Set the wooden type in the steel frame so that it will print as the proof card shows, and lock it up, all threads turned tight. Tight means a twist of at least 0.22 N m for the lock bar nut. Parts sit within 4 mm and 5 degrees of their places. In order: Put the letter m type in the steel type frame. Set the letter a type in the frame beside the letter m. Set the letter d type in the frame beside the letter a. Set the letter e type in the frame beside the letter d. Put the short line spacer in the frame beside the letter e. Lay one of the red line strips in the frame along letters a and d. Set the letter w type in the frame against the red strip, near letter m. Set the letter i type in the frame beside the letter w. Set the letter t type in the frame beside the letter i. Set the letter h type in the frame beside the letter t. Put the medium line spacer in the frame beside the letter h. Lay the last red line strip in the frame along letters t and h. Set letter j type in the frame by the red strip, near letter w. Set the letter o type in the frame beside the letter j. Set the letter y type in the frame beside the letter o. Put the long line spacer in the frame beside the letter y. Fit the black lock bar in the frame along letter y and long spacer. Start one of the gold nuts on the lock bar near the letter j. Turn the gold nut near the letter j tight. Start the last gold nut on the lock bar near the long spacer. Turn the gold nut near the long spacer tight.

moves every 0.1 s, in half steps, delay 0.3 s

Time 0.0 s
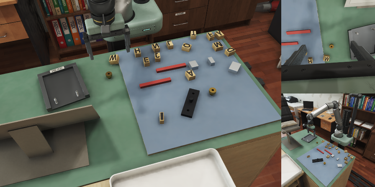C549 R467638415500600500404500473110e465553502

hold
R500492500
R500478500
R509476505
R521486512500498500460
R548496528500494500460
R578500545500490500468
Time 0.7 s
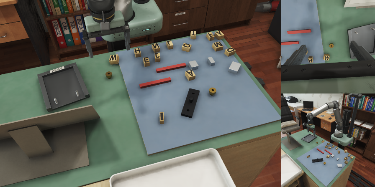C549 R467635415500600500404500473110e465553502

R599500557500484500500
R609500564500476500500
R614500566500468500500
R614500566500462500500
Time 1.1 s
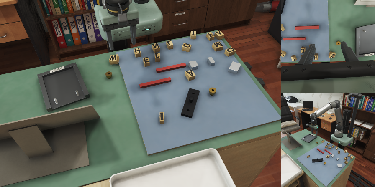C549 R483634424500600500406500466047e468550510

R614500566502458499500
R614498566502456499500
R614498566500456500500
R613500567500456500500
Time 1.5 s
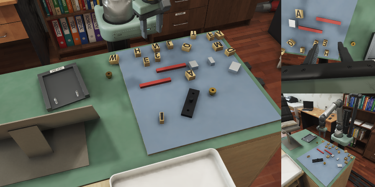C549 R505634437500600499417499445047e471549516

R614502566502456499500
R614500564502456499500
R614500566500456500500
R614500566499456498500
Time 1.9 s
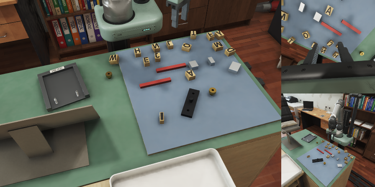C549 R530634452499600500440499420047e475548519

R613506567501456497500
R612512565502456499500
R599538557500456500500
R577572543500456500500
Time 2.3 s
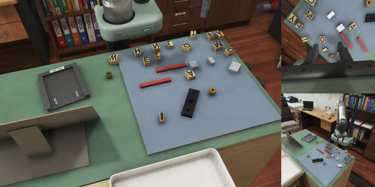C549 R558634468500600500474500404047e485551515

R548602526499458498500
R521622512499462498500
R503622503499468498500
R499612498502474499500
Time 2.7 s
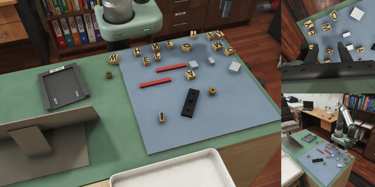C549 R576649478499600500507500400047e497557508

R497584499502482499500
R498554501499490498500
R498528501
R499512498500498500500
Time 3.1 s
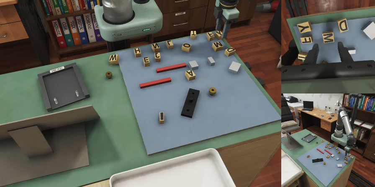C549 R576672479500600501527501404047e504564500

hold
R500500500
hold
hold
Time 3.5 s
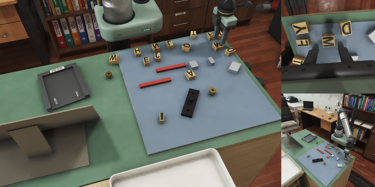C549 R576676479500600500529500404047e505565499

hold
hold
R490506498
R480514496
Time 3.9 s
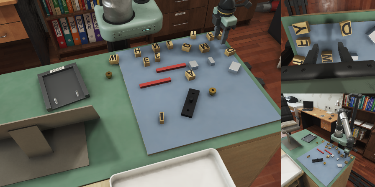C549 R576676479500600500529500404047e505565499

R480518496
R488518497500502500500
R493524499
R497528499
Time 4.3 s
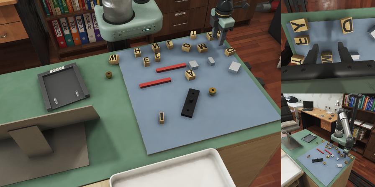C549 R573679478500600500529500404047e504565499

R500524500
R500516500
R500508500
hold
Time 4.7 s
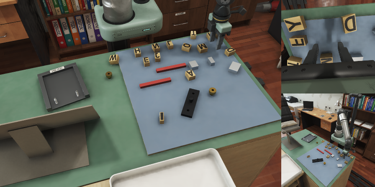C549 R572684478500600500528500404047e506567497

hold
R500500500500500500460
R500500500500500500460
R500500500500500500460
R500500500500500500489
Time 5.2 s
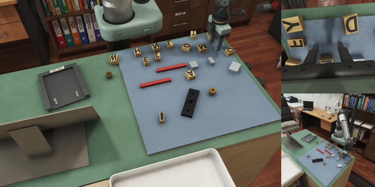C549 R572685478500600500528500404047e506567497

hold
hold
R500500500500500500540
R500500500500500500540
R500500500500500500540
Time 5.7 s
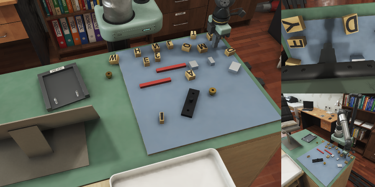C549 R572685478500600500528500404000e506567497

R500500500500500500511
hold
hold
R500490500
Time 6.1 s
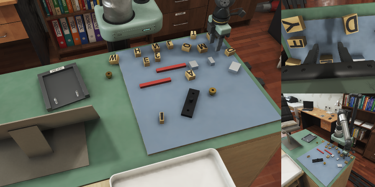C549 R572685478500600500528500404048e506567497

R500474500
R500464500
R500464500
R500472500
R500486500
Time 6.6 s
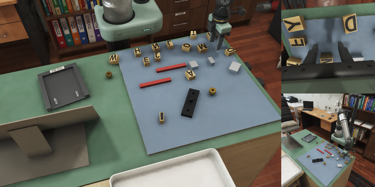C549 R572682478500600500528500404048e505566498

hold
R500500500
hold
hold
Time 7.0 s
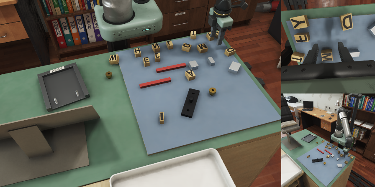C549 R572677478500600500528500404048e503564500

hold
R500490500
R500484500
R500496500
R500512500
R500512500
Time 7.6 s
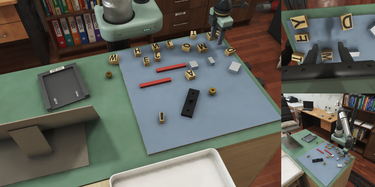C549 R572675478500600500528500404048e502563500

R500506500
R500502500
hold
hold
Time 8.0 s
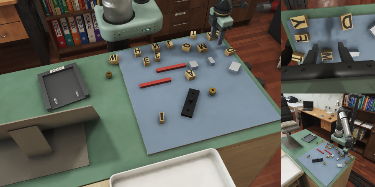C549 R572676478500600500528500404048e503564500

R493488499
R481478498
R454484495
R435498493
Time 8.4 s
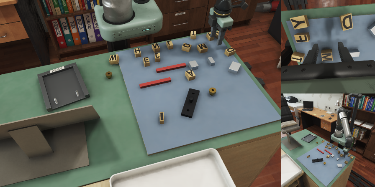C549 R572676478500600500528500404048e502563500

R444508493
R467514495
R486512498
R495506498
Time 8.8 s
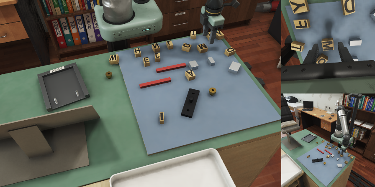C549 R561674476500600500528500404048e495559502

R500502500
hold
hold
R500516500500498500500
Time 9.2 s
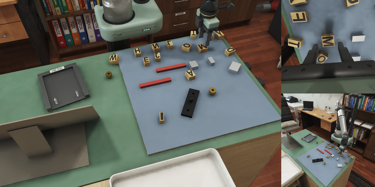C549 R559676476500600500528500404048e494559502

R503530501
R503534501
R500530500
R499524498
R500516500
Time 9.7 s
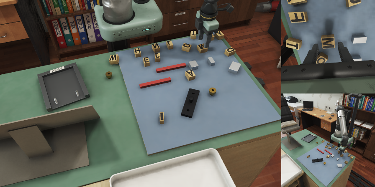C549 R559679476500600500529500404048e496560500

R501508502
R500504500
hold
R500500500500500500460
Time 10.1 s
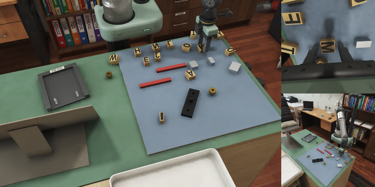C549 R559685476500600500529500404048e498563498

R500500500500500500460
R500500500500500500461
hold
hold
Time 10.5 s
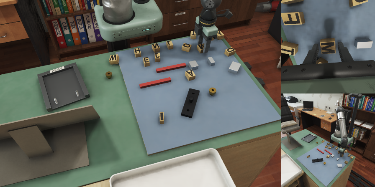C549 R559685476500600500529500404035e499563498

hold
R500482500
R498460501
R486438498500504500500
R465430492500508500500
R432450487500520500500
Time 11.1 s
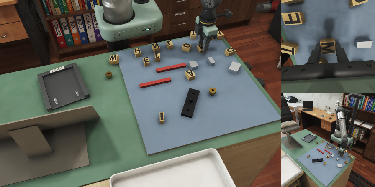C549 R559682476500600500529500404035e497561500

R403478481500532500500
R388494477501546502500
R384498474501560502500
R384500474501572502500
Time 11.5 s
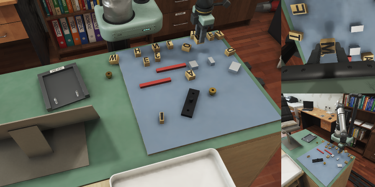C549 R548671474501600500518500402035e485553508

R383500477500580500500
R383500477500584500500
R383500477501586502500
R383500477501586502500
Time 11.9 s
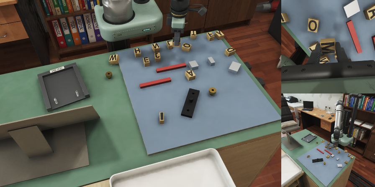C549 R523670468500600500470500405034e475549516

R383500477499584503500
R383500477500584500500
R384500474500586500500
R384500474501586502500
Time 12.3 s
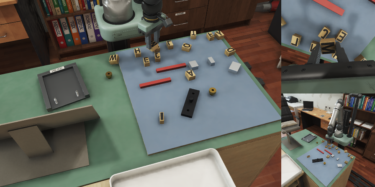C549 R500670464500600500423501437034e470548520

R383500475501584502500
R383500477499584503500
R383500477499584503500
R385500476500582500500
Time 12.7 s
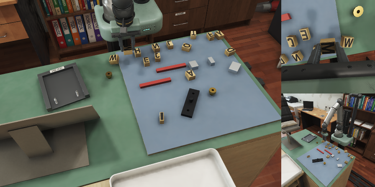C549 R471670458501600501400501505034e464547521

R384500474500580500500
R383500477501570502500
R385504476499556503500
R392514477498542501500
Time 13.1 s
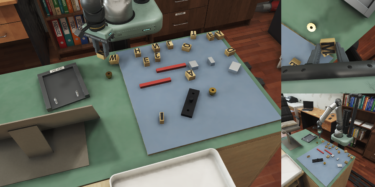C549 R449670453501600500418501558034e461548517

R407524479500530500500
R439528488501516502500
R473528495
R492518497498500501500
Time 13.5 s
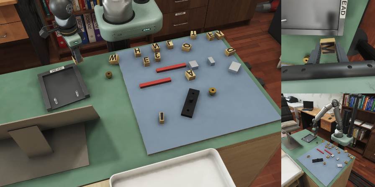C549 R424672448500600500452500587035e456552507

R499508498
R501502502500500500500
hold
hold
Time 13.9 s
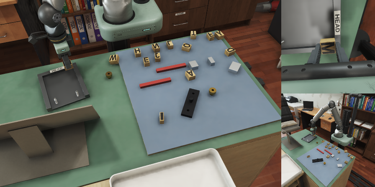C549 R415677446500600500458500591035e452555499

R500514500
R499528498
R499534498
R500530500
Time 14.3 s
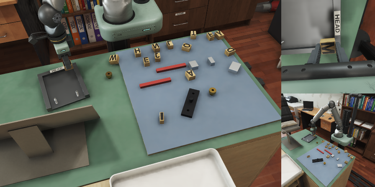C549 R415679447500600500458500591035e452555499

R502518504
R503506505
R503500505
R502500504500500500510
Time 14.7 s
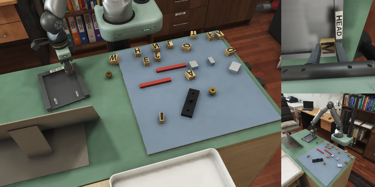C549 R415685446500600500458500591035e450557495

R502500504500500500506
hold
hold
hold
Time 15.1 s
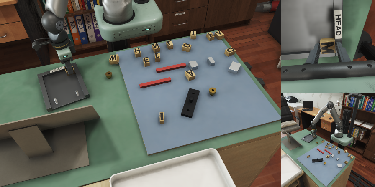C549 R416685447500600500458500591044e450557495

hold
R502482499
R504462498
R523448498
R550448494502502499507
R591468491
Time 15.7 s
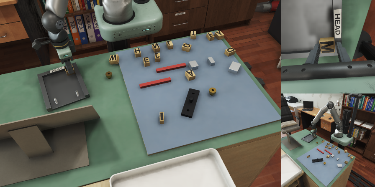C549 R416683447500600500458500591041e451557496

R618490487
R633500487500502500500
R635500486
R635500486500502500500
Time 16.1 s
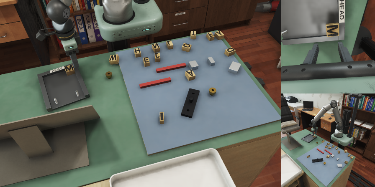C549 R431674446500600500459500591048e459552505

R633500487500504500500
R635500488
R635500486499502498500
R635500486499502498500
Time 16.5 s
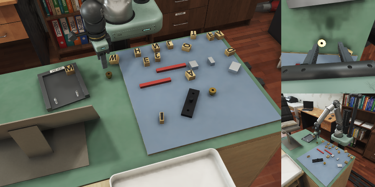C549 R456674443499600500460500592048e466551507

R635500486499504498500
R635500486
R635500486500502500500
R635502486500502500500
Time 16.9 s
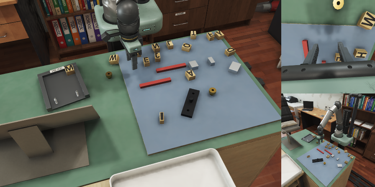C549 R490673440500600500463500593048e479553505

R633502487501502497500
R622504487501502497500
R605506489500502500500
R574512492
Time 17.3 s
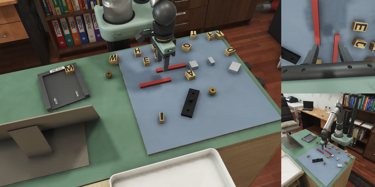C549 R516674437499600500465500594048e488557501

R542514496499502498500
R517510499
R504504500
hold
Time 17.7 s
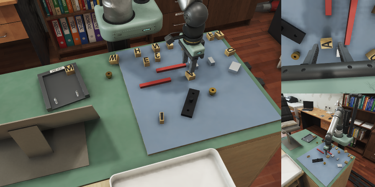C549 R538675435499600501466499594048e500564497

hold
hold
R498514501
R498528501
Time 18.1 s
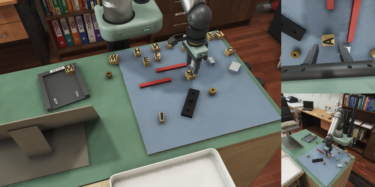C549 R541676435500600500467500594048e501565496

R497532499e503512483
R497528499
R500524500
R503518501
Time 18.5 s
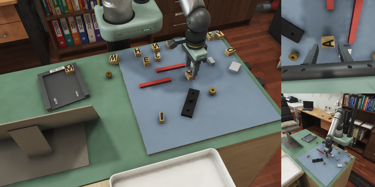C549 R541680435500600500467500594048e502566495

R500508500
R500502500
hold
R500500500500500500460
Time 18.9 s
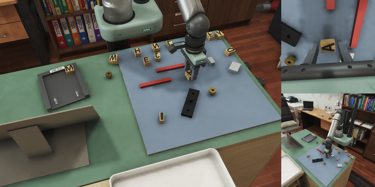C549 R540685435500600500467500594048e502568493

R500500500500500500460
R500500500500500500465
hold
hold
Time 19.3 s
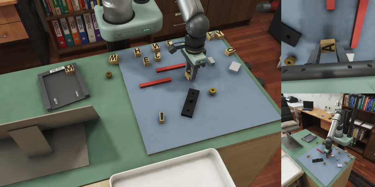C549 R540685435500600500467500594035e503568493

hold
R500482500
R497462499500498500500
R485440500500496500500
R470432501500492500500
R443450505500482500500
R417480506501472502500
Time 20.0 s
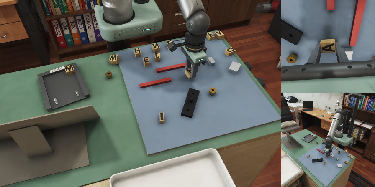C549 R540679435500600500465500594035e499564496

R403496505501458502500
R401500506500446500500
R402500508500434500500
R404500507501422502500
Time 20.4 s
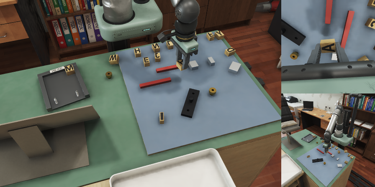C549 R526671436500600500450500587035e489558500

R403500505500416500500
R401500506500416500500
R403498505500416500500
R406500506501414502500
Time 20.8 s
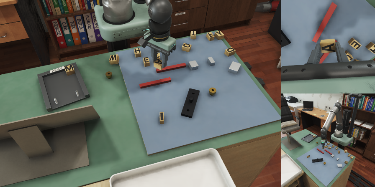C549 R504671437500600500413500549035e477554502

R401500506501412502500
R401500506500414500500
R403500505500414500500
R404500507501414502500
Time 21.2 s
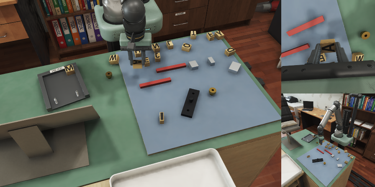C549 R485671438500600500400500495035e469552505

R404500507501414502500
R403500505500414500500
R403500505498414501500
R401500506498414501500
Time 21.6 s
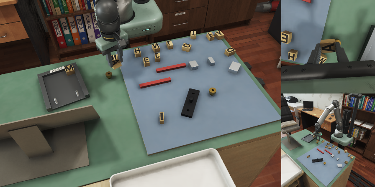C549 R461671440500600500429500429035e459551507

R401500506500418500500
R403500505500424500500
R404502507500434500500
R404504507501446502500
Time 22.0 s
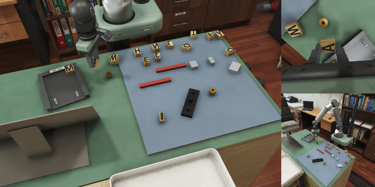C549 R440671441500600500486500401035e450552507

R408514505501460502500
R418522505498472501500
R446528503498484501500
R474528501
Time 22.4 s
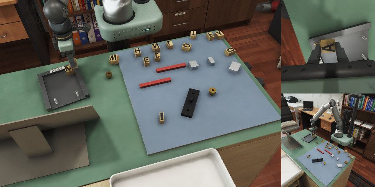C549 R418672442500600501532501405035e441554506

R491518500
R498508501500500500500
hold
hold
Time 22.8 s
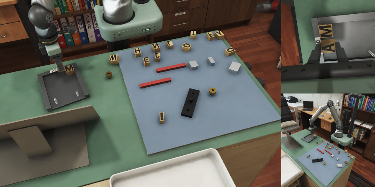C549 R408677443500600500541500409035e435557503

hold
R500512500
R500526500
R499532498
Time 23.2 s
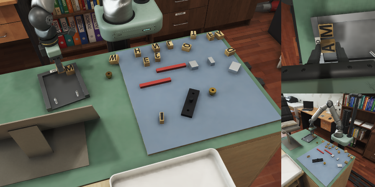C549 R408678443500600500541500409035e435557503

R500528500
R502516504
R503506507
R503502505
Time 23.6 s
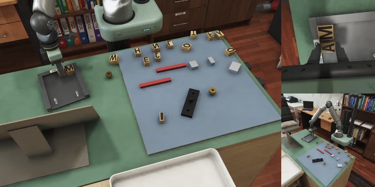C549 R408684443500600500541500409035e433559500

R501500502500500500510
R501500502500500500506
hold
hold
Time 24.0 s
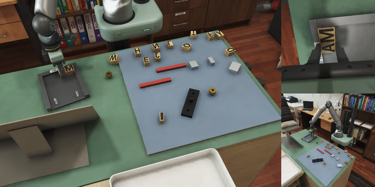C549 R409685444500600500541500409040e433559500

hold
hold
R500480500
R503462501
R521450503500502500500
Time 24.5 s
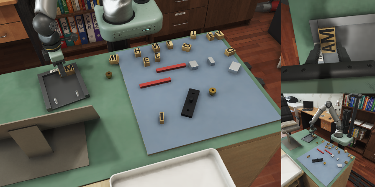C549 R409685444500600500541500409041e433559500

R548450504500504500507
R585466511500508500500
R613488516500514500500
R627500518502520499500
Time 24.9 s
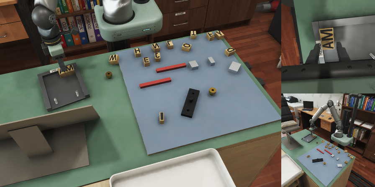C549 R414675445500600500540500408043e439555506

R629500517502526499500
R632500518500532500500
R632500518500534500500
R632500518499536498500
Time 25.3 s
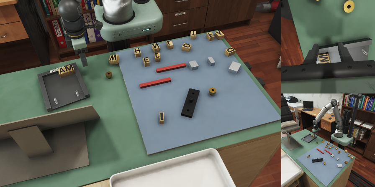C549 R440673448500600500526500403048e451550511

R631500516501538497500
R632500518502538499500
R632500518500538500500
R629500517499538498500
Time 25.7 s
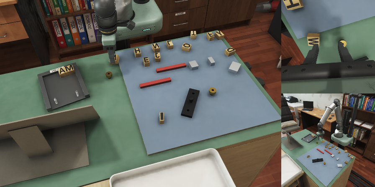C549 R466673452500600500503500400048e458549514

R631500516499538498500
R631500516502538499500
R632500518502540499500
R629502517499540498500
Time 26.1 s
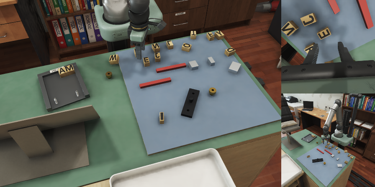C549 R495673456500600500474500403048e466549513

R632502518499538498500
R632500518499538498500
R631500516500538500500
R631500516500538500500
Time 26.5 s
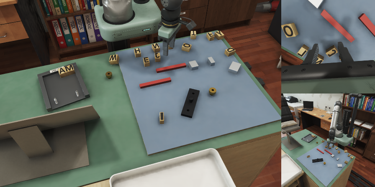C549 R527674460500600500444500417048e480553506

R632500518499536498500
R630500519499532498500
R629500517501528497500
R619504515501522497500
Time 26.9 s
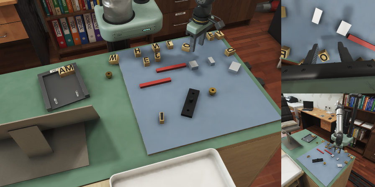C549 R553674464499600500425499433048e491558502

R602508515499518498500e561544489
R569512510500512500500
R539514504500506500500
R516510501
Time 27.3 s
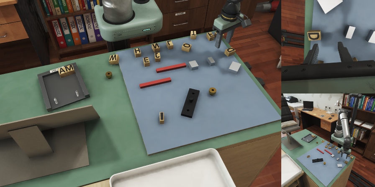C549 R582674468500600500413500451048e511569499

hold
R500502500
hold
hold
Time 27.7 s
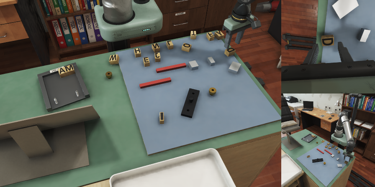C549 R587676469499600500412500453048e515573499

hold
R500514500
R500526500
R500532500
R500528500
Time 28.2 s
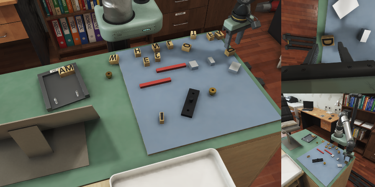C549 R587677469500600500412500453048e515573499

R500524500
R500516500
R500508500
hold
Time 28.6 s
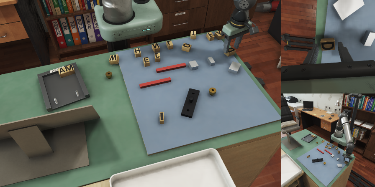C549 R587684469500600500412500453048e518575497

hold
R500500500500500500460
R500500500500500500460
R500500500500500500460
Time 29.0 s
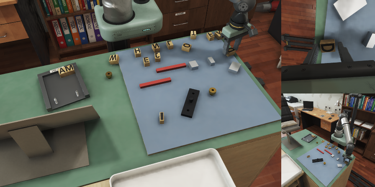C549 R587685469500600500412500453048e518576497

R500500500500500500490
R500500500500500500490
R500500500500500500490
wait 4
R500482500
R498462501
R488440499
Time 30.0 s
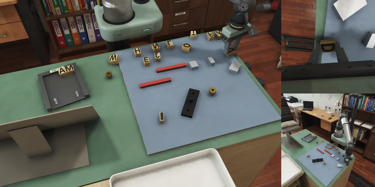C549 R587685469500600500412500453034e518576497

R469432495500496500500
R433450489500492500500
R400480485500488500500
R379496481500484500500
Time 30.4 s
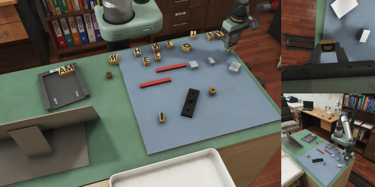C549 R584673468500600500412500452034e512570500

R373498482501478502500
R370498481501472502500
R369500479501468502500
R369500479501466502500
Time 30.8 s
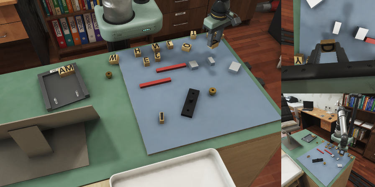C549 R563671465501600500418500443035e500562502

R372500480500464500500
R370500481500462500500
R370500481501462502500
R372500480501464502500
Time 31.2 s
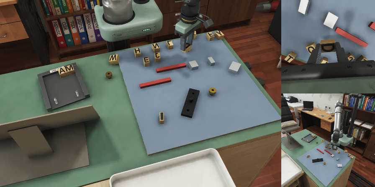C549 R531671460501600500437500423035e480553507

R370500481500464500500
R370500481498462501500
R369500479499462503500
R371500478501462502500
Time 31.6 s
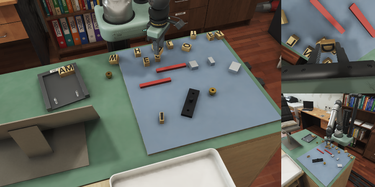C549 R506671456501600500457501409035e472550511

R369500479501462502500
R370500481498462501500
R372500480498462501500
R372500480501462502500
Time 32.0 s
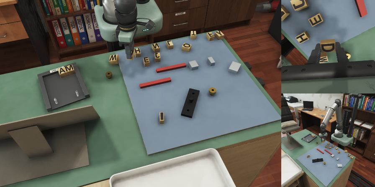C549 R473671451500600500488500401035e462549515

R370500481501464502500
R369498479500466500500
R370500481500468500500
R372502480498474501500
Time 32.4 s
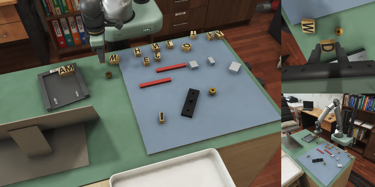C549 R445671447500600500516500401035e454550512

R372504480499478503500
R386512482499484503500
R405524485500488500500
R440530490e455522479
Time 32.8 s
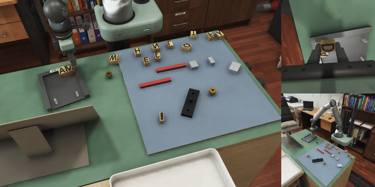C549 R420671443501600500534500406035e445553508

R473528495
R493516499499500503500
R498508501
hold
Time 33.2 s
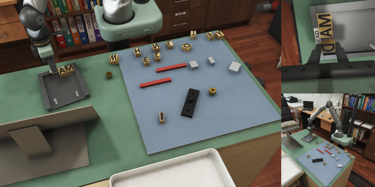C549 R402676440501600501541500409034e434558502

R502500499
hold
hold
R500514500
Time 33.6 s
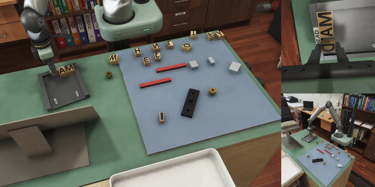C549 R402678440500600500541500409034e433559501

R500528500
R500532500
R502526499
R503516501
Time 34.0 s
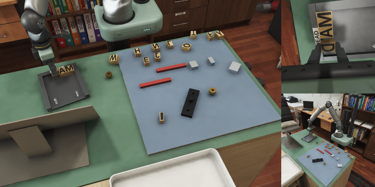C549 R402681440500600500541500409034e432560499

R503506507
hold
R501500502500500500510
R500502500500500500506
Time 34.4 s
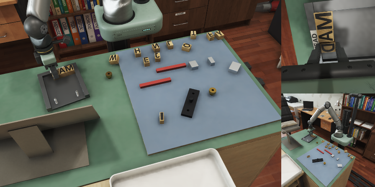C549 R402685440500600500541500409034e431562497

hold
hold
hold
hold
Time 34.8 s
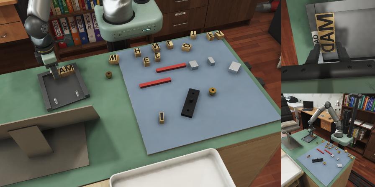C549 R403685441500600500541500409040e431561498

R500480500
R505460502
R525448506500502500500
R550450508500504500507
R587468512500504500500
R617490519502506499500
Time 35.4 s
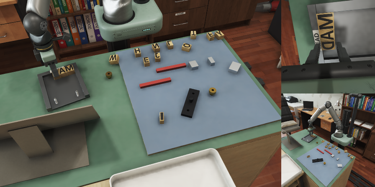C549 R404679441499600500541500409040e434558502

R631500521502510499500
R632500523499512498500
R632500523499510498500
R634500522500510500500
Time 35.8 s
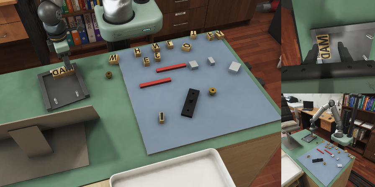C549 R421673444500600500538500408047e443553507

R634500522502512499500
R634500522502512499500
R634500522500510500500
R632500523499510498500
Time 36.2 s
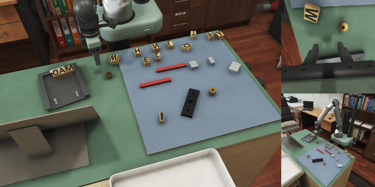C549 R454673449499600500529500404047e457549513

R619504520501510497500
R602508516502508499500
R573512510500506500500
R543514507499504498500
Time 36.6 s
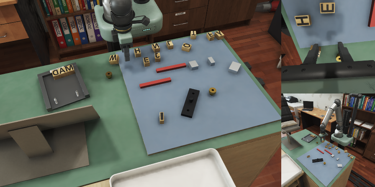C549 R479673454499600500522500402047e463549514

R517512503
hold
hold
R499500498
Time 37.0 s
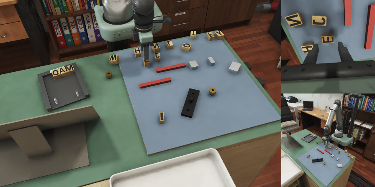C549 R496676457500600500517500402047e467550510

hold
hold
R502514499
R502526499
R502532499
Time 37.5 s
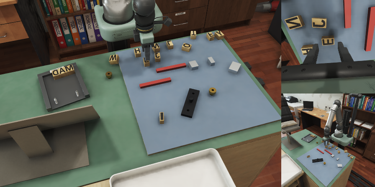C549 R496676457500600500517500402047e467550510

R500528500
R500524500
R500516500
R500510500
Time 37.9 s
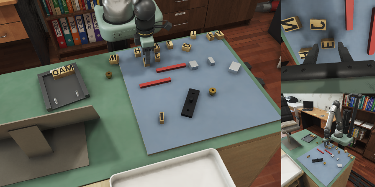C549 R497683457500600500517500402047e468552504

hold
hold
R500500500500500500460
R500500500500500500460
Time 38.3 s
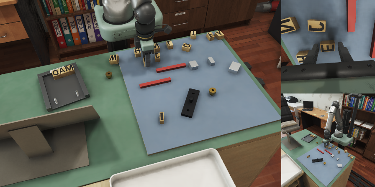C549 R497685457500600500517500402047e469553502

R500500500500500500461
hold
hold
hold
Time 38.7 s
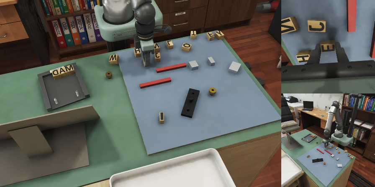C549 R497685457500600500517500402035e469553502

R500480500
R498460501
R490442498500504500500
R477436493500508500500
R454452491500518500500
R431478490500530500500
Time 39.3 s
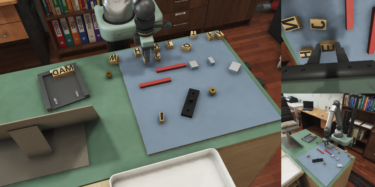C549 R496679457500600500517500401035e468552506

R421494486502544499500
R420498484500558500500
R420500484501570502500
R421500486501578502500
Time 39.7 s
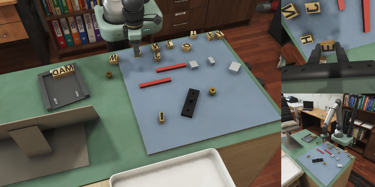C549 R482671454501600500494500400035e464548516

R420500484500580500500
R420500484500582500500
R420500484501582502500
R420500484501582502500
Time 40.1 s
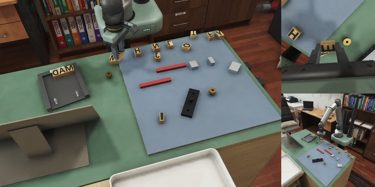C549 R465671451501600500441500419035e461549515

R421502486500582500500
R421500486498582501500
R421500486500582500500
R420500484500582500500
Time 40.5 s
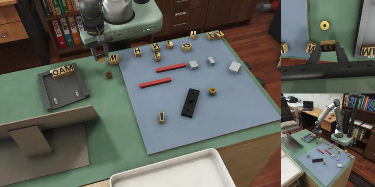C549 R449671448500600500407500463035e458549513

R420500484501582502500
R421500486501582502500
R420500484500580500500
R420500484498576501500
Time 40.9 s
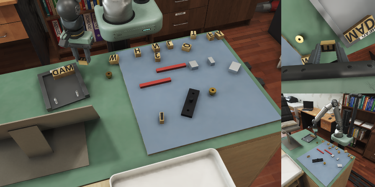C549 R432671444501600500403501525035e455551508

R420502484498566501500
R423506485500554500500
R423514485500542500500
R430522486501530502500
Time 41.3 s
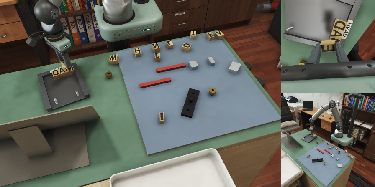C549 R414671441500600500434500575035e451554502

R454528491501516502500
R478528495
R491518500
hold
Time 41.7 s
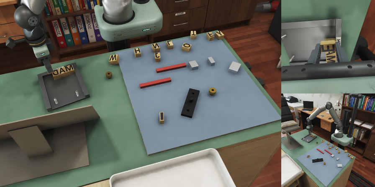C549 R398675438500600501458499591035e444561491

hold
hold
R501514502
R501528502
R500534500
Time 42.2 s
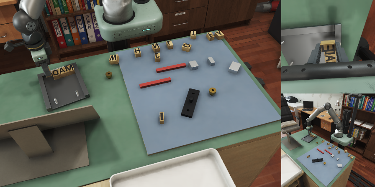C549 R397678437500600500458500591035e443562490

R500528500
R502516504
R503506507
hold
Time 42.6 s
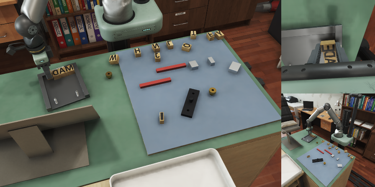C549 R397682438500600500458499591035e442564488

R502500504500500500510
R502500504500500500506
hold
hold
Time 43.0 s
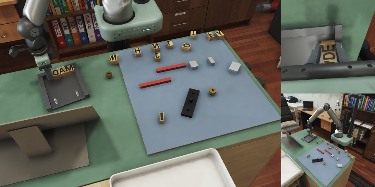C549 R397685439500600500458500591035e441564487

R499500498
hold
hold
hold
R500482500
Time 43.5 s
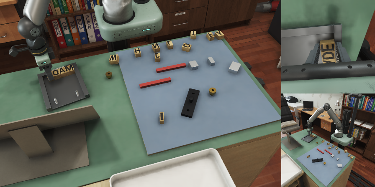C549 R397685439500600500458500591041e442564488

R504462500
R526452503
R551454505500500500507
R586470509500502500500
R615490510
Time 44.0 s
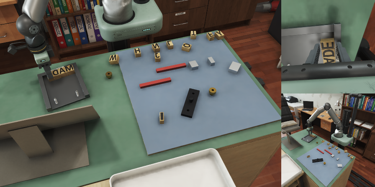C549 R398679439500600500458500591041e444561491

R631500512502502499500
R634500513502504499500
R631500512
R632500514499504498500
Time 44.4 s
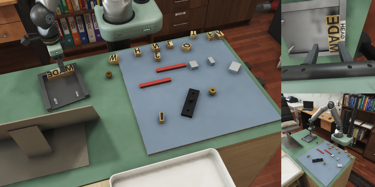C549 R415674440500600500459500591048e452556498

R634500513499504498500
R634500513500504500500
R633500511500504500500
R633500511502504499500
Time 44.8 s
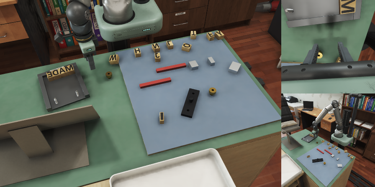C549 R444674443500600500462500592048e463552505

R631500512502504499500
R634500513499504498500
R634500513499504498500
R633500511499504498500
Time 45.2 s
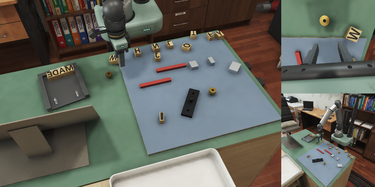C549 R477674446499600500465499594048e473551510

R633500511500504500500e541512488
R634500513500504500500e546514485
R633500511501506497500
R634500513
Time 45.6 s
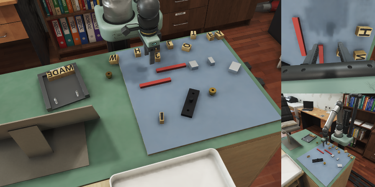C549 R507674449499600500468500595048e483553509

R631500512499504498500
R631502512
R620504511500502500500
R604508509500502500500
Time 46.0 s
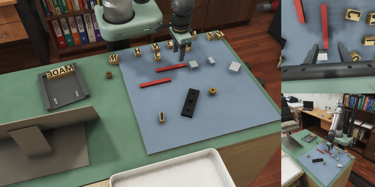C549 R533674452500600500471500596048e492556506

R571512507
R539514504
R516510501
hold
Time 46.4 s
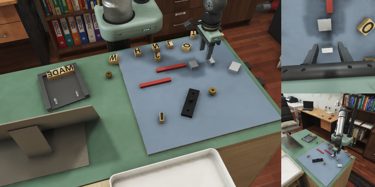C549 R561675455499600500473500596048e508565504

R500500500
hold
hold
R499514498
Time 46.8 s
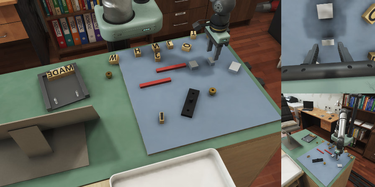C549 R564677455500600500473500596048e509566504

R499528498500502500500
R500530500
R500524500
R500520500
R500516500
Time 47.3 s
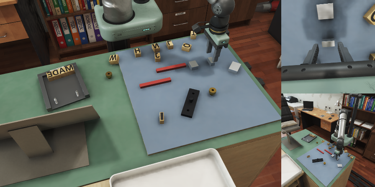C549 R564681455500600500474500597048e511567502

R500510500
hold
hold
R500500500500500500460
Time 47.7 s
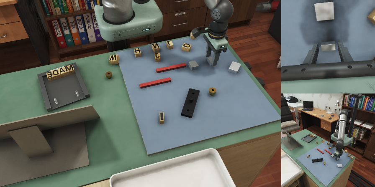C549 R564685455500600500474500597048e512569501

R500500500500500500460
R500500500500500500464
hold
hold
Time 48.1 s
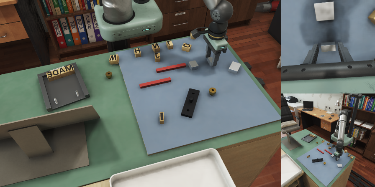C549 R564685455500600500474500597035e512569501

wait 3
R500482500
R497460499
R486440498
R468432497
R433452494
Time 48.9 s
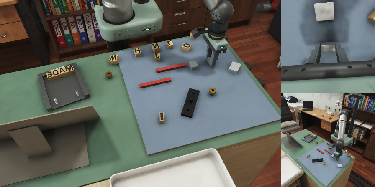C549 R564684455500600500474500597034e512568502

R397478488500498500500
R379494486
R371498487500498500500
R370500486501496502500
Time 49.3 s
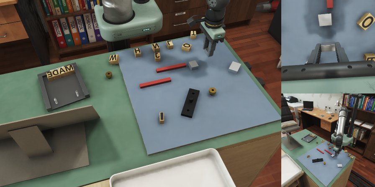C549 R553671453500600500474500596034e500559507

R370500486501496502500
R370500486501496502500
R368500486500496500500
R368500486500496500500
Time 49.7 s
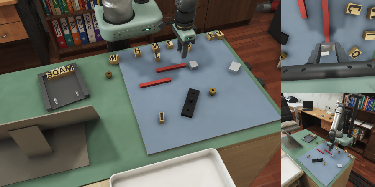C549 R525671450500600500471500596035e486553509

R370500486501496502500
R370500486501496502500
R370500486500496500500
R370500486500496500500
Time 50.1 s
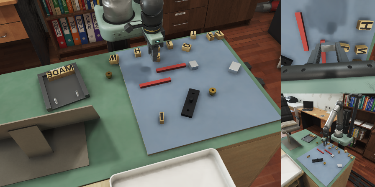C549 R496671447501600500468500595035e476551511

R370500486501496502500
R370500486501496502500
R370500486498496501500
R368500486498494501500
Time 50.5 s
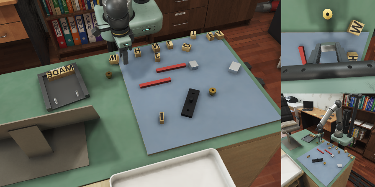C549 R467671444501600500465500594035e468550509

R368500486
R369500484501496502500
R370500486501496502500
R370500486
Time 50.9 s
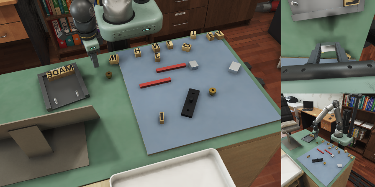C549 R438671441501600500462500592035e460552503

R371504487500498500500
R384514488
R405524489498498501500
R439528493
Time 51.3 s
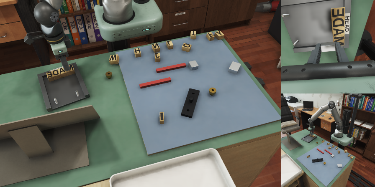C549 R409671437500600500460500591034e449558494

R472528497
R493518499
hold
R502502499
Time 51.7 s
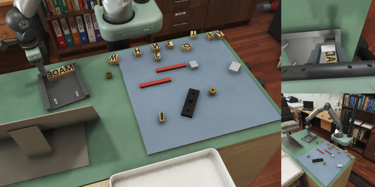C549 R392675436501600500458500591034e442563489

hold
hold
hold
R502510499
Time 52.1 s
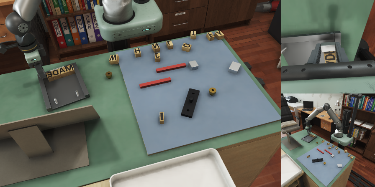C549 R391678435500600500458500591034e441564487

R503520501
R503518503e492504497
R503508503e495500503
R501506502e498502501
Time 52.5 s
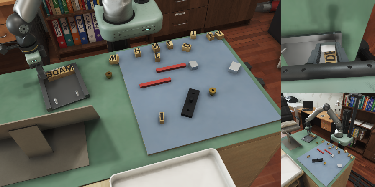C549 R392680435500600500458500591034e441565486

R501512502e497504497
R501516502
R501518502
R501512502
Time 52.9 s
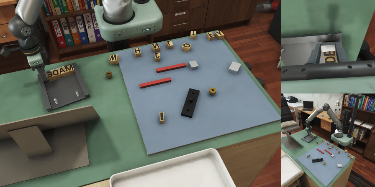C549 R392683436500600500458500591034e440565486

R499506503500500500510
R501502502500500500506
R500500500
hold
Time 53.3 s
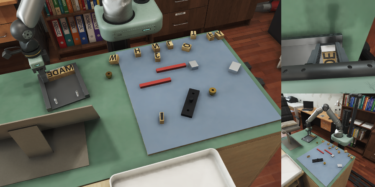C549 R392685436500600500458500591044e439566485

hold
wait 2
R500480500
R504460500500500500487
R528450498
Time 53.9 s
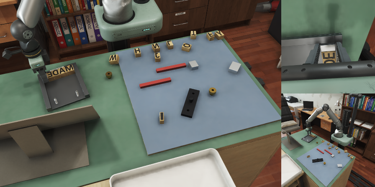C549 R392685436500600500458500591040e439566485

R557454495500502500500
R595470491
R623490489502504499500
R635500488502506499500
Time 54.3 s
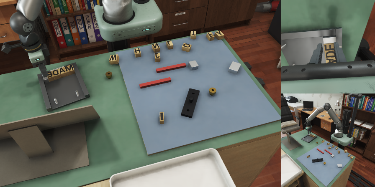C549 R396677436500600500459500591027e442563489

R638500489500506500500
R638500489500506500500
R638500489500506500500
R638500489500506500500
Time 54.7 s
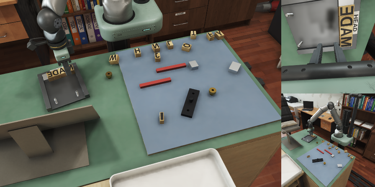C549 R423674434500600500462500592027e454557494

R638500489500506500500
R637500487499506498500
R637500487499506498500
R638500489502506499500
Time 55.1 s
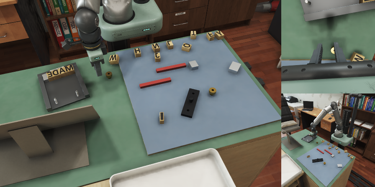C549 R457674431499600500467500594027e469555498

R638502489502506499500
R627508489499506498500
R610512491499504498500
R574518492500502500500
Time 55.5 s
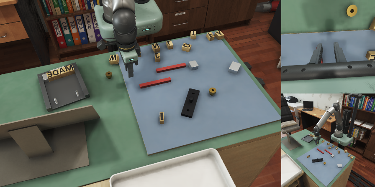C549 R484674429499600500471499596027e477556497

R538522496500502500500
R513516499
R504506500
hold
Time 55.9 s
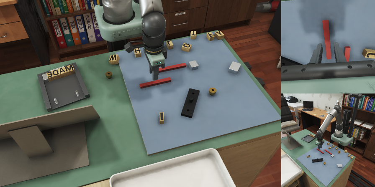C549 R505678427499600500474499597027e488561494

hold
hold
R497514499
R497528499
R500534500
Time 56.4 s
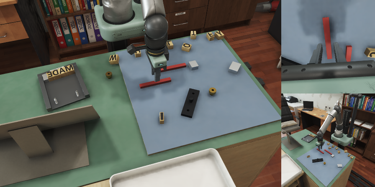C549 R505679427500600500474500597027e489561494

R500530500
R500524500
R500516500
R498508501
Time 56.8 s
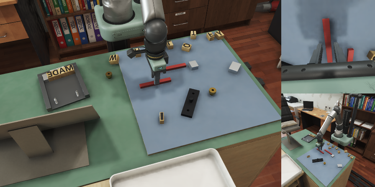C549 R505685427500600500474500597027e490564490

R498504501
hold
hold
R500500500500500500472
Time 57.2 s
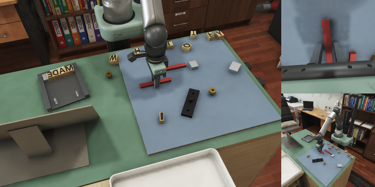C549 R505688427500600500474500597027e491565489

hold
hold
hold
hold
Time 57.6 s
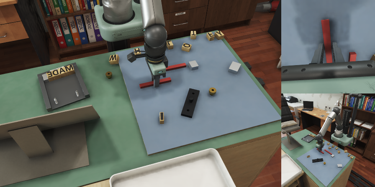C549 R505688427500600500474500597015e491565489

hold
R500482500
R498462501
R489442501
R472432502500498500500
R435450504
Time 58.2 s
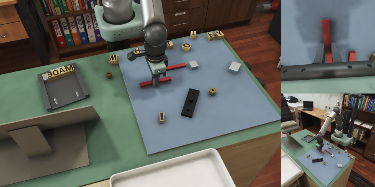C549 R505685427500600500474500597015e490564490

R401478506500496500500
R382494506501494502500
R374498508499494503500
R371500507499494503500
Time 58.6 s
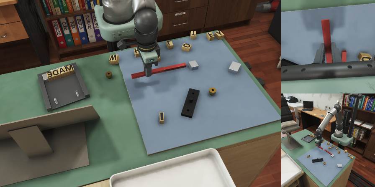C549 R495674428500600500473500596015e484558497

R369500508499494503500
R372500509499494503500
R372500509499492503500
R371500507500492504500
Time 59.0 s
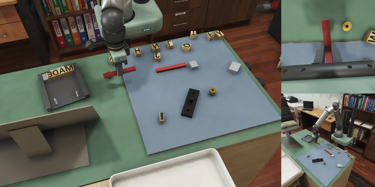C549 R463673429499600499468500595015e472555498

R371500507500494504500
R374502508499494503500
R374506508499494503500
R391522507499496503500
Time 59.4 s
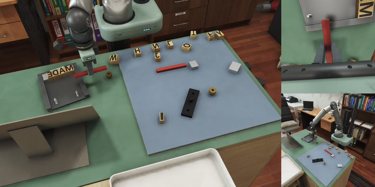C549 R435674431497600499462500593015e462556496

R414536505499496503500
R449540504
R480532500500500500500
R497518499
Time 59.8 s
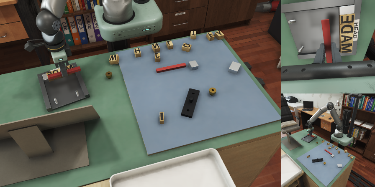C549 R413677432496600498459500591015e454558492

R500506500
hold
hold
R500508500
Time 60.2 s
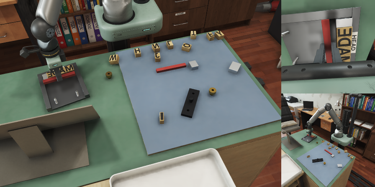C549 R408683433495600498459500591015e450562487

R500512500
R501510502
R503504503
R503506503
R503510501501500497500
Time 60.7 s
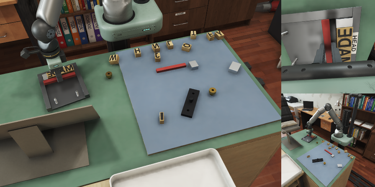C549 R408684433495600498459500591015e449563486

R500514500504500494500
R500512500503500492500
R500508500
R500504500500500500510
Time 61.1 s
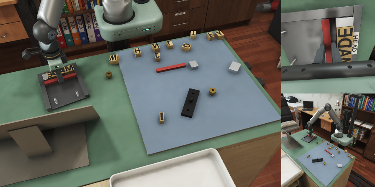C549 R409686433497600499459500591015e448564485

R500502500500500500506
hold
hold
R501496497
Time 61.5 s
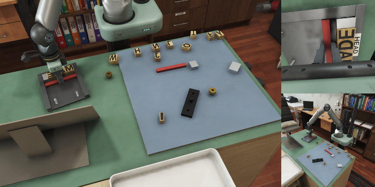C549 R409688433499600500459500591023e447564484

R501484497
R502474495
R510478478
R517492461
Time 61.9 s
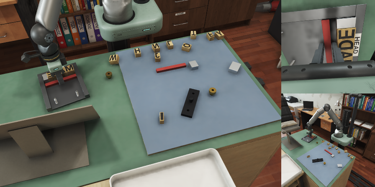C549 R409687433500600500459500591021e447564485

R517514466
R508526483
R498520501
R493508514
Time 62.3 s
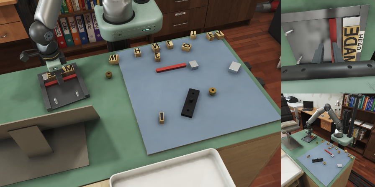C549 R412684427500600500458500591021e449565483

R493502519
R492500517
hold
hold
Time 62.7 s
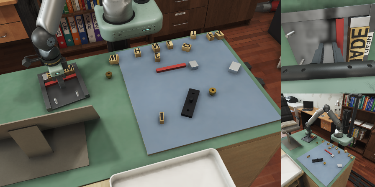C549 R411687428500600500459500591020e448566482

R502498499
R501494497
hold
hold
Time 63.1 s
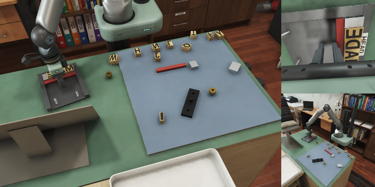C549 R410687430500600499459500591020e448565483

hold
R502484499
R503466501
R514448511501504497500
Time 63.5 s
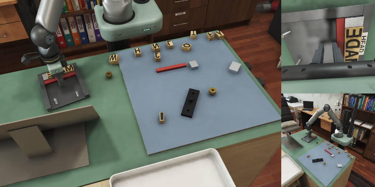C549 R410686429500600500459500591021e448565483

R532444522502508495527
R561460542503516492500
R587484559506524489500
R600496568507530486500
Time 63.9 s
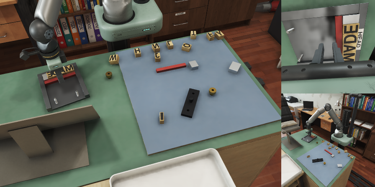C549 R412680430500600500460500591021e450562487

R606500572507532486500
R609500573508532485500
R605500570508530485500
R593506563508530485500
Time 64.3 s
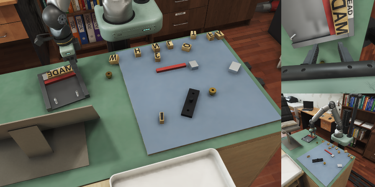C549 R432674444510600502479500598048e458553502

R580510553509528487500
R554514536508520490500
R529516520506512493500
R510512507503506497500
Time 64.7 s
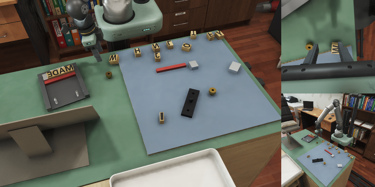C549 R451675457519598504499496600048e461550511

hold
hold
R500500500
hold
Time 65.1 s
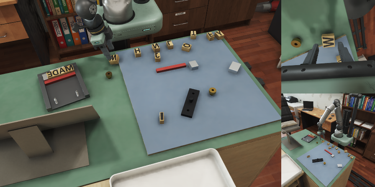C549 R459678462525597506509491599048e462549512

hold
R505514502
R508526503501500502500
R508530503
R507528501
R504524500
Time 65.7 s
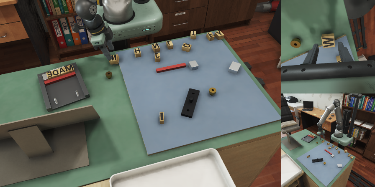C549 R460679462525597506509492599048e462550511

R503516501
R503508501
hold
hold
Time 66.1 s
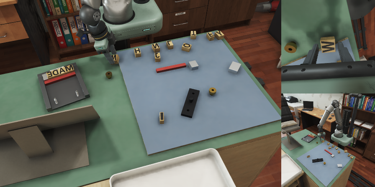C549 R461685463524597507509491599048e462552505

R500500500500500500460
R500500500500500500460
R500500500500500500460
R500500500500500500490
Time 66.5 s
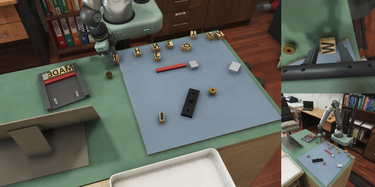C549 R461686463524597506509491599048e462552504

R500500500500500500490
R500500500500500500490
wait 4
R496484500
R490466498
R490460498500498500500
R489462496500496500500
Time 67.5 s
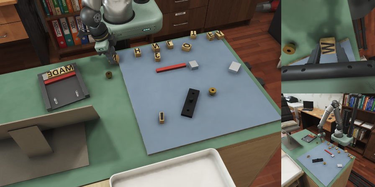C549 R461686463524597507509491599034e462552506

R489466494498490501500
R488472492496484500500
R485478492493474499500
R482480489491464500500
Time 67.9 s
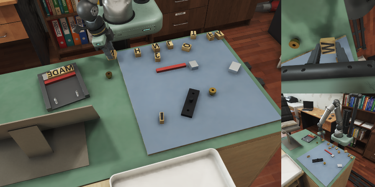C549 R459677462524597507507492599035e462549513

R478484486489454501500
R477488484487444501500
R477492484485434500500
R476496482485428500500
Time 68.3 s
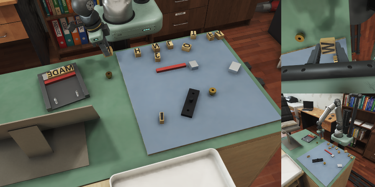C549 R456673461523597506489496599035e461549515

R474498481483424501500
R476500482483422501500
R475500483483420501500
R476500481486420502500
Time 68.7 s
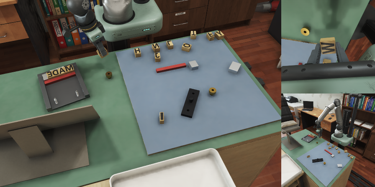C549 R450671456519598506438508578035e459549513

R474500481486422502500
R476500481487420501500
R476500481488420503500
R476500481488420503500
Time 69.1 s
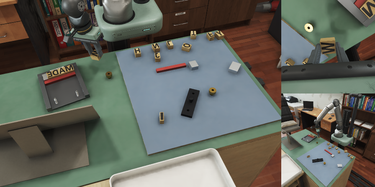C549 R445671453516599504407513534035e458550511

R475502483488420503500
R474500481488420503500
R476500481491420504500
R476500482493420503500
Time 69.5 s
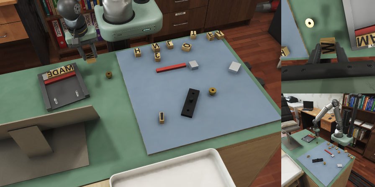C549 R439671448511599503407512466035e455551508

R476500482493420503500
R475502483493420503500
R474502481494420505500
R476502481495422504500
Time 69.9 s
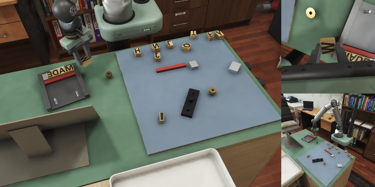C549 R434671444507600502437507423035e453552507

R476504482495432504500
R476506482495440504500
R476506482497448503500
R476510482499458503500
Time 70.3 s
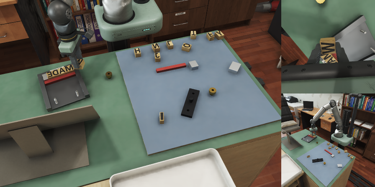C549 R429671440503600501492502400035e449553504

R480514485499470503500
R481518487499480503500
R487520491500488500500
R493520494500496500500
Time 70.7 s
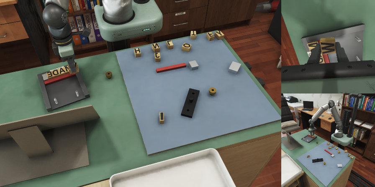C549 R423673436501600500535500406035e444556500

R498514496
hold
hold
hold
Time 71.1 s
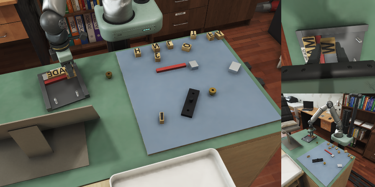C549 R421677434500600500542500409034e442557498

R500514500
R498528501
R498532501
R501526502
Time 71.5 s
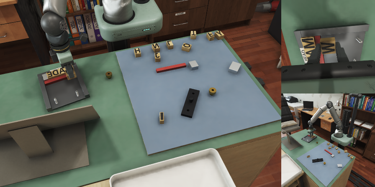C549 R421679434500600500541500409034e442558497

R502516504
R503508505
R503502505
R501500502500500500510
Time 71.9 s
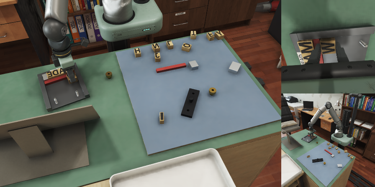C549 R421684435500600500541500409034e441560494

R501500502500500500506
hold
hold
hold
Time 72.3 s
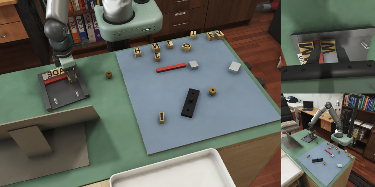C549 R421685435500600500541500409044e441560494

hold
R500482500
R502464499
R515450491
R536448477500504500507
R567466460502508499500
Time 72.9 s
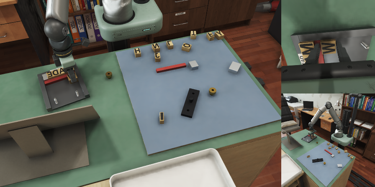C549 R421682435500600500541500409040e442558496

R592488446502510499500
R605500436500514500500
R608500434500516500500
R608502434500518500500
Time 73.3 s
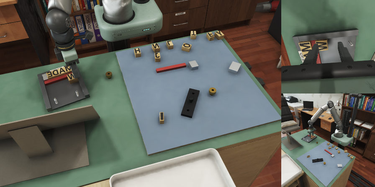C549 R432674429500600500538500407047e448557496

R608502434500518500500
R609500436497518499500
R610500433499518498500
R608500434500518500500
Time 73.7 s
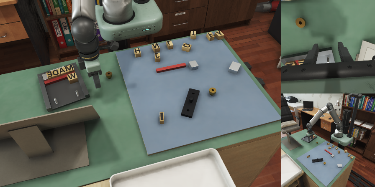C549 R456674415500600501526501403047e457562486

R608502434500516500500
R609500436498516501500
R607500435497518499500
R598504441499516498500
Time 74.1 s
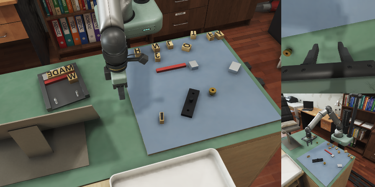C549 R477674402500600501514501401047e465568478

R581508451500512500500
R556512468500508500500
R531514481
R511510490497502499500
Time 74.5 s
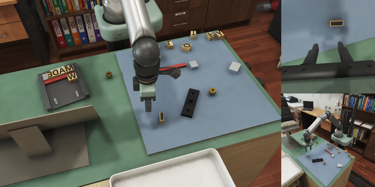C549 R500674388500600500501500400047e477579468

R505506497
hold
hold
hold
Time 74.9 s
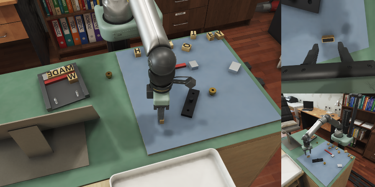C549 R508677383500600500497500400047e482586464

R497512499
R499526498
R500532500
R500528500500498500500
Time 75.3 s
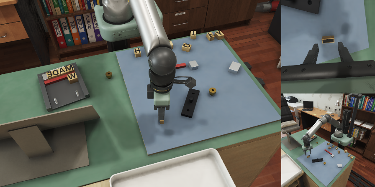C549 R508677383500600500497500400047e482586464

R500522500
R500518500
R500510500
hold
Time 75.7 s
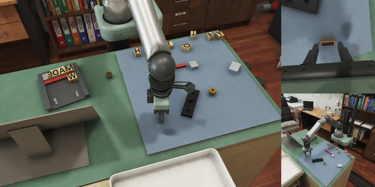C549 R508683383500600500498500400047e482588462

hold
R500500500500500500460
R500500500500500500460
R500500500500500500461
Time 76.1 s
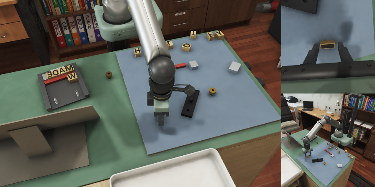C549 R508685383500600500498500400047e482589462

hold
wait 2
R500480500
R498458501
R486438509
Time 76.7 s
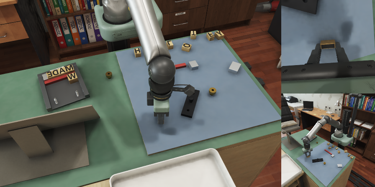C549 R508685383500600500498500400034e482589462

R468434517502498499500
R432452534502494499500
R401480548500490500500
R385494560500484500500
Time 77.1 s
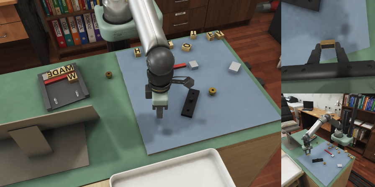C549 R506675384500600500498500400034e481585464

R381498562501482502500
R379500563501482502500
R379500563502482499500
R379500563502480499500
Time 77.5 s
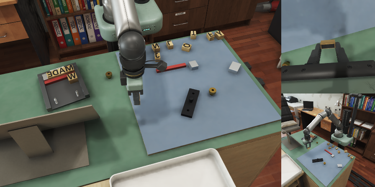C549 R481671397500600500509500400034e467570476

R378500561500480500500
R379500563501482502500
R379500563501482502500
R381500562500482500500
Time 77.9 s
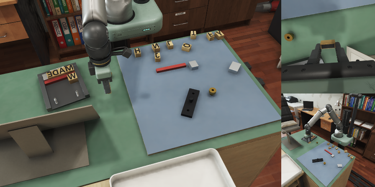C549 R458671409500600500522500403034e457564484

R380502560500484500500
R391514555500486500500
R409524547501490502500
R442530531501494502500
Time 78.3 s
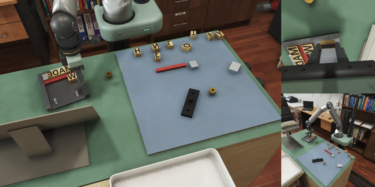C549 R428671424500600500537499407034e444558495

R473528513
R491518504
R498508501
hold
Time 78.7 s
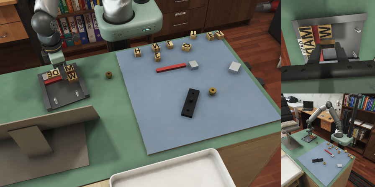C549 R414677431500600500542500409034e438559496

hold
hold
R500514500
R499528498
R499532498
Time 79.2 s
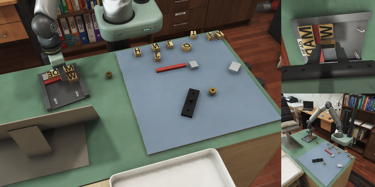C549 R414678431500600500541500409034e438560496

R500526500
R502516504
R503506505
R503502505
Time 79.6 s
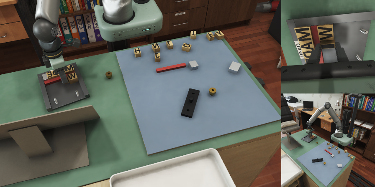C549 R414683431500600500541500409034e436562492

R502500504500500500510
R501500502500500500506
R500500500
hold
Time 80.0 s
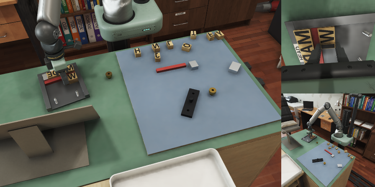C549 R414685432500600500541500409034e436562492

hold
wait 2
R500480500
R503460501
R520450510
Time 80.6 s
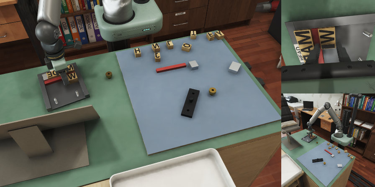C549 R414685432500600500541500409040e436562493

R546450523502502499507
R579466538502506499500
R606490552500508500500
R617500558500508500500
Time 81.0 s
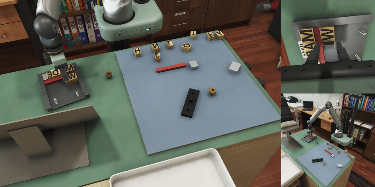C549 R416678433500600500541500409040e439559497

R620500559500510500500
R620500559502514499500
R620500559502514499500
R620500559499514498500
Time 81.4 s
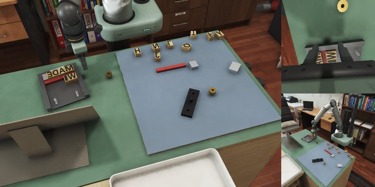C549 R437674443500600500537500407047e450552507

R622500558499514498500
R622500558502516499500
R622500558502516499500
R621500561501514497500
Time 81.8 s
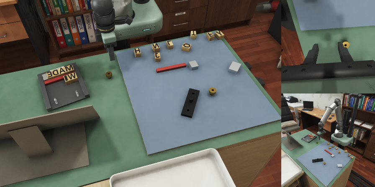C549 R467674458500600499525499403047e462547520

R623500560501514497500
R622500558502514499500
R621500556502514499500
R624500557501516497500
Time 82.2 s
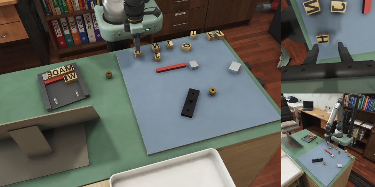C549 R490673470500600500515500401047e466547525

R624500559499514498500
R624500559500514500500
R621502556502512499500
R612504552501510497500
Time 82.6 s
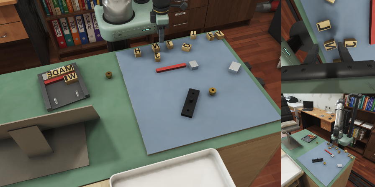C549 R520673484500600500503500400047e474548522

R596508546501508497500
R568512532502506499500
R537514518
R514510507499502498500
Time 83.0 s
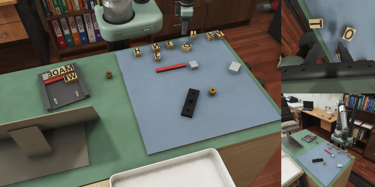C549 R545674497500600500494499400047e486551515

R504504500
hold
hold
R500514500
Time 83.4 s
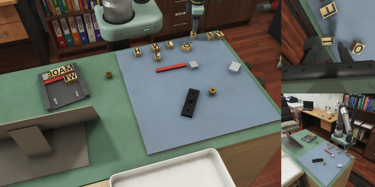C549 R552676500500600500492500400047e490553513

R501528502500502500500
R501532502
R500528500
R499524498
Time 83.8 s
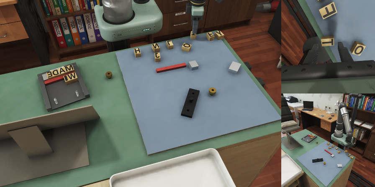C549 R552680500500600500491500400047e492554512

R502516499
R501508502
R500504500
hold
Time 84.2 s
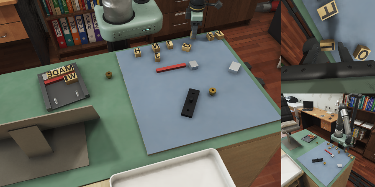C549 R552685500500600500491500400047e495556509

hold
R500500500500500500460
R500500500500500500460
R500500500500500500460
R500500500500500500490
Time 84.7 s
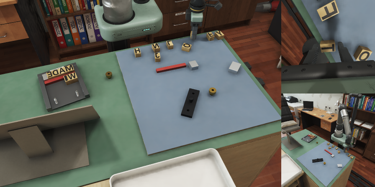C549 R552685500500600500491500400047e495556509

R500500500500500500490
R500500500500500500490
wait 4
R500482500
R497460499
R489440494500502500500
R474432486500506500500
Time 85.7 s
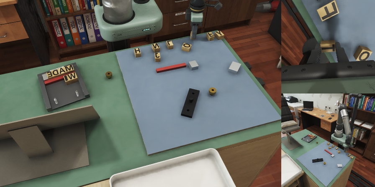C549 R552685500500600500491500400035e494556510

R440452471502516499500
R409480456501528502500
R391496447501542502500
R385498443500552500500
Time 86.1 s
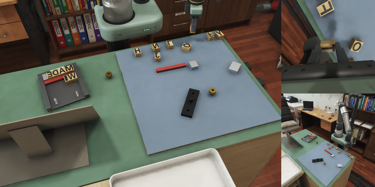C549 R549673499500600499489499401035e486552515

R382500440500562500500
R383500442501570502500
R381500443501574502500
R383500442499576503500
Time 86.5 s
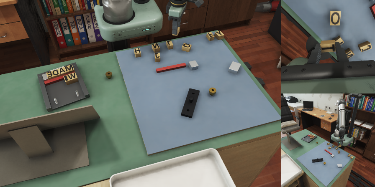C549 R524671486501600500455500411035e473547525

R383500442499576503500
R382500440499576503500
R382500440500574500500
R382500440500574500500
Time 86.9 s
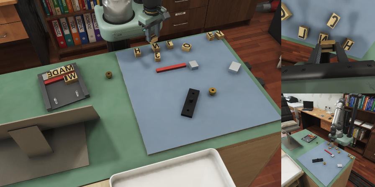C549 R501671475501600500418501443035e468546528

R382500440499576503500
R382500440499576503500
R382502440501576502500
R382502440501574502500
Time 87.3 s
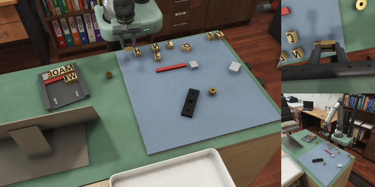C549 R472671460501600500400501504035e464547522

R382500440499572503500
R382500440498570501500
R382502440500560500500
R384504441500550500500
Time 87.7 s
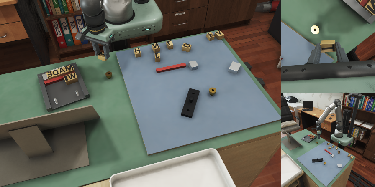C549 R449671449501600501415500552035e460549513

R399514448499538503500
R414524458499526503500
R445530472498514501500
R476528487
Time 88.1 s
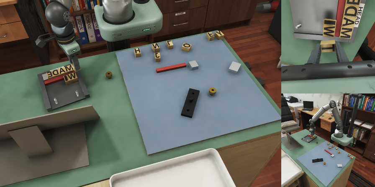C549 R421671435501600501450500587035e451557496

R496518495
hold
hold
hold
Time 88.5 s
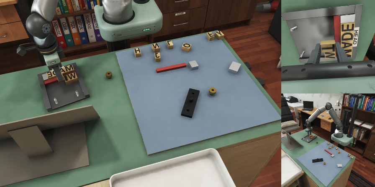C549 R411677430500600500459500591035e447561489

hold
R500514500
R500528500
R500534500
R501528502
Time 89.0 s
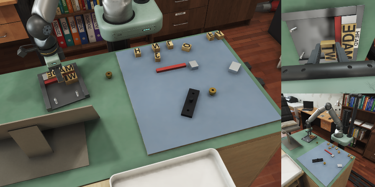C549 R411678430500600500458500591035e447561489

R502518504
R503506507
hold
R502500504500500500510
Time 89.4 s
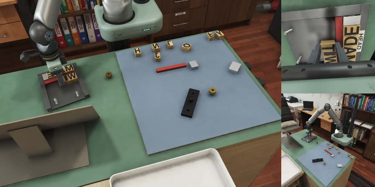C549 R411685430500600500458500591035e446564486

R502500504502500499506
hold
hold
hold
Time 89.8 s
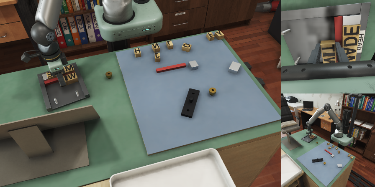C549 R411685431500600500458500591045e446563486

hold
R500482500
R503462503
R517450514500502500500
R535450528500506500507
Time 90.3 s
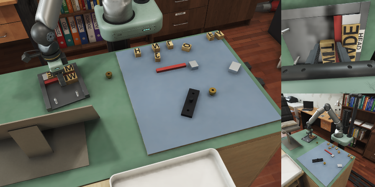C549 R411685431500600500458500591041e446563487

R564466552500510500500
R588486571500514500500
R599498580500516500500
R599502580500516500500
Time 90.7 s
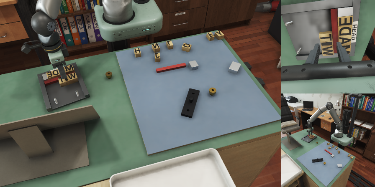C549 R415675434500600500460500592047e450558494

R592504574502516499500
R579506565502516499500
R553512544502512499500
R529514524502506499500
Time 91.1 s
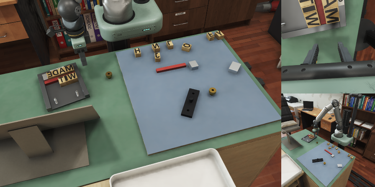C549 R435674451500600499471501596048e459550510

R513512509500504500500
hold
hold
hold
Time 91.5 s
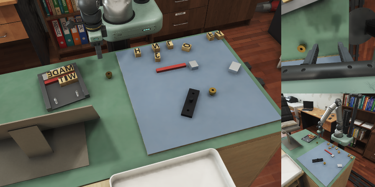C549 R448676461500600500480500598048e462548518

hold
B500501500
B500508500
B500522500
B500538500
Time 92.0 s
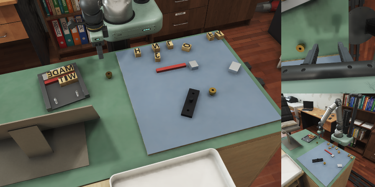C549 R448676461500600500480500598048e462548518

R503500501 B500549500
B500555500
B501555500
B501551500
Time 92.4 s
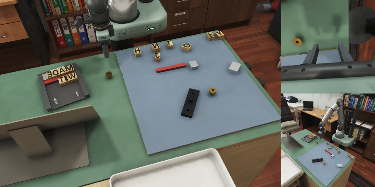C549 R459676464500600500480500598048e476548521

B500542501
B500529501
B500513500
hold
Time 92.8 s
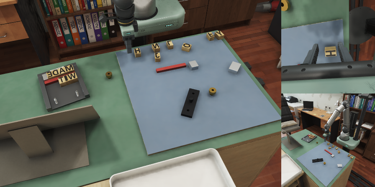C549 R480677470500600500480500598048e493548526

hold
hold
hold
hold
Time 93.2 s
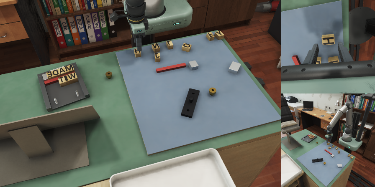C549 R487677472500600500480500598048e501548528

R498514501
R498526501
R498530501
R498528501
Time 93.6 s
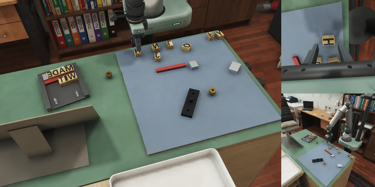C549 R487678472500600500480500598048e501548527

R500524500
R500516500
R500508500
R500504500
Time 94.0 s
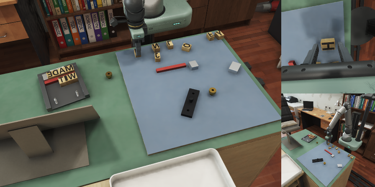C549 R487684472500600500480500598048e501550521

hold
hold
R500500500500500500460
R500500500500500500460
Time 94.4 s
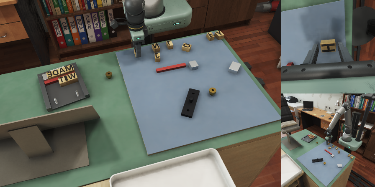C549 R487685472500600500480500598048e501550519

R500500500500500500460
R500500500500500500490
R500500500500500500490
R500500500500500500490
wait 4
R500480500
R497458499
R485438492500498500500
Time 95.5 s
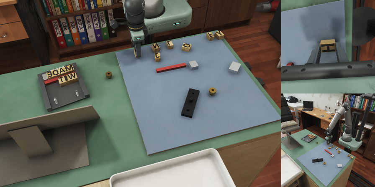C549 R487685472500600500480500598035e501550519

R467432480
R432454463500496500500
R400482447500494500500
R384498435500490500500
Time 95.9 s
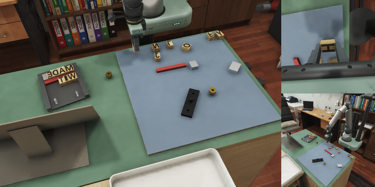C549 R485675471500600500479500598035e500548527

R379500435500490500500
R377500436501490502500
R379502435499488503500
R378502433498488501500
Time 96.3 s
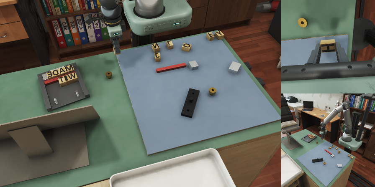C549 R460671457500600500473500596035e494552515

R378500433498490501500
R378500433498490501500
R381502434498490501500
R391514440498492501500
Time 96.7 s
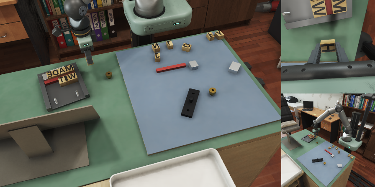C549 R436671444500600500466500594035e485559503

R408524450499494503500
R441530468
R473530484500498500500
R492520493
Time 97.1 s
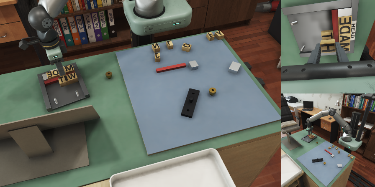C549 R409673430500600500459500591035e467577488

hold
hold
hold
hold
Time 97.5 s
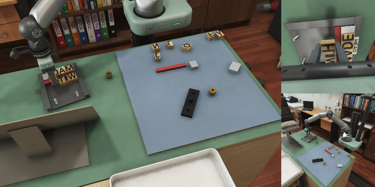C549 R405678427500600500458500591035e464582485

R501514502
R501528502
R500534500
R500528500
R500518504
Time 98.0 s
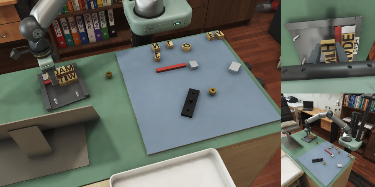C549 R405680427500600500458500591035e463583485

R501506506
R503500505
R502500504500500500510
R501500502500500500506
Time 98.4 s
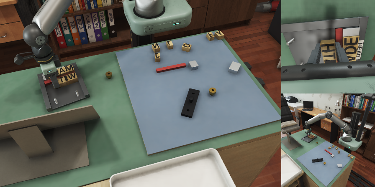C549 R405685428500600500458500591035e463584484

hold
hold
hold
hold
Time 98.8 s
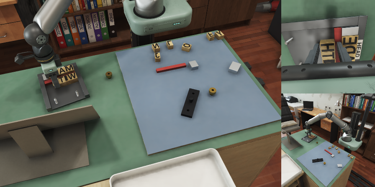C549 R406685428500600499458501591041e463583484

R500482500
R505462502500500500507
R526450503
R554454508
R590472513500502500500
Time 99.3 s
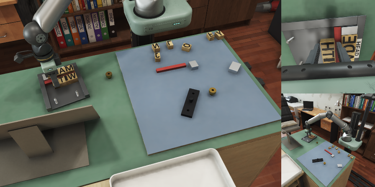C549 R406681429500600499458500591047e464581486

R618490518
R633498520502504499500
R634500522502506499500
R635500519
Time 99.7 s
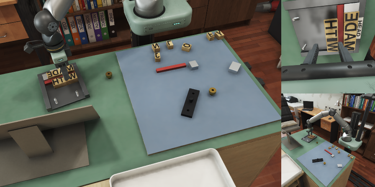C549 R424674431500600499459501591048e476570491

R635500519500504500500
R633500520500506500500
R634500522502506499500
R635500521502506499500
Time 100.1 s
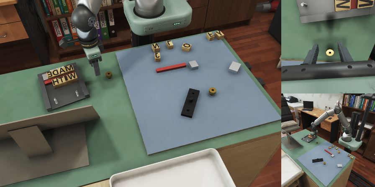C549 R450674435499600499462500592048e488563496

R635498519
R635500519499504498500
R635500519499506498500
R635500519500506500500
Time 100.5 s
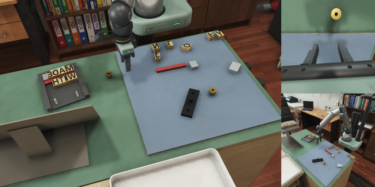C549 R480674440499600500466500594048e501557504

R634500522502504499500
R634500522502504499500
R632500518500504500500
R622504516500504500500e535504504
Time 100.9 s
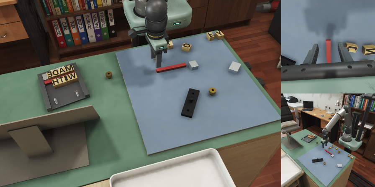C549 R510674444499600499470500595048e511554511

R607506517e530506499
R574512512499502498500e527508496
R543516507
R516510501
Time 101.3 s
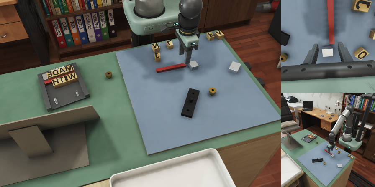C549 R540675449499600500473500596048e522555513

R504504500
hold
hold
hold
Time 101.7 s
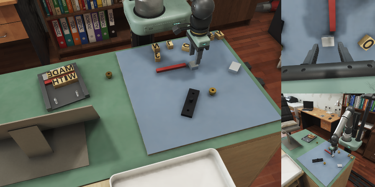C549 R546677450499600499473501596048e525556512

hold
hold
R499500498
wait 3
R500514500
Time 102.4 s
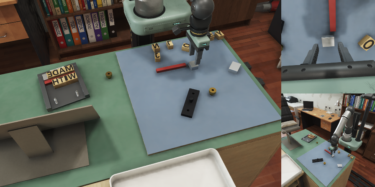C549 R545677450500600499473501596048e525556512

R500526500
R500528500
R500524500
R500520500
R500516500
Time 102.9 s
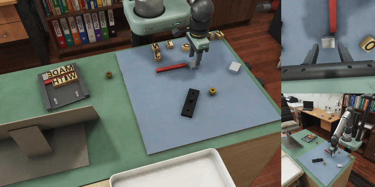C549 R545681449500600499473500596048e526558510

R500508500
R500504500
hold
R500500500500500500460
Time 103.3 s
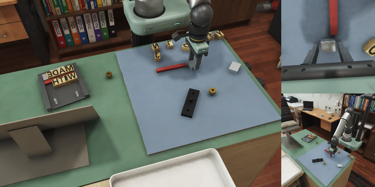C549 R545685449500600499473501596048e527559508

R500500500500500500460
R500500500500500500465
hold
hold
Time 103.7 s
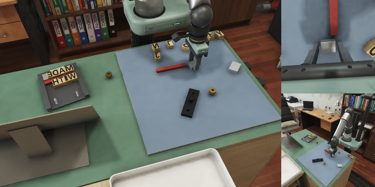C549 R545685449500600499473501596035e527559508

hold
R500480500
R497460499
R486438498
R466432494
R429452489
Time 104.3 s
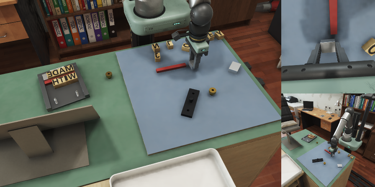C549 R545681449500600499473501596035e526557510

R394480481502498499500
R375496479
R369500479501496502500
R366500478499494503500
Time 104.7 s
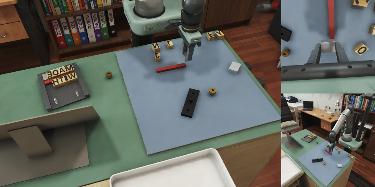C549 R534671447500600499473501596035e520554515

R366500476
R368500477500496500500
R368500477500494500500
R366500478500494500500
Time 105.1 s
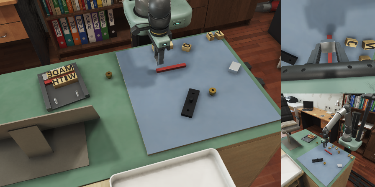C549 R505671443500600500470500595035e511553512

R366500478500496500500
R366500476499496503500
R368500477499496503500
R368500477500494500500
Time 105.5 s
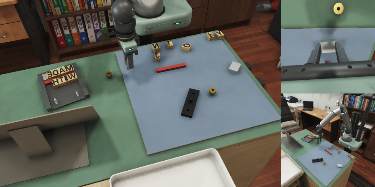C549 R472671437500600500466500594035e499557504

R368500477500494500500
R368500477500496500500
R368500477498496501500
R366500478498496501500
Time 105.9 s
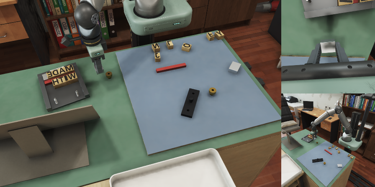C549 R443671432500600500462500592035e486564495

R369502479500496500500
R382514480
R402526484499498503500
R438530489
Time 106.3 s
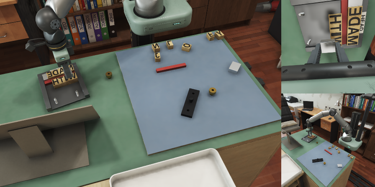C549 R414671427501600500459500591035e470576487

R471528494
R492518497
hold
hold
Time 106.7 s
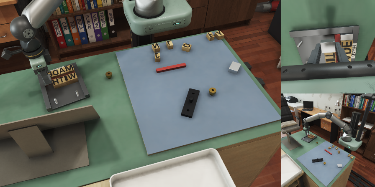C549 R399677424500600500458500591035e460586483

hold
hold
R502512499
R502522499
R503518501
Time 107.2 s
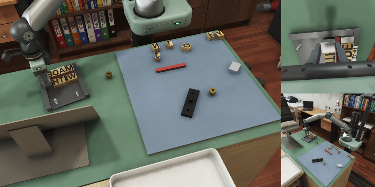C549 R399678424499600500458500591035e460587483

R503508503
R503506503
R501510502
R501516502
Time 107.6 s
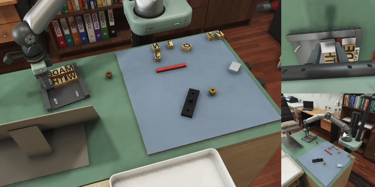C549 R399681425499600500458500591035e460588483

R501518502
R499512503
R499506503500500500510
R501502502500500500506
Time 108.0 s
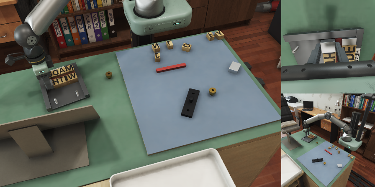C549 R399683425499600500458500591035e460588482

R500500500
hold
hold
hold
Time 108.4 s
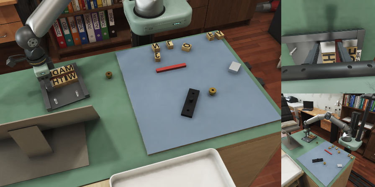C549 R399685425499600500458500591041e459589482

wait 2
R500480500
R504460500
R524450504
R553454509500502500487
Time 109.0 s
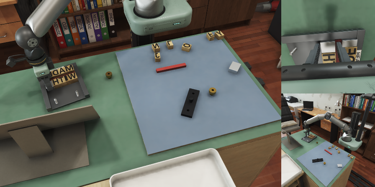C549 R399683425499600500458500591041e460588482

R589470516
R618490520502504499500
R632500523502506499500
R633500524500506500500
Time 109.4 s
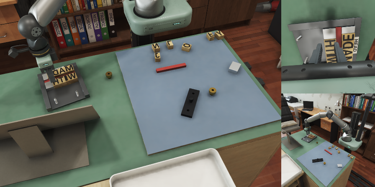C549 R410674427499600499459500591028e468578487

R633500526499506498500
R634500524501506497500
R634500524502506499500
R634500524500506500500
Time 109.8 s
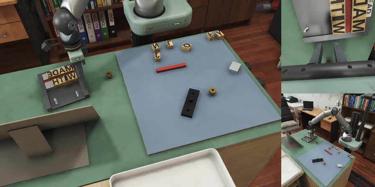C549 R436674432499600499463500593028e481568492

R633498524500506500500
R633500524502506499500
R633500524502506499500
R632500523500506500500
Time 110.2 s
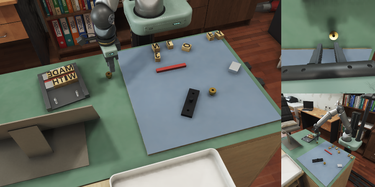C549 R469674438499600499468501595028e499558502

R633500524499506498500
R632502523501506497500
R621506523502506499500
R603512518500504500500
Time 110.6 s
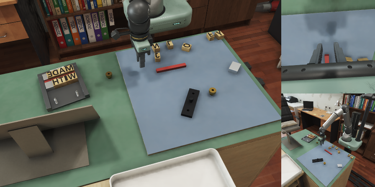C549 R495674442499600499472500596028e507555508

R569518512
R536522506
R514516502502502499500
hold
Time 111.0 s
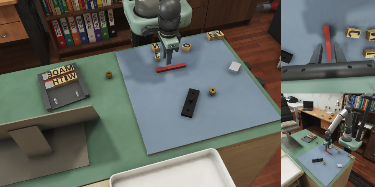C549 R520677447499600499475500597028e517555512

hold
R500500500
hold
hold
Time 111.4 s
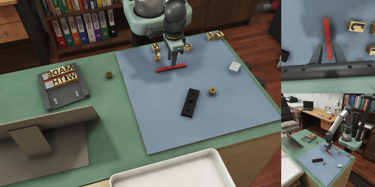C549 R522679448499600500476500597028e518555511

R500514500
R500528500
R500532500
R500530500
R500524500
R500516500
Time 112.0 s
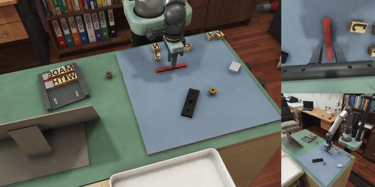C549 R522682448499600500476500597028e519557509

R498508501
R498504501
hold
hold
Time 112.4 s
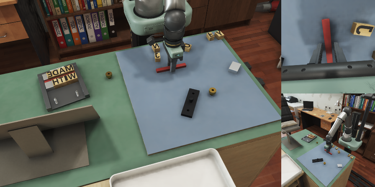C549 R522687447499600500476500597028e520559505

R500500500500500500472
hold
hold
hold
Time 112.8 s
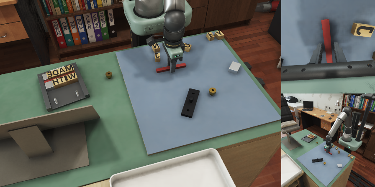C549 R522688448499600500476500597028e520559505

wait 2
R500482500
R500462500
R488442499
R472432493500498500500
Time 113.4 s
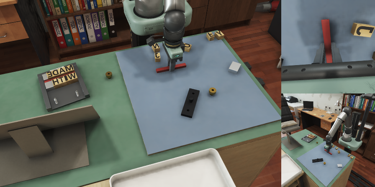C549 R522687448499600500476500597015e520559505

R437450483
R403478477500496500500
R383496471500494500500
R377498469499494503500
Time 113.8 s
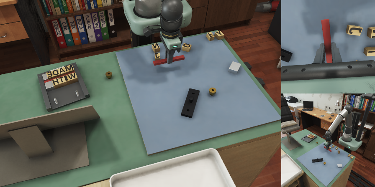C549 R515674446499600500475500597015e515554512

R373500469499494503500
R374500470499494503500
R374500470499494503500e449518466
R375500468499492503500
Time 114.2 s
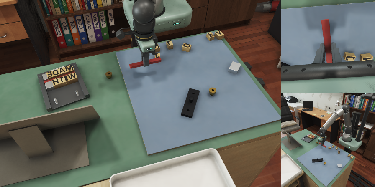C549 R489673439499600500471500596015e506556506

R373500469499492503500
R376500470497494503500
R374500470497494503500
R373500469499492503500
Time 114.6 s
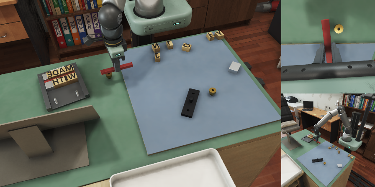C549 R461673432498600499465500594015e495561498

R375504468499494503500
R378508471499494503500
R393522475
R416536480498498501500
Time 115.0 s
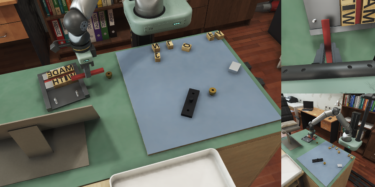C549 R433674425496600498461500592015e482570490

R452538487498498501500
R480532494
R497520497
hold
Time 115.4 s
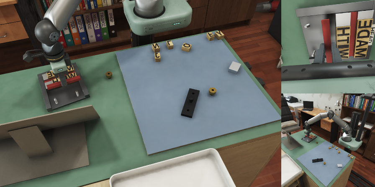C549 R415679421496600498459500591015e472579484

hold
hold
hold
R500506500
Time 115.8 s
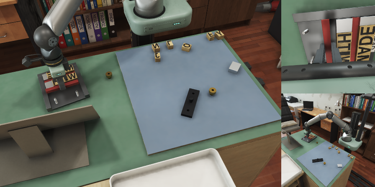C549 R414683421495600497458500591015e470582482

R500512500501500502500
R503510501
R505504502
R503506503499500498500
R500510500500500496500
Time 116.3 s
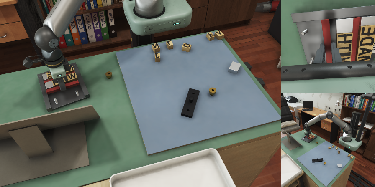C549 R414684421495600498458500591015e470582482

R500512500504500494500
R500512500504500494500
hold
R500504500499500498510
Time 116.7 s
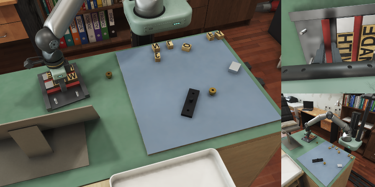C549 R414686421497600498458500591015e469583482

R500500500500500500506
R500500500
hold
R500498500
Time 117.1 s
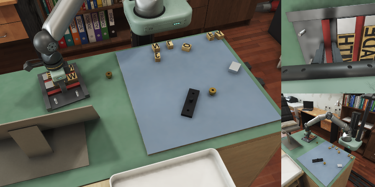C549 R414687421499600499458500591024e467585481

R501486497
R502474495
R511478477
R517492461
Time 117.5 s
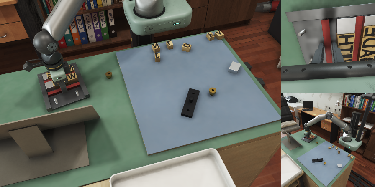C549 R414686421499600500458500591021e468584481

R514514465
R506526484
R499520503
R495508513
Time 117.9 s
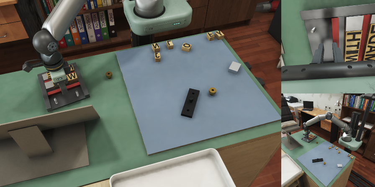C549 R417684415499600500458500591021e469587479

R492500517
R493500514
R495500509
hold
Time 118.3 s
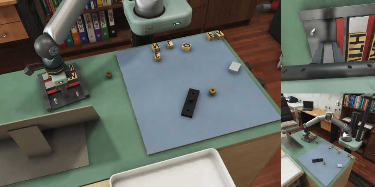C549 R416687417499600500458500591020e468587479

R502498499
R503494497
hold
hold
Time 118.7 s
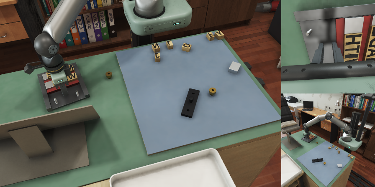C549 R416687418499600500458500591021e468586479

hold
R500482500
R503464501
R518446509500502500500
R537440518500504500527
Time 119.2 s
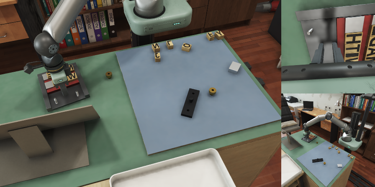C549 R416686417499600500458500591021e468586479

R569456534500506500500
R597482548500508500500
R614496555500512500500
R616500559502514499500
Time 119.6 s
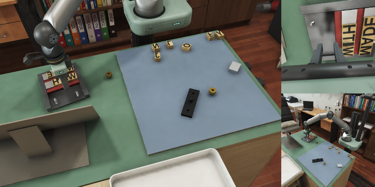C549 R420676419499600499460500592042e473579483

R615500557502516499500
R615500557501516497500
R616500559501516497500
R615500557502516499500
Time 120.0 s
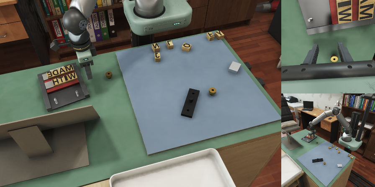C549 R446674432499600499469500595048e490563497

R616500556500516500500
R617500558500516500500
R615498557502514499500
R612500556502514499500
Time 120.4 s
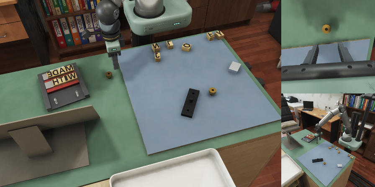C549 R472674445499600499481501598048e501554509

R603504551501514497500
R588508543499512498500
R560512529502508499500
R534514517502504499500
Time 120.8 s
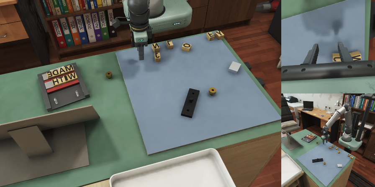C549 R494674456499600499491500600048e507551519

R514510507
R503504503
hold
hold
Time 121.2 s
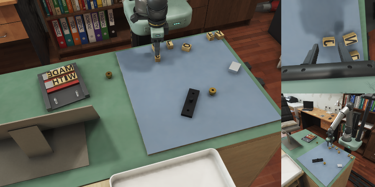C549 R508676463499600500498500600048e510550523

hold
R499514498
R501526497
R502530499
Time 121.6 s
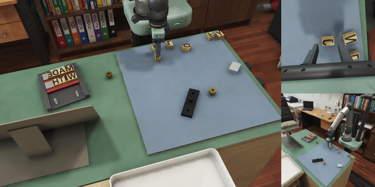C549 R508676463500600500498500600048e510550523

R500528500
R500524500
R500518500
R500508500500498500500
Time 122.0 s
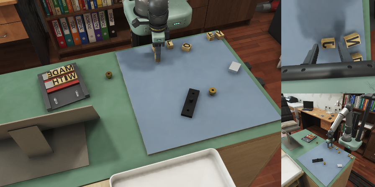C549 R509683463500600500498500600048e512552518

R500504500
hold
hold
R500500500500500500460
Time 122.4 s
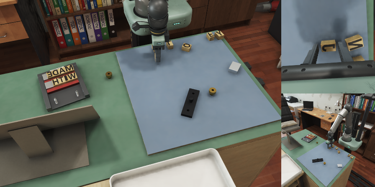C549 R509685463500600500497500600048e512552515

R500500500500500500460
R500500500500500500460
R500500500500500500490
R500500500500500500490
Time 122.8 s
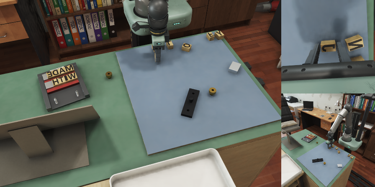C549 R509685463500600500497500600035e512553515

R500500500500500500490
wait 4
R500480500
R497458499
R486438493
R468432484500498500500
R432452468500492500500
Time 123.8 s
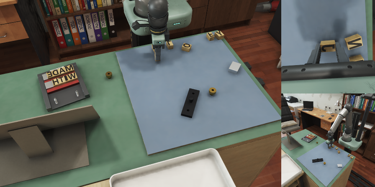C549 R508682463500600500497500600035e512552517

R403482452500488500500
R384498441500484500500
R380500441500482500500
R377500440501482502500
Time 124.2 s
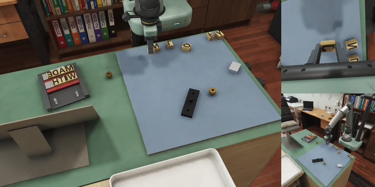C549 R498671458500600500493500600035e507549524

R377500440499480503500
R377500440498480501500
R380502441498482501500
R379502439498482501500
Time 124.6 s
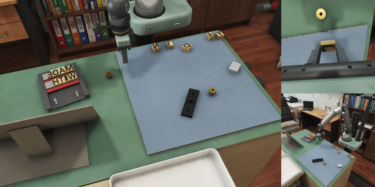C549 R468671443500600500477500597035e499556507

R380502441498482501500
R391512447500486500500
R410524454500490500500
R442532470498494501500
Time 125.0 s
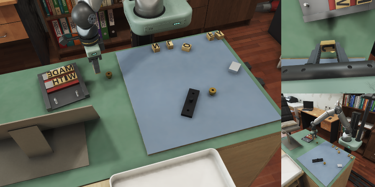C549 R441671430500600500464500593035e487566493

R473530488
R494518496499498503500
hold
hold
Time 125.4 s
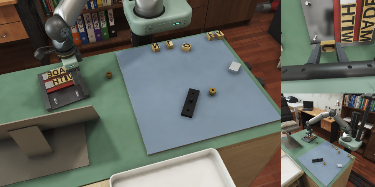C549 R428676423500600500459500591035e478574486

hold
hold
R500514500
R500528500
R500534500
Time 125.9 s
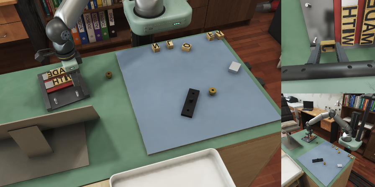C549 R427678423499600500458500591035e478575485

R501528502
R503518505
R503506507
R503500505
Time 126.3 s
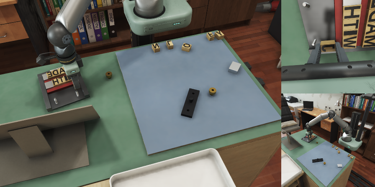C549 R427683423500600500458500591035e477578483

R501500502500500500510
R501500502500500500506
hold
hold
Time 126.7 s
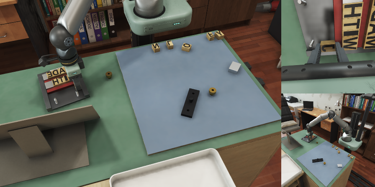C549 R428685424499600499458500591035e477577483

hold
hold
R500482500
R505460502
R523448511500498500500
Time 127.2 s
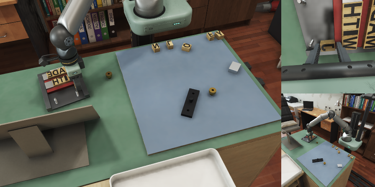C549 R428685424499600499458500591041e477577483

R548450522502496499507
R581468537502492499500
R607488550500486500500
R619498557500482500500
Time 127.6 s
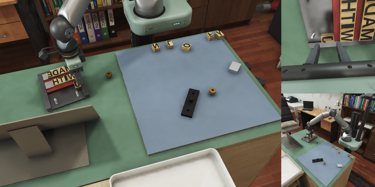C549 R431676426499600499457500590042e479573487

R622500558502478499500
R624500557502476499500
R624500557500476500500
R622500558500476500500
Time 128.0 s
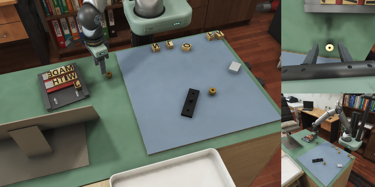C549 R455673437499600499447500585048e491562498

R622500558502476499500
R622500558502476499500
R624500557501476497500
R624500557501476497500
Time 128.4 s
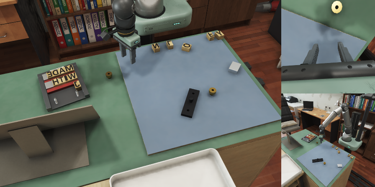C549 R485674451499600499431500572048e502552515

R622500558500476500500
R622500558500478500500
R621500556502478499500
R612502552502480499500
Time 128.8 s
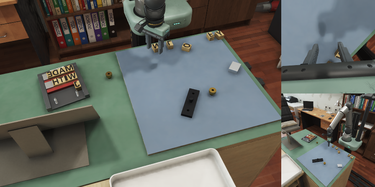C549 R512674464500600499419500558048e507549526

R596506546502484499500
R567512531501490497500
R539516517499494498500
R517512508
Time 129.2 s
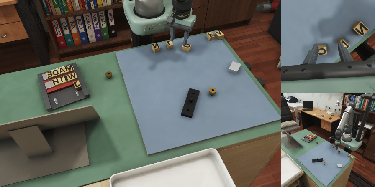C549 R536674476499600499411500546048e511548531

hold
R500500500502500499500
hold
hold
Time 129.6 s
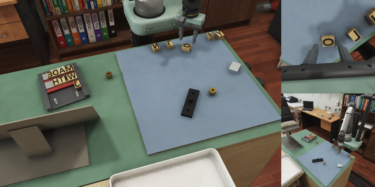C549 R542676478500600499410500543048e513548530

hold
R500514500
R500528500500502500500
R500532500
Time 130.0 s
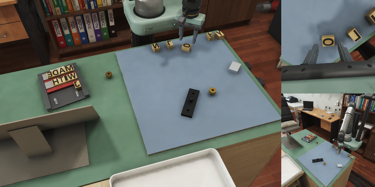C549 R542676478500600500410500543048e513548529

R500528500
R500524500
R499518498
hold
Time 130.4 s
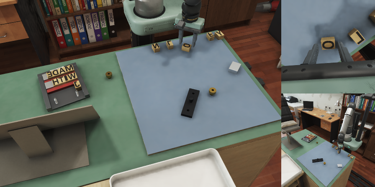C549 R542683478500600500410500544048e516550524

R500502500
R500500500500500500460
R500500500500500500460
R500500500500500500460
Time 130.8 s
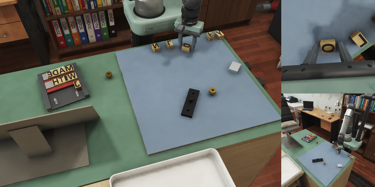C549 R542685478500600500410500544048e518551522

R500500500500500500490
R500500500500500500490
R500500500500500500490
hold
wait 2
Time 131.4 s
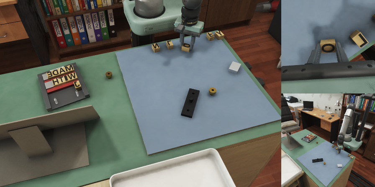C549 R542685478500600500410500544034e518551522

hold
R500482500
R497460499
R487440495
R471432485500502500500
R437452470500506500500
R404482454500512500500
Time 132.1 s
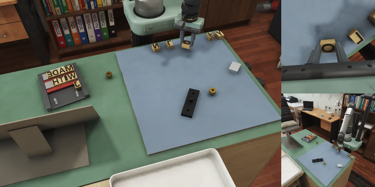C549 R540677478500600500410500544034e513548529

R386498445500516500500
R381500443501518502500
R378500442501522502500
R378500442498524501500
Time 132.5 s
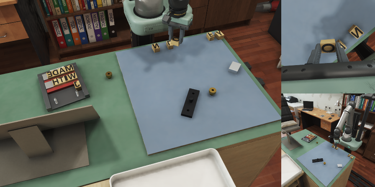C549 R522671469501600499414501551034e508547531

R378500442498524501500
R378500442499524503500
R378500442501524502500
R381500443500522500500e463526440
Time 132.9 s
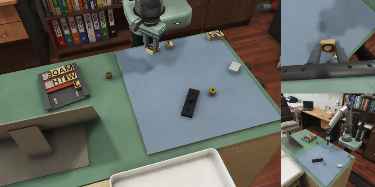C549 R498671457501600500423501563034e505549524

R380502441498522501500
R378500442498524501500
R378500442500524500500
R381500443500522500500
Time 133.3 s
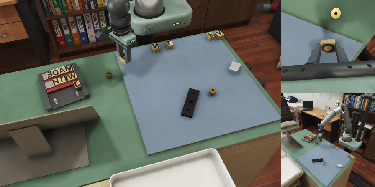C549 R472671445500600500435500576034e499554511

R381502443499522503500
R381504443499518503500
R392514449498514501500
R410524458498510501500
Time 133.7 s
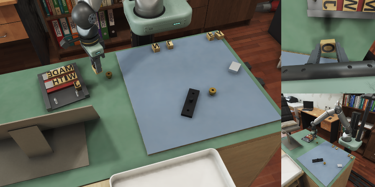C549 R442671430500600500451500587034e486565494

R445528472
R475528485498502501500
R493518494
R499508498
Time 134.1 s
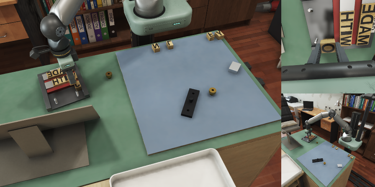C549 R423675421500600500458500591034e475577484

hold
hold
hold
R500514500
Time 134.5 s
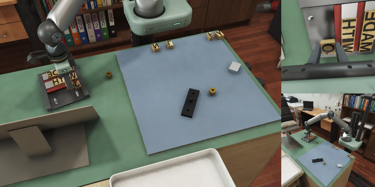C549 R422678420500600499459501591034e474579483

R500528500
R500534500
R501528502
R503518505
R503506507
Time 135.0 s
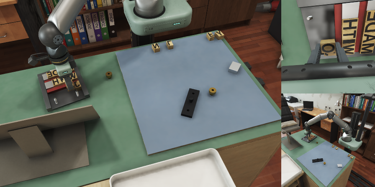C549 R422681420500600499458500591034e474580482

hold
R502500504502500499510
R502500504502500499506
R501500502
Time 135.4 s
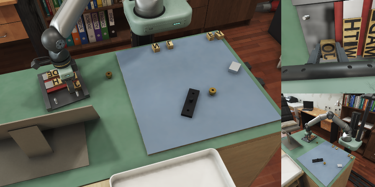C549 R422685421499600499459501591034e474581481

hold
hold
hold
R500482500
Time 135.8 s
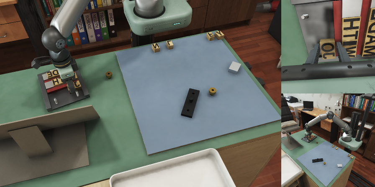C549 R422685422500600500459500591040e474581481

R503464501
R519450509
R542448520500500500507
R573464534
R599486547
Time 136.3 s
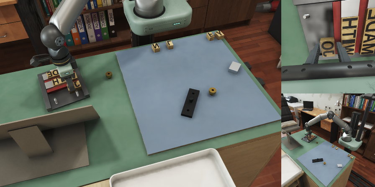C549 R423680422500600500459500591040e476577484

R614498555
R616500556500502500500
R618500555
R618500555502502499500
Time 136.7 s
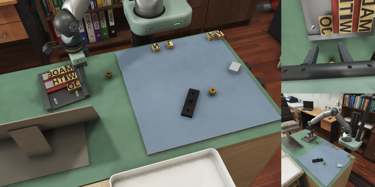C549 R441673430499600499459500591047e488565494

R617500558
R617500558
R618500555502502499500
R618500555
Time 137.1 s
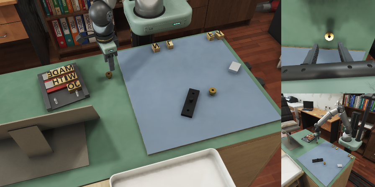C549 R463674441499600499460501592047e497558504

R618500555
R616498556500502500500
R616500556
R616500556
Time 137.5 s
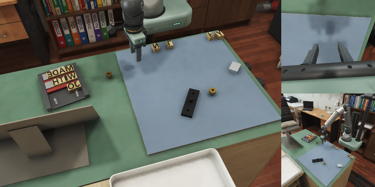C549 R489674454499600500461500592047e505552517

R618500555501502497500
R618500555
R616500556
R616500556500502500500
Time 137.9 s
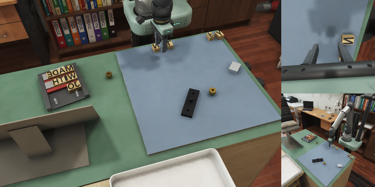C549 R518674468499600499462500592047e510548530

R618500555
R618500555
R618500555
R616500554501502497500
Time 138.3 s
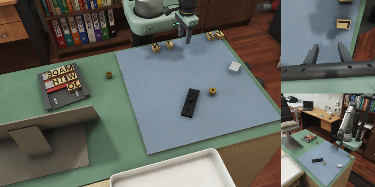C549 R541674479499600499463500593047e513548533

R607504550
R591508544
R562512529
R534514515
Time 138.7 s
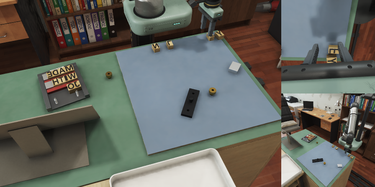C549 R567674491499600499464501593047e521549534

R514510507
hold
hold
hold
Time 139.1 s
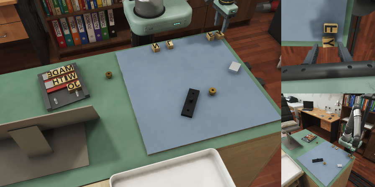C549 R581676498500600499464500593047e530551532

hold
R500514500
R500528500
R499534498
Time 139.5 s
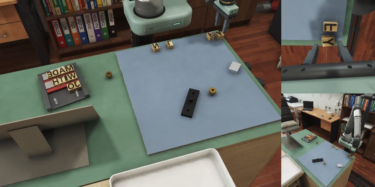C549 R581676498500600500464500593047e530551532

R499530498
R500524500
R502516499
R500508500
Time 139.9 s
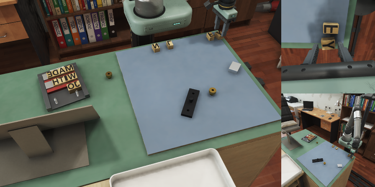C549 R581682498500600500464500593047e533553530

hold
R500500500
R500500500500500500460
R500500500500500500460
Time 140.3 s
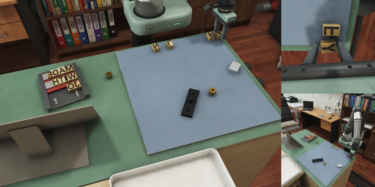C549 R581685498500600500464500593047e536554528

R500500500500500500460
R500500500500500500490
R500500500500500500490
R500500500500500500490
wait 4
R500480500
R497458499
R484438494
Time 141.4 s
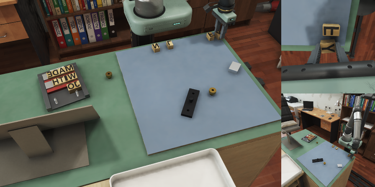C549 R581685498500600500464500593035e536554528

R466432483
R431454466
R400482451
R381498443
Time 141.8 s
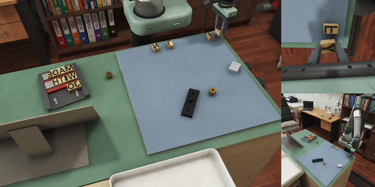C549 R579675497500600499464501593035e526550534

R376500441501498502500
R375500439
R375500439498498501500
R376502441
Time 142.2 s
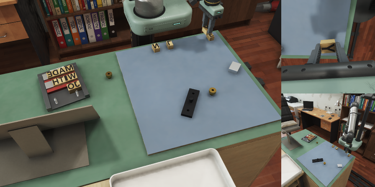C549 R557671486500600500464500593035e515548535

R377500440
R374500437499498503500
R372500438
R375500439
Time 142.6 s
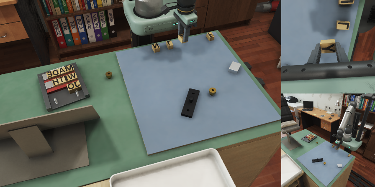C549 R533671475501600500463501593035e510547534

R375500439501498502500
R375502439
R377502438
R375500439498498501500
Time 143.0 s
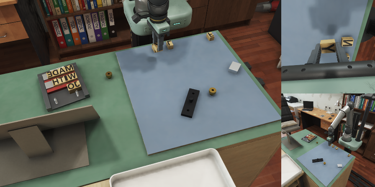C549 R502671460500600500462500592035e507549523

R375500439
R375500439
R377500438
R377500440500498500500
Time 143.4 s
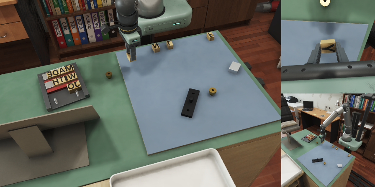C549 R474671446500600500460500592035e500555508

R376500441
R376502441
R378504442
R389512446
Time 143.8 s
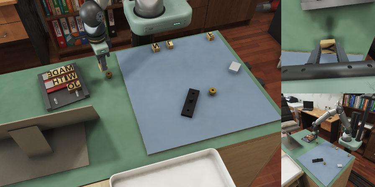C549 R451671434500600500459500591035e492562497

R406524453498498501500
R439530469
R471530485
R493518494
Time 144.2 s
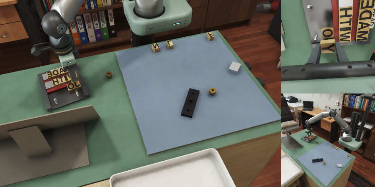C549 R422673421500600500459500591035e474580482

hold
R502502499
hold
hold
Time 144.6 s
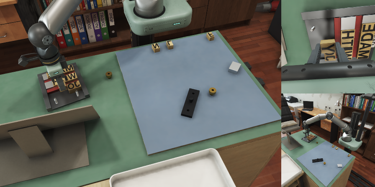C549 R415678418500600500458500591035e471584480

hold
hold
R500514500
R500526500
R500532500
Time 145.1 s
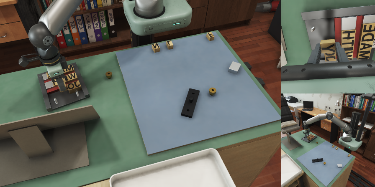C549 R415678418500600500458500591035e471584480

R501526502
R502518504
R503508507
hold
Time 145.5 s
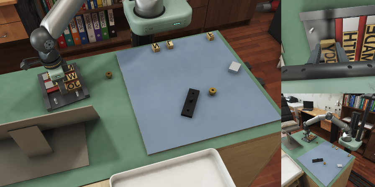C549 R415683418500600500458500591035e470586478

R502500504500500500510
R502500504500500500506
hold
hold
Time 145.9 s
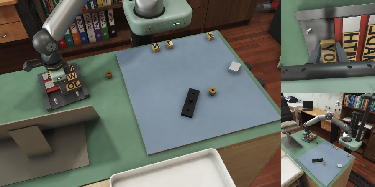C549 R416685418500600499458501591035e471586479

hold
hold
R500480500
R504460500500500500507
R526450503500498500500
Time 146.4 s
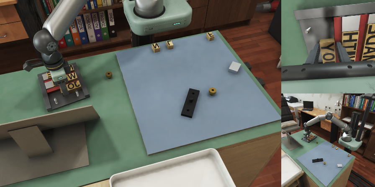C549 R416685419500600499458501591041e471585479

R554454508
R592470512500496500500
R620490517502492499500
R635500519502490499500
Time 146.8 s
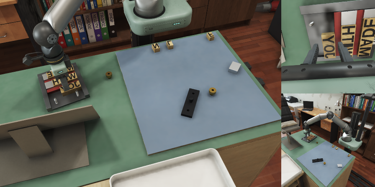C549 R420677419500600499458501591048e473581481

R635500519500488500500
R635500521500486500500
R635500521502486499500
R635500519502484499500
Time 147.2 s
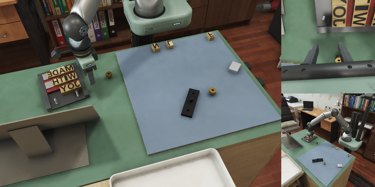C549 R450674424500600499451501587048e491568490

R635500519500484500500
R635500521500484500500
R636500518500484500500
R635500519502484499500
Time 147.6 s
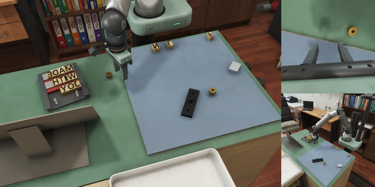C549 R480674428500600499441500581048e503561497

R635500519502484499500
R635500521500484500500
R637500520499484498500
R635500519499482498500
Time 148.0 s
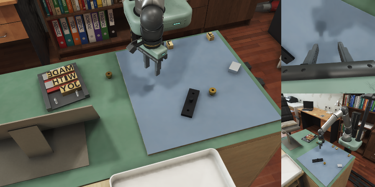C549 R509674433499600500432500573048e513559503

R635500519500482500500
R637500520502484499500
R635500519502486499500
R636500518500486500500
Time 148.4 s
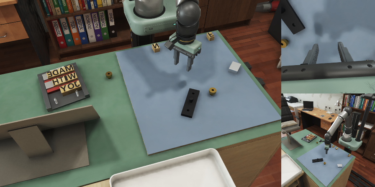C549 R539674437500600499423500563048e523559506

R635500519500486500500
R623504518499488498500
R607508517499492498500
R576512511
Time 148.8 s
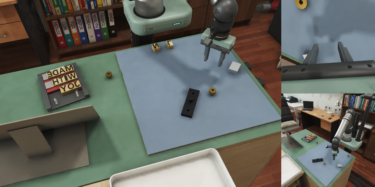C549 R566674441499600500417500556048e532562507

R543516507500496500500
R516510501
R504504500
hold
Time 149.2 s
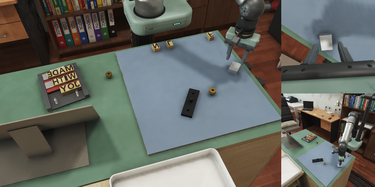C549 R586676444500600500414500551048e542567506

hold
hold
R500512500500502500500
R498526501
R498530501500502500500
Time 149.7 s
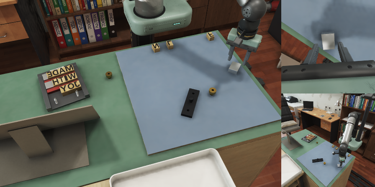C549 R587677444500600499414500551048e544568506

R500524500
R500520500
R500516500
R500508500
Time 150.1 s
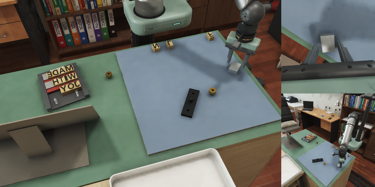C549 R587682444500600500414500552048e545570504

R500504500
R500502500500500500460
R500500500500500500460
R500500500500500500465
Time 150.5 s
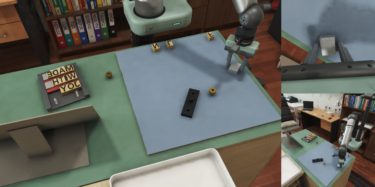C549 R587685444500600499414500552048e546571503

hold
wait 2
R500480500
R497458499
R483436497
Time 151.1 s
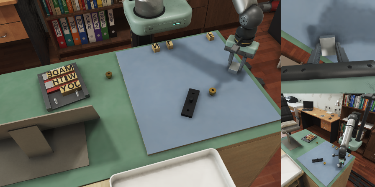C549 R587685444500600500414500552035e546571503

R464430493500502500500
R426452488500504500500
R390482483500506500500
R370496477500508500500
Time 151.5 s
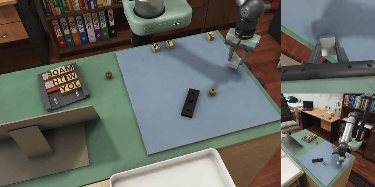C549 R583673443500600499415500552035e541565507

R366498478502510499500
R366500478500512500500
R364500477501514502500
R364500477501516502500
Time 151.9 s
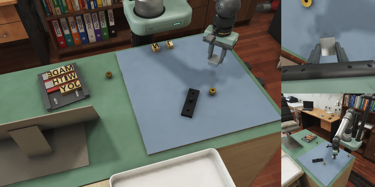C549 R560671440500600499417501556035e532561508

R364500477500516500500
R364498477500516500500
R366500476500516500500
R366500478500516500500
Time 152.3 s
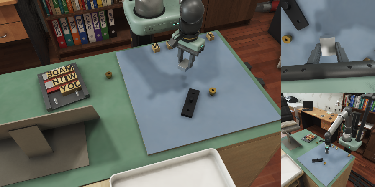C549 R527671434500600500425501566035e518558506

R366500478501516502500
R364500477499516503500
R364500477498514501500
R364498477500514500500
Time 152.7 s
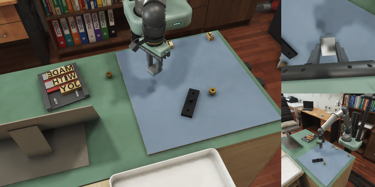C549 R501671430501600500433501574035e511558503

R366498476500516500500
R366500476500516500500
R364500477498516501500
R364500477498516501500
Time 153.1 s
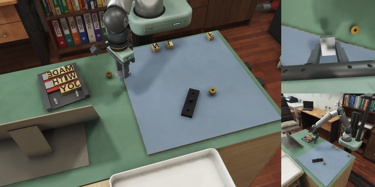C549 R467671424500600500443500582035e498564494

R366500478500514500500
R366500478501512502500
R368504477499510503500
R378512479498506501500
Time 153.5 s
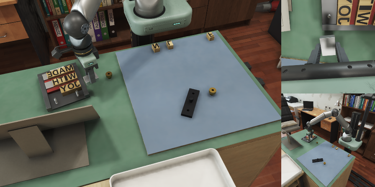C549 R441671419500600500452501588035e488570488

R395524483500504500500
R435530488500504500500
R471530494498502501500
R492516497
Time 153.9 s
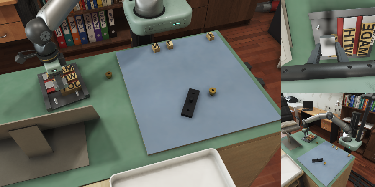C549 R413673415500600500457500590035e472583480

R498506501
R503502501
hold
hold
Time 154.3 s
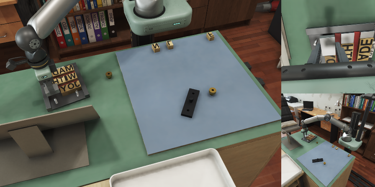C549 R406678413500600499458500591035e465591477

hold
R500510500
R500520500
R501518502
R503506503
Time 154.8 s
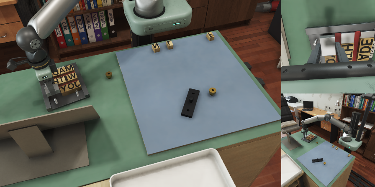C549 R407678414500600499458500591035e465591477

R503504503
R501510502
R500518500
R500518500
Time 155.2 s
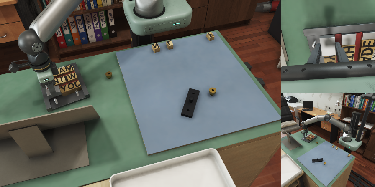C549 R407681414500600499458501591035e465592477

R499512503
R497504503500500500510
R499500503500500500506
R500500500
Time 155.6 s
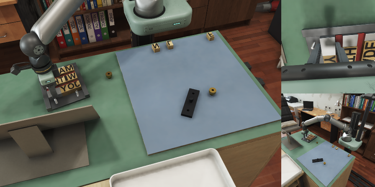C549 R407685414500600499458500591035e465593476

hold
hold
hold
hold
hold
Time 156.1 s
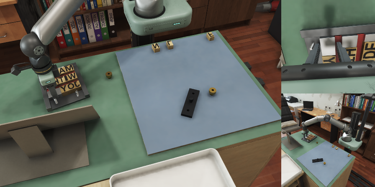C549 R407685414500600499458500591041e465593476

R500484500
R504464500
R519444498500502500500
R540440495500504500489
R575458491500508500500
R608482490500512500500
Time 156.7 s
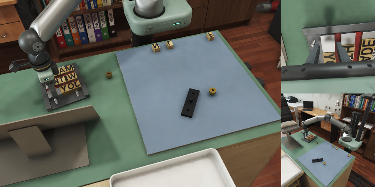C549 R408680414500600499459500591041e465591477

R624496487502516499500
R626500486502520499500
R627500485500524500500
R628498487500524500500
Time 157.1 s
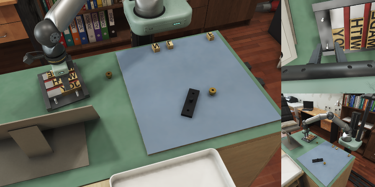C549 R430672412500600499467500594030e480580480

R627500488500524500500
R628502487500524500500
R628500487500526500500
R626500486502526499500
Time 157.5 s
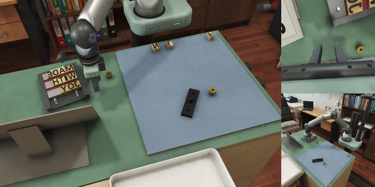C549 R454672409499600499482500598030e493576481

R626500486502524499500
R628500487500524500500
R628500487499524498500
R627500485499524498500
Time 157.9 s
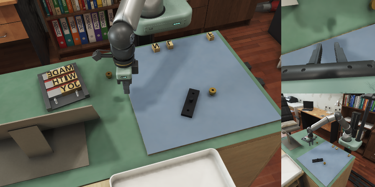C549 R486672406499600500504500600030e511574483

R626500486500524500500
R627502488500522500500
R614504489500518500500
R596508488500514500500
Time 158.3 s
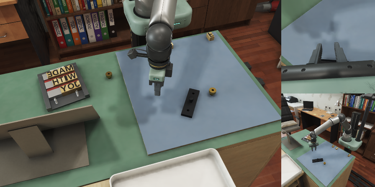C549 R510672403500600500520500598030e522575484

R565512492500510500500
R538514496499506498500
R514508498
R504504500
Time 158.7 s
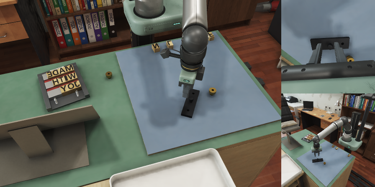C549 R534673401499600500533500595030e534579485

R500502500500500500500
hold
hold
R500508500
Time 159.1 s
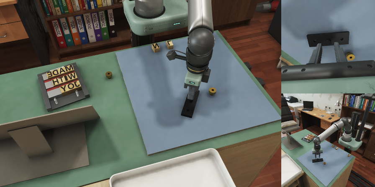C549 R537675401500600500535500594030e536581484

R500516500
R500530500
R500536500
R499532498
R498520501
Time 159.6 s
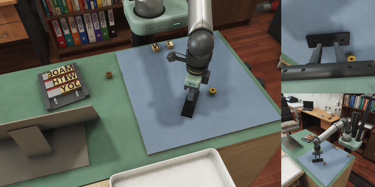C549 R537679401500600500534500594030e536582483

R500510500
R500504500
hold
R500500500500502500470
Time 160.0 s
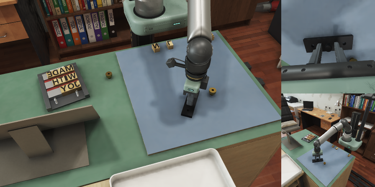C549 R537684401500600500534500594030e537584482

hold
R500500500500500500500
hold
hold
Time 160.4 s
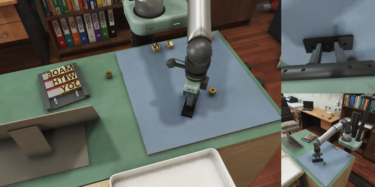C549 R537684401500600500535500594017e537585482

hold
R500482500
R498460501
R487438501
R468430502500504500500
R429448504500510500500
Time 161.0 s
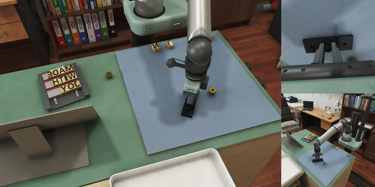C549 R537681401500600500535500594017e536583483

R395478507500514500500
R376496509500520500500
R370498510500526500500
R368498511500528500500
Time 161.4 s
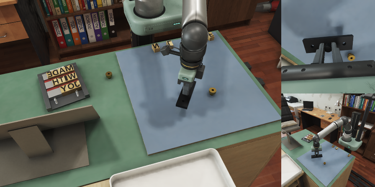C549 R526670402500600500539501592017e530577485

R368498511501530502500
R368498511501530502500
R368500511500530500500
R368500511500530500500
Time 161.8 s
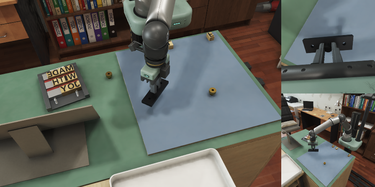C549 R497669404500600500557500582017e519575483

R368500511500530500500
R367500509500530500500
R367498509498528501500
R370498510498526501500
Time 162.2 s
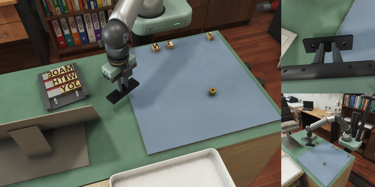C549 R468670406500600500574500567017e507578479

R370502510500524500500
R381510509500520500500
R400518509500514500500
R436522505499508503500
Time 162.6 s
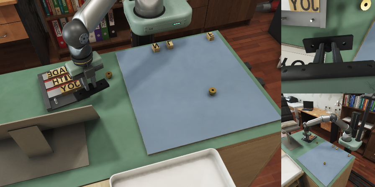C549 R439669408500600500587500550017e491584474

R468524502
R491514500
R497506499500500500500
hold
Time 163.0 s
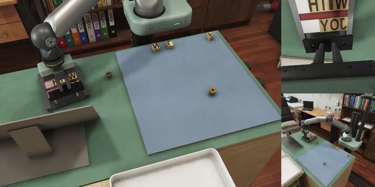C549 R420674409499600500591500542017e482591471

hold
hold
R501500502500502500500
R501504502
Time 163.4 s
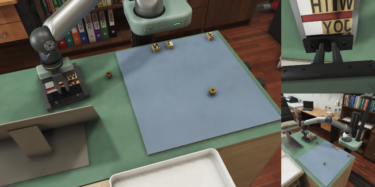C549 R420675409499600500591501542017e481592471

R502504499
R502506499502500499500
R500508500
R500510500
R500510500
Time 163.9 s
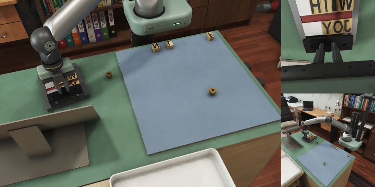C549 R420676409499600500591501541017e481592471

R500510500
R500506500
hold
hold
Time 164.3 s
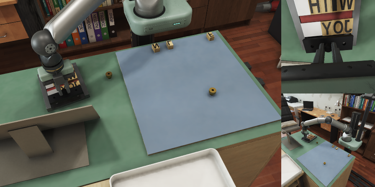C549 R420678409500600501591500541017e481593470

R500508500
R500518500
R500520500
R500514500
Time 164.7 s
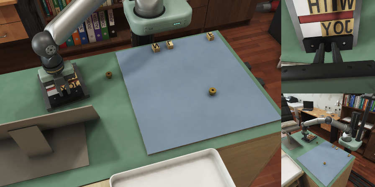C549 R420680409500600501591500541017e481594470

R500508500
R500506500500500500510
R500502500500500500509
hold
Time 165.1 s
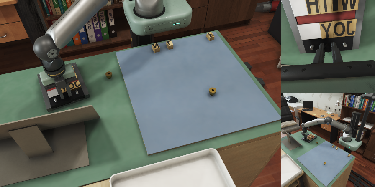C549 R420683409500600501591500541017e481595469

hold
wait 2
R500482500
R501466502
R507458506500496500500e515480508
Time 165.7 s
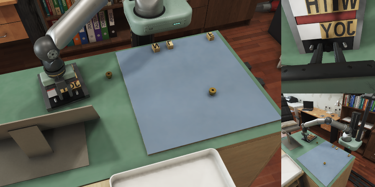C549 R420684409500600501591500541026e481595469

R514464511500488500512
R524476519500474500500
R530488526500460500500
R536496525500444500500
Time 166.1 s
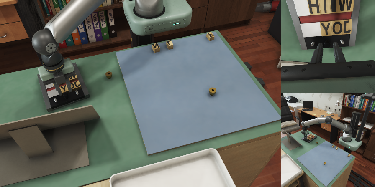C549 R421676410499600501589500545037e483591471

R535500528500430500500
R533500529502420499500
R535500528502416499500
R535500528500416500500
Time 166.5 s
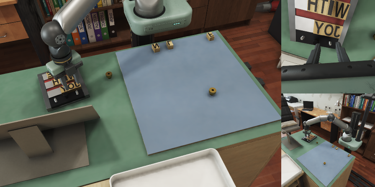C549 R428674416499600500570500572038e487584475

R535498528500414500500
R535500528502414499500
R535500528502414499500
R535500528499414498500
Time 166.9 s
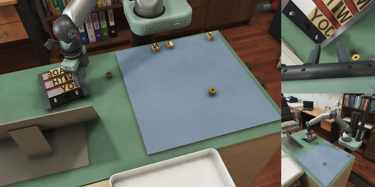C549 R435674422499600500513500599038e488575482

R535500528499414498500
R534500526500416500500
R534500526500416500500
R535502528502418499500
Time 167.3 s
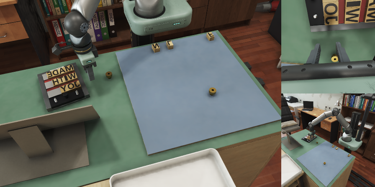C549 R444674429500600499442501582038e487567492

R535504528502424499500
R535506528500436500500
R532508527500448500500
R527514520500466500500
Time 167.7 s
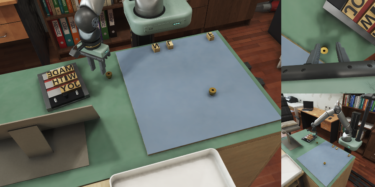C549 R451675434500600500408500540038e486563497

R519518513500480500500
R510512507
hold
R500502500500500500500
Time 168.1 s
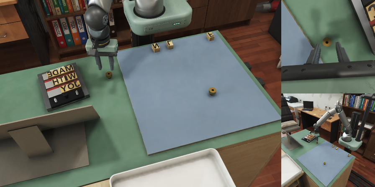C549 R457678439500600499400500505038e486560502

hold
hold
hold
R498512501500502500500
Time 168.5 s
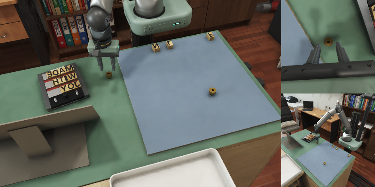C549 R458679440500600499400500504038e486560502

R498526501
R500534500500502500500
R500532500
R500524500
R500516500
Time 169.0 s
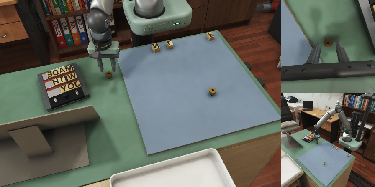C549 R457681440500600499400500505038e486561500

R500510500
hold
hold
R500500500500500500462
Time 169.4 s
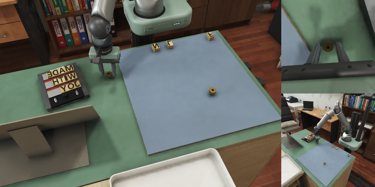C549 R458687440500600499400500505038e485564497

hold
hold
hold
hold
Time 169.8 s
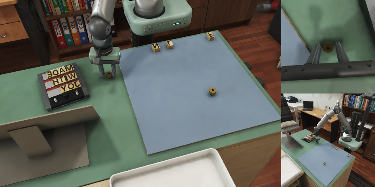C549 R458687440500600499400500505026e485564497

hold
R500480500
R500462500
R500452500500496500500
R497454497500492500500
R492458493500480500500
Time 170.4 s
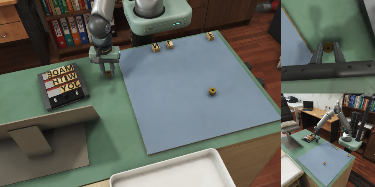C549 R458683440500600499400500505026e485562499

R488464488500466500500
R481472482502448499500
R476478478500432500500
R473488475500420500500
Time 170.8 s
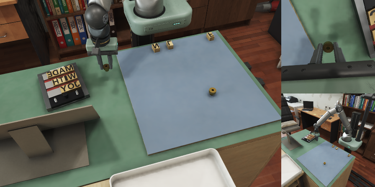C549 R456674438500600499401500490026e485559503

R472494473500416500500
R469498472500414500500
R470500474500412500500
R470500474498412501500
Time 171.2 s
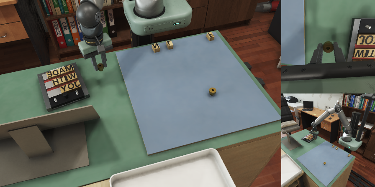C549 R450671433501600500422501437026e479562502

R470500474498412501500
R469500472500412500500
R471500471500412500500
R472502473500412500500
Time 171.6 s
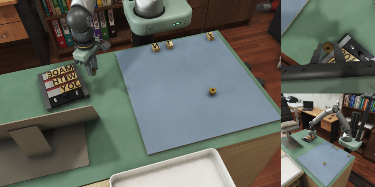C549 R445671428500600500470500405026e473565500

R470502474500414500500
R469504472500422500500
R470506474498430501500
R473510475498446501500
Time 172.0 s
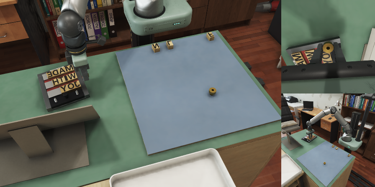C549 R438671422500600501536501407026e465570498

R474514477499462498500
R480518481500480500500
R486520489500492500500
R495514494
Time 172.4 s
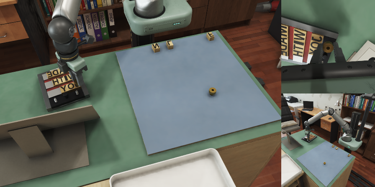C549 R431673415500600500576500436026e456578494

R497506499
hold
hold
R500500500
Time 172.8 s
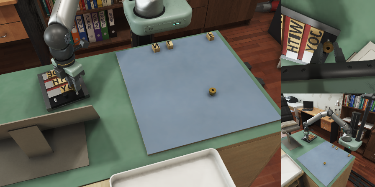C549 R429676414500600501579500438026e454581492

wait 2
R500504500
R500508500
R500508500
R500506500
R500506500
R500510500
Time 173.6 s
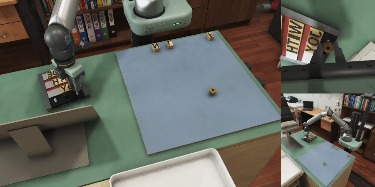C549 R429677414500600501579500438026e454582492

R500512500
R500512500
R501508502
hold
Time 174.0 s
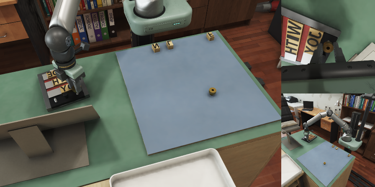C549 R429679414500600501579500438026e454582492

hold
R500500500500546500500
R500500500500594500500
R500500500500610500500
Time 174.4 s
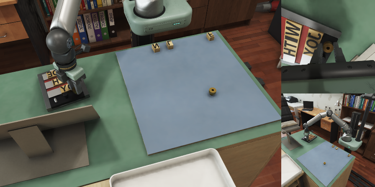C549 R429681414500600500579500438026e454583491

R500500500500610500500
R500500500500610500500
R500500500500612500500
R500500500500612500500
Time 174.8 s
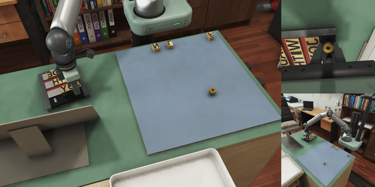C549 R429681414500600500524500403026e459581489

R500500500500612500500
R500500500500610500500
R500500500500610500500
R500500500500612500500
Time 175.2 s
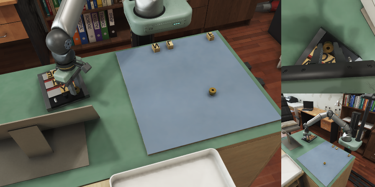C549 R429681414501600500452500412026e464581486

R501500502500612500500
R501500502500610500500
R501500502500610500500
R501500502500612500500
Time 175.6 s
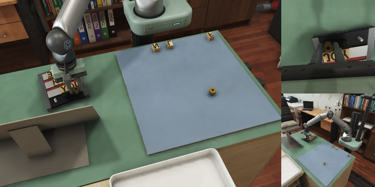C549 R429681414500600499401500488026e472580482

R501500502500612500500
R501500502500612500500
R501500502500610500500
R501500502500610500500
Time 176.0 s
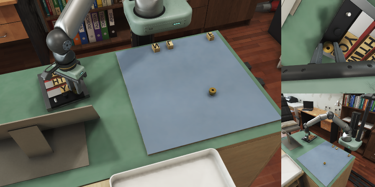C549 R429681414500600499419500558026e476581480

R501500502500612500500
R500500500500612500500
R500500500500612500500
R500500500500612500500
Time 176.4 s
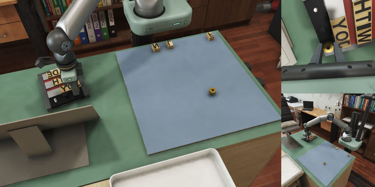C549 R429681414499600500490500599026e483583476

R500500500500610500500
R500500500500610500500e529522482
R500500500500612500500
R500500500500612500500
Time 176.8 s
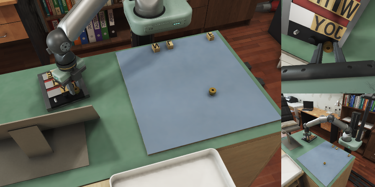C549 R429681414500600500568500573026e488587473

R500500500500604500500
R500500500500564500500
hold
hold
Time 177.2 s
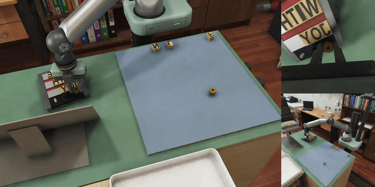C549 R429681414500600501599500487026e495592468

R500500500500500500500
hold
R500500500500500500510
R500500500500500500507
R500500500500492500500
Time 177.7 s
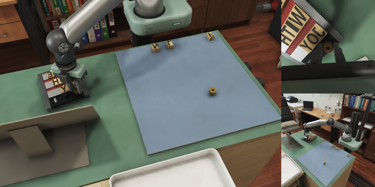C549 R429681414500600501595500469026e495593468

R500500500500454500500
R500500500500412500500
R500500500500392500500
R500502500500388500500
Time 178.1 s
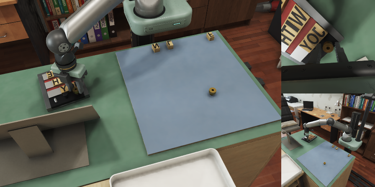C549 R429681414500600501597500476033e495592469

R500500500500388500500
R500500500500388500500
R500498500500388500500
R500500500500388500500
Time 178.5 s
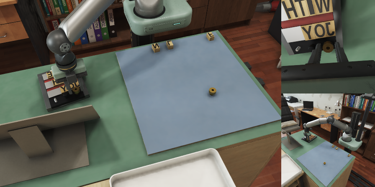C549 R429681414499600500589500545033e491589471

R500500500500388500500
R500500500500388500500e477490513
R500498500500390500500
R500500500500390500500
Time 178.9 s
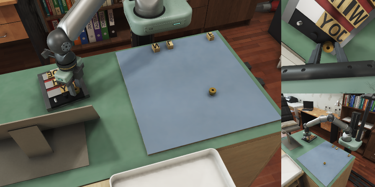C549 R429681414499600500525500597033e485585475

R500500500502388499500
R500500500502388499500
R500500500500388500500
R500500500500388500500
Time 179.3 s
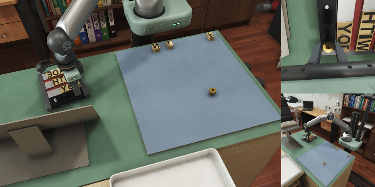C549 R429681414499600499436500576033e478582479

R502500499500390500500
R500500500500388500500
R500500500500388500500
R500500500500388500500
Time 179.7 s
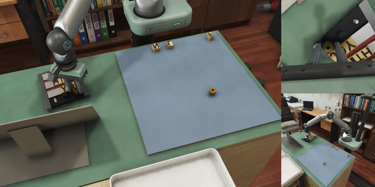C549 R429681414500600500400500502033e471581483

R500500500500390500500
R500500500500390500500
R500500500500388500500
R500500500500396500500
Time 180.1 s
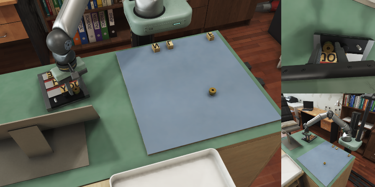C549 R429681414500600500433500426033e465581486

R500500500500436500500
R500500500500478500500
hold
hold
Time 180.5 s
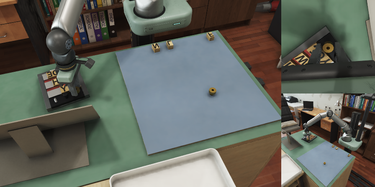C549 R429681414500600500504500400033e460581488

R501500502500502500467
hold
hold
R500500500
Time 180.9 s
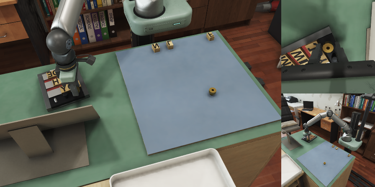C549 R429681414500600500508500400030e460581489

R500500500500508500500
R500500500500546500500
R500500500500588500500
R500500500500608500500
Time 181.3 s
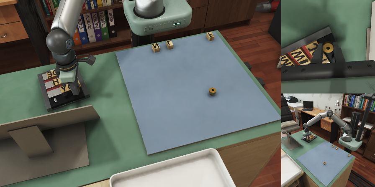C549 R429681414500600500506500400024e460581488

R500502500500612500500
R500502500500612500500
R500502500500612500500
R500500500500612500500
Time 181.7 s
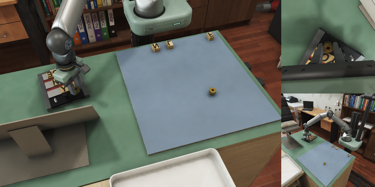C549 R429681414500600500436500423024e465581486

R501500502500612500500
R501500502500612500500
R501500502500612500500
R501500502500612500500
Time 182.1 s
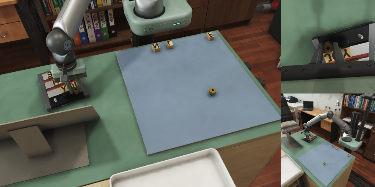C549 R429681414500600500401500487024e470581483

R501500502500612500500
R501500502500612500500
R501502502500612500500
R501502502500612500500
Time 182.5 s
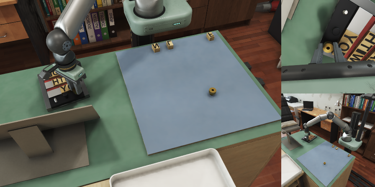C549 R429681414500600500425500566024e476582480

R500502500500610500500e535514480
R500502500500610500500
R500502500500612500500
R500500500500612500500
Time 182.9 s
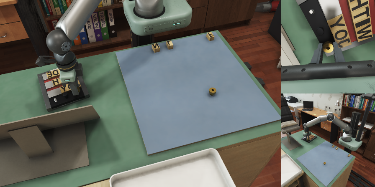C549 R429681414500600500511500599024e484584475

R500500500500612500500
R500500500500612500500
R500500500500612500500
R500500500500612500500
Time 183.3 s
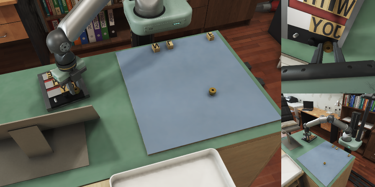C549 R429681414500600500582500557024e490588471

R500500500500604500500
R500500500500564500500
R500500500500522500500
hold
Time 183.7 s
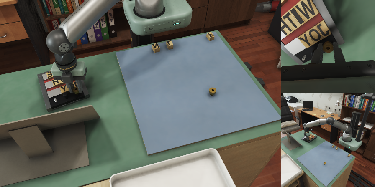C549 R429681414500600500599500488024e494591469

hold
R500500500500500500510
R500500500500500500509
R500500500500492500500
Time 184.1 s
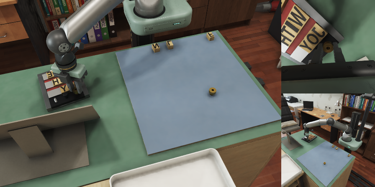C549 R429681414500600500595500469024e495593468

R500500500500452500500
R500500500500412500500
R500500500500392500500
R500502500500388500500
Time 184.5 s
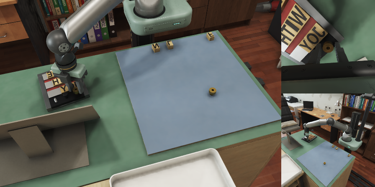C549 R429681414500600500597500476033e495592468

R500500500500390500500
R500500500500390500500e482486513
R500498500500388500500
R500500500500388500500
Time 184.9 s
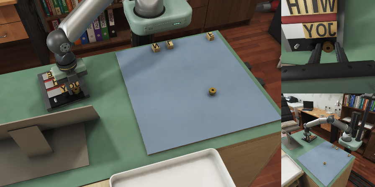C549 R429681414500600500584500554033e491588471

R498500501500390500500
R500500500500390500500
R500500500500390500500
R500500500500388500500
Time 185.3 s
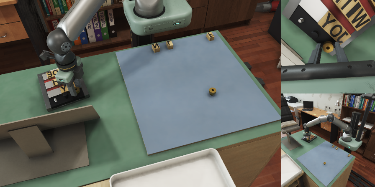C549 R429681414500600500516500599033e486585474

R500500500500388500500
R502498499500390500500
R500500500500390500500
R500502500500390500500
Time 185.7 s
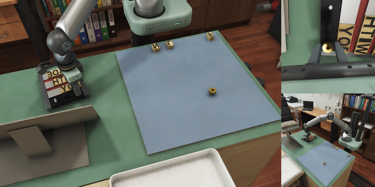C549 R429681414500600499429500570033e478582479

R500500500500390500500
R500498500500388500500
R500500500500388500500
R500500500500390500500
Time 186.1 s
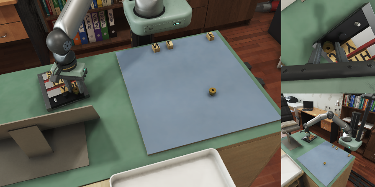C549 R429681414500600499400500494033e471581482

R500500500500390500500
R500500500500390500500
R500500500500390500500
R500500500500388500500
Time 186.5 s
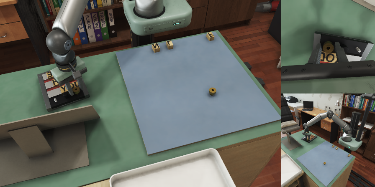C549 R429681414501600500439500421033e465581486

R500502500500390500500
R501502502500398500500
R501500502500436500500
R500498500500478500500
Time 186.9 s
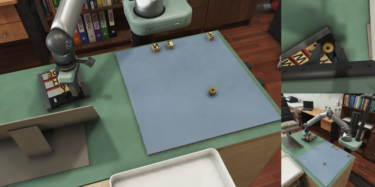C549 R429681414500600500518500402033e459582489

hold
hold
R500500500500500500467
hold
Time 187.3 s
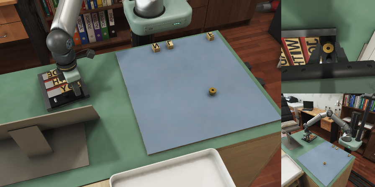C549 R429681414500600501546501411033e457582490

hold
hold
R500500500500508500500
R500500500500548500500
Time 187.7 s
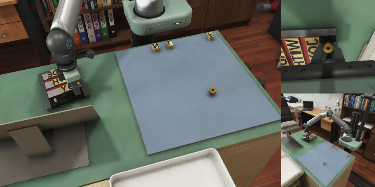C549 R429681414500600501546501411024e457582490

R500500500500590500500
R500502500500608500500
R500502500500610500500
R500502500500610500500
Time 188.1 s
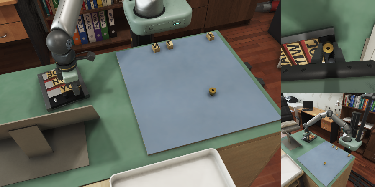C549 R429681414500600501522500403024e458582489

R500502500500610500500
R500502500500612500500
R501500502500612500500
R501500502500610500500
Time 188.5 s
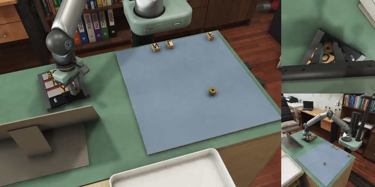C549 R429681414501600500443500418024e464581486

R501502502500610500500
R501502502500612500500
R501502502500612500500
R501502502500610500500
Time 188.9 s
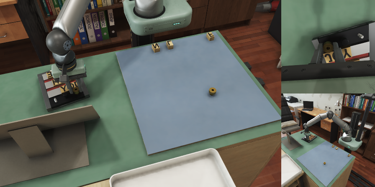C549 R429681414501600499401500489024e470581483

R501502502500610500500e535510480
R501502502500612500500
R501502502500612500500
R501502502500610500500
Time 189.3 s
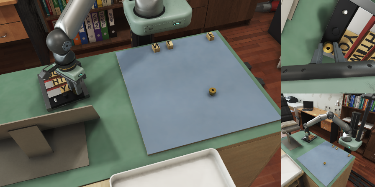C549 R429681414500600499426501567024e476581480

R503502501500610500500
R503502501500612500500
R503502501500612500500
R502502499500610500500
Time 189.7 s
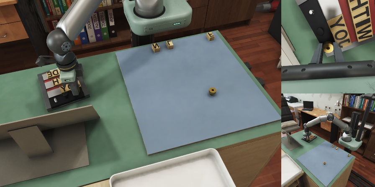C549 R429681414499600499501501600024e483584476

R502502499500610500500
R502502499500612500500
R502502499500612500500
R502502499500610500500
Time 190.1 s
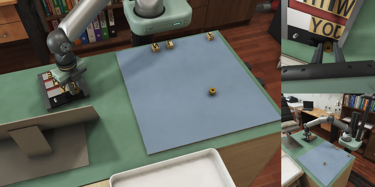C549 R429681414499600500582501557024e490588471

R500500500500602500500
R500500500500564500500
R500500500500522500500
hold
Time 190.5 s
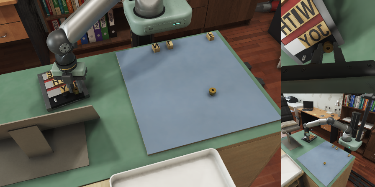C549 R429681414500600501598501479024e495592468

hold
R500500500500500500510
R500500500500500500509
hold
hold
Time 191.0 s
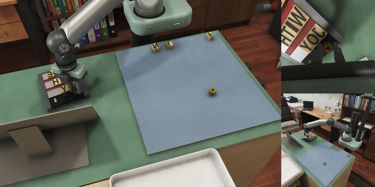C549 R429681414500600501595501469024e495593468

R500500500500474500500
R500500500500430500500
R500500500500398500500e483484510
R498500501500388500500
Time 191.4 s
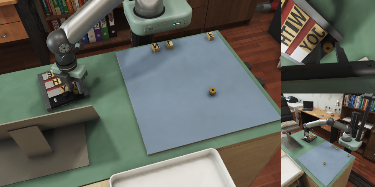C549 R429681414500600501595501469033e495593468

R500500500500388500500
R500500500500388500500
R502500499500388500500
R499500498500388500500
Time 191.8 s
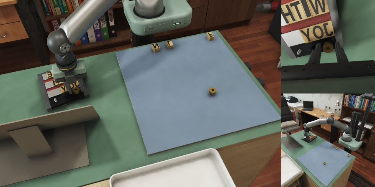C549 R429682414499600500594500535033e492589470

R498500501500386500500
R500500500500386500500
R500500500502388499500
R500500500502388499500
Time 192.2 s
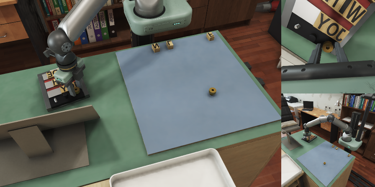C549 R429682414499600500535501594033e486585474

R500500500500388500500
R500500500500388500500
R500500500500388500500
R500500500500388500500
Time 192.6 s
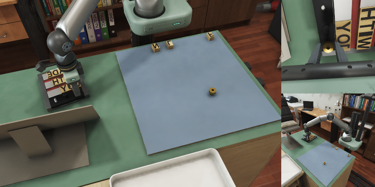C549 R429682414500600500451500587033e480583478

R500500500500388500500
R500500500500388500500
R500500500500388500500
R500500500500388500500
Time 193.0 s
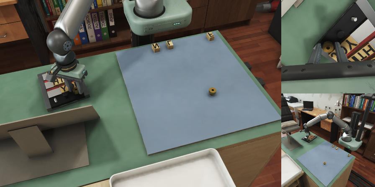C549 R429682414500600499400500510033e471581482

R500500500500388500500
R500500500500388500500e478502510
R500500500500414500500
R500500500500458500500
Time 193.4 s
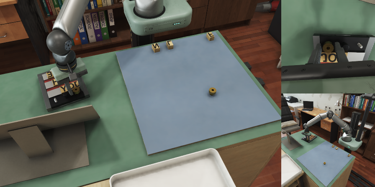C549 R429682414500600500427500431033e465581486

hold
hold
R500500500500502500467
hold
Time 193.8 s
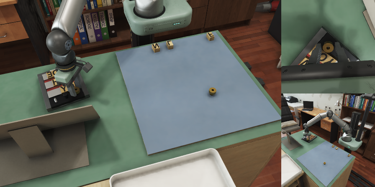C549 R429681414500600500470500405033e463581487

hold
hold
R500500500500508500500
R500500500500548500500
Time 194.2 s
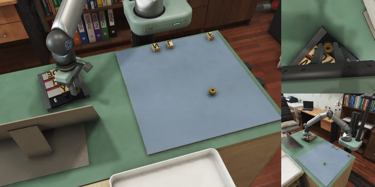C549 R429682414500600500469500405024e463581487

R500500500500590500500
R500500500500608500500
R500500500500612500500
R500500500500612500500
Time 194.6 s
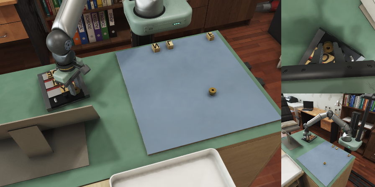C549 R429682414500600500438500421024e465581485

R500500500500612500500
R500500500500612500500
R500500500500612500500
R500500500500614500500
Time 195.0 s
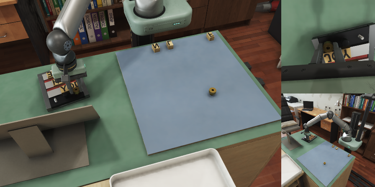C549 R429682414500600499401500484024e470581483

R500500500500614500500
R500500500500612500500
R500500500500612500500
R500500500500612500500
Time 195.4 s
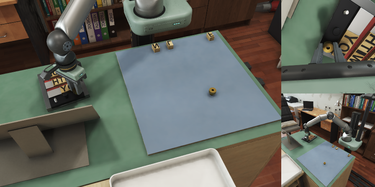C549 R429682414500600499431500572024e478582479

R500500500500612500500
R500500500500614500500
R500500500500612500500
R500500500500612500500
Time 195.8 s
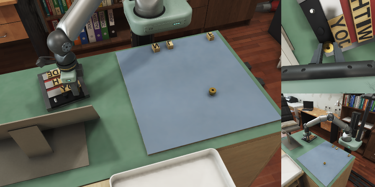C549 R429682414499600500498500600024e483584476

R500500500500612500500
R500500500500612500500
R500500500500612500500
R501500502500614500500
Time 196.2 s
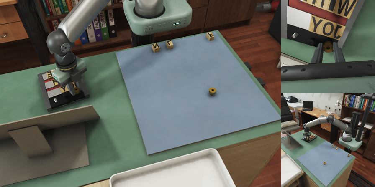C549 R429682414500600500575500567024e489587472

R501500502500606500500e526524484
R501500502500564500500
R501500502500522500500
hold
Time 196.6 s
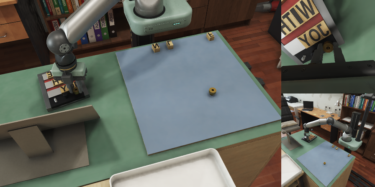C549 R429682414500600500599500488024e494591469

hold
R501500502500500500510
R501500502500500500509
R500500500500490500500
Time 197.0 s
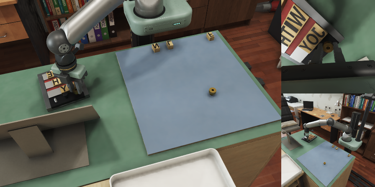C549 R429682414500600500595500469024e496593468

R500500500500450500500
R500500500500410500500
R500500500500392500500
R497500499500388500500
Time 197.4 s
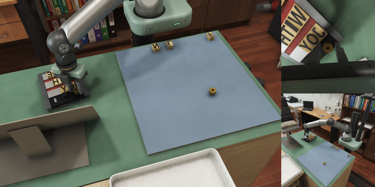C549 R429682414500600500599500484033e495592468

R500500500500386500500
R500500500500388500500
R500500500500388500500
R500500500500388500500
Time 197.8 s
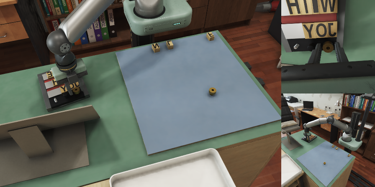C549 R429682414500600500584500554033e491589471

R500500500500388500500
R500500500500388500500
R500500500500388500500
R500498500500388500500
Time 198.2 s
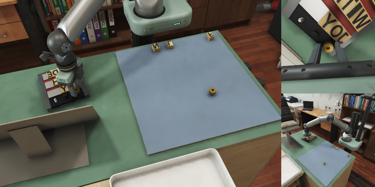C549 R429682414499600500503500600033e484584475

R500500500500386500500
R500500500500386500500
R500500500500388500500e476494511
R500500500500388500500
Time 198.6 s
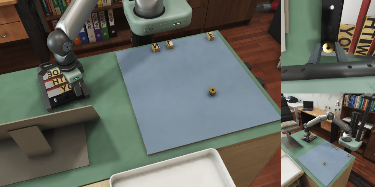C549 R429682414500600499426500568033e477582479

R500500500500388500500
R498500501500388500500
R500500500500388500500
R502500499500388500500
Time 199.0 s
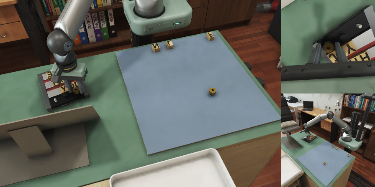C549 R429682414500600499400500499033e473581481

R500500500500388500500
R500500500500396500500
R500500500500436500500
R500500500500478500500
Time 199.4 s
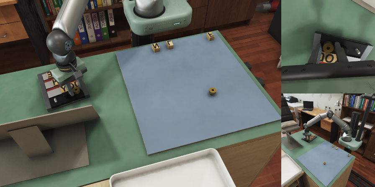C549 R429682414500600500443500418033e465581485

R500500500500496500500
hold
R500500500500500500467
hold
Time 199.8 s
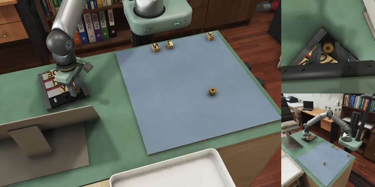C549 R429682414500600500470500405033e463581487

hold
hold
R500500500500508500500
R500500500500546500500
R500500500500586500500
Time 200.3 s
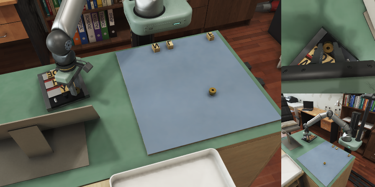C549 R429682414500600500470500405024e463581487

R500500500500602500500
R500500500500606500500
R500500500500606500500
R500500500500606500500
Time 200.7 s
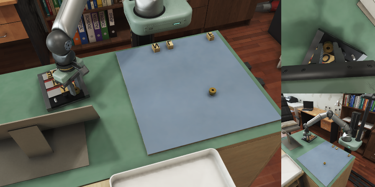C549 R429682414501600500432500427024e467581485

R500500500500606500500
R500500500500606500500
R500500500500606500500
R500500500500606500500
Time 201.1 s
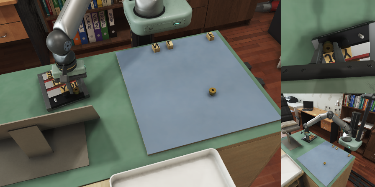C549 R429682414500600499401500488024e471581482

R500500500500606500500
R500500500500606500500
R500500500500606500500
R500500500500606500500
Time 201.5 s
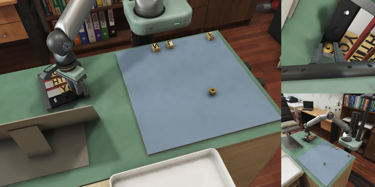C549 R429682414500600499423500564024e477582479

R500500500500606500500
R500500500500606500500
R500500500500606500500
R500500500500606500500e529520482
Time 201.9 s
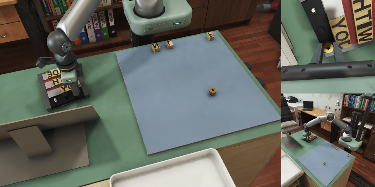C549 R429682414499600500503500600024e484585475

R500500500500606500500
R500500500500604500500
R500500500500594500500
R500500500500584500500
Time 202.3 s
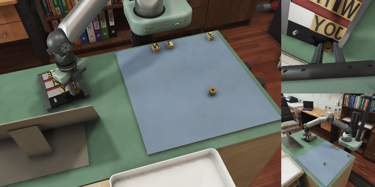C549 R429682414500600500575500567024e490588471

R500500500500570500500
R500500500500556500500
R500500500500534500500
hold
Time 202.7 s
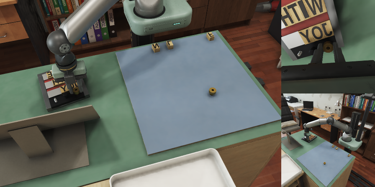C549 R429682414500600500600500506024e494591469

hold
R501500502500506500510
R501500502500506500509
hold
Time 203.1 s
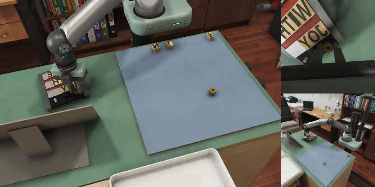C549 R429682414500600500599500488024e494592468

hold
R500498500
R500480500
R504462500500498500504
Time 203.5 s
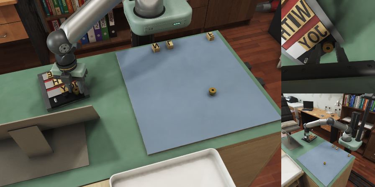C549 R429682414500600500599500486033e495592468

R529460500500494500500
R556470498500486500500
R582482497500472500500
R600494498500458500500
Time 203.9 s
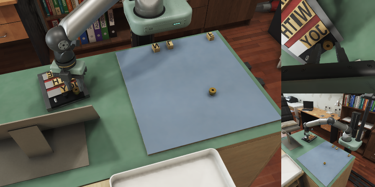C549 R430678414500600500599500486037e495590470

R609500498503442501500
R609500498503430501500e555472528
R607500499500422500500
R609500498499414498500
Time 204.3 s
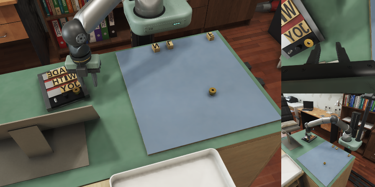C549 R450673413500600500599500512037e508581476

R607500499500412500500
R607500499500410500500
R609500498502410499500
R607500497502412499500
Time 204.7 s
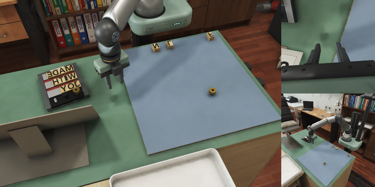C549 R471673413499600500579501561037e515576482

R609500498500412500500
R608500500500412500500
R607500499500412500500
R607500497500410500500
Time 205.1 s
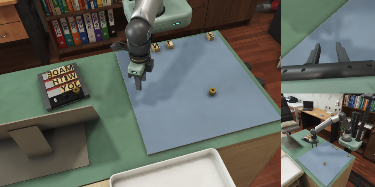C549 R494673413499600500523500597037e521571488

R609500498502412499500
R609500498502412499500
R609500498500418500500
R607500499499426498500
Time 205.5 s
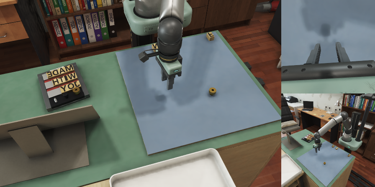C549 R521673412499600499449500586037e526570491

R605504498499438498500
R596506497500452500500
R572512499500468500500
R541514499500482500500
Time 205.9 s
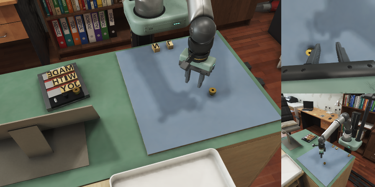C549 R542673412500600499412500547037e529571491

R517510499500492500500
R506506499
hold
hold
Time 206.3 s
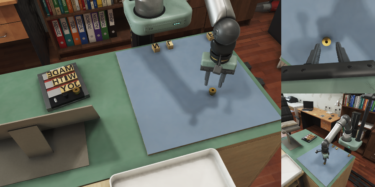C549 R558676412500600500402500521037e535576489

R498514501499498498500
R498526501499496498500
R498532501
R500532500
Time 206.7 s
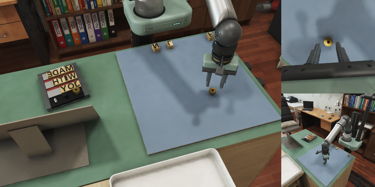C549 R559677412500600499402500520037e535576488

R500526500
R500516500
R500508500
hold
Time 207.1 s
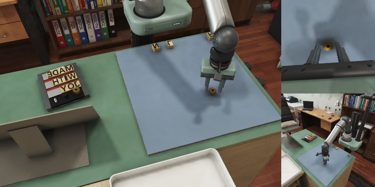C549 R558684412500600499402501519037e535578486

hold
R500500500500500500462
hold
hold
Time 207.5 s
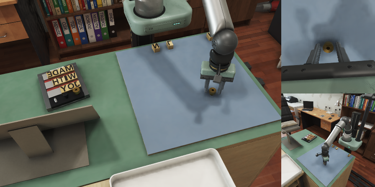C549 R558685412500600499402501519037e536579486

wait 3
R501482502
R498460501
R487438500500496500500
R466432498501490502500
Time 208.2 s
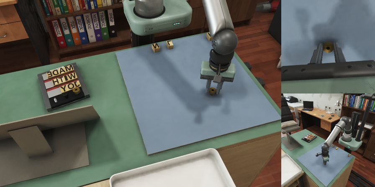C549 R558685412500600499402501519026e536579486

R428452496500480500500
R394480494502468499500
R374496495502454499500
R370498494500440500500
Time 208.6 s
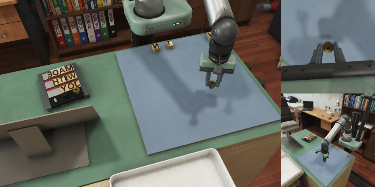C549 R555673412500600499401500515026e532574490

R367498493500428500500
R367500493501422502500
R365500494501420502500
R366500496500420500500
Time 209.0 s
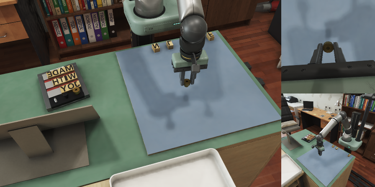C549 R529671411501600500402501481026e517569489

R365500494500420500500e430504497
R367500493498418501500
R367500493500418500500
R365500494500418500500
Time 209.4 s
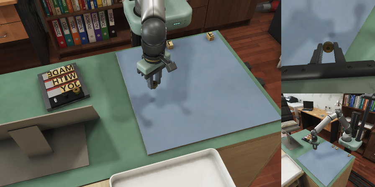C549 R496671409501600500435501424026e497569488

R367500493498418501500
R368500495498420501500
R367500493500420500500
R367500493500422500500
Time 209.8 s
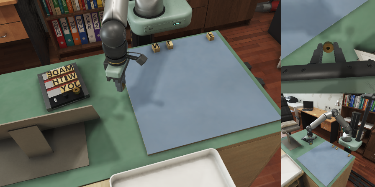C549 R467671408501600501492501400026e479573487

R367500493500430500500
R368502495498440501500
R378510495498456501500
R399516496500470500500
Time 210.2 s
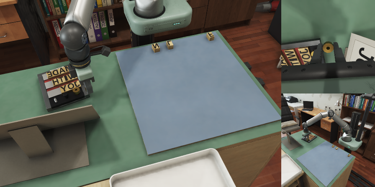C549 R437671406500600501549501413026e462582486

R434524495501482502500
R468524497
R488514499498498501500
R496506502
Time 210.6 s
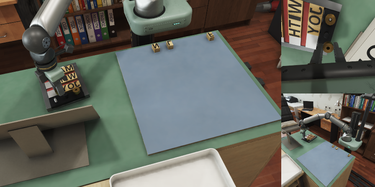C549 R413673405501600501573500431026e451595484

hold
R502500499
hold
hold
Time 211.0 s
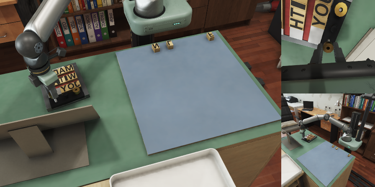C549 R410676405500600500574500433026e450596484

R502504499
R501508497
R501508497
R500506500
R501506502
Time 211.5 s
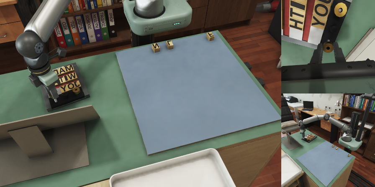C549 R410677405500600500574500433026e450597483

R500510500
R500516500
R500522500
hold
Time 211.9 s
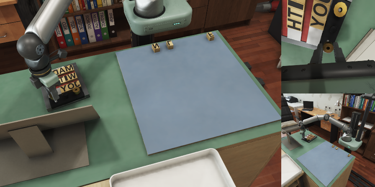C549 R410678405500600500574500433026e450597483

hold
R501512502
R501502502
R501496502
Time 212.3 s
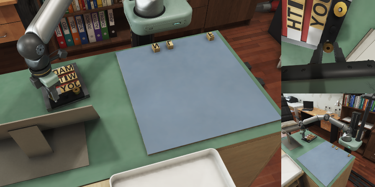C549 R410678405500600500574500433026e450597483

R501490502
R500490500
hold
R500498500
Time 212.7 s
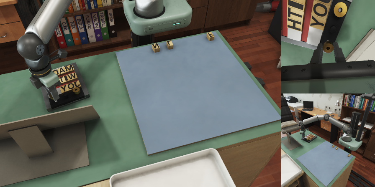C549 R410678405500600500574500433026e450596483

R500498500
hold
hold
R498504501
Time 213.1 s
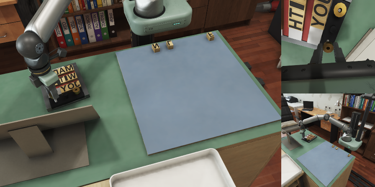C549 R410676405500600500574500433026e450596483

R499508503
R499508503
R500506500
R500508500
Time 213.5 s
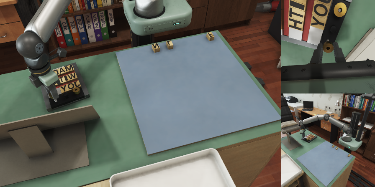C549 R410677405500600500574500433026e450596483

R500510500
R500512500
R500512500
R500508500
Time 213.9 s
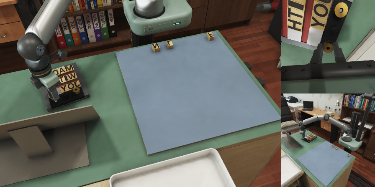C549 R410679405500600500574500433026e449597483

hold
hold
R500502500500546500500
R500502500500594500500
R500502500502610499500
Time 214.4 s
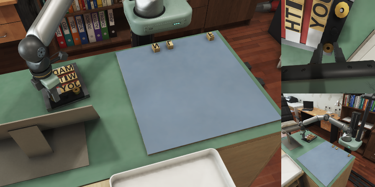C549 R410681405500600500574500433026e449597483

R500502500502612499500
R500502500500612500500
R500502500500612500500
R500502500500612500500
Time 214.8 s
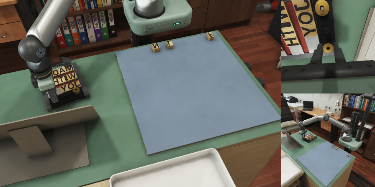C549 R410681405500600500528500404026e452597481

R500502500500612500500
R500502500500610500500
R500502500500610500500
R500502500500612500500
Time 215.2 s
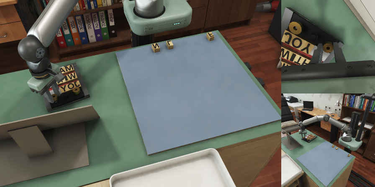C549 R410681405500600500445500416026e456596479

R500502500500612500500
R498502501500610500500
R498502501500610500500
R500502500500612500500
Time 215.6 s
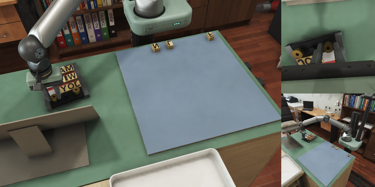C549 R410681405500600499400500496026e461597476

R500502500500612500500
R500502500500612500500
R500502500500612500500
R500502500500612500500
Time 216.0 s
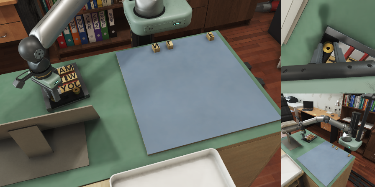C549 R410681405500600499430500572026e465598473

R500502500500612500500
R500502500500610500500
R500502500500610500500e520512486
R500502500500612500500
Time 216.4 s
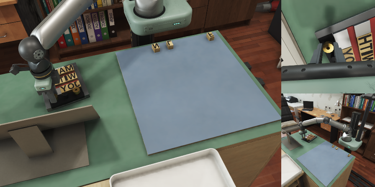C549 R410681405499600500508500600026e468600471

R500502500500612500500
R500502500500612500500
R500502500500612500500
R500502500500610500500
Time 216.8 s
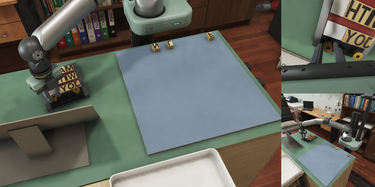C549 R410681405500600500573500568026e471601468

R500502500500604500500
R500502500500564500500
R500502500500522500500
hold
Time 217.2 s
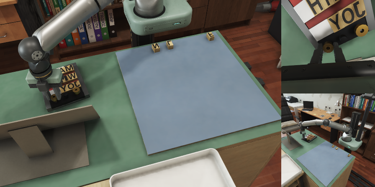C549 R410681405500600501598500481026e474605466

hold
R500502500500500500510
R500502500500500500507
hold
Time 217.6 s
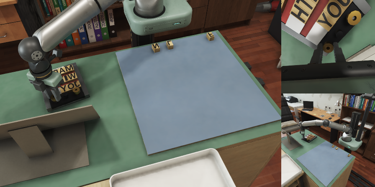C549 R410681405500600500593500462026e475605466

hold
R500500500500492500500
R500500500500452500500
R497498499500410500500
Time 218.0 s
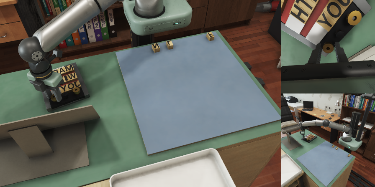C549 R410681405500600501592500462033e475605466

R499498498500392500500e493492508
R500500500500390500500
R500500500500388500500
R498500501500388500500
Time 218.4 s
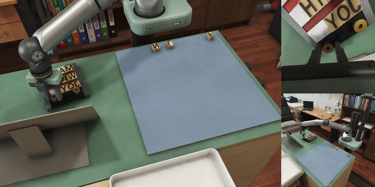C549 R410681405500600501600500507033e473603467

R500500500500388500500
R500500500500388500500
R500500500500388500500
R500500500500388500500
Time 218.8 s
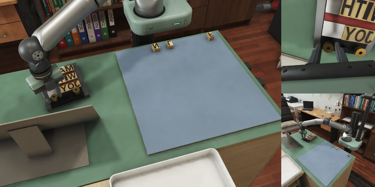C549 R410681405499600500561500580033e470601469

R500498500500390500500
R500500500500388500500
R502502499502388499500
R500500500502388499500
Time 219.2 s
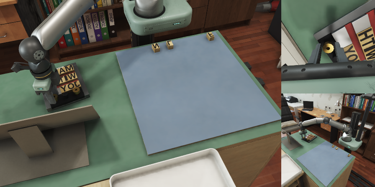C549 R410681405499600499480500598033e467598472

R500500500500388500500
R501498502500390500500
R501500502500390500500
R500500500500388500500
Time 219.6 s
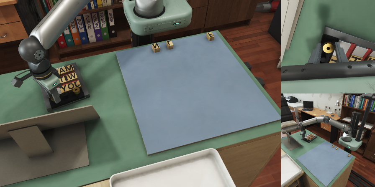C549 R410681405500600500413500549033e462597475

R500500500500388500500
R500500500500388500500
R500500500500388500500
R500500500500388500500e487502506
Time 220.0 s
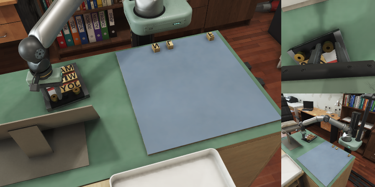C549 R410681405500600500402500478033e459597477

R500502500500388500500
R500502500500396500500
R500500500500436500500
R500498500500478500500
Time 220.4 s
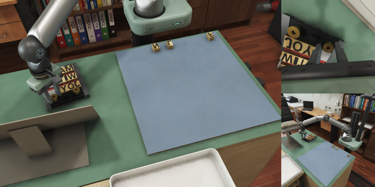C549 R410681405500600500453500412033e455597479

hold
hold
R500500500500502500467
hold
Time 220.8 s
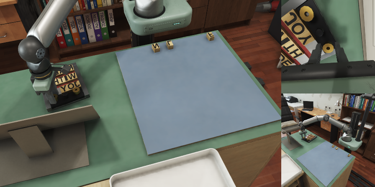C549 R410681405500600500501500400033e453597480

hold
hold
R500500500500508500500
R500500500500546500500
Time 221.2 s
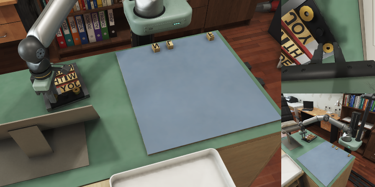C549 R410681405500600500500500400024e453597480

R500500500500588500500
R500500500500608500500
R500502500500612500500
R500502500500612500500
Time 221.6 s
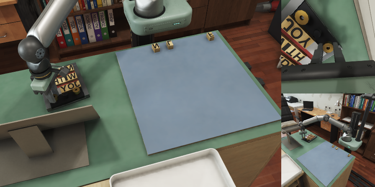C549 R410681405500600500466500406024e455597479

R500502500500612500500
R500500500500612500500
R500500500500612500500
R500500500500612500500
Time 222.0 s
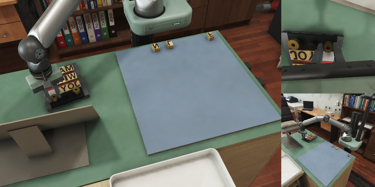C549 R410681405500600500407500463024e459597477

R500500500500612500500
R500500500500612500500
R500500500500612500500
R500500500500612500500
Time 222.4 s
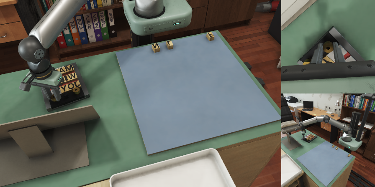C549 R410681405500600499411500546024e463597474

R500500500500612500500
R500500500500610500500
R500500500500612500500
R500502500500612500500
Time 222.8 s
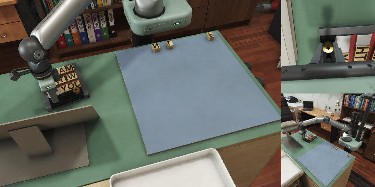C549 R410681405500600500476500597024e467599472

R500500500500612500500
R500500500500612500500
R500500500500612500500
R500500500500612500500
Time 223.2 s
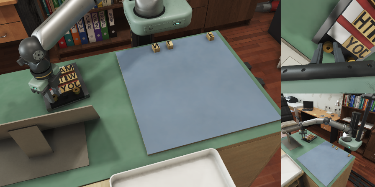C549 R410681405500600500548500588024e469600470

R500500500500612500500e517518485
R500500500500612500500
R500500500500604500500
R500500500500564500500
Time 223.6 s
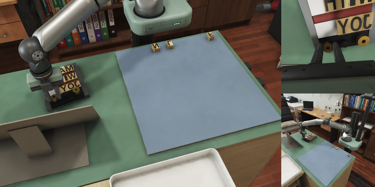C549 R410681405500600500599500511024e474604467

R500500500500522500500
hold
hold
R500500500500500500510
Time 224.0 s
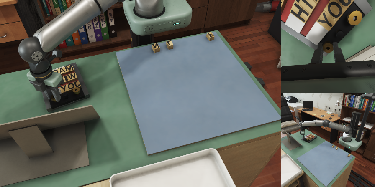C549 R410681405500600500593500463024e475605465

R500500500500500500509
hold
hold
R500500500500492500500
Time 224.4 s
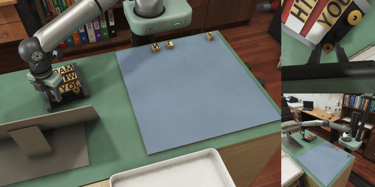C549 R410681405500600500593500462033e475606465

R500500500500452500500
R498500501500412500500
R498500501500394500500
R500500500500390500500
R500500500500388500500
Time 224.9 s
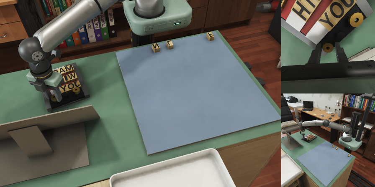C549 R410681405500600500597500477033e475605466

R500500500500388500500
R502500499500390500500
R500500500500390500500
R500500500500388500500
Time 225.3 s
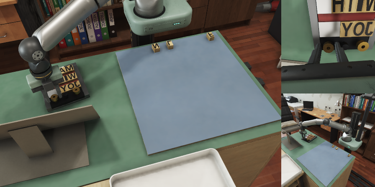C549 R410681405499600500576500564033e471601469

R500500500500388500500
R500500500500390500500
R500500500500390500500
R500500500500388500500
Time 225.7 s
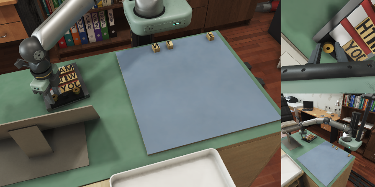C549 R410681405499600499502501600033e467599472

R500500500500388500500e488498508
R500500500500390500500
R502500499500390500500
R498498501501390502500
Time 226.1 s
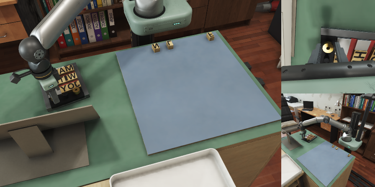C549 R410682405500600499427501568033e464598474

R500500500500388500500
R502500499500388500500
R500500500500390500500
R500500500500390500500
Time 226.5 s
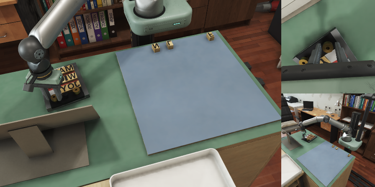C549 R410681405500600499400500501033e461597476

R498502501500388500500
R500500500500390500500
R501500502500390500500
R500500500500388500500
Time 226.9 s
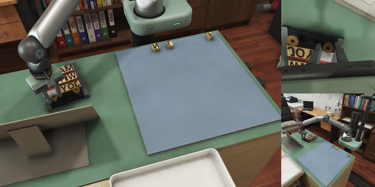C549 R410681405501600500433500426033e457597478

R500500500500396500500
R500500500500436500500
hold
hold
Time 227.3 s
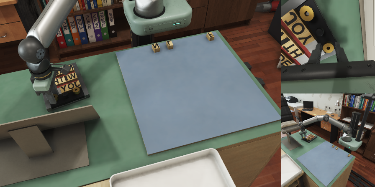C549 R410681405501600501511501401033e452598481

hold
R500500500500500500467
hold
hold
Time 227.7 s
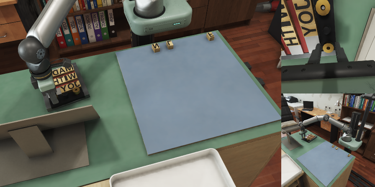C549 R410681405500600501539501408033e451598481

hold
R500500500500508500500
R500500500500546500500
R500500500500588500500
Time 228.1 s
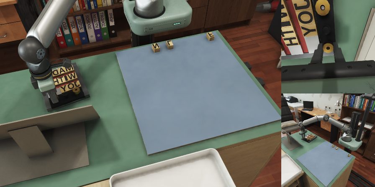C549 R410681405500600501539501408024e451598481

R500500500500608500500
R500500500500612500500
R500500500500612500500
R500500500500610500500
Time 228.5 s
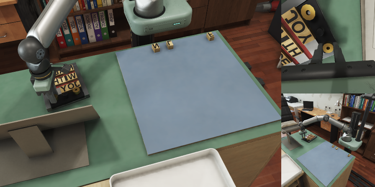C549 R410682405501600501495501400024e453598480

R500500500500610500500
R500500500500612500500
R500500500500612500500
R500500500500612500500
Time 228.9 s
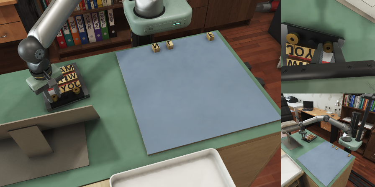C549 R410682405501600500416501446024e458597478

R500500500500612500500
R500500500500610500500
R500500500500610500500
R500500500500612500500
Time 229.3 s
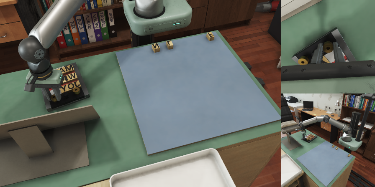C549 R410682405500600499402501518024e461597476

R500500500500612500500
R500500500500610500500
R500500500500610500500
R500500500500612500500
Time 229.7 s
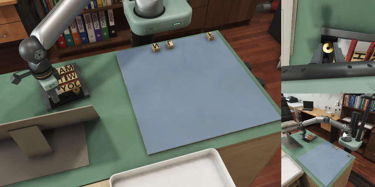C549 R410682405500600499457501590024e466598473

R500500500500612500500
R500500500500612500500
R500500500500610500500e517514485
R500500500500610500500
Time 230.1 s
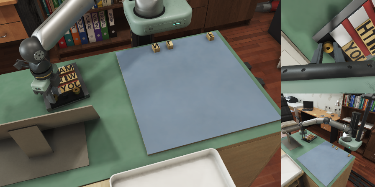C549 R410682405499600500539501592024e470600470

R500500500500612500500
R500500500500612500500
R500500500500612500500
R500500500500604500500
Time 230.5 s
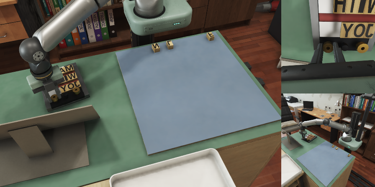C549 R410682405499600500591501542024e472602468

R500500500500564500500
R500500500500522500500
hold
hold
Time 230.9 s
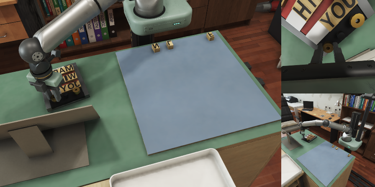C549 R410682405500600501594501466024e475605466

R500500500500500500510
R500500500500500500509
hold
hold
R500500500500492500500
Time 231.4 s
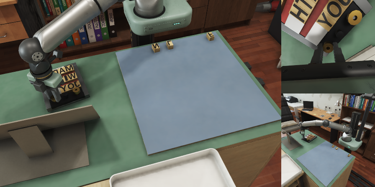C549 R410682405500600501592501462030e475605466

R500500500500452500500
R498500501500410500500
R498500501500390500500e493490508
R500500500500388500500
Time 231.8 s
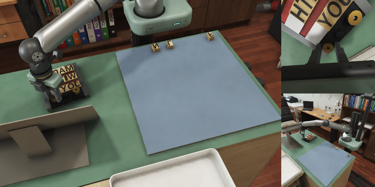C549 R410682405500600501595501469033e474605466

R500498500500388500500
R500498500500388500500
R502500499500388500500
R500500500500388500500
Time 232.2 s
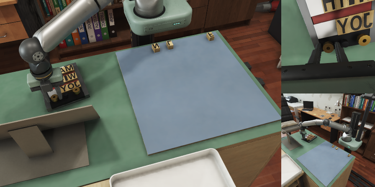C549 R410682405499600500592501538033e473603467

R501500502502388499500
R500500500502388499500
R500500500500386500500
R498500501500388500500
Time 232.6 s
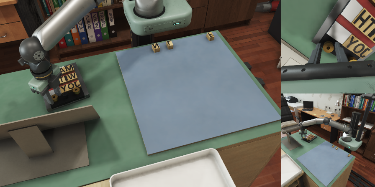C549 R410682405499600499532501595033e470600470

R500500500500388500500
R500500500500388500500
R500500500500388500500
R500500500500388500500
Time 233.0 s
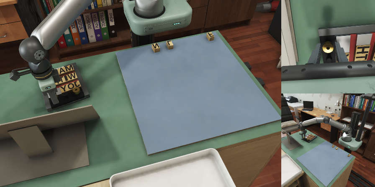C549 R410682405500600500440500580033e464598473

R500500500500388500500
R500500500500388500500
R500500500500386500500
R500500500500388500500e488500508
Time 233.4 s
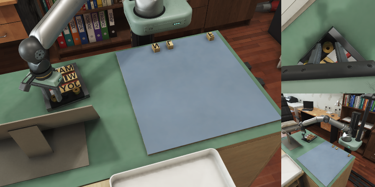C549 R410682405500600499402500518033e461597476

R500500500500388500500
R502500499500396500500
R500500500500436500500
R500500500500476500500
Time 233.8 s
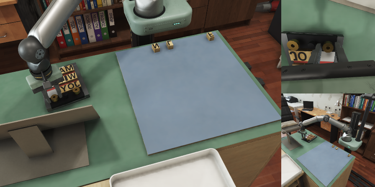C549 R410682405501600500429500429033e457597478

hold
hold
R500500500500502500467
hold
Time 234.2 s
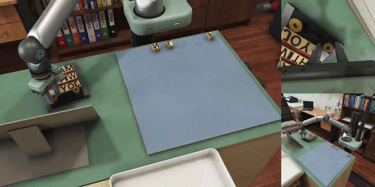C549 R410682405501600500463500407033e455597479

hold
hold
R502500499500508500500
R502500499500548500500
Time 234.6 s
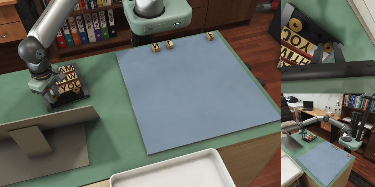C549 R410682405501600500462500407024e455597479

R502500499500590500500
R500500500500608500500
R500500500500612500500
R500500500500612500500
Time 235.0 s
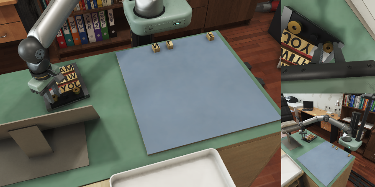C549 R410682405501600500440500420024e457597478

R500500500500612500500
R499500498500614500500
R499500498500614500500
R499500498500612500500
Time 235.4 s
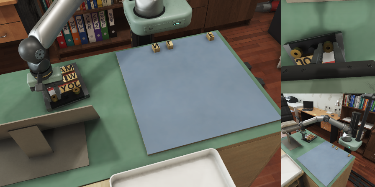C549 R410682405500600499402500481024e460597476

R499500498500612500500
R499500498500614500500
R499500498500612500500
R498500501500612500500
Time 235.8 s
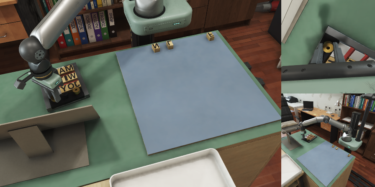C549 R410682405500600499421500562024e464598474

R498500501500612500500
R498500501500612500500
R498500501500612500500
R498500501500614500500
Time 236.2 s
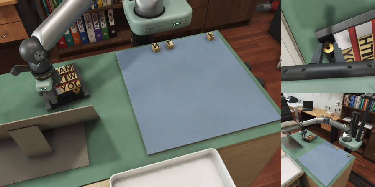C549 R410682405500600500495500600024e468599471

R498500501500614500500
R498500501500612500500
R498500501500612500500
R499500503500612500500e517518485
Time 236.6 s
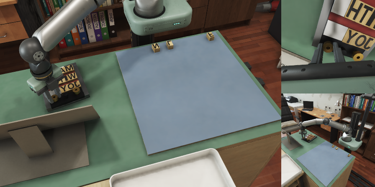C549 R410682405500600500580500561024e472602468

R499500503500604500500
R501500502500566500500
hold
R501500502500504500500
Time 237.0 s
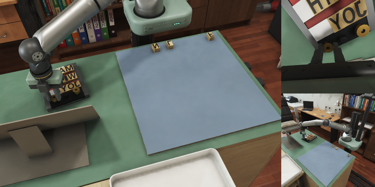C549 R410682405500600500598500481024e475606465

hold
hold
R501500502500498500510
R501500502500498500509
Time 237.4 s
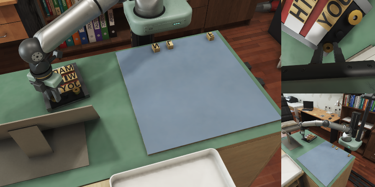C549 R410682405500600500592500462024e476606465

hold
hold
R500500500500492500500
R500500500500452500500
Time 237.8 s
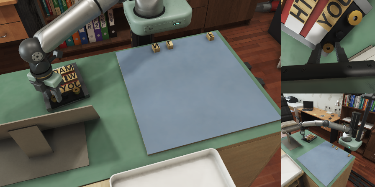C549 R410682405500600500593500462034e476606465

R498500501500410500500
R498500501500392500500
R500500500500388500500
R502500499500386500500
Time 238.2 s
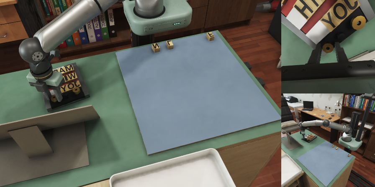C549 R410682405500600500599500486033e475605466

R500500500500386500500
R500500500500388500500
R500498500500388500500
R502500499500388500500
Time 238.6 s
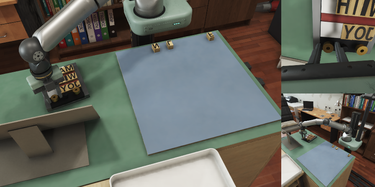C549 R410682405500600500575500566033e472602468

R500500500500388500500
R500500500500388500500
R500500500500388500500
R500500500500388500500
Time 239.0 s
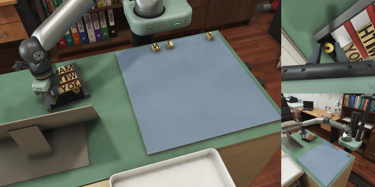C549 R410682405500600500500500600033e468600471

R500500500500388500500
R500500500500388500500
R500500500500388500500
R498500501500386500500
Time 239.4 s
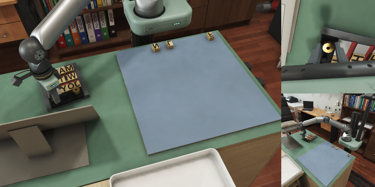C549 R410682405500600499418500557033e463598474

R500500500500388500500
R500500500500388500500e488500508
R500500500500388500500
R502500499500388500500
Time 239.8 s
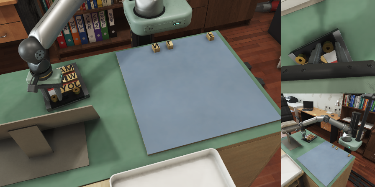C549 R410682405501600500403501475033e459597477

R500500500500396500500
R500500500500434500500
hold
hold
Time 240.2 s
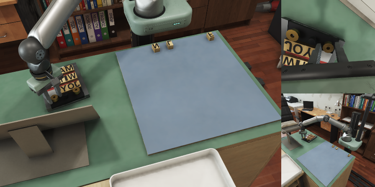C549 R410682405501600500453500412033e456597479

hold
R500498500500500500467
hold
R500500500
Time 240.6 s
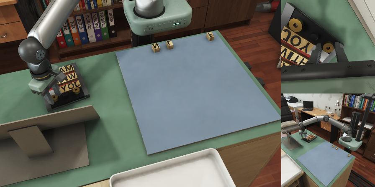C549 R410682405500600500462501407033e455597479

hold
R500500500500524500500
R500500500500568500500
R500500500500596500500
R500500500500604500500
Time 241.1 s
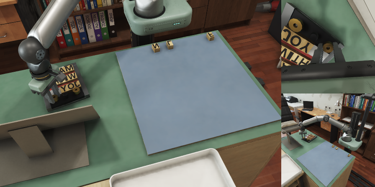C549 R410682405500600500460500408024e455597479

R500500500500606500500
R500500500500608500500
R500500500500608500500
R500500500500606500500
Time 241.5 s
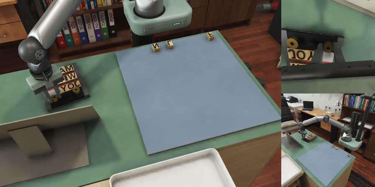C549 R410682405501600500415501447024e458597477

R500500500500606500500
R500500500500606500500
R500500500500606500500
R500500500500606500500
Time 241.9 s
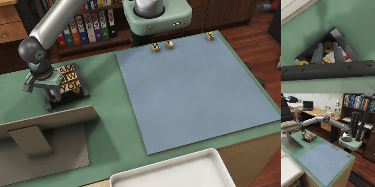C549 R410682405500600499403500526024e462597475

R500500500500606500500
R500500500500606500500
R500500500500606500500
R500500500500606500500
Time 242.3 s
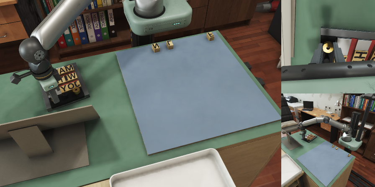C549 R410682405500600499452501588024e466598472

R500500500500606500500
R500500500500608500500
R500500500500608500500
R500500500500606500500
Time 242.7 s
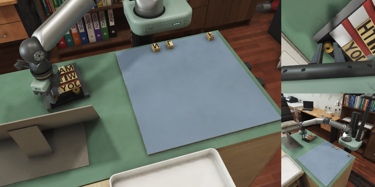C549 R410682405499600500540501592024e470601469

R500500500500600500500
R500500500500588500500e515514489
R500500500500576500500
R500500500500564500500
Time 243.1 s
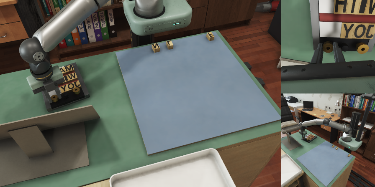C549 R410682405499600500590500544024e472603468

R500500500500546500500
R500500500500524500500
hold
hold
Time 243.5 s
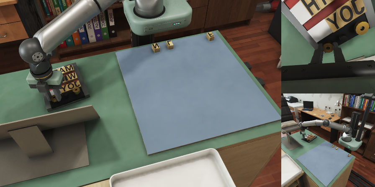C549 R410682405500600500599500488024e475605466

R501500502500504500510
hold
hold
hold
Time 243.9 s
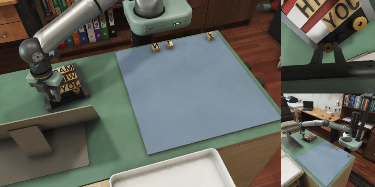C549 R410682405500600500598500480026e475605466

R498496501
R500482500
R501460502
R508428512
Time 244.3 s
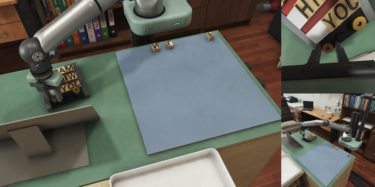C549 R410682405500600500598500478034e475605466

R516400530500500500540
R532398554500500500540
R543410573502500499540
R546426580502500499536
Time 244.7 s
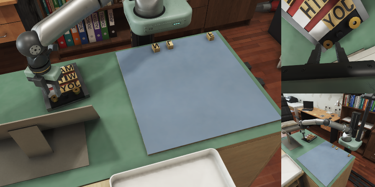C549 R411673406500600500598500478034e476600468

R542440575
R532460556
R520476535
R509492515
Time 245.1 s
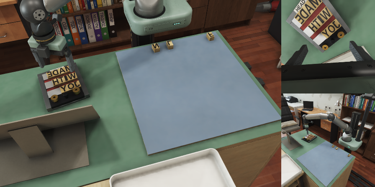C549 R420652422500600500598500478110e491576481

hold
hold
hold
hold
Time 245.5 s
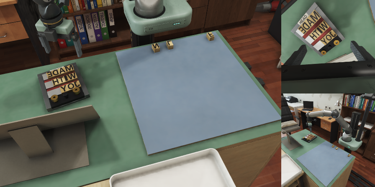C549 R424647429500600500598500478110e494572484

hold
hold
hold
hold
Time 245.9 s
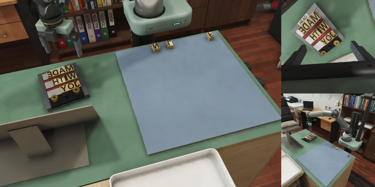C549 R424647429500600501598500478110e493572484

hold
hold
hold
hold
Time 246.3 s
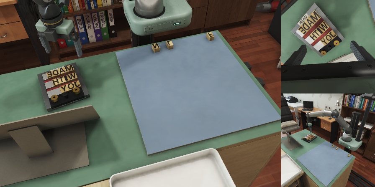C549 R424647429500600501598500478110e493572484

done
